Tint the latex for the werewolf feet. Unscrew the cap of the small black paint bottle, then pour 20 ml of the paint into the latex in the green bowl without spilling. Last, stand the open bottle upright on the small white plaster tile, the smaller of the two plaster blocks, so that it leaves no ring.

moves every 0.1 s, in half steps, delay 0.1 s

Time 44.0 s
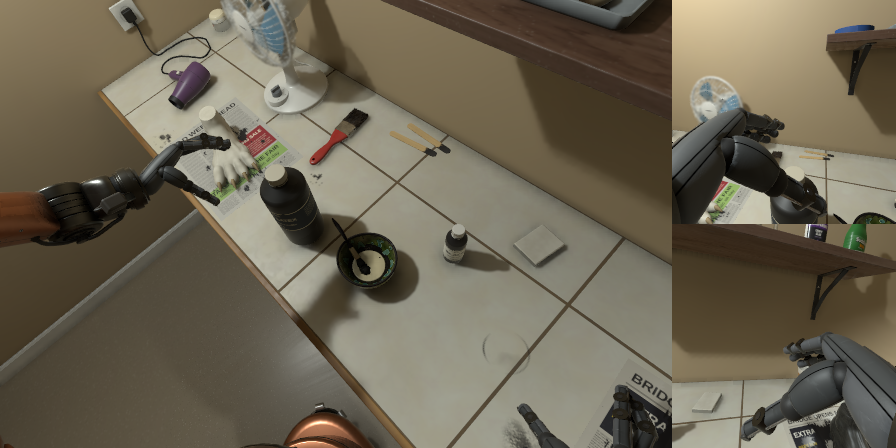C560 R542620250514561578593464511080t513490603i518589604m503590605r489590602e508538172 L430607336581558502483527405081t513510603i518411604m503411605r489410602e383533261

hold
R499508511503498503500
R497520530506494507500
R496534551508492510500
R497548569512490517500
R494556579514486517500
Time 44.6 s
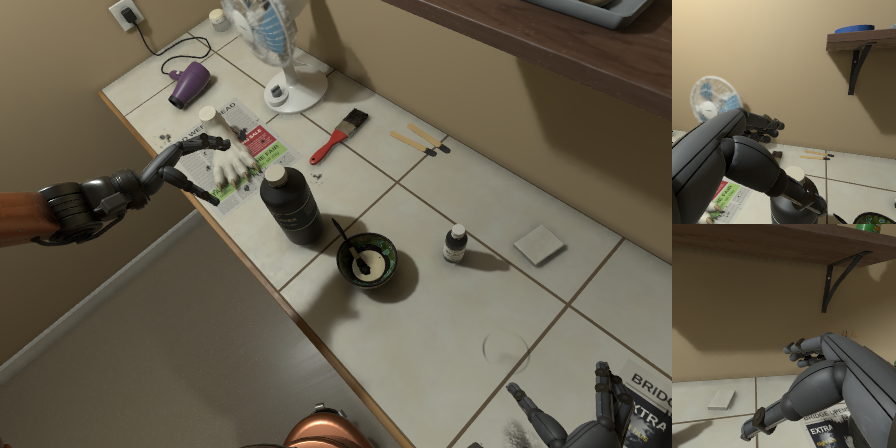C560 R541629263502556583595473516080t513490603i518589604m503590605r489590602e514545180 L430607336581558502483527405081t513510603i518411604m503411605r489410602e383533261

R495558582516486518500
R494558583515486520500
R495558582515486520500
R493558583515486520500
R493560583515484520500
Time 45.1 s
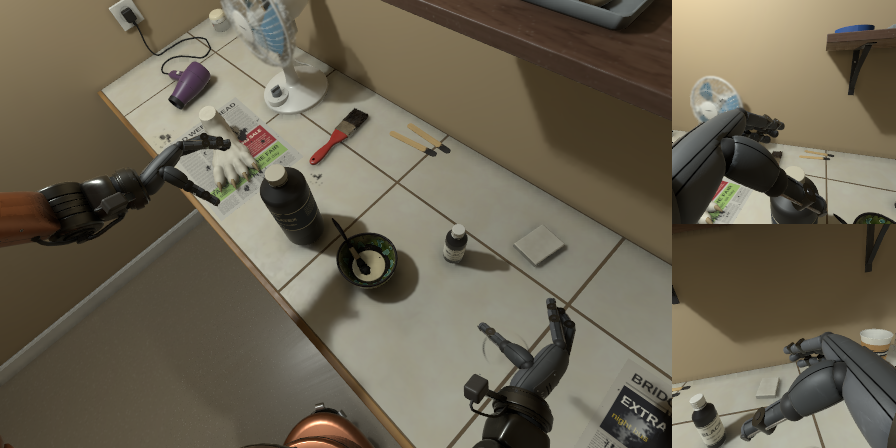C560 R539643284483544588596486525080t513490603i518589604m503590605r489590602e525566194 L430607336581558502483527405081t513510603i518411604m503411605r489410602e383533261

R493562581516486518500
R492564580516486518500
R488566574512488517500
R487568562511490514500
R487558547508492510500
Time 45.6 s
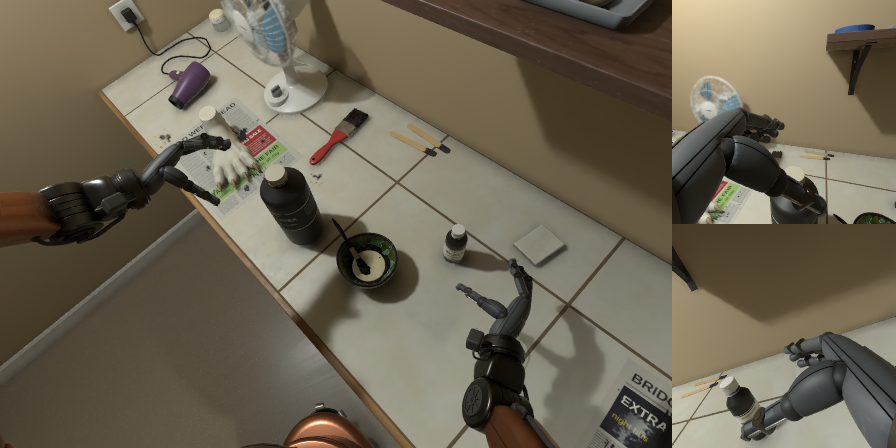C560 R535663306465527590593498537080t513490603i518589604m503590605r489590602e529594204 L430607336581558502483527405081t513510603i518411604m503411605r489410602e383533261

R489544533506496507500
R492524518503498503500
hold
R500500500
hold
Rt500501500i500499500m500499500r500499500
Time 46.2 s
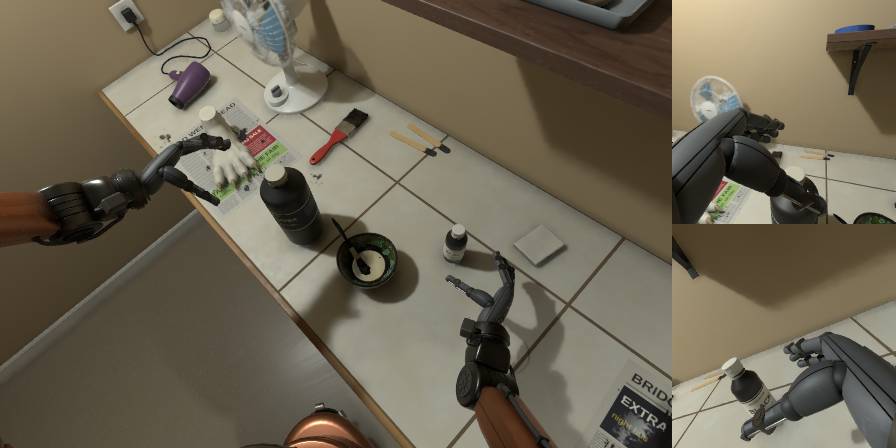C560 R534667309463524590592500538080t513490603i518589604m503590605r489590602e527602207 L430607336581558502483527405081t513510603i518411604m503411605r489410602e383533261

R498504510t500512501i500488501m500488500r500488500
R493514525t500511501i500486501
R487524542t500514501i500487501m500488500r500489500
R485532557t500502500i500499500m500499500r500494500
R483534560t500513500i500494500m500496500r500494500
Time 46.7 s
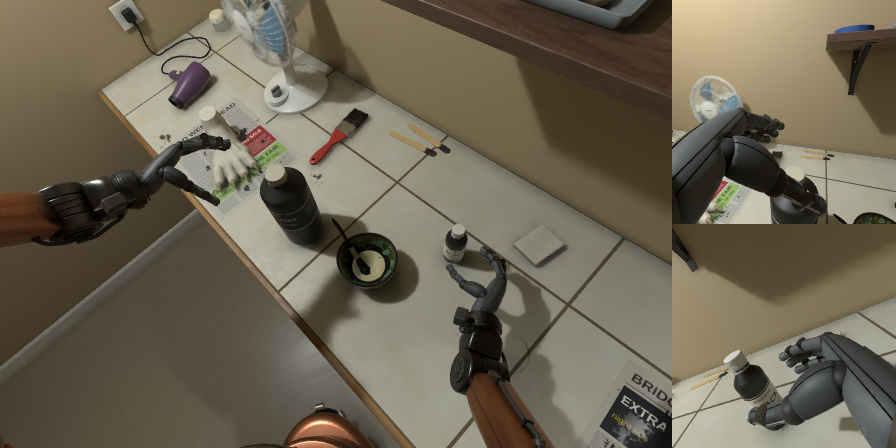C560 R531673320462524589592500539061t513503605i518575606m503577605r490576602e522610213 L430607336581558502483527405081t513510603i518411604m503411605r489410602e383533261

R482528558t500503500i500498500m500495500
R483522552t501515500i500493500
R483516547t500498500i500500499m500497500
R484512539i500501500
R487508533
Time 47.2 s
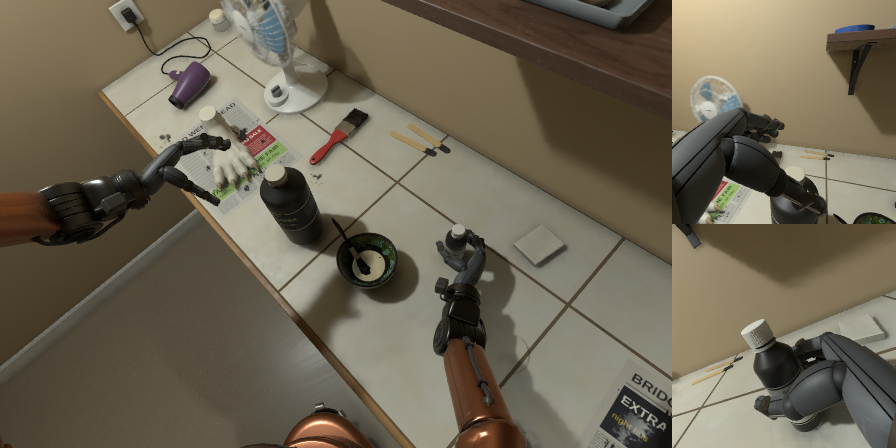C560 R527678332462524589592500539049t513510605i518571605m503572605r490572602e511622222 L430607336581558502483527405081t513510603i518411604m503411605r489410602e383533261

R490506522i500501500
hold
R500500500
hold
hold
hold
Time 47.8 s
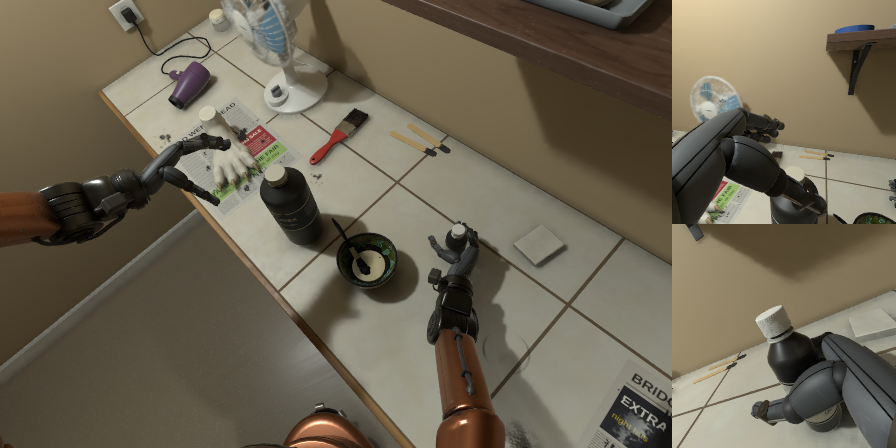C560 R525679335463524589592500539052t513507605i518572605m503572605r490572602e507625224 L430607336581558502483527405081t513510603i518411604m503411605r489410602e383533261

Rt500504500i500495500m500495500r500495500
hold
Ri500495500m500495500r500495500
Rt500504500i500495500m500495500r500495500
Ri500495500m500495500r500495500
Rt500504500i500495500m500495500r500495500
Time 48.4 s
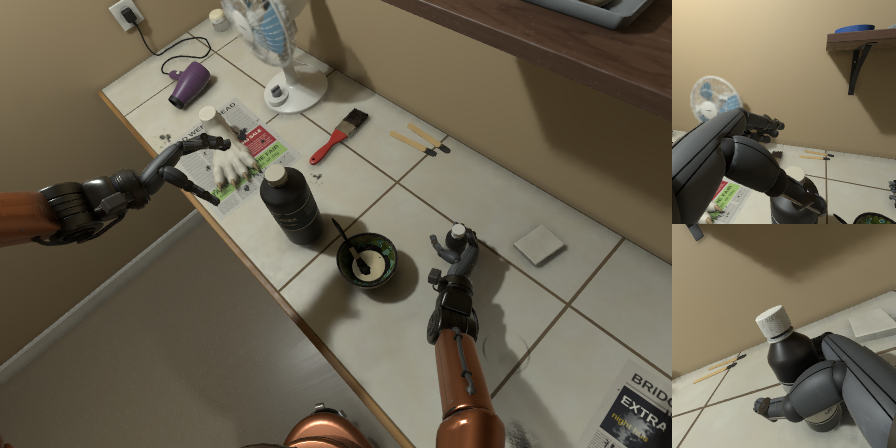C560 R525679335463524590592500539038t513512605i518564605m503564605r490564602e507625224 L430607336581558502483527405081t513510603i518411604m503411605r489410602e383533261

Rt500504500i500495500m500495500r500495500
Rt500504500i500495500m500495500r500495500
Rt500505500i500495500m500495500r500495500
Rt500505500i500495500m500495500r500495500
Rt500506500i500495500m500495500r500495500
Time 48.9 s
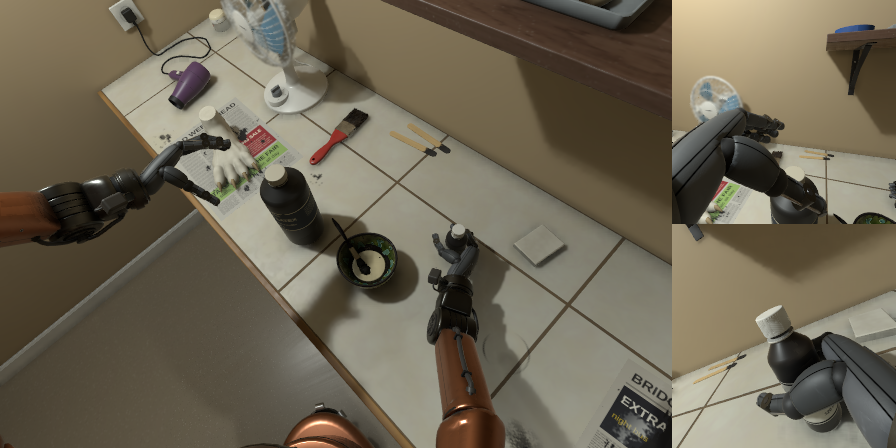C560 R525679335463524590592500539026t513518605i518557605m504557605r490557602e507625224 L430607336581558502483527405081t513510603i518411604m503411605r489410602e383533261

Rt500506500i500495500m500495500r500495500
Rt500506500i500495500m500495500r500495500
Rt500506500i500495500m500494500r500495500
Rt500501500i500501500m500494500r500495500
Ri500501500m500494500r500494500
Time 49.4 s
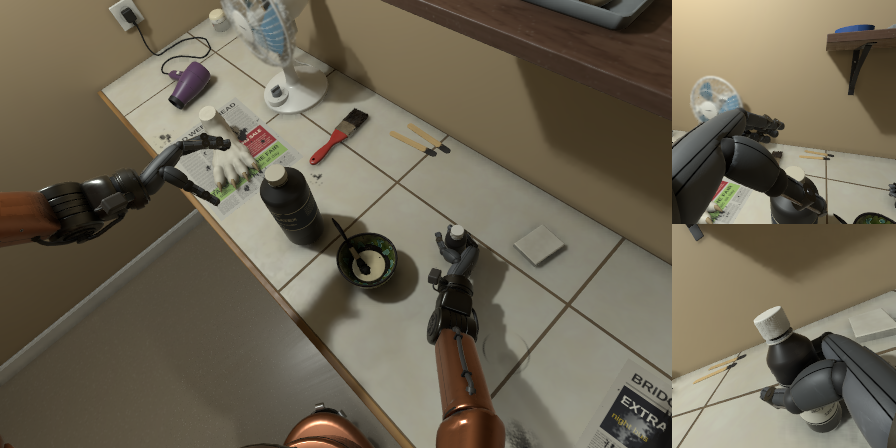C560 R525679335463524589592500539015t513523605i518553606m504548606r490549603e507625224 L430607336581558502483527405081t513510603i518411604m503411605r489410602e383533261

Rm500494499r500494500
Rt500504499i500498499m500498499r500499499
Rt501520494i499489497m500497498r500497499
Rt503533486i499482493m500494496r501495498
Rt505538479i499479490m501491494r501493497
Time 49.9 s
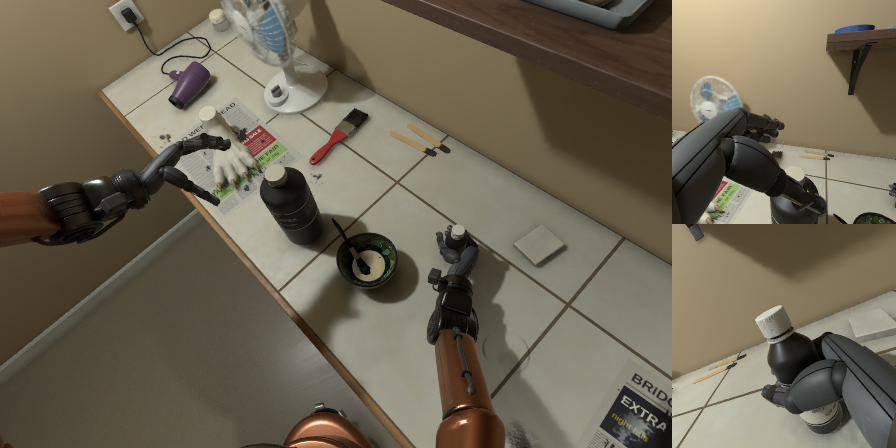C560 R525679335463524589592500539003t513530603i517549604m503542603r489547603e507625224 L430607336581558502483527405081t513510603i518411604m503411605r489410602e383533261

Rt504533482i500482492m501493496r501492496
Rt503529484i499486494m500497498r501492496
Rt503527485
Rt503528485r501496498
R500496500502500501500 L503498497500502500500
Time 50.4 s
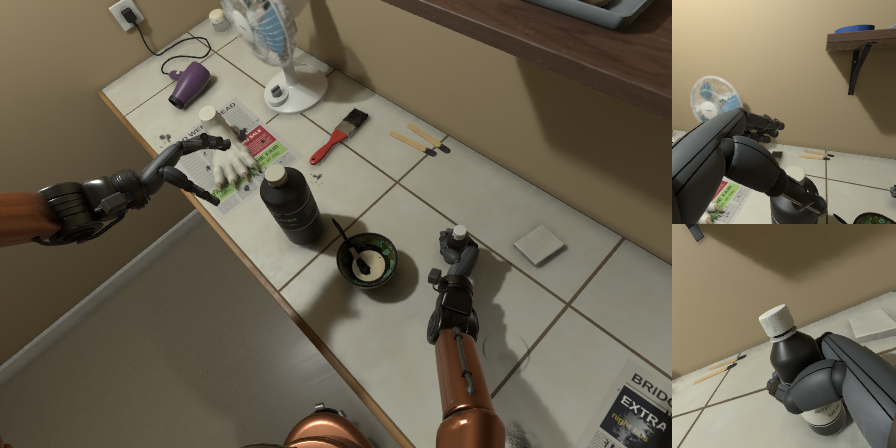C560 R526679335463524590592500539000t514533601i514545602m504537600r490543600e507625224 L430607336581558502483527405081t513510603i518411604m503411605r489410602e383533261

R499482502504498502500 L519494491497508501500
R499464502507494503500 L539488487497516501500
R498446504512490503500m500498499r500499500 L562484480497526503500
R498434504514486504500 L575484475494532504500
R497422503514482504500 L582482474492536503500
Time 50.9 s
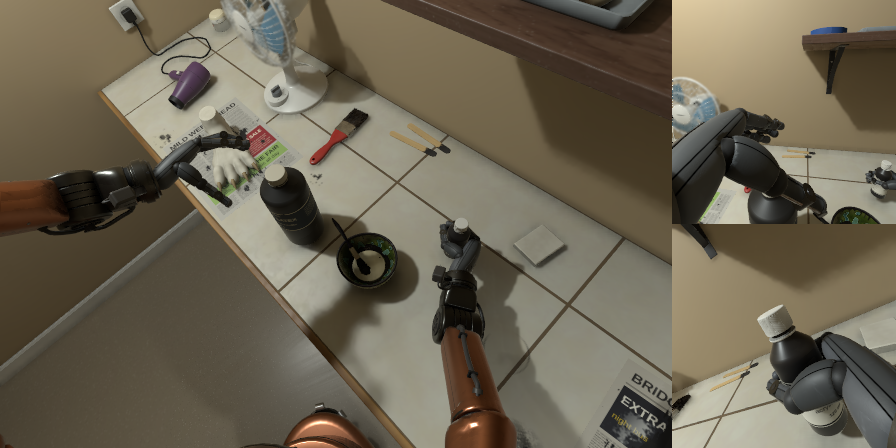C560 R525666336454515588589499546000t513533601i514545602m503537600r490544600e511620222 L445604331578560482462522410081t513510603i518411604m503411605r489410602e385533262

R495420497514480502500t503528486m501497498r500498499 L583480473492536503500
R494424484514478504500 L585480473494536504500
R494430471509474504500e532444478 L585480473494536504500
R493442457506472501500t502528485m499499500e533442471 L586480472492536503500
R491456447503472499500e535446468 L586480472492536503500
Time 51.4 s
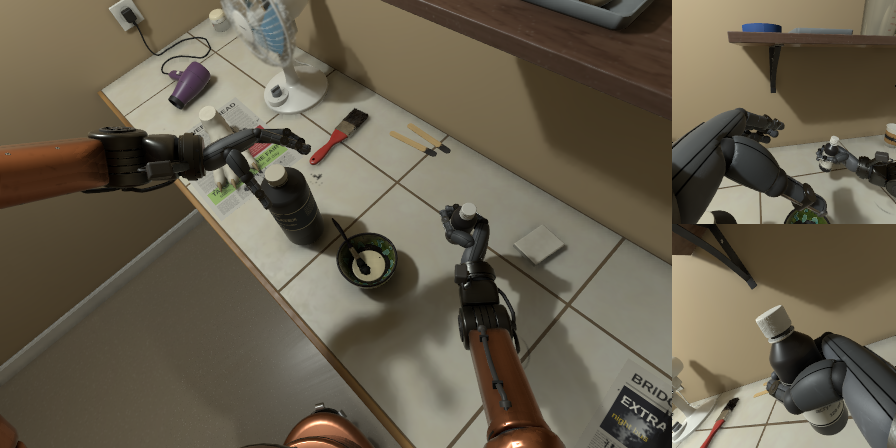C560 R522647328435506576576496565000t513533601i515545601m504537600r490543600e519606217 L468599322564560452433514427081t513510603i518411604m503411605r489410602e390536269

R492462441500470500500e529448465 L586480472495536502500
R490462440500470500500e523450469 L586482472495536502500
R493464439500470500500t503528486m500498498 L586482472492536503500
R493460439500470500500 L587478470492536503500
R493464439500470500500 L585482469492534503500
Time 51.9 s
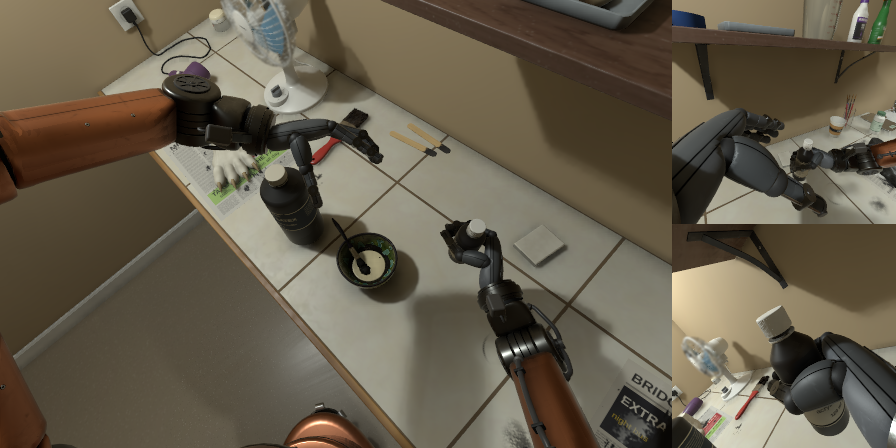C560 R520638313419506558558496581000t512533601i515545602m504537600r490543600e526593208 L488594315544558431413509451081t513510603i518411604m503411605r489410602e402544280

R493462439500470500500 L581486467494534504500
R495462440500470500500 L579490464495536502500
R495462440501470498500 L575494458493536501500
R495462440501470498500m501497498 L570500453492536503500
R495462440502470501500 L565504451492536503500
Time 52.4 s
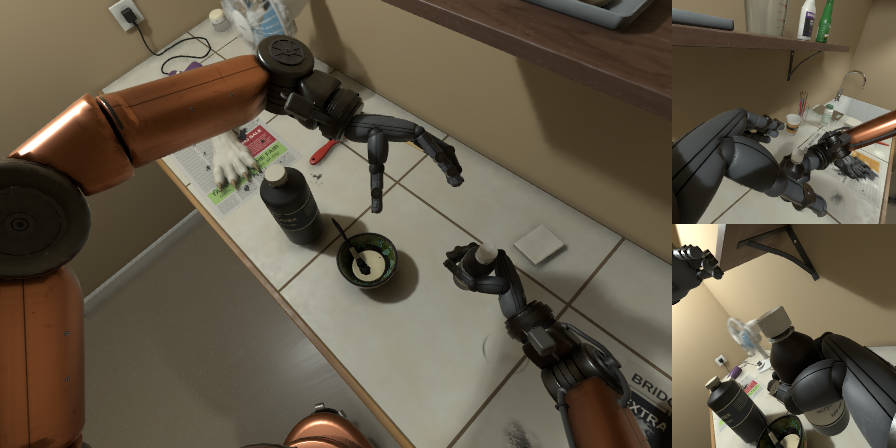C560 R518628296406506534534496594000t512533601i515545602m504537600r490543600e527583202 L509592304516554417402503483081t513510603i518411604m503411605r489410602e422556288

R495464440502470501500 L562508447492534503500
R494464442500472500500m500499500 L558510446492534503500
R494466446500474500500 L554510446495534502500
R495472454501476498500 L548510449495532502500
R497478468501482498500 L536508460495524502500
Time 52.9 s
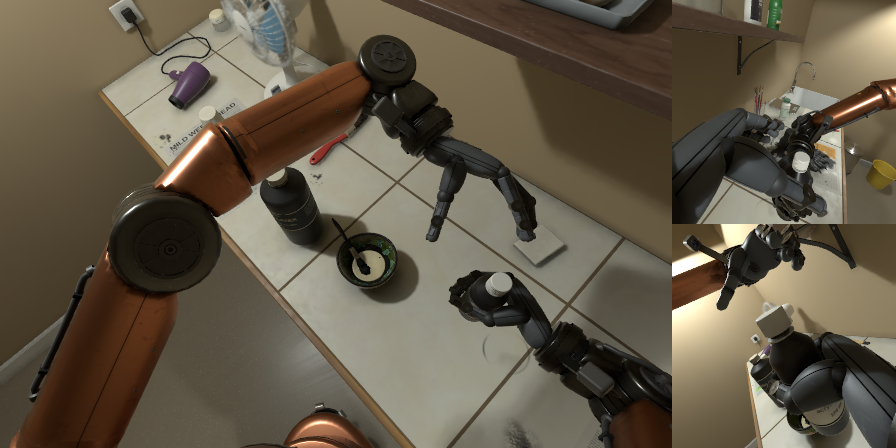C560 R516619280401506510509496599000t512533601i515545601m505538600r490543600e528577198 L523595290487548414401500515081t513510603i518411604m503411605r489410602e446575287

R499484479500490500500 L523506473497514501500
R496492489500494500500 L510502487498506499500
hold
hold
L499498502500500500500
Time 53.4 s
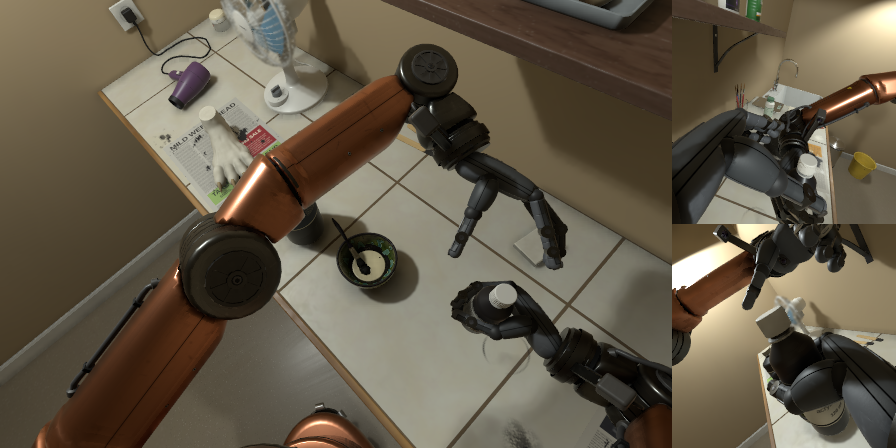C560 R516618277400506504504496600000t512533601i515545601m505538600r490543600e528576198 L526595286481547414402500522081t513510603i518411604m503411605r489410602e453582284

hold
R500498500
hold
Rt502528486r500497499
R498498499 L498498499
hold
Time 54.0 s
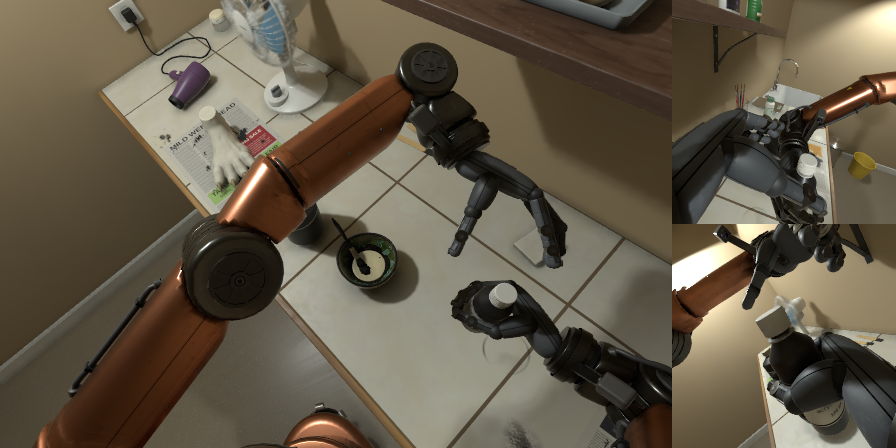C560 R516617278400506504504496600000t512533601i515545601m505538600r490543600e527576198 L526595286481547414402500522081t513510603i518411604m503411605r489410602e454582284

hold
Rt502528486m499500499r501499500
Rm500493493r502488492 L498500499
hold
Rm501491492 L498498499
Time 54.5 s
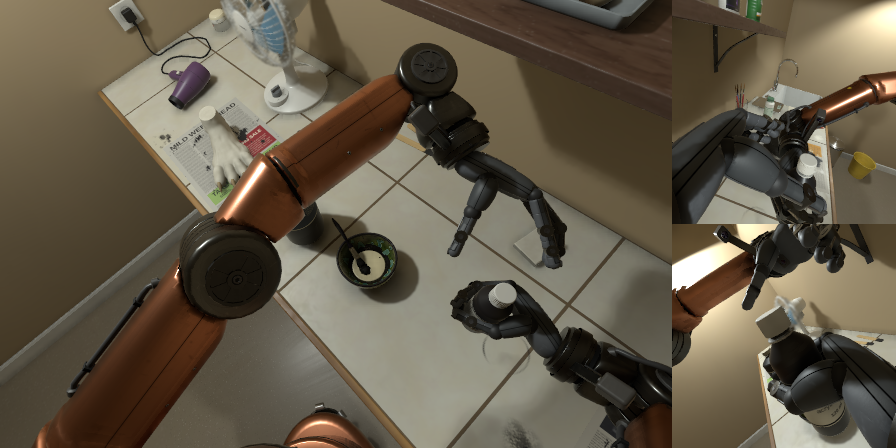C560 R516617278400506504504496600000t512533601i515545601m504537599r491538596e527576198 L526595286481547414402500522081t513510603i518411604m503411605r489410602e453582284

Rm500492492r500494497
Rr500496498
Rm500494493
Rt501528486i502487495m500495493
hold
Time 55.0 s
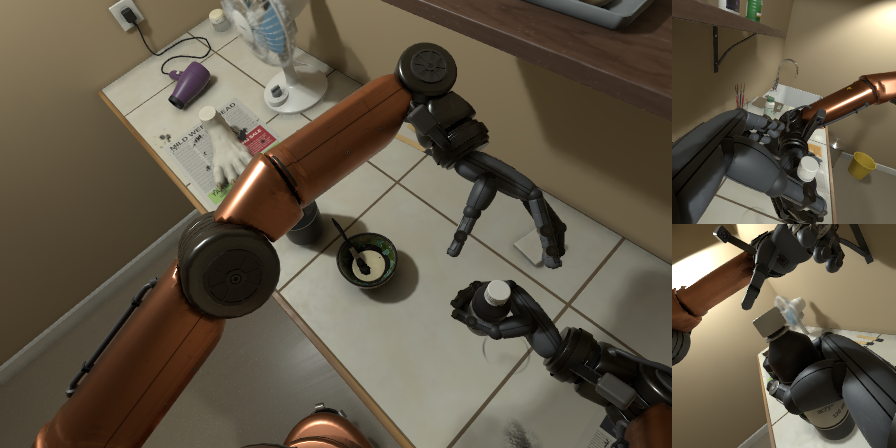C560 R516617278400506504504496600000t513532601i515545602m504533594r490537595e527576198 L526595286481547414402500522081t513510603i518411604m503411605r489410602e453581284

hold
Lm500501500
Rm500495493 Li498500500m500513500r500507501
Rm501495492 Li497500500m500540488r500532497
Li496500500m501547471r501553476
Rm500496495 Li497500500m502536460r502547460
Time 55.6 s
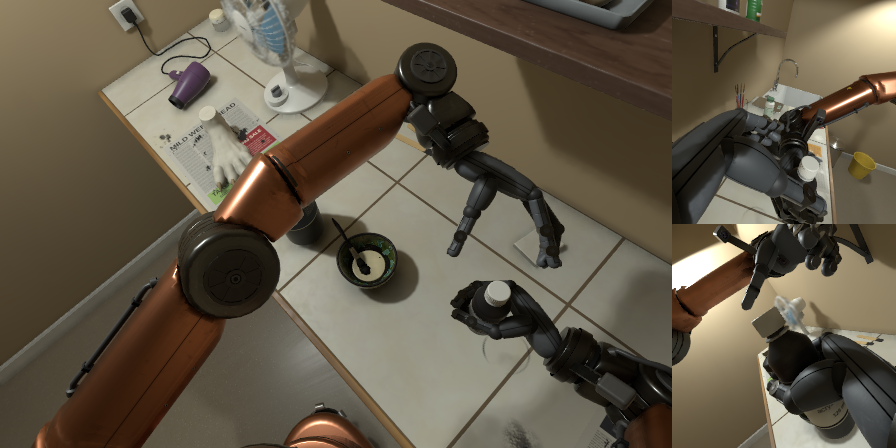C560 R516617278400506504504496600000t513533601i516545602m504532590r490537595e527576198 L526595286481547414402500522068t513510603i515411604m503447594r490442598e453581284

Rm500497497 Lm502516468r501524458
Li499500500
Lr501499491
Lr501500497
L497506492t500489501i500512501
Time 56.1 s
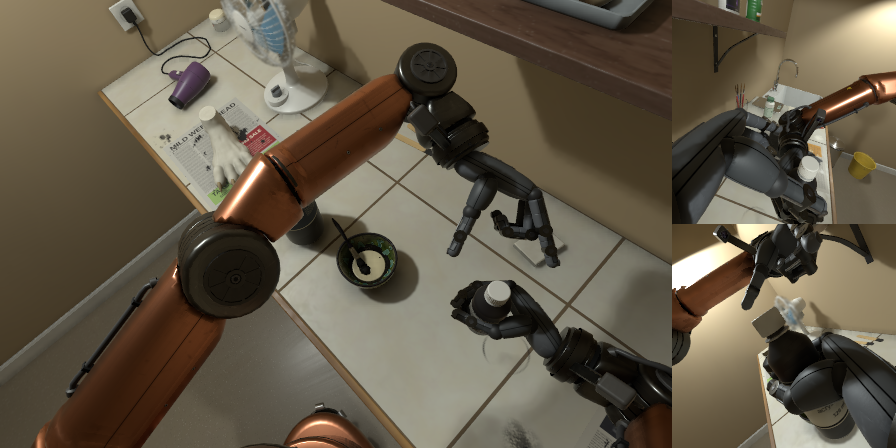C560 R516617278400506504504496600000t513533601i516545602m504532590r490537595e527576198 L526595286481547414402500522061t513511603i513411604m505463563r492466557e453581284

L495516478496500498500
L491524467t500486501i500512501
L489528462496500498500t500488500i500512500
L491524463t500488500i500513500
R500498500 L492516470t500496500i500503500
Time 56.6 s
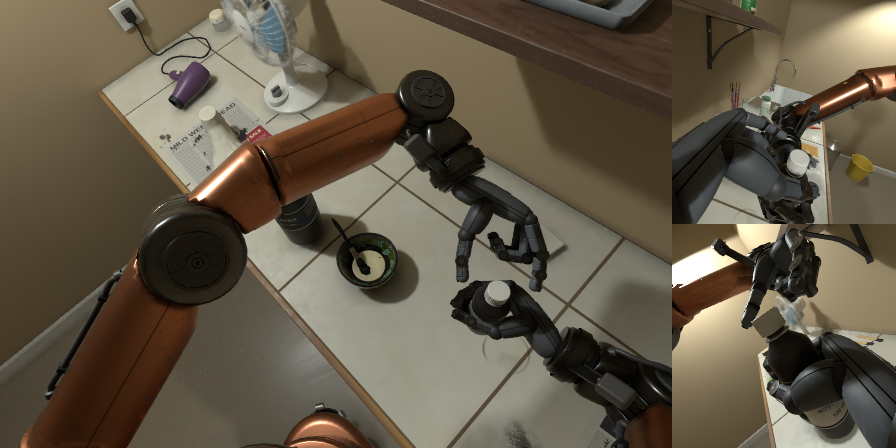C560 R516617277400506504504496600000t513533601i516545602m504532590r490537595e527576198 L524602278481544412402502522032t513492605i513432605m505463562r492466556e445572286

L494508480t501483498i501515498m500500498r500500498
Lt500497500i500502500m499500500r499500500
Lt500498500m500500501
Lr500500501
L499500497
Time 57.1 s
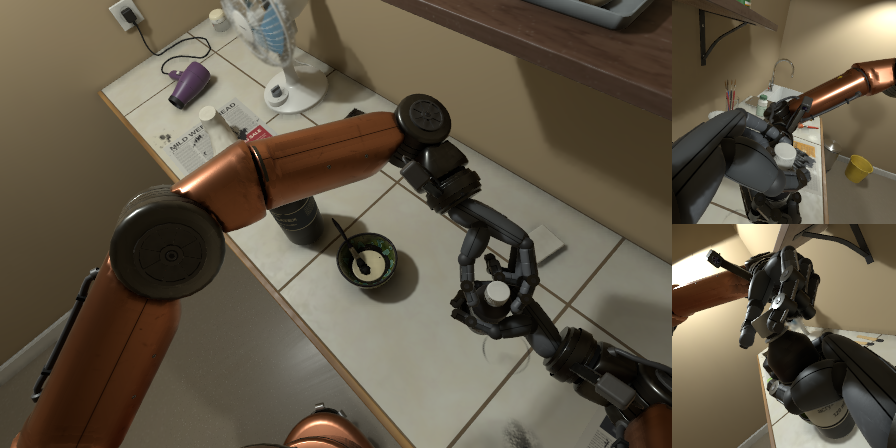C560 R516617278400506504504496600000t513533601i516545602m504532590r490537595e527576198 L523603276481545412402502522023t513485605i513436605m505464562r491466556e443570286

Lt500495500i500505500
hold
Lt500494500
R500498500500500500500 Lt500495500i500505500
Lt500496500i500505500
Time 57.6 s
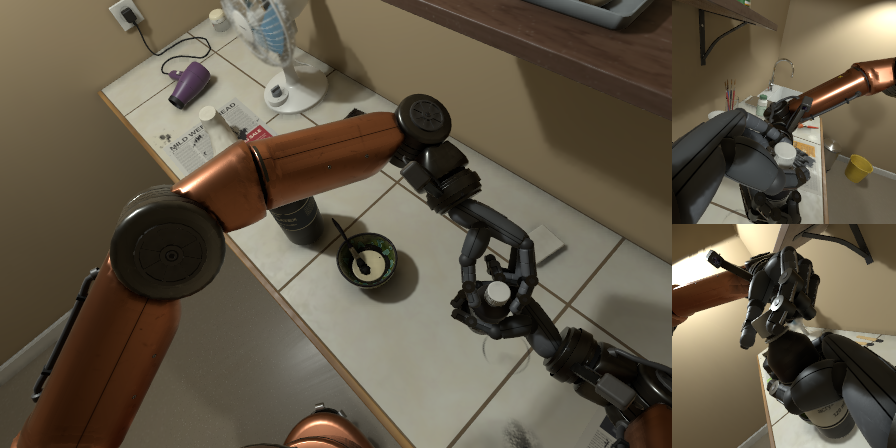C560 R516617278400506505504496600000t513533601i516545602m504532590r490537595e527576198 L523603275481545412402502522016t513480605i513441605m505463562r492466556e443569286

Lt500496500i500505500
Lt500496500i500505500
Lt500496500i500505500
Lt499495500i500506500
Lt500495500i500501500
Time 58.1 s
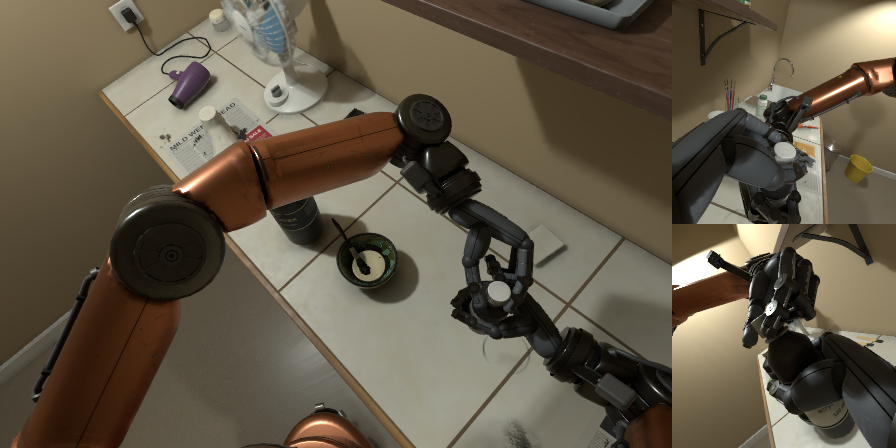C560 R516617278400506505505496600000t513533601i516545602m504532590r490537595e528576198 L523603275481545412402502522006t513475605i513447606m505464562r492466556e443569286

Lt500495500
Lt500499500i500504499
Lt501485494i503519493m500500499r500500498
Lt503472486i506532484m500500497
Lt505464478i508537476r500500497
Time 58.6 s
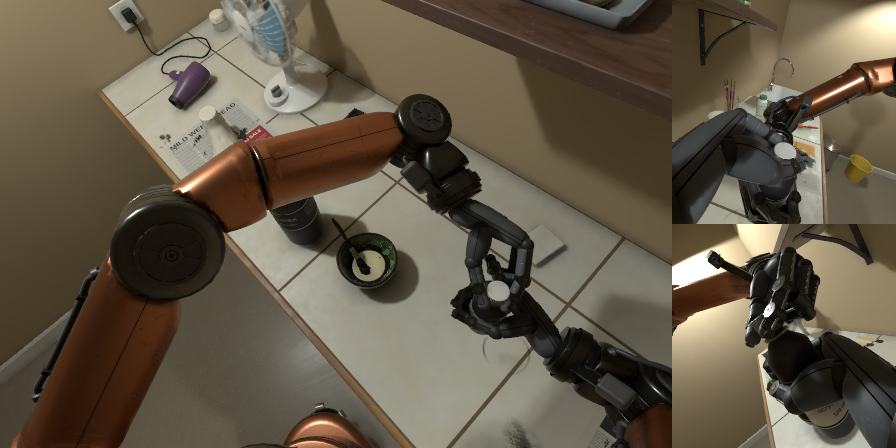C560 R516617278400506505504496600000t513533601i516545602m504532590r490537595e527576198 L523603275481545412402502522000t513470604i514453605m506463560r492466554e443569286

Lt503471484i506528484m500500498
Li505524486m500500498r500500498
L498498499t503469483i506526484m500500498r500500498
L499500497t504466479i507529480m500500498r500500498
L499500497m500500498r500500498
L497500497t502472485i505523487r500500498
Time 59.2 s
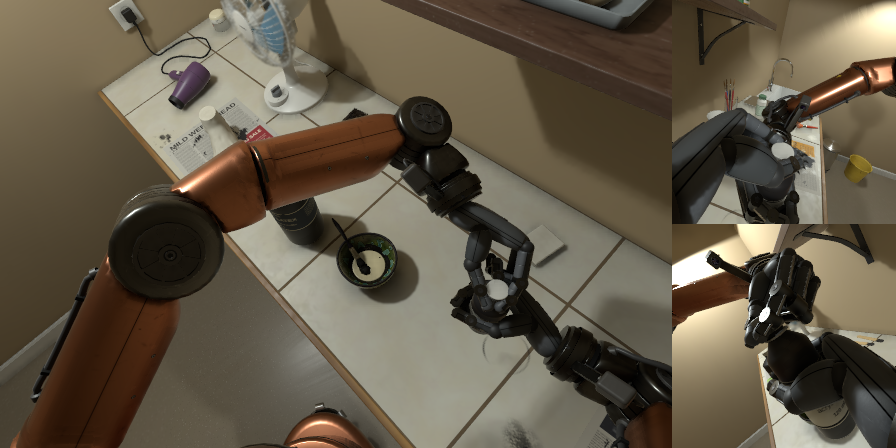C560 R516617278400506504504496600000t513533601i516545602m504532590r490536595e527576198 L523603274481544412402502522000t514468603i514457603m505461555r492466551e443569286

L497500497t501477489i504519491r500500498
L499500497t502476489m500501499r500499498
L499500497i504520490
hold
Lt502474487i504522487m500501499r500499499
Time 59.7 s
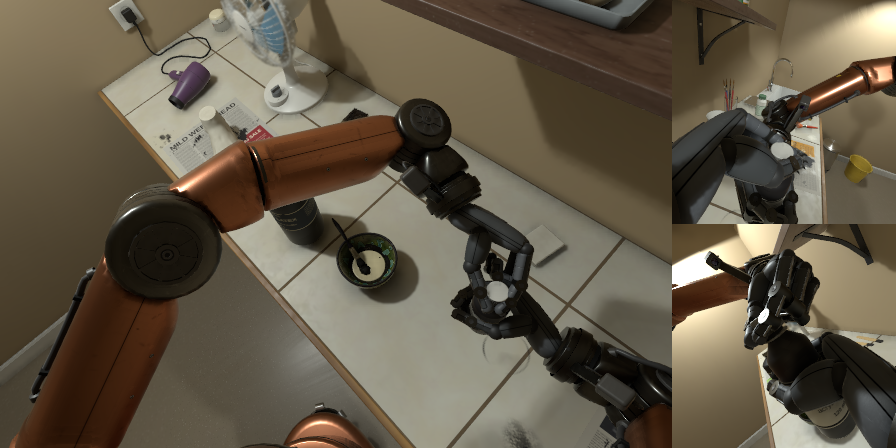C560 R516617278400506505504496600000t513533601i516545602m504532590r490536595e527576198 L523603274481545412402502522000t514468603i515456603m505461553r492465548e443569286

L499500497t503471485i506525485
Lt504468481i506528482
Lt503469482i505525484r500499499
Lt504468481i506526484
Lt502474487i504520489
R500500500500504500500 L498500499500496500500t502477489i504518491
R499500502500512500500 L498500499500490500500t502475487i504520490
R499498502500520500500 L498498499500482500500t503471484i505523486
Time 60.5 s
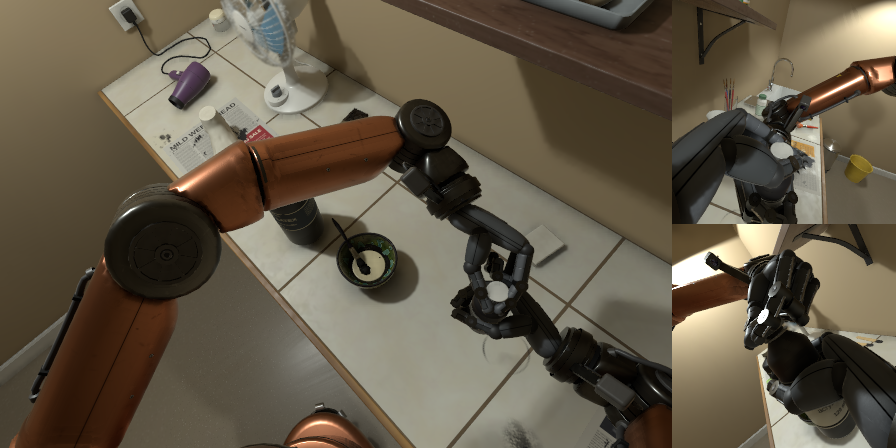C560 R516617278400506507507495600000t513533601i516545602m504532590r490536595e528575197 L523603274483544412402502520000t514468603i514456603m505460553r492464547e442567286

R500496504500528500500 L498498499500474500500t502474487i504521489
R502498505500534500500 L498498499500470500500t504471484i505524486
R502498505498538499500 L500498500500468500500t505468481i505526484m500502500
R502498505499538497500 L500498500500466500500t506467480i506527482
R504498506501538498500 L497498501500464500500t505467480i505525483
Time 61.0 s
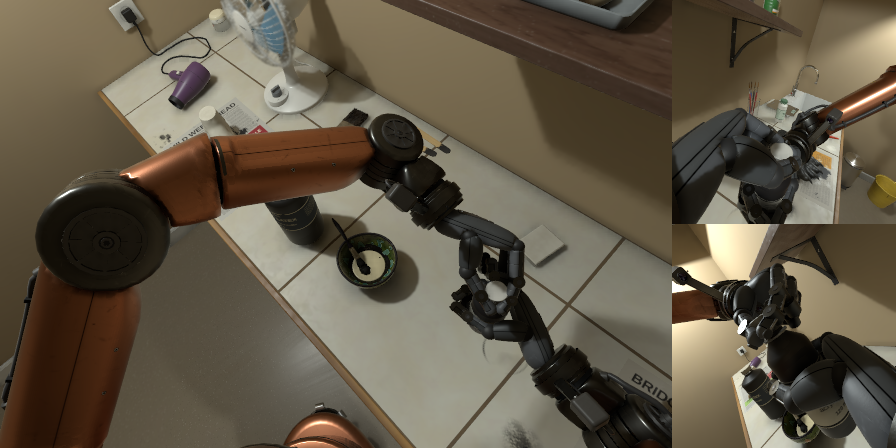C560 R516617280408507538538495593000t513533601i516545602m504532590r490536595e527567189 L524603274507544411400501493000t513468603i515459602m505460553r492464547e431558285

R502498505500538500500 L497498501500464500500i505524484
R503500503500540500500 L500500500499464502500t506467480
R505498504500540500500 L500500500499464502500
R505498503500538500500 L497498501500466500500
R505498503500538500500 L497498501500466500500
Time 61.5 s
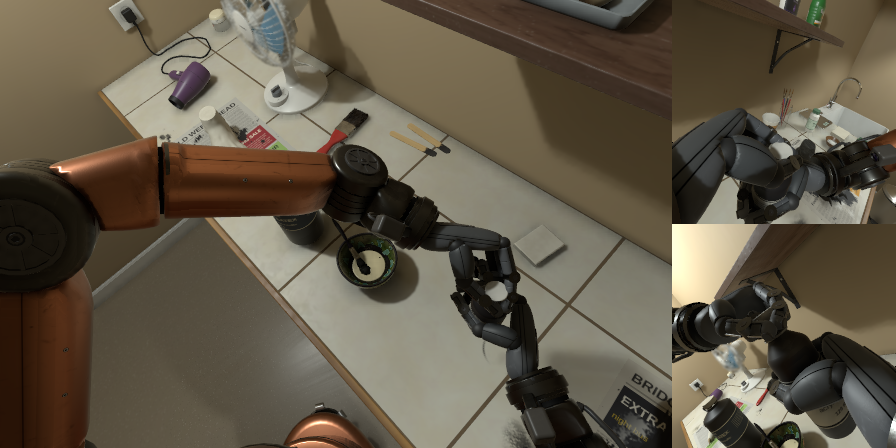C560 R518617283427507568567494574000t513533601i516545602m504532590r490536595e526561184 L525603274534544417408500462000t515468602i515459602m505461551r492464547e421550283

R505498503501538498500 L499498502500466500500
R505498504501536498500 L498498504499466502500e473480492
R506500505502536501500 L498498504499466502500
R507500503502536501500 L498498499499468502500
R506500501500536500500 L497500497499470502500e497476474
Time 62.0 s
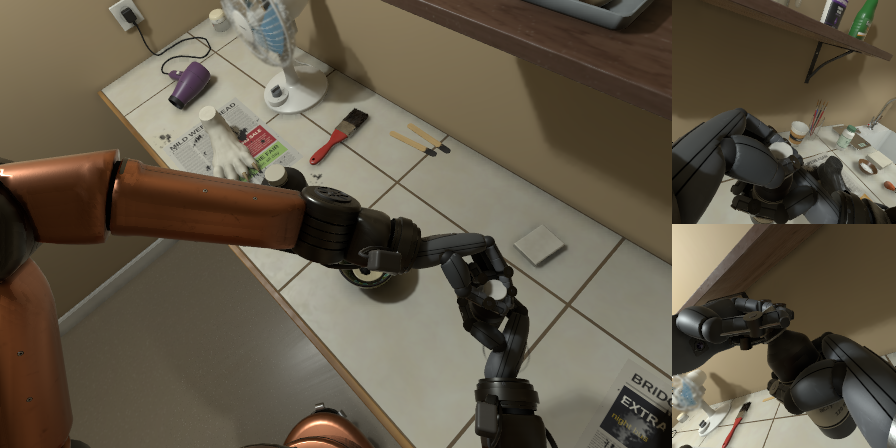C560 R520617285454507588588493547000t513533601i516545602m504532590r490536595e523558187 L526603274558544431424499435000t515468602i515459602m505461551r492464547e414546281

R508498502501536498500 L499498497499470502500
R509498500503536499500 L499498497499468502500
R508498502502536501500 L500498500500468500500
R508498502500534500500 L499498502500470500500
R505498503500530500500 L497498501500474500500
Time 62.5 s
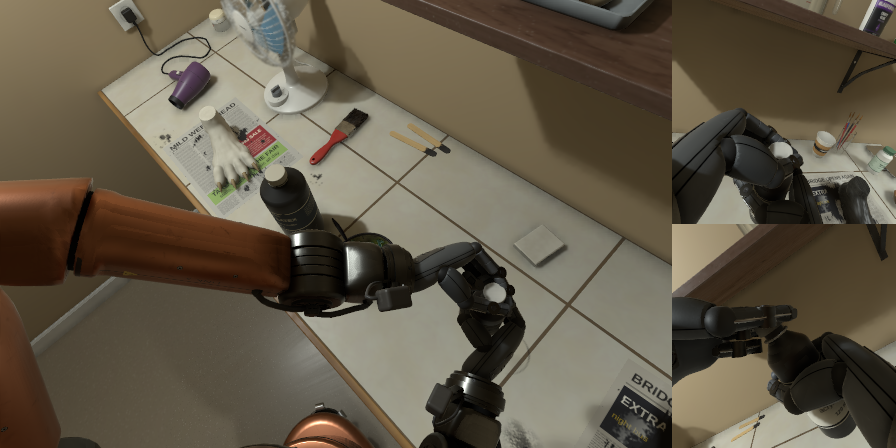C560 R523617285486507599599492515000t513533601i516545602m504532590r490536595e519558195 L526603275574544450445498417000t515467602i515459602m505461551r492464547e419537269

R504498502500522500500 L499498502500480500500e516480461
R504498500502512501500 L499496502500488500500
L500496500500494500500
R502498501499502502500
hold
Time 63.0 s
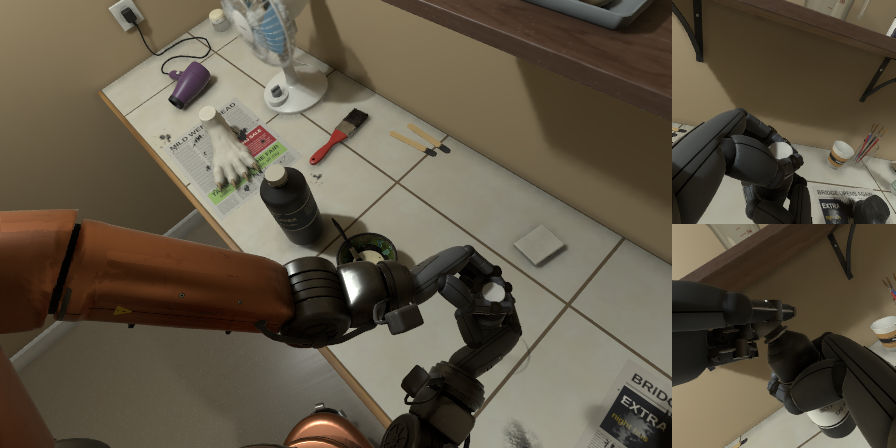C560 R524617285497507600600491504000t513533601i516544602m504532590r490536595e517558198 L526603275579545457453498412000t516467602i515459602m505461551r492464547e421534263

hold
Lt500480491i502514493
R503498499502498501500 Lt500498500i500502500m500500501
Lt500502500i500499500
Lt500503500i499498500
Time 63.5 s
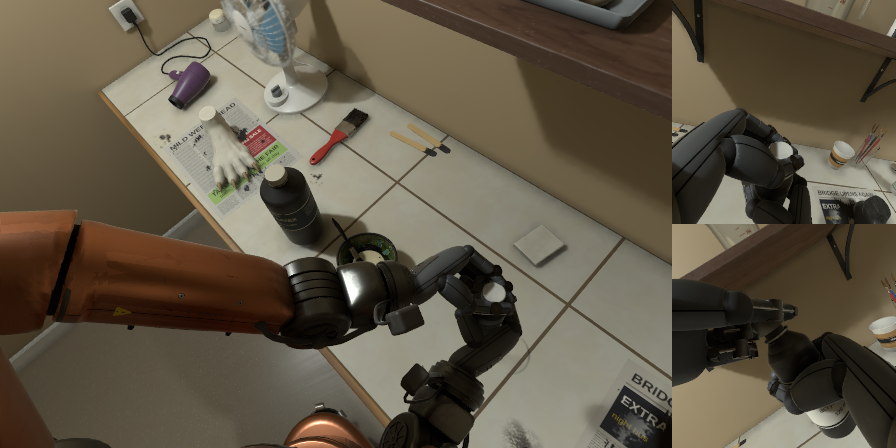C560 R524617286497507600600491503000t513533601i516544602m504532590r490536595e518559198 L526603275579545458454498411000t515471603i515455604m505461552r492464547e421534263

Lt499509500i499491500m500500502r500501502
Lt498518501i498479501m500503504r500501504
Lt498517501i499476501m500502508r500501505
Lt498510501i499486501m500502507r500501505
Lt499503501i500497501m500500503r500501504
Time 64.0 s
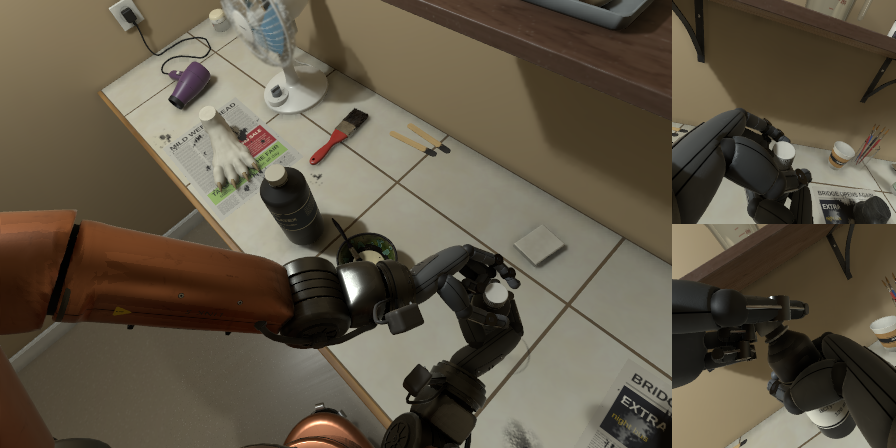C560 R525617285497507600600492504000t513533601i516545602m504532590r490536595e518559198 L526603275579544458454498411027t513488604i513432605m505464559r492465552e421534263

Lm500500503r500501504
L492494503m500500503
L477486511m500500504e478490490
R496500500498496499500 L465478519502504501500m500499503e464488492
R496498498500488500500 L464476521504510502500m500499501
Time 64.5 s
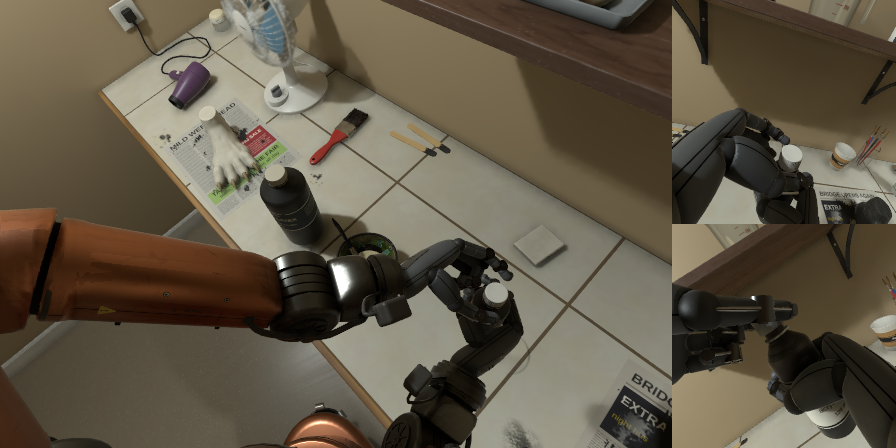C560 R524617286494507600599492506000t513533601i516545602m504532590r490536595e518558197 L521600278578545456452499412026t513488605i513435606m505463563r492466556e416532262

R496498498500480500500 L473482520505518504500
R496500498500476500500 L491490515504524506500
R498498499500472500500 L501494512506528507500
R496498500500470500500 L505496509507530508500
R495500497499470502500 L506496507508530506500e507516523
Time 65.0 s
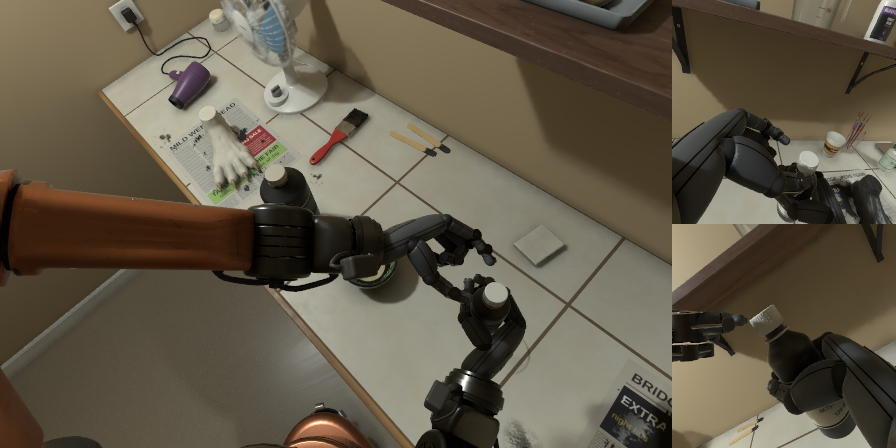C560 R522617286473507596596492528000t513533601i516545602m504532590r490536595e521558191 L519598281565551443434499424026t513488605i513435606m505463563r492466556e410536269

R494498495499468502500 L508496506508532506500
R495498496498466499500 L510496502508534506500
R495500496498464499500 L511498501510536507500
R495498496500464500500 L510498502510536507500
R495498496499464502500 L510496502511536505500
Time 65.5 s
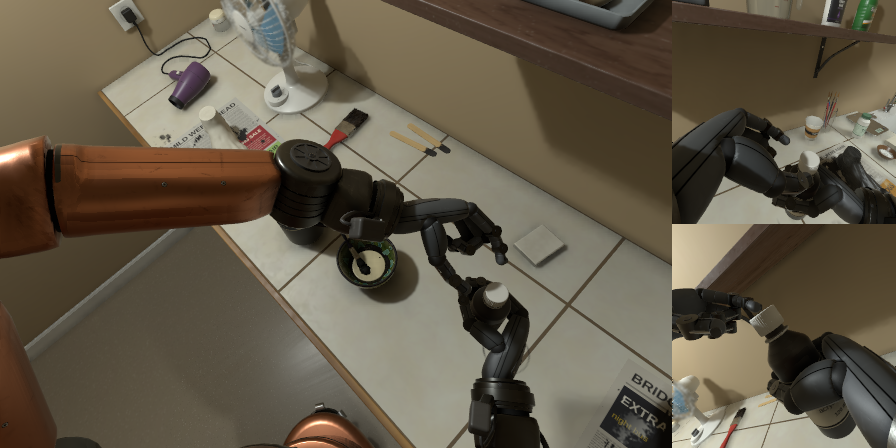C560 R519617284441507580580493560000t513533601i516545602m504532590r490536595e525560184 L521597282539560430412500452026t513488605i513435606m505463563r492466556e417539272

R494498495499464502500 L511496501512536503500
R494498495500464500500 L511496501512534503500
R495500496500464500500 L510496498512534503500
R496500494500462500500 L510496498513534501500
R496500494500462500500 L510496498513536501500
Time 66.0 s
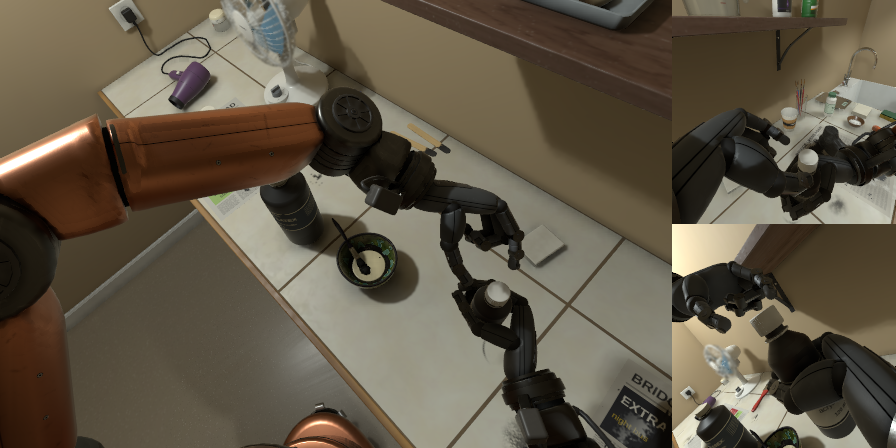C560 R517617282417507555555494583000t513533601i516545602m504532590r490536595e529565183 L523597282513569429401502483026t513488605i513435606m505463563r492466556e427545276

R496498494498464499500 L511496496513536501500
R494498493498464499500 L509496495513534500500
R494498493499464502500 L507498494512534497500
R494498493499464502500 L509500491512536497500
R498500495500464500500 L507504490512534499500
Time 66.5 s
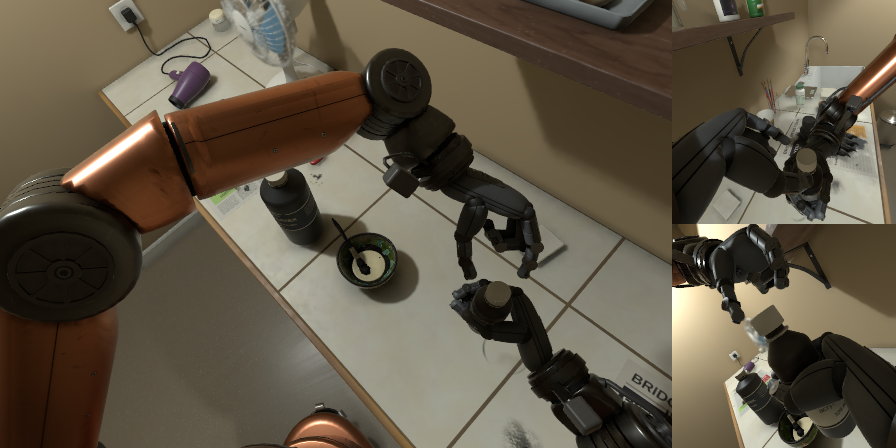C560 R516617279404506527527496596000t513533601i516545602m504532590r490536595e529570190 L524596282493577437401503513026t513488605i513435606m505463563r492466556e439553278

R498500495500466500500 L506506487510532498500
R498500495499472502500 L501514483508524497500
R498498495500480500500 L495524478
R497498497500490500500 L493522481
R498498499500496500500 L495510491500500500500
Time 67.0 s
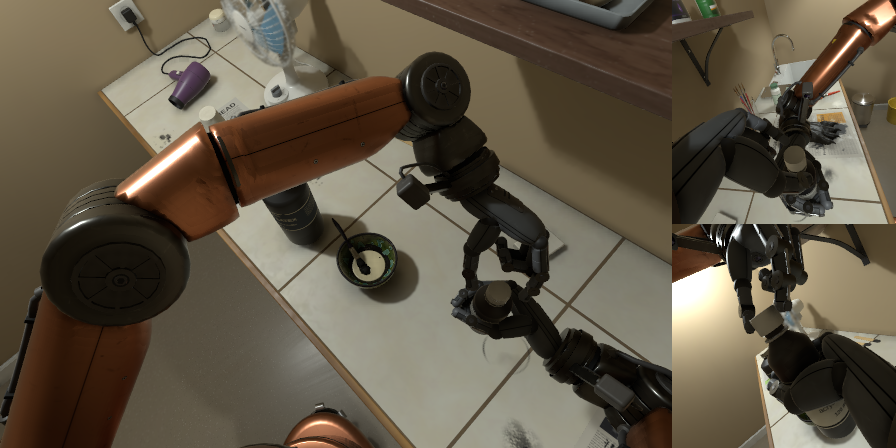C560 R515617278400506505505496600000t513533601i516545602m504532590r490536595e529576196 L524601277484580443405502530026t513488605i513435606m505463563r492466556e443556278

hold
hold
hold
hold
L498496499502500501500t500495500i500506500
L497494501
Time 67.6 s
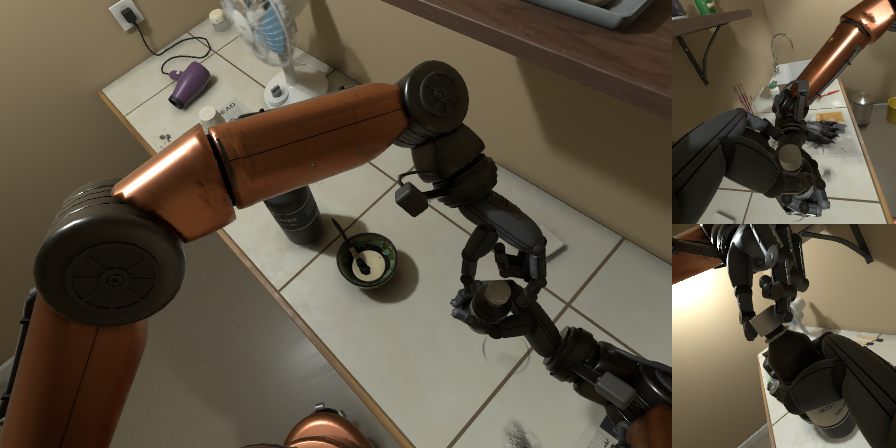C560 R515617278400506504504496600000t513533601i516545602m504532590r490536595e529577196 L524601277484581443405502530025t513487605i513436606m505463563r492466556e443556277

Lt500494500i500506500
Lt500495500i500506500
L498498499t500495500i500506500
Lt500495500i500506500
Lt500494499i500501499
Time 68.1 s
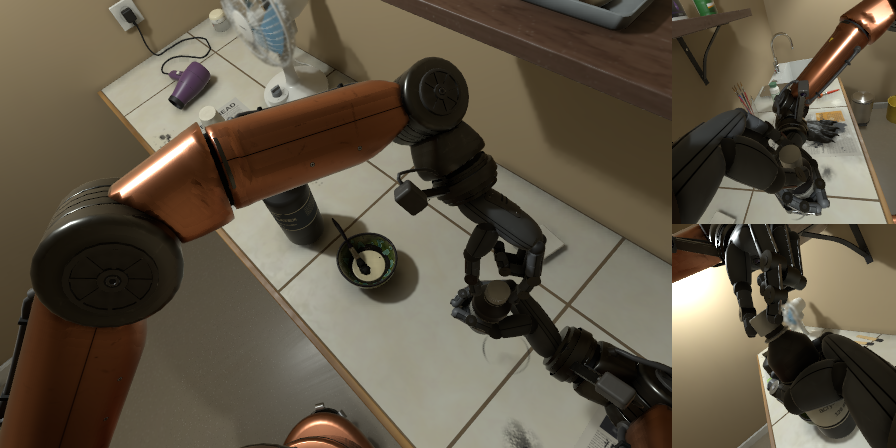C560 R515617278400506504504496600000t513533601i516545602m504532590r490536595e529577196 L524601278484581444405502530014t513480605i513443606m505463563r492466556e442556277

Lt500494499
Lt500497499
Lt500496499i501510498m500500499r500500499
Lt500492498i501516497m500500497r500500497
Lt500488497i502519495
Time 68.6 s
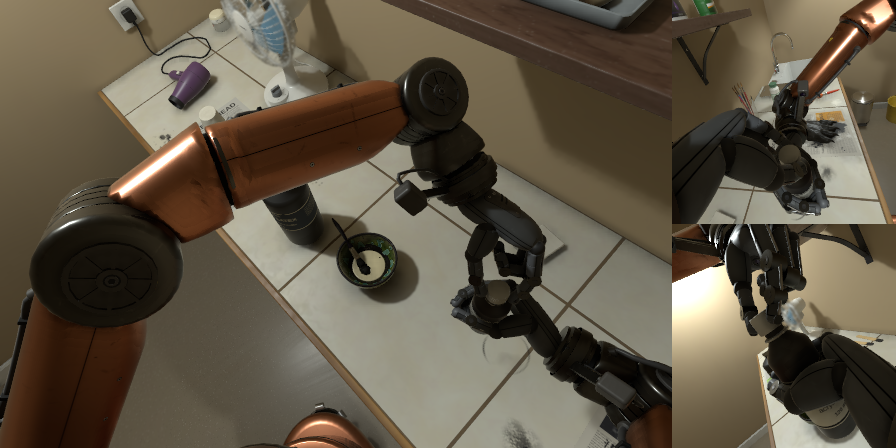C560 R515617278400506504504496600000t513533601i516545602m504532590r490536595e529577196 L524601277484581444405502530009t513476604i513445605m505463561r492466554e442556277

Lt501487496m500500497
Lt501484495i503517494m500500497r500500498
Lt501482494i503518493r500500498
Lt502481493i504519492m500500497r500500498
R501498498502502501500 Lr500500498
R501498498502508501500 L497498501502492501500m500500498r500500498
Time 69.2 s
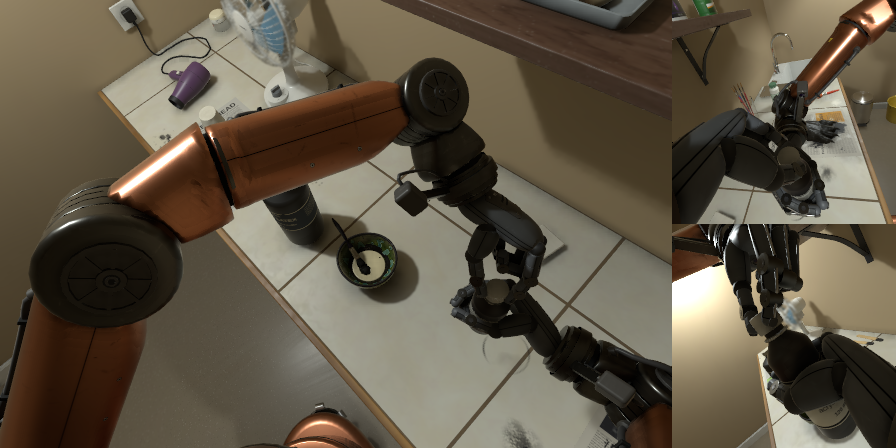C560 R516617278400506505505496600000t513533601i516545602m504532590r490536595e529577196 L524601277484581444405502530006t513474604i517447605m505463556r492466550e442556277

R500500500503516499500 L497498501500482500500t501489496i499513495m500500498r500500498
R499498502501524498500 L496496500500474500500t500494499i497509497m500500498r500499498
R500498504500530500500 L495496502500466500500t502492498i498511496m500500498
R500498504502534501500 L497498503500462500500t502489497i500514496m500499498
R503500503503534499500 L497500503500462500500t503486496i502515495r500499499
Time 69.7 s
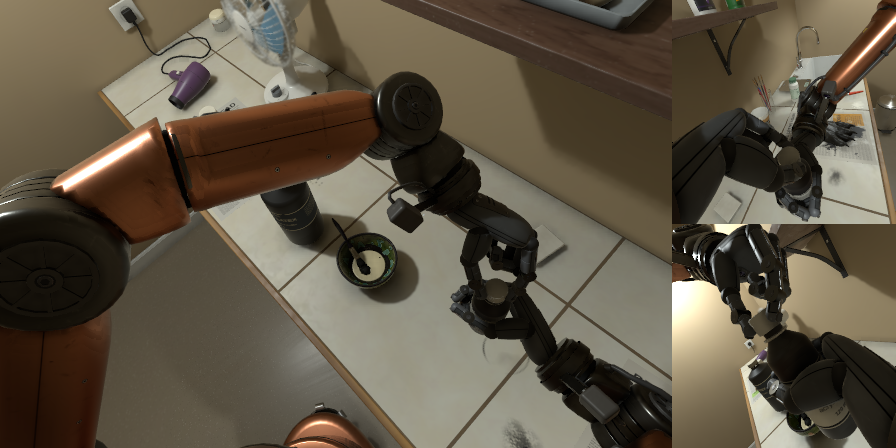C560 R516617280405506530530496595000t513533601i516545602m504532590r490536595e529570190 L523601277500581441400502502008t513475604i513447605m505462553r492465548e434547275

R505500504501536498500 L495500502499462502500t502484495i502517494
R505498504501536498500e505484465 L495500502499462502500t502482494i503519493
R504498502503536499500 L495498502500462500500
R505498503503536499500 L495498502502462501500
R505498503500536500500 L495500502501460503500r499499500
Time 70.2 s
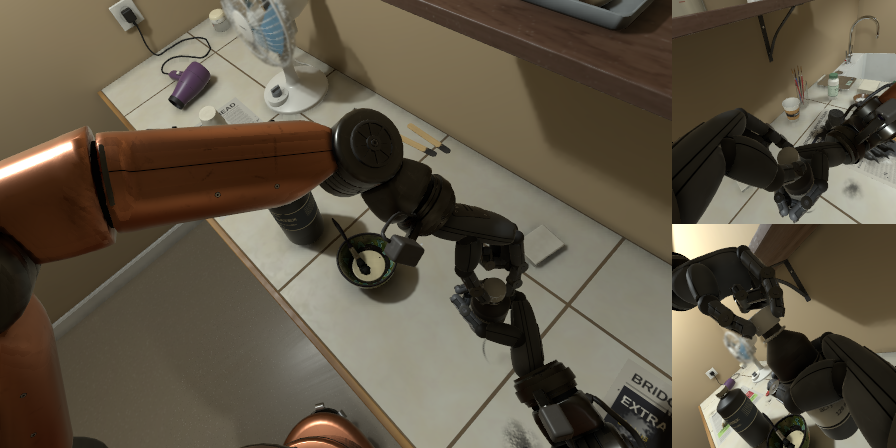C560 R517617282418507556556495583000t513533601i516545602m504532590r490535594e529566182 L523601277518581444404501471007t513475604i513447605m505462552r492464547e425539269

R505498503500536500500 L496500500499460502500
R505498503502536501500 L496500500499462502500
R505498503503534499500 L496500500499462502500
R505498503501534498500 L496500500500462500500
R505498503500536500500 L495498497500462500500
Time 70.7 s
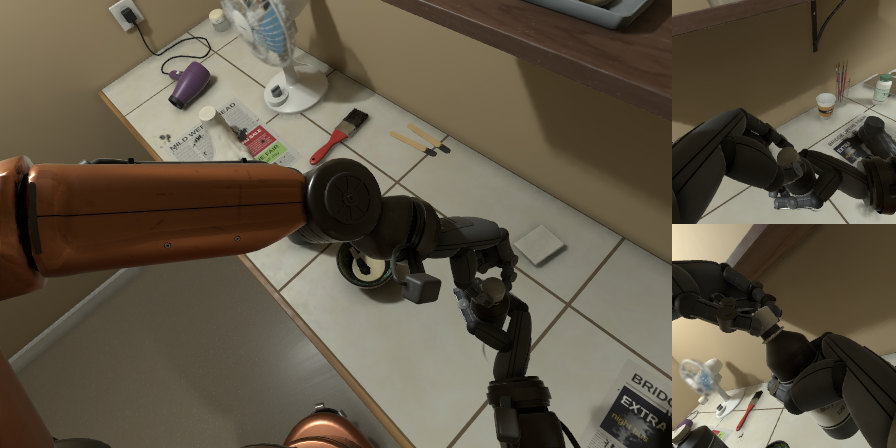C560 R519617284443507582582494558000t513533601i516545602m504532590r490535594e528562181 L523600277538580454423500436007t514474604i513447605m505462552r491463547e420533261

R508500502502536501500 L495498497501462503500
R508500502502534501500 L497498497501462503500
R509500500501534503500 L497496497499462502500
R509500500501534503500 L496496498499462502500
R506500501499534502500 L495494497500464500500t500483494i504520492
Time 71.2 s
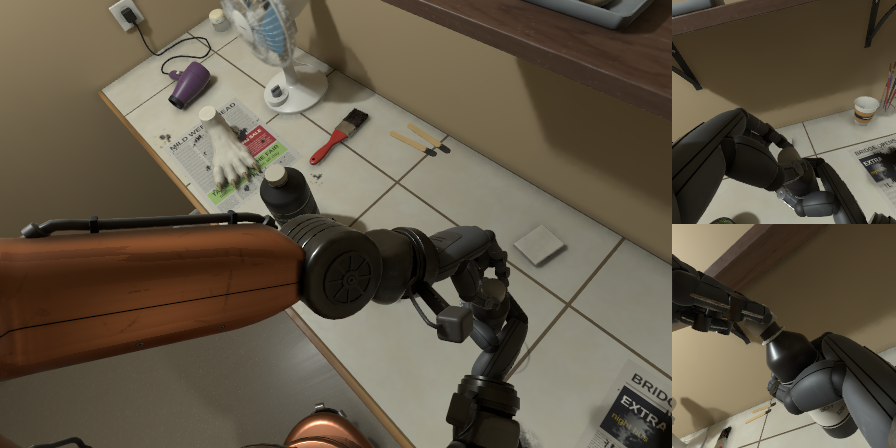C560 R522617285472507596596493528000t513533601i516544601m504532590r490536595e524560187 L523600277551581469450498413007t515474604i513447605m505462552r491463547e424527243

R506500501499530502500 L496492498502466501500
R504500500502522501500 L496494498502474501500
R504498500502514501500m500497496 L499494497502482501500t499489497i499513495
R502498501501508503500m500496495 L500498500500490500500t501494498i497508497
hold
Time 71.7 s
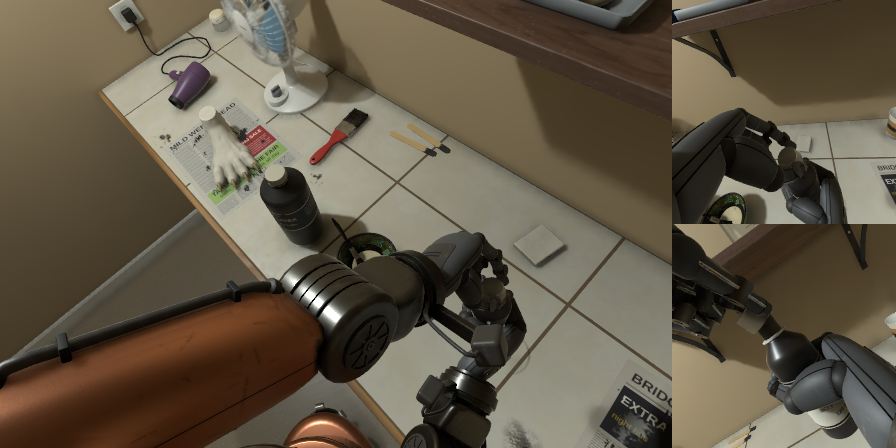C560 R524617285488506599599493513000t513533601i516544601m504532589r490536595e522561192 L523599277555581479466499406008t512475604i514448605m505462552r491463547e431527226

R497498501m501496494 Lt502492498
Li500507498
hold
hold
R510516493 L498486499
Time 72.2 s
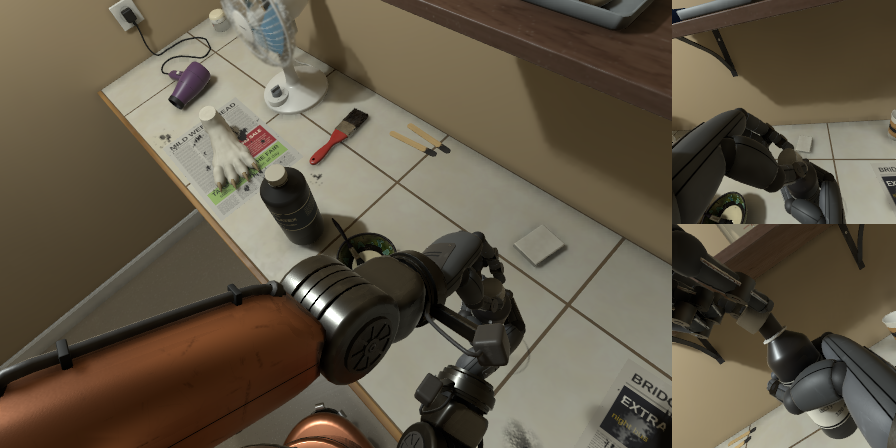C560 R524617285488506599599493513000t513533601i516544601m505532589r490536595e522561193 L523599277555581479467499406009t514476604i513447605m505462552r491463547e431527226

R524532487 L495472502
R539540487502500501500 L482468511499498502500
R539540496504502502500 L464470525498496504500
R498536528502506501500 L449482538497494503500
R452530561499508502500 L441494546497494503500
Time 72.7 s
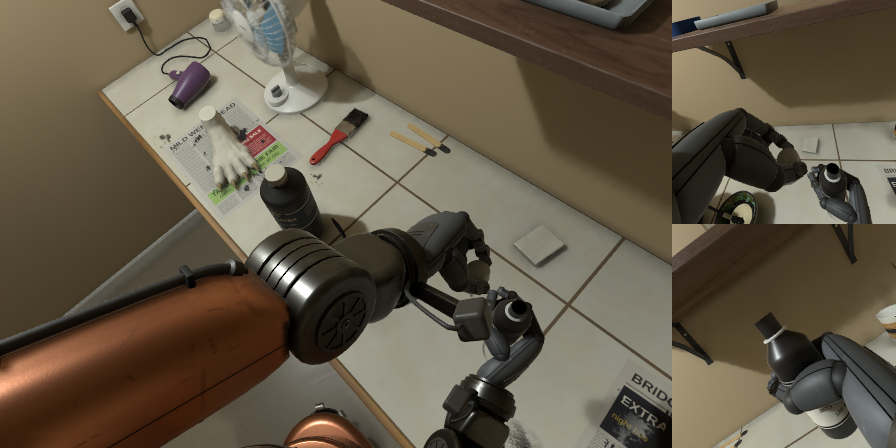C560 R530627285490504599599494511000t513533601i516544601m505532588r490536595e526570195 L516592282554582480469497405008t514476604i513447605m505462552r491463547e425525226

R426526578499508502500 L439508551497494503500
R424526579500508500500 L443520551497494503500
R427526576498508499500 L447528548497494503500
R429528573497506497500 L448530544498496504500
R436534567492500490500 L448532546499496502500
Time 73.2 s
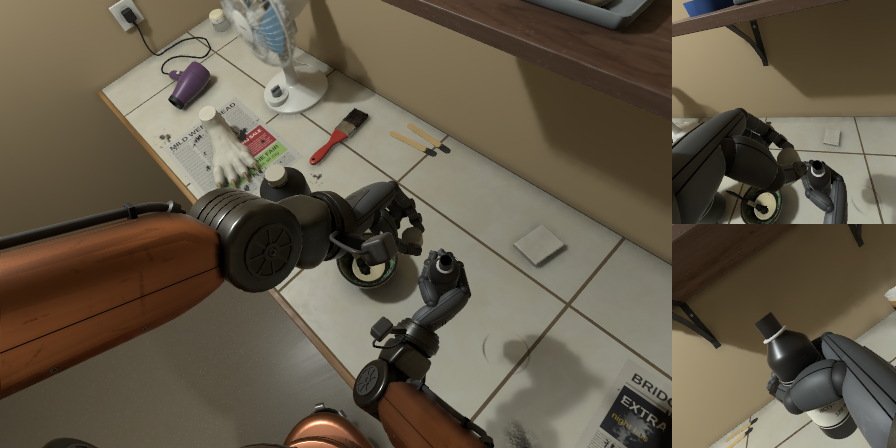C560 R511635307496505600600493504000t513533601i516544601m505532588r490536595e516583217 L501598296553582480474493404008t514476604i513447605m505462552r491463547e417524236

R445542556484492482500 L447532548497494503500
R464544539481488478500 L447532548497494503500
R481540522480486476500 L448532544498494504500t499492498i501508498
R488538516479484475500 L448532544498494504500
R488536516477482474500 L449532547497494503500
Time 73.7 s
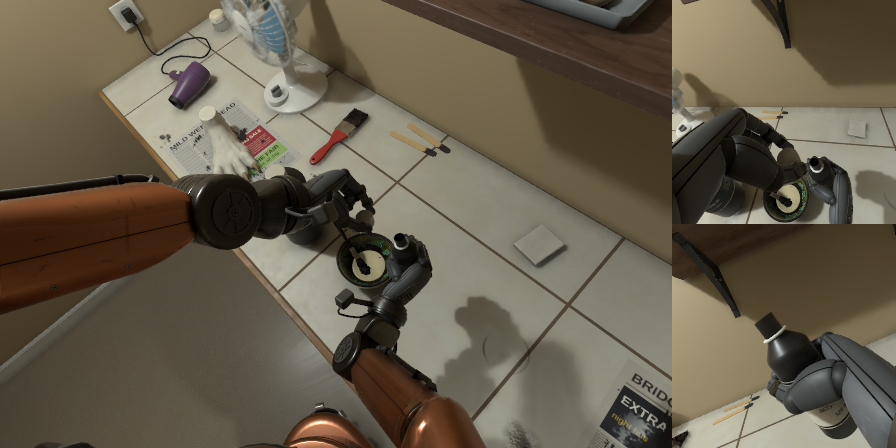C560 R501648318487526596594473520000t513533601i516544601m505532588r490536595e507588226 L485608310552583481480490403008t513475604i513447605m505462552r491463547e410526247

R486538516477484474500 L447532548
R486538516480484473500 L447532548499496502500
R485538517480484473500 L448532546498494504500
R488536516479484475500 L450530545497494503500
R487536514479484475500 L455528541497494501500
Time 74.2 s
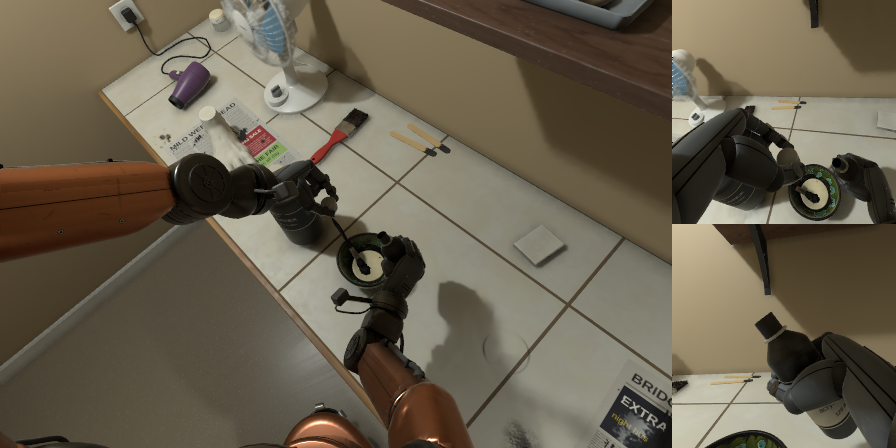C560 R497658322483546587582458538000t513533601i516544601m505532588r490536595e502590229 L473615322551584481484488402008t512475604i513447605m505462552r491463547e404529259

R487534514480486477500 L460524534497496501500
R490524513486488483500 L469518525499498502500
R494516508490492489500 L479512517499498502500
L490506507
R498502499499500497500 L497500501
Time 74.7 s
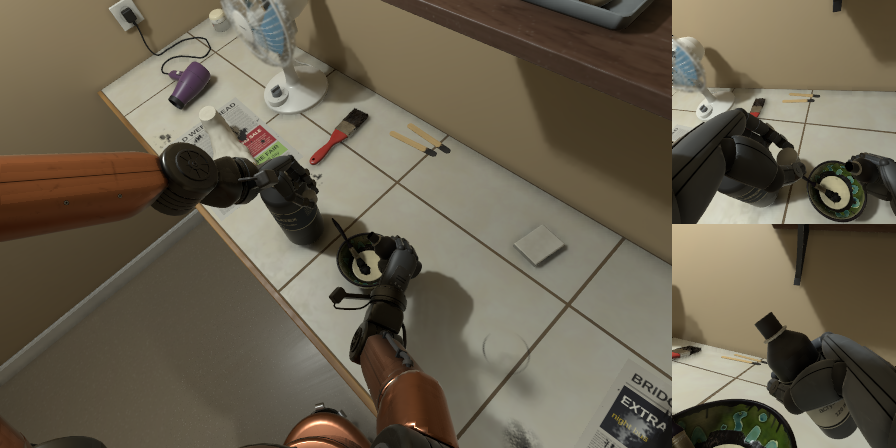C560 R495665324483558579572452551000t513533601i516544601m505532588r490536595e499591232 L466620328551584481486486402008t512475604i513447605m505462552r491463547e401532263

hold
R500498500
hold
R501498498
L501500498
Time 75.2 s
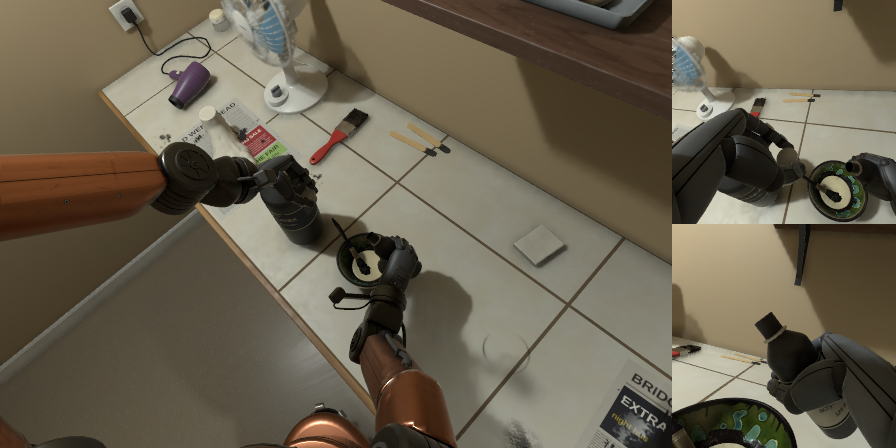C560 R495665324483558580571452551000t513533601i516544601m505532588r490536595e498591232 L466620328551584481487486402008t512475604i513447605m505462552r491463547e401532263

hold
hold
L500500500
hold
hold
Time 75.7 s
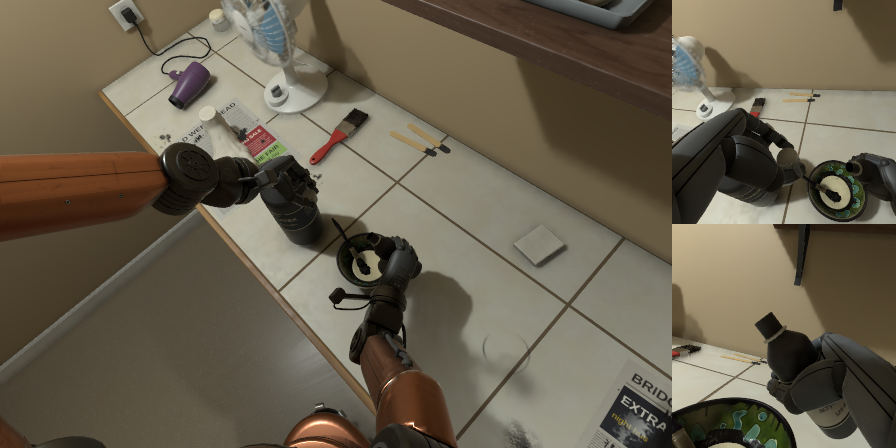C560 R495665324483558580571452550000t513533601i516544601m505532588r490536595e498591232 L466620328551584481487486402008t512475604i513447605m505462552r491463547e401532263

R502504496494496495500
R505512494487494490500
R507520494482492487500
R508522493477490483500
R508516493476490480500 Lt502493498
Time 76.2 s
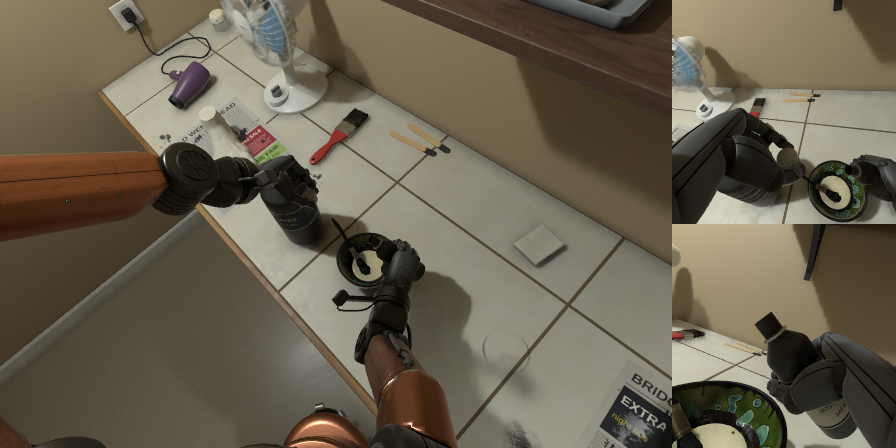C560 R497670323486571569562452563000t513533601i516544601m505532588r490536595e497589232 L466620328551584481487486402008t512475604i513447605m505462552r491463547e401532263

R508510493475492477500
R507508494477496474500
R505506494480500471500
R507502494484500468500
R507502494484500468500
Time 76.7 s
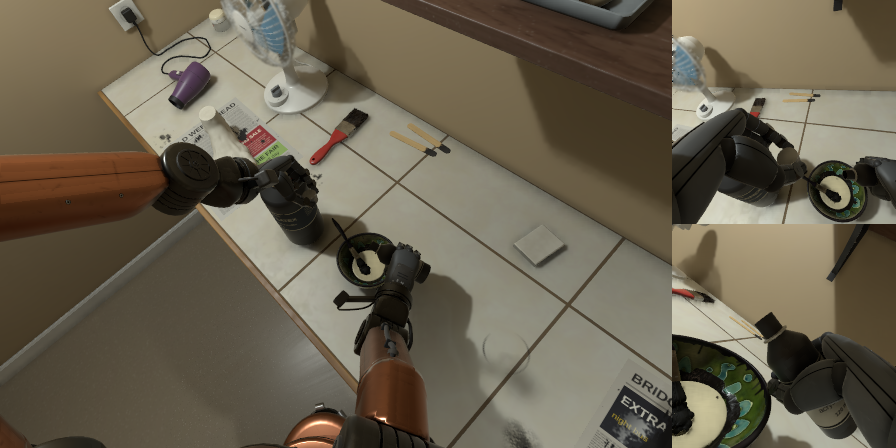C560 R500672321502583555549451572000t513533601i516544601m505532588r490536595e489584234 L466620328551584481487486402008t514476604i513447605m505462552r491463547e401532263

R506500496484500468500
R503496497483500470500e445490514
R503490497485500471500
R502486496486500474500
R501486498490500480500 L501498498t499493498i501509497
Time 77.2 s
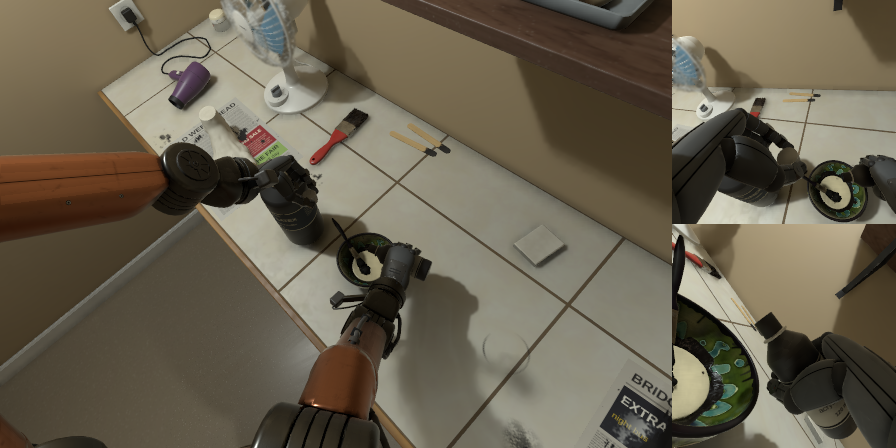C560 R502670320528587542534451580000t513533601i516544601m505532588r490536595e476580237 L466620328551584481487486402008t514476604i513447605m505462552r491463547e401532263

R501490498493500486500
hold
R500498500499502497500
hold
hold
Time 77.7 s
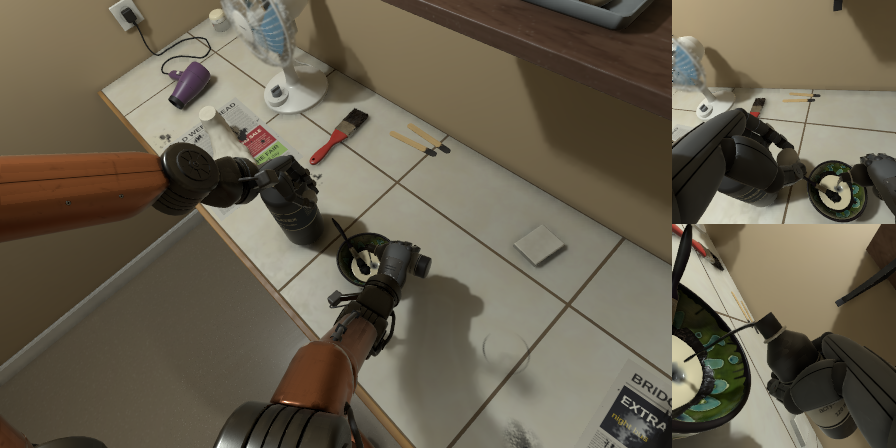C560 R502670320532586540532451581000t513533601i516544601m505532588r490536595e472580238 L466620328551584481487486402009t512476604i513448605m505462552r491463547e401532263

hold
hold
R501500498
R501502498
Lt501491498
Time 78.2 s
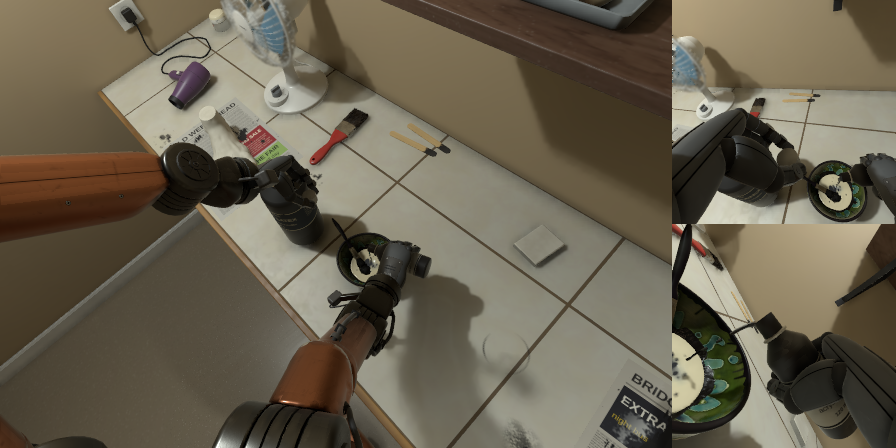C560 R502670320532586540532451581000t513533601i516544601m505532588r490536595e472580238 L466620328551584481487486402009t512476604i513448605m505462552r491463547e401532263

hold
hold
hold
hold
hold
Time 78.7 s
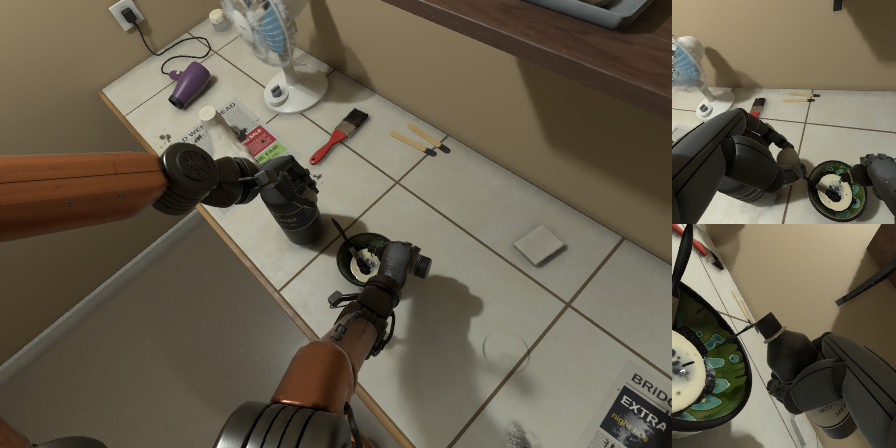C560 R502670320532586540532451581000t513533601i516544601m505532588r490536595e472580238 L466620328551584481487486402008t512476604i513448605m505462552r491463547e401532263

hold
hold
hold
hold
R498504499504500511500
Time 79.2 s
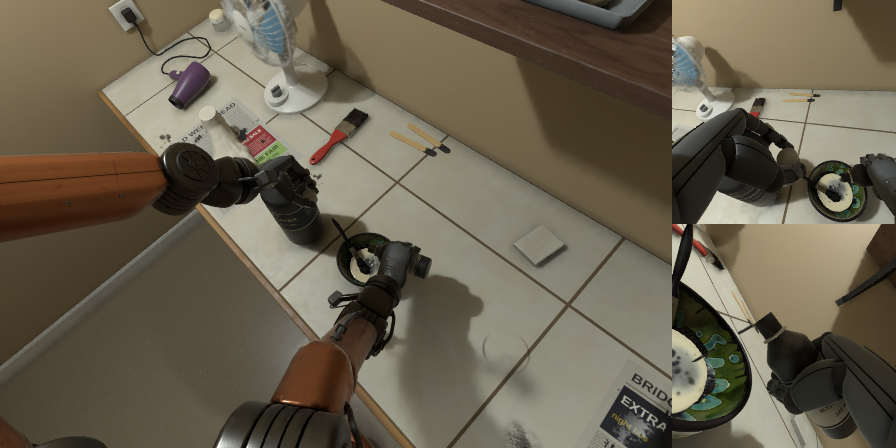C560 R502670320532586540532451581000t513533601i516544601m505532588r490536595e472580238 L466620328551584481487486402008t512476604i513448605m505462552r491463547e401532263

R498510499510500522500
R500512500514500526500
R497510501515500529500
R495504502517498530500
R495498502517498530500
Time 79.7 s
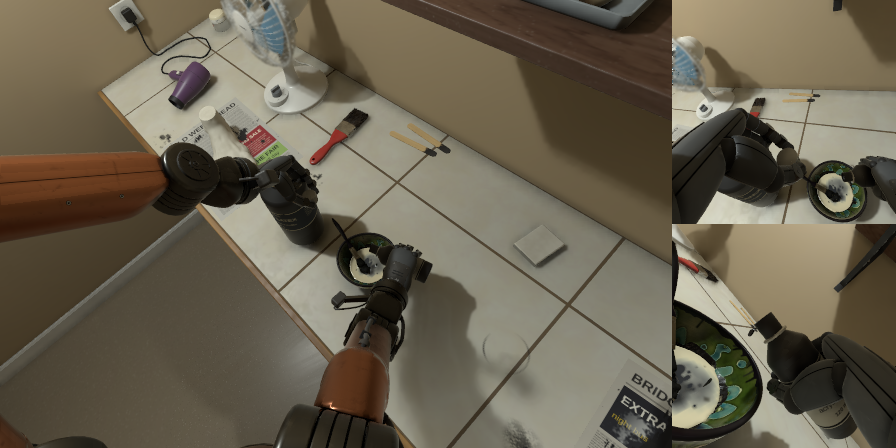C560 R501673320511586551544450575000t513533601i516544601m505532588r490536595e484583236 L466620328551584481487486402008t512476604i513448605m505462552r491463547e401532263

R494494504515500529500
R492492503515500529500
R492494503514500526500
R494494504511500523500
R497496503508500512500
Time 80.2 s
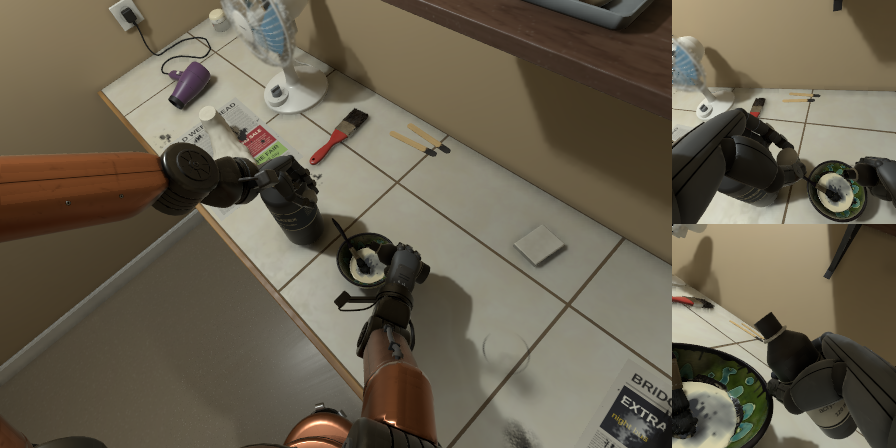C560 R498672322490578561557454568000t513533601i516544601m505532588r490536595e494586233 L466620328551584481487486402008t512476604i513448605m505462552r491463547e401532263

R500498500503500503500
hold
hold
hold
hold
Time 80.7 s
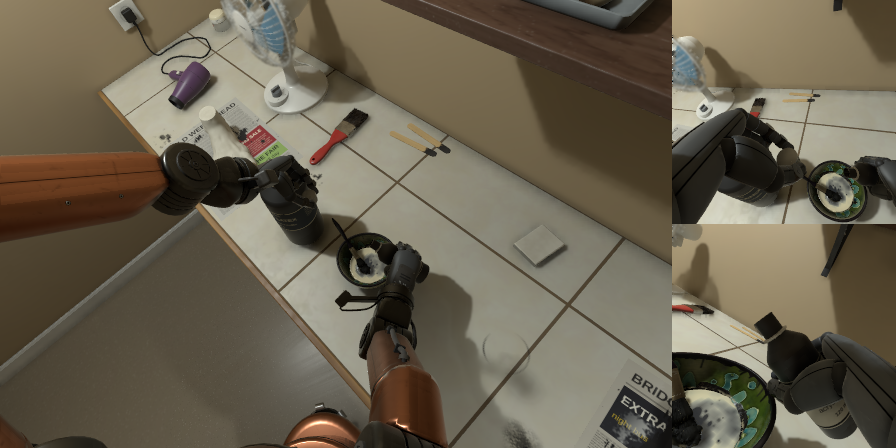C560 R498671322488577562557454568000t513533601i516544601m505532588r490536595e495586232 L466620328551584481487486402008t512476604i513448605m505462552r491463547e401532263

hold
hold
hold
hold
hold
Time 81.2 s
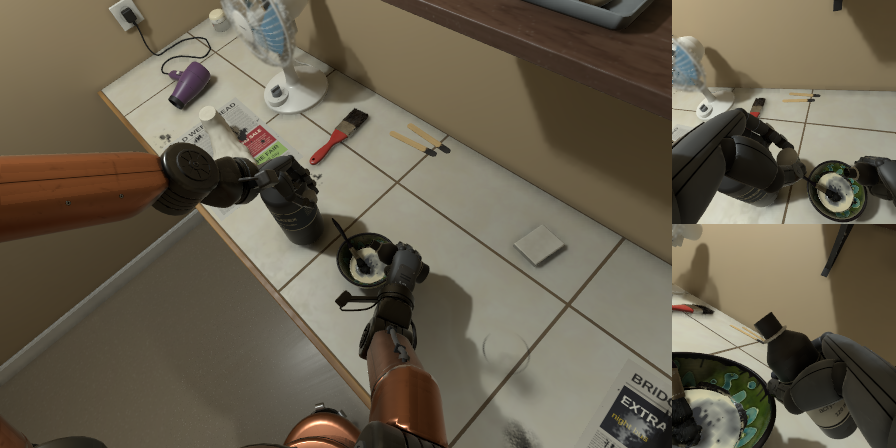C560 R498671322488577562557454568000t513533601i516544601m505532588r490536595e495586232 L466620328551584481487486402008t512476604i513448605m505462552r491463547e401532263

hold
R497496501506502505500 L496500498
R495494502513504510500 L494500495501502498500t502492498i501508498
R494486504519508516500 L492502494503504499500
R493478506525510518500 L490502493503504499500
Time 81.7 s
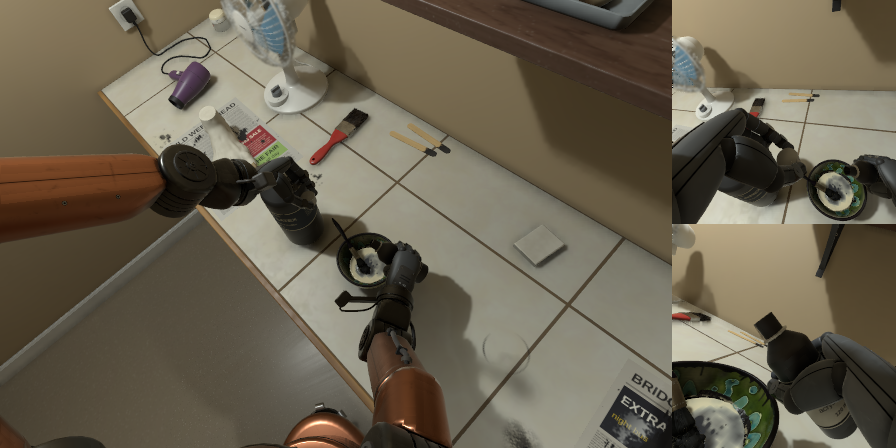C560 R497670323485570569563453562000t513533601i516544601m505532588r490536595e497588232 L465620327551584481485487402009t513476604i513448605m505462552r491463547e399532263

R492472507527512522500 L489502490503504499500
R492468507527514523500 L487502490503504499500
R494464508527514523500 L487502490501506498500
R503460508525514523500 L485502489501508498500
R529446509522516524500 L484504486503508499500
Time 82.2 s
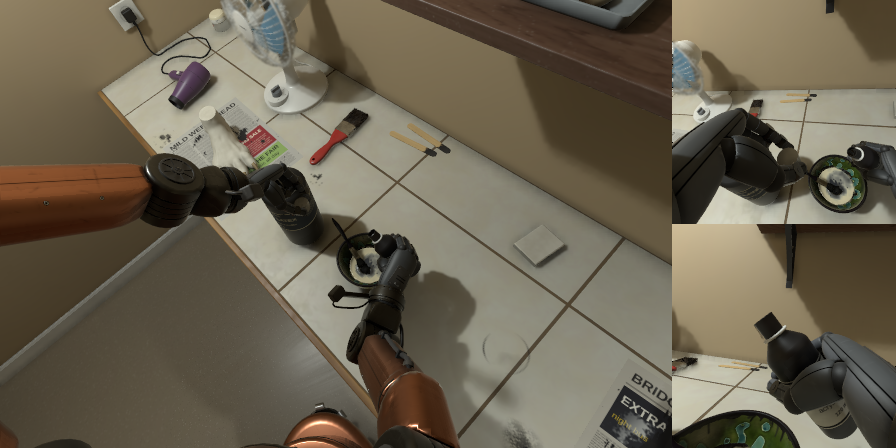C560 R496660325483548586579455541000t513533601i516544601m505532588r490536595e500592231 L461621324551584480480489403009t514476604i513448605m505462552r491463547e394533264

R554432512521516525500 L483504485503508497500
R569426512521516525500 L481504484503508497500
R574424512520516523500 L481504484505508498500
R574424512518516524500 L481504484505508498500
R575426510518514524500 L479504484503510497500
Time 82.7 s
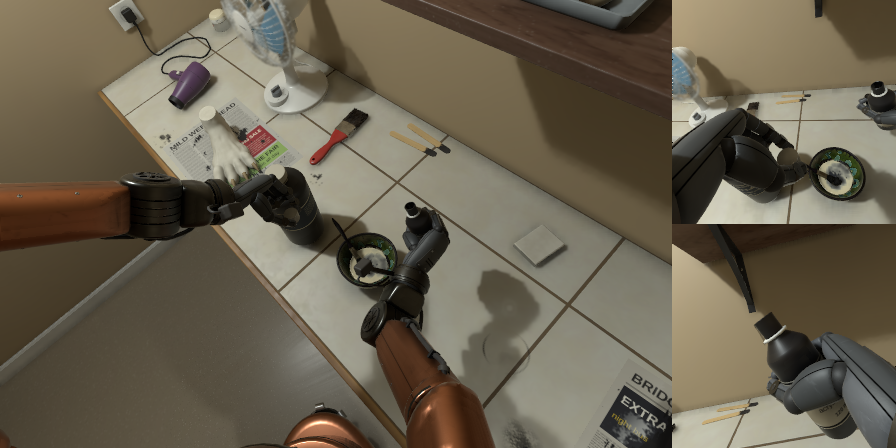C560 R516638330489524596594471518000t513533601i516544601m505532588r490536595e507587225 L456622320551583480472494404009t514476604i513448605m505462552r491463547e388533262

R575426510518514524500 L481504484503510499500
R574426512518516524500 L483504485503508499500
R578426512517516521500 L482504487503506497500
R578432512515512520500 L484504488503506497500
R584436510512510517500 L485504489503506499500t499492498
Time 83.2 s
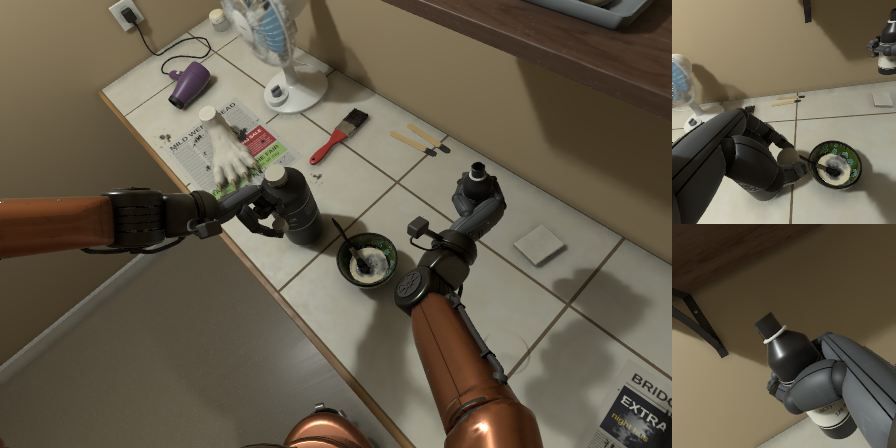C560 R535620333497509600599488504000t513533601i516544601m505532588r490536595e512583221 L452623317552583479466497406009t514476604i513448605m505462552r491463547e387532260

R591442509508508512500 L488504488503506499500
R596450507504504506500 L489502490503506499500
R599458506 L490502493503504499500
R597464505500500500500 L492502494501504498500
R589466504500498500500 L492502494500504500500
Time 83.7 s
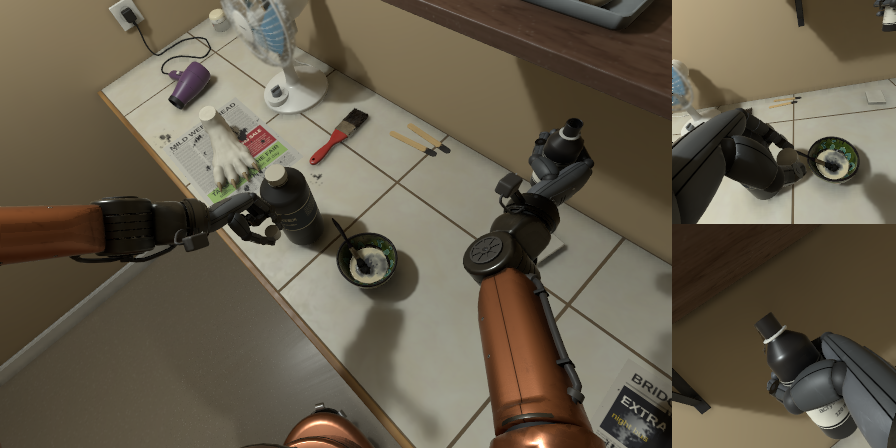C560 R561607335500505600600494500000t513533601i516544601m505532588r490536595e514587220 L449624315551583478461499408008t512476604i513447605m505462552r491463547e386531259

R568474501 L494500495
R546482501 L495500496
R523490502
R506496501 L498500499501502498500
hold
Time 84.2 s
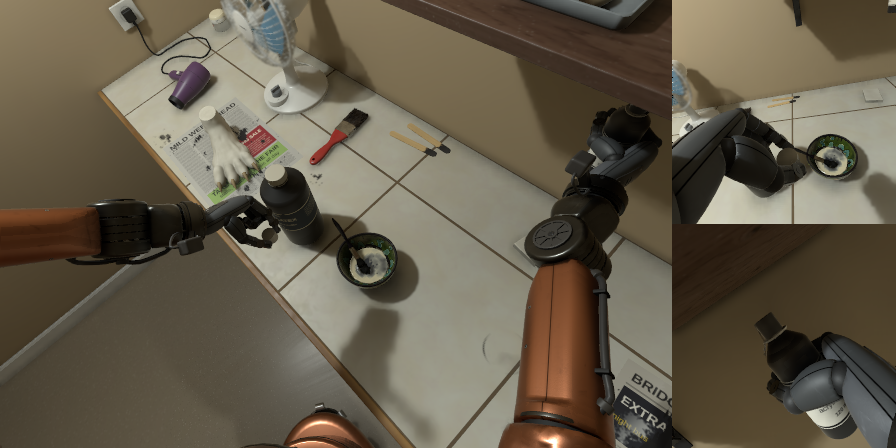C560 R572603336499505600600494501000t513533601i516544601m505532588r490536595e513594222 L448625314551583477460500408008t512476604i513447605m505462552r491463547e386531258

L501498498500500500500
L501498498
hold
hold
hold
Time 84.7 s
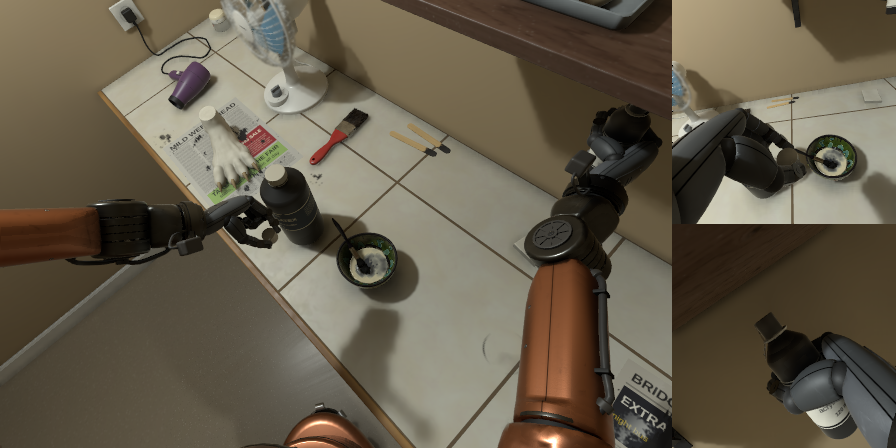C560 R572603336499505600600494501000t513533601i516544601m505532588r490536595e513594222 L448624314551583477460500408008t512476604i513447605m505462552r491463547e386531258

L500500500
R499504497 L500504500
R498514499e500512500 L500514500t502492498e503512499
R500524500e497524501 L498524499e503524497
R500534500e497534501 L501532498e500534496
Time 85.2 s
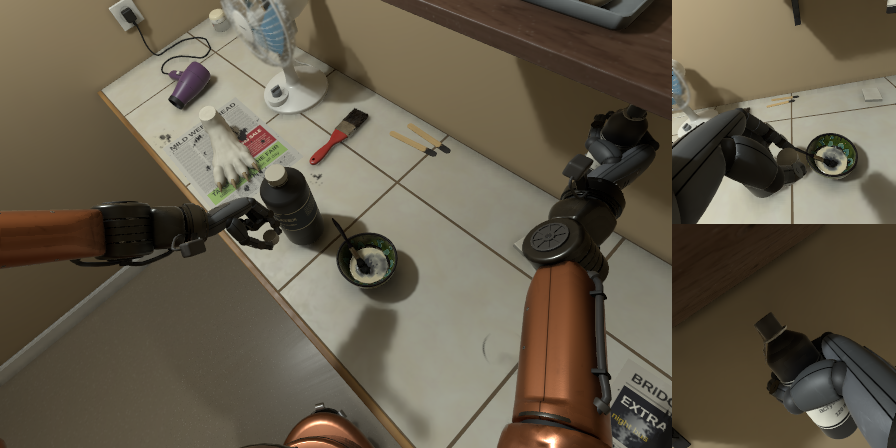C560 R572606336499505600600494501000t513533601i516544601m505532588r490536595e513597222 L448628314551583477460500409009t513476604i513447605m505462552r491463547e386534259

R500538500e500540500 L500540500e500540500
R498548499e500546500 L498548499e500544504
R501552498e502548501 L500552500e500546509
R501544498e500544500 L500546500e500544504
R500542500e500542500 L501544498e499542502
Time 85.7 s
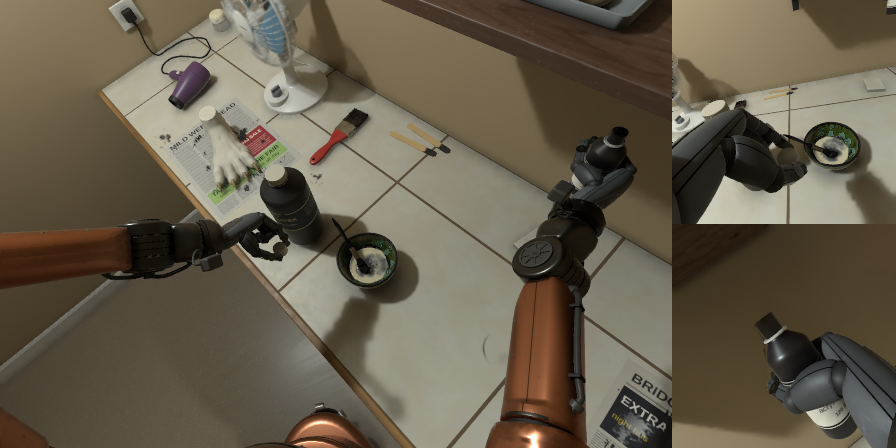C560 R572620336499505600600494501000t513533601i516544601m505532588r490536595e513609222 L448642314551583477460500408009t514476604i513447605m505462552r491463547e386546260

R498536499e500540500 L499538497e498540499
R498538499e500540500 L498540499e500540500
R501540498e500540500 L500540500e500540500
R500540500e500540500 L501540498e500540500
R500536500e500538500 L498538499e501538498
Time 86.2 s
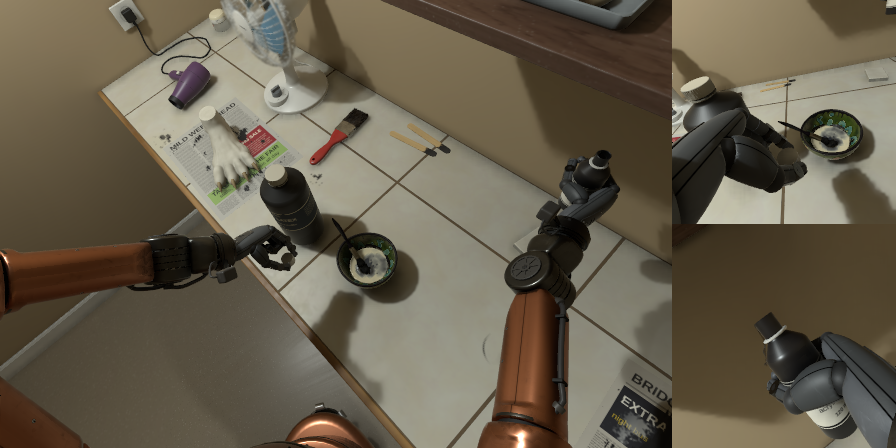C560 R572630336499505600600494501000t513533601i516544601m505532588r490536595e513620223 L448652314551583477460500408009t514476604i513447605m505462552r491463547e386557260

R501534498e500538500 L500536500t499492498e499538497
R498538499e500540500 L500538500e499540497
R498542499e500542500 L498542499e500542500
R500542500e500542500 L501542498e500542500
R501542498e500542500 L500542500e500542500
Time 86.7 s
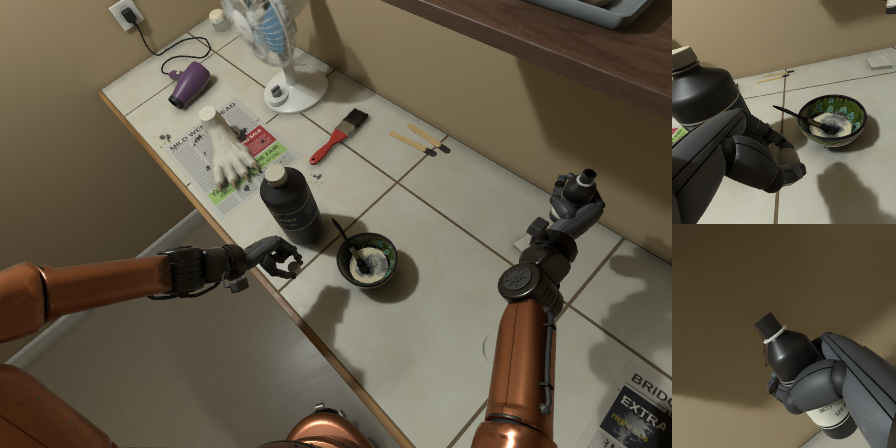C560 R572642336499505600600494501000t513533601i516544601m505532588r490536595e513631223 L448664314551583477460500408008t512476604i513447605m505462552r491463547e386569260

R500540500e500542500 L500540500e500542500
R500538500e500540500 L500540500e500540500
R500536500e500538500 L498538499e501538498
R498538499e501538498 L499538497e499538497
R498538499e501538498 L501538498t502492498e499540497
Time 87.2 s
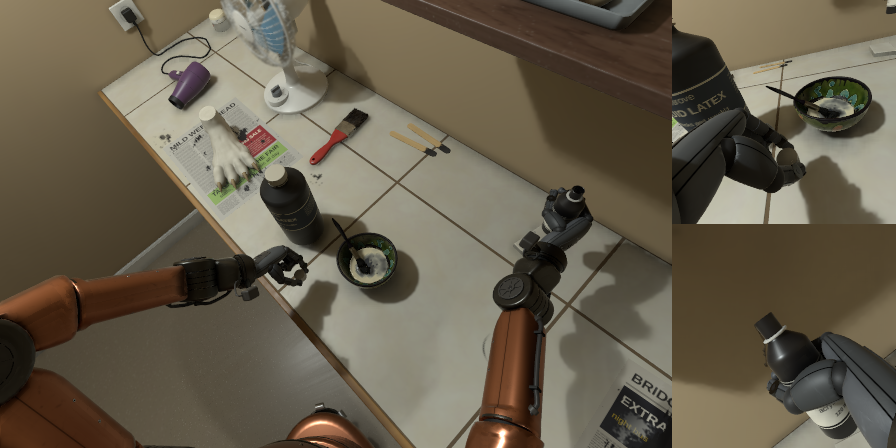C560 R572652336499505600600494501000t513533601i516544601m505532588r490536595e513643223 L448674314551583477460500408008t512476604i513447605m505462552r491463547e386580260

R501538498e500540500 L500540500e501542498
R500538500e500540500 L500540500e499542497
R500536500e500538500 L500534500e498540495
R500526500e500532500 L498526499e500534491
R498516499e500520500 L500516500e501522494
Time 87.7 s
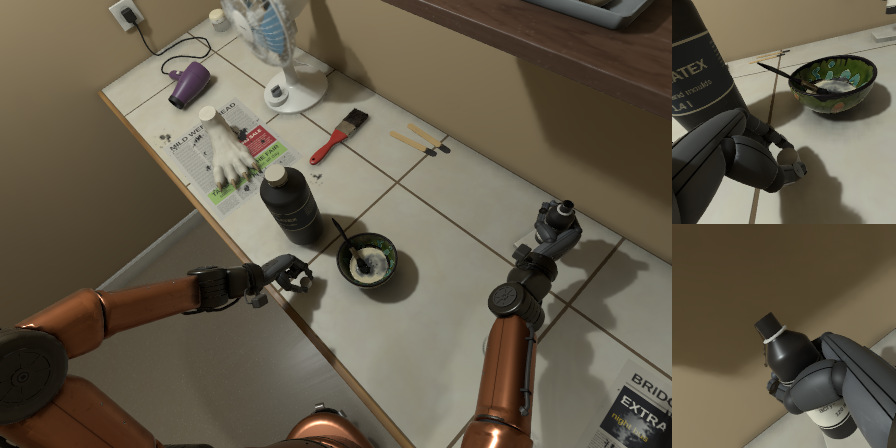C560 R572663336499505600600494501000t513533601i516544601m505532588r490536595e513653222 L448685314551583477460500408008t513476604i513447605m505462552r491463547e386591259

L500508500
R501502498
hold
hold
hold
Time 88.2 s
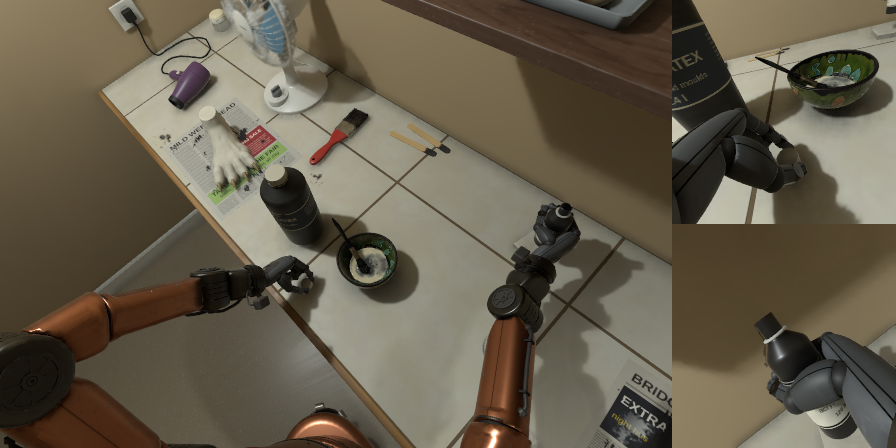C560 R572663336499505600600494501000t513533601i516544601m505532588r490536595e513654222 L448685314551583477460500408008t513476604i513447605m505462552r491463547e386592259

hold
hold
hold
hold
Lt500492498
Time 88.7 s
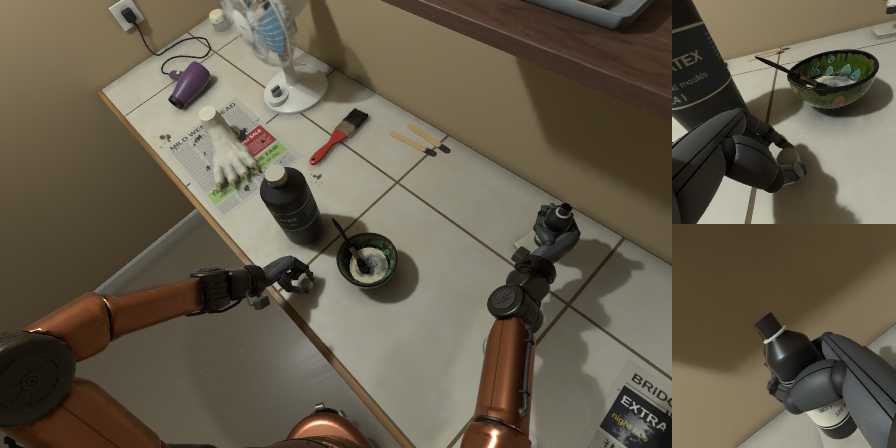C560 R572663336499505600600494501000t513533601i516544601m505532588r490536595e513654222 L448685314551583477460500408008t513476604i513447605m505462552r491463547e386592259

hold
L500504500
L500508500
L498512499502500501500
L498512499
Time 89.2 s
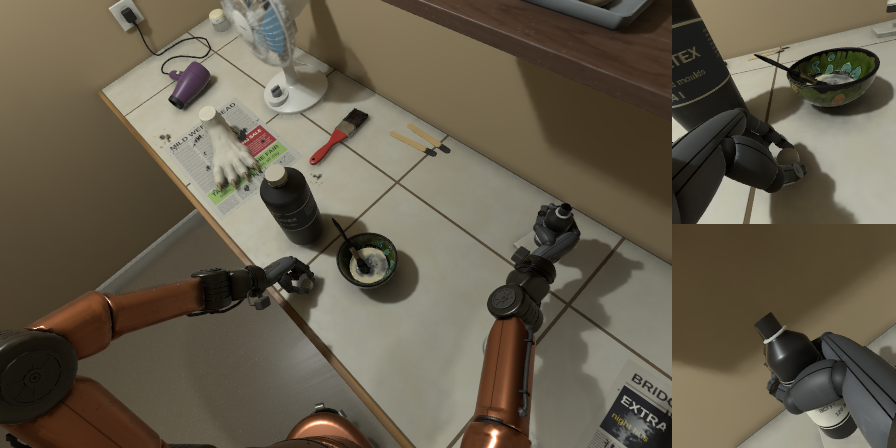C560 R572663336499505600600494501000t513533601i516544601m505532588r490536595e513654222 L448687314551583478460500408008t513476604i513447605m505462552r491463547e386592260

L500512500
L500510500
L501508498
R498498499 L499508497
L498508499
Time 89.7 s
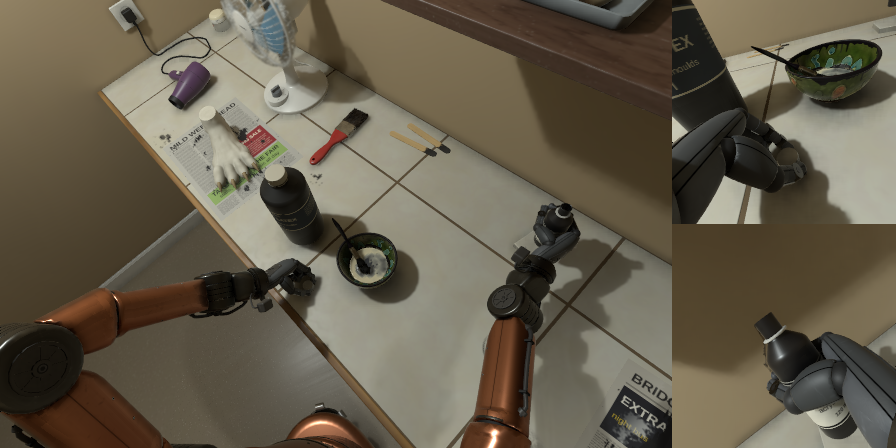C560 R572663336499505600600494501000t513533601i516544601m505532588r490536595e513654222 L448689314551583478460501408008t513476604i513447605m505462552r491463547e387593262

L500498500t500492498i502510497
Lt500491498i502511497
R500500500 Lt500490498
hold
hold
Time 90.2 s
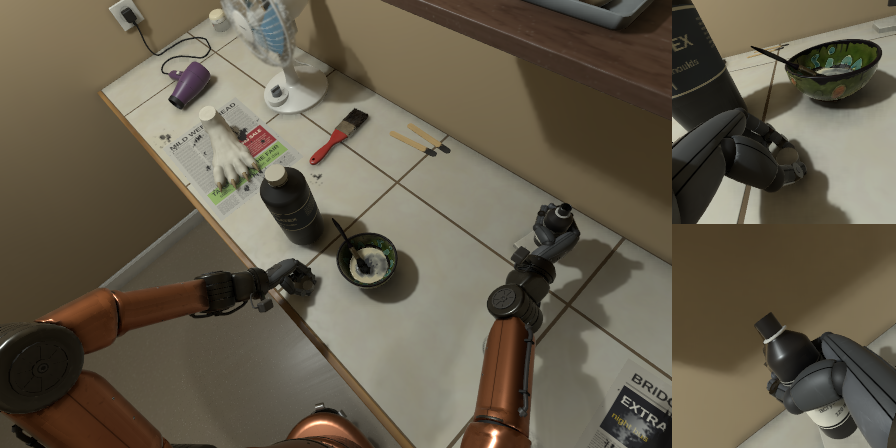C560 R572663336499505600600494501000t513533601i516544601m505532588r490536595e513654222 L448689314551583478460500408008t513475604i513448605m505462552r491463547e387593262

hold
Lt501493498i501508497
Lt500497499i500504499
Lt500501500i500499500
Lt500502500i500497500
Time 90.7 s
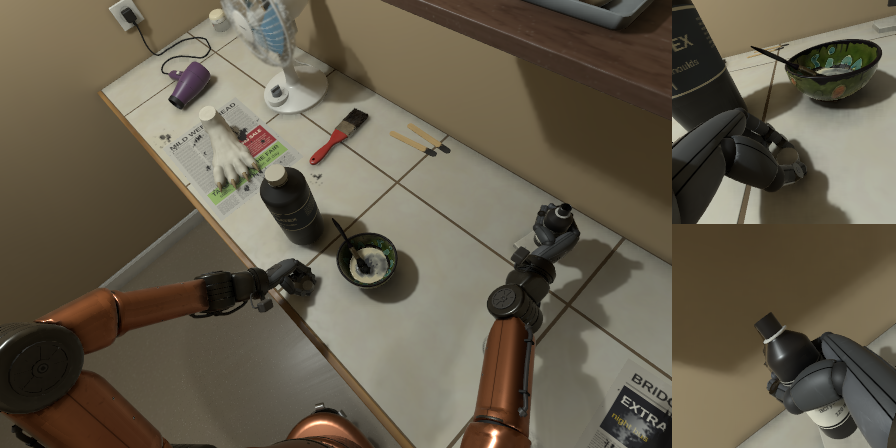C560 R572663336499505600600494501000t513533601i516544601m505532588r490536595e513654222 L448689314551583478460500408009t513477604i513447606m505462552r491463547e387593262

Lt500504500i500496500
Lt500513500i500486500m500500502r500501503
Lm500500505r500501504
Lt500508500r500501504
Lm500500505r501501504
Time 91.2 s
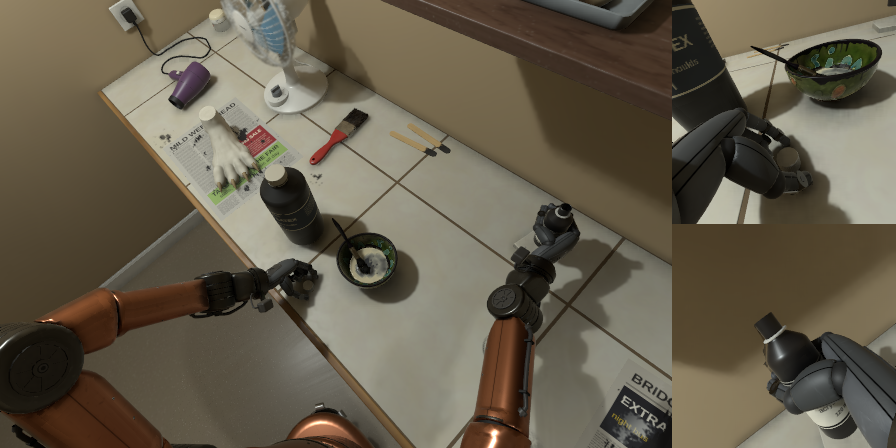C560 R572663336499505600600494501000t513533601i516544601m505532588r490536595e513654222 L448689314551583478460500408029t513489604i513433606m505462557r491465551e387593262

Lm500501504r501501504
Lm500501504
Li499500500m500501503r500501502
hold
hold
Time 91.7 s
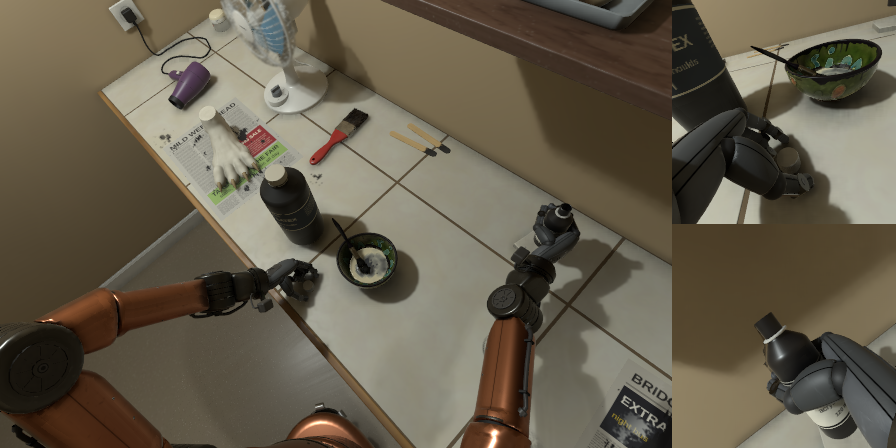C560 R572663336499505600600494501000t513533601i516544601m505532588r490536595e513654222 L448689314551583478460500408029t513489604i512432606m505463562r492466555e387593262

R500506500502500501500 L492478503t500502500i500498500
R499516502504500500500 L484456506
R498524504505500498500 L480438504
R500528504505500498500 L481428502
R501526503504500500500 L484418497
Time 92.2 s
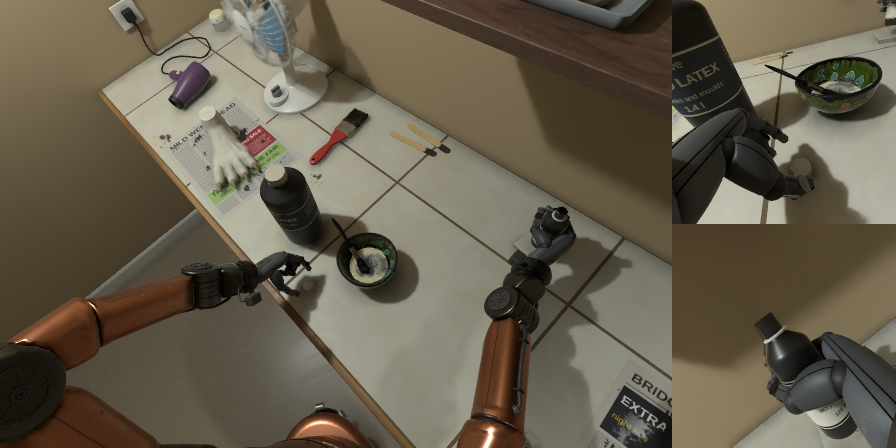C560 R572669337499501600600493501000t513533601i516544601m505532588r490536595e512660224 L444675315551583478460500408031t513491604i512430606m505463562r492466555e385589252

R499524502 L487416490
R500518500 L491432487
R500514500 L495454491
R500506500 L498478495
hold
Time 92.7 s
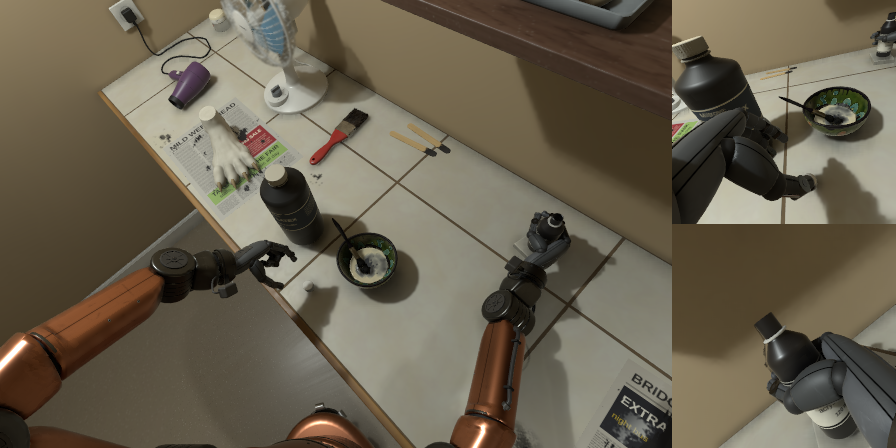C560 R572673337499500600600493501000t513533601i516544601m505532588r490536595e510665225 L442662313551583478460500408031t513491604i512430606m505463562r492466555e385586239

L500498500
hold
hold
R500502500
R500506500
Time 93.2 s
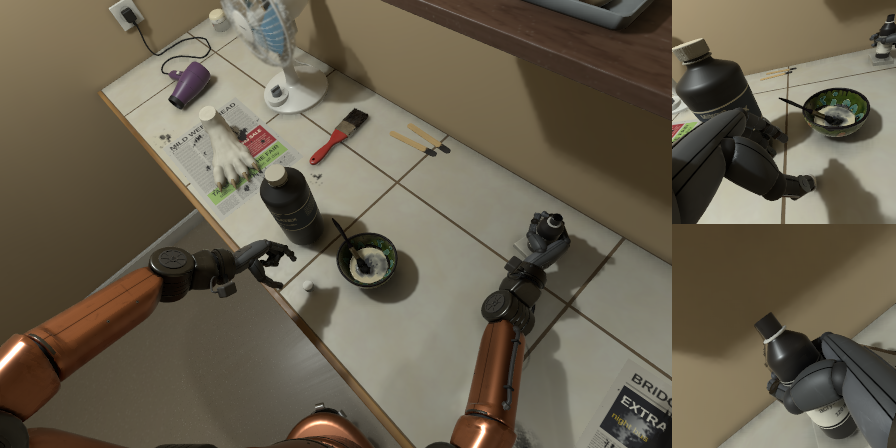C560 R572673337499500600600493501000t513533601i516544601m505532588r490536595e510665225 L442662313551583478460500408031t513491604i512430606m505463562r492466555e385586239

R498508499
R498508499
R500498500
R500498500500500500500
hold
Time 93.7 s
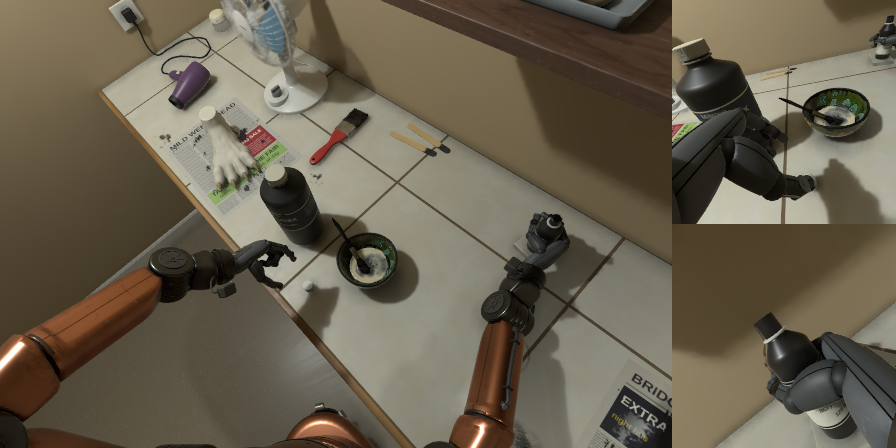C560 R572674337499500600600493501000t513533601i516544601m505532588r490535595e510666225 L442662313551583478460500408031t513491604i512430606m505463562r492466555e385586239

hold
hold
hold
hold
hold
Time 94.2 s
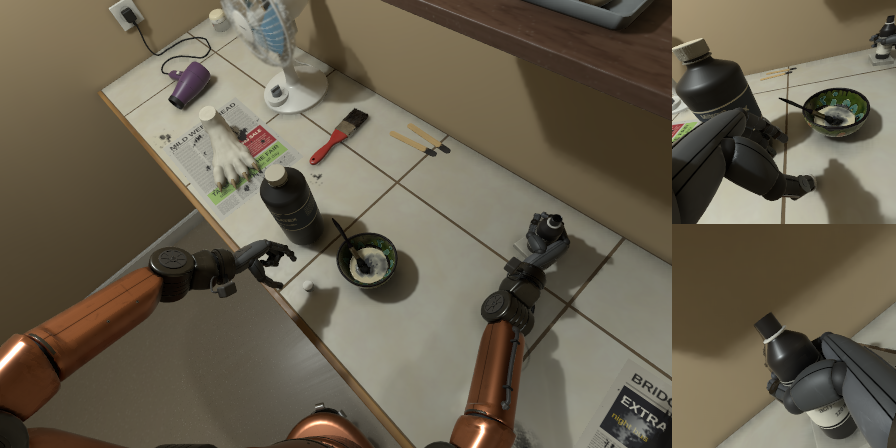C560 R572673337499500600600493501000t513533601i516544601m505532588r490535595e510666225 L442662313551583478460500408031t513491604i512430606m505463562r492466555e385586239

hold
hold
Rt500519492i500492497m500497497
Rt500507498i500497499m500499499r500499500
Rt500499500i500501500m500501500r500501500
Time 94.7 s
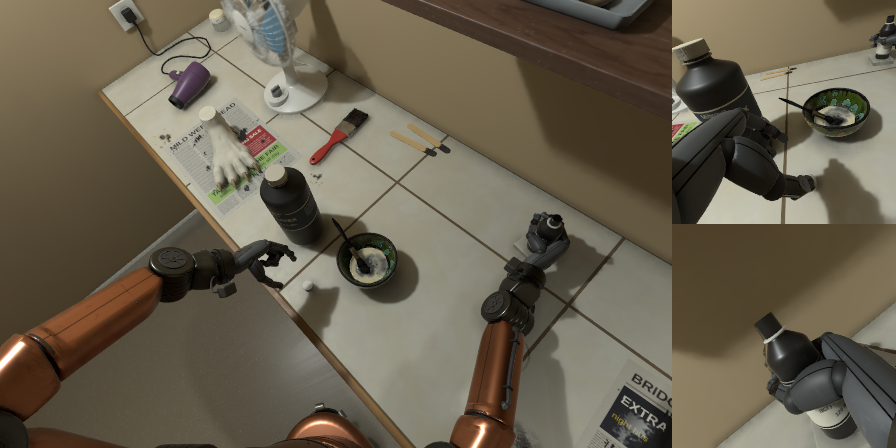C560 R572673337499500600600493501000t513532602i515545602m505531588r490535595e510666225 L442662313551583478460500408031t513491604i512430606m505463562r492466555e385586239

Rt500498500i500503500m500503501r499502500
Rt500497500i500504500
Rt499483501i500516503m499525512r496528505
Rt499465501i500534503m498535515r497547506
Rt500461500i502541500m499541514r500545506
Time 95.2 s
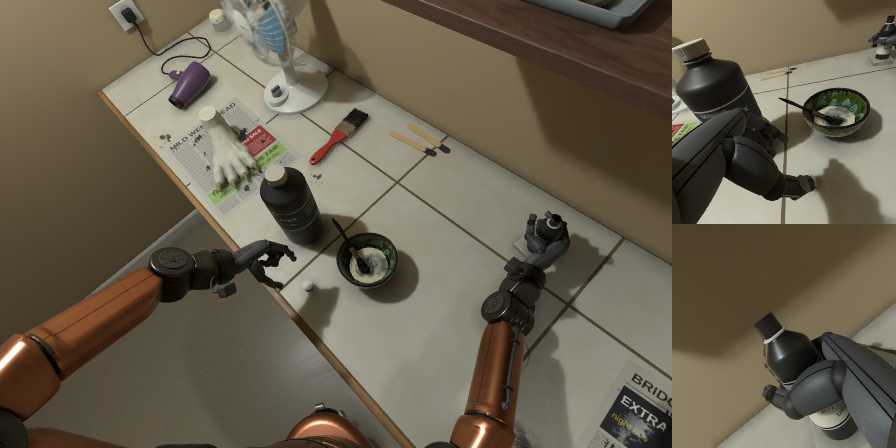C560 R572673337499500600600493501046t513507605i515571606m503559602r485570602e510666225 L442662313551583478460500408031t513491604i512430606m505463562r492466555e385586239

Rt500477500i502526499m500529507r503526502
Rt500491499i502508499m500521502r503513500
R501496489t500498500i501501500m500514500r502505500
R499492469m500509499
R499488449r501501500
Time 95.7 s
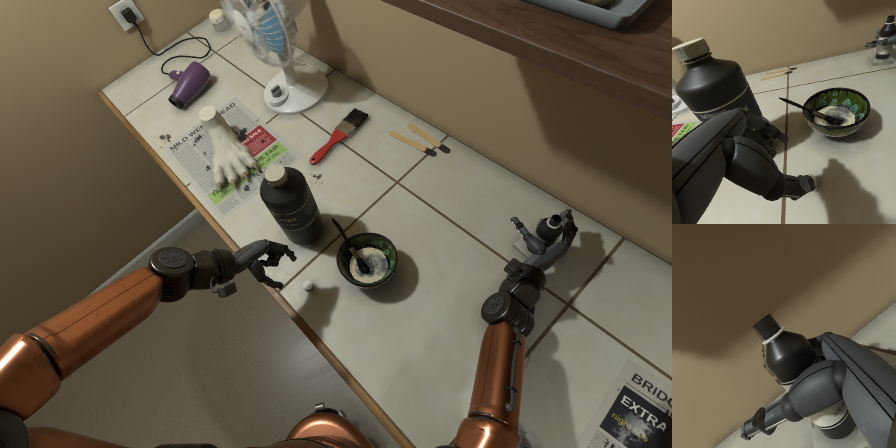C560 R572673332500500600600493500080t513490603i517589604m503589606r489590602e515660221 L442662313551583478460500408031t513491604i512430606m505463562r492466555e385586239

R499488436
R500482429
R499474427
R498460433
R498438446
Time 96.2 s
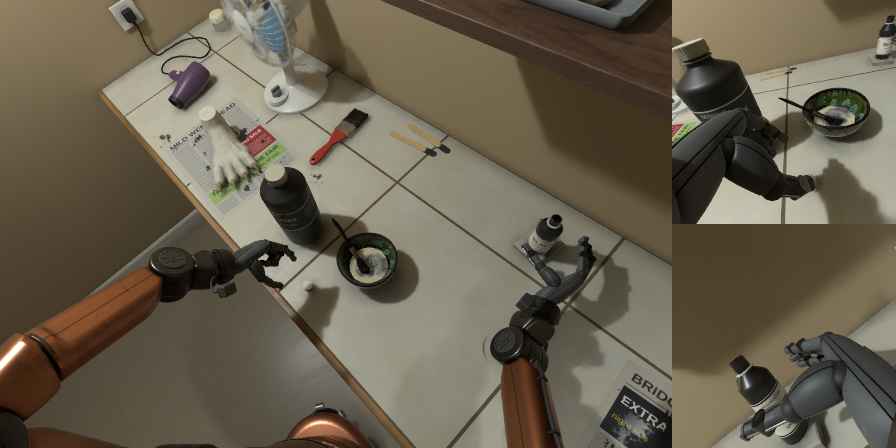C560 R572667315500500600600493500080t513489603i517589604m503589605r490590602e526641203 L442662313551583478460500408031t513491604i512430606m505463562r492466555e385586239

R499430460
R498446471
R499466484
R501484494
hold
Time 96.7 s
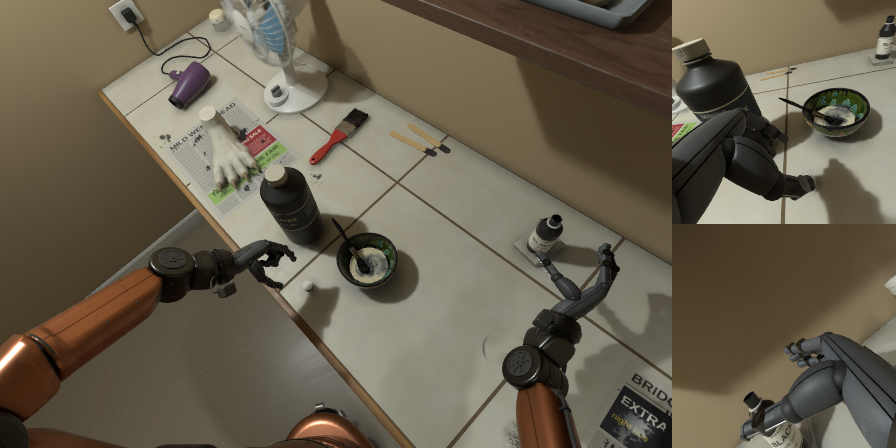C560 R572655308500500600600493500080t513489603i517589604m503589605r490590602e526630195 L442662313551583478460500408031t513491604i512430606m505463562r492466555e385586239

hold
hold
hold
hold
hold
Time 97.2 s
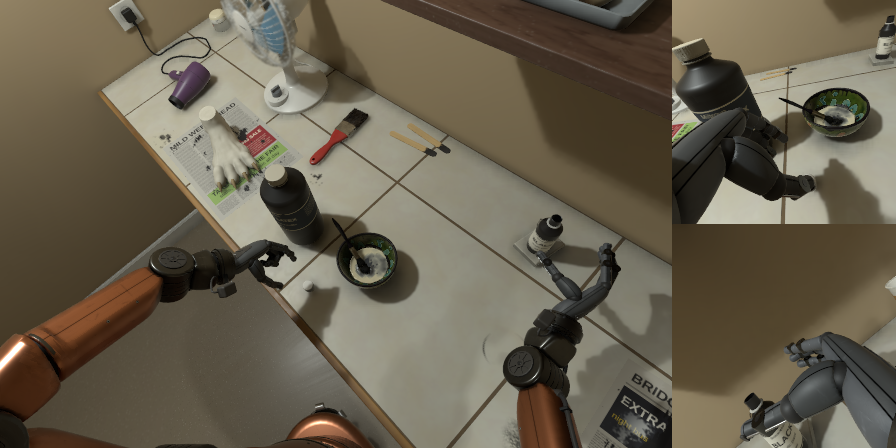C560 R572655308500500600600493500080t513489603i517589604m503589605r490590602e526630195 L442662313551583478460500408031t513491604i512430606m505463562r492466555e385586239

hold
hold
hold
hold
hold
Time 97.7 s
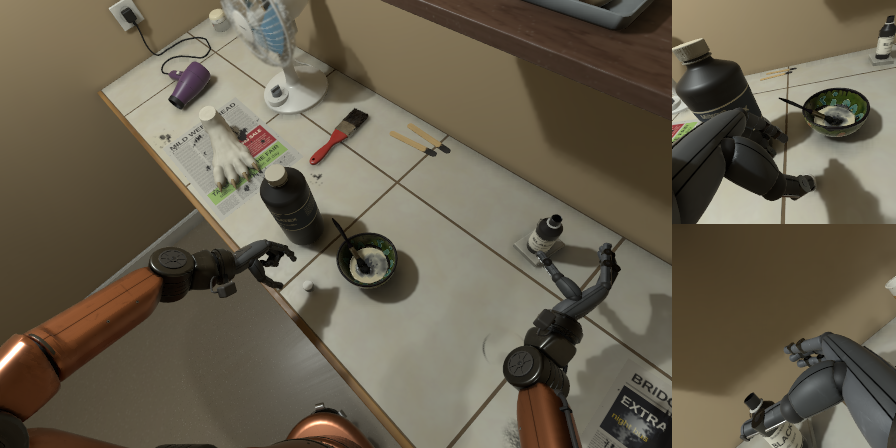C560 R572655308500500600600493500080t513489603i517589604m503589605r490590602e526630195 L442662313551583478460500408031t513491604i512430606m505463562r492466555e385586239

hold
hold
hold
hold
hold
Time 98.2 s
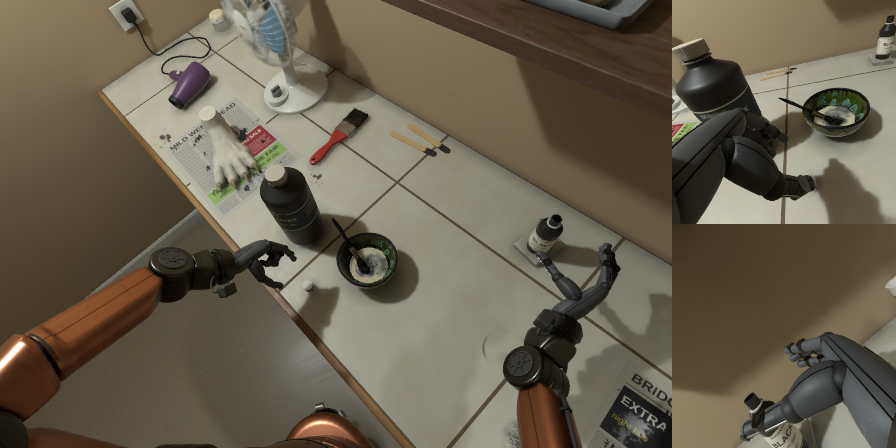C560 R572655308500500600600493500080t513489603i517589604m503589605r490590602e526630195 L442662313551583478460500408031t513491604i512430606m505463562r492466555e385586239

done
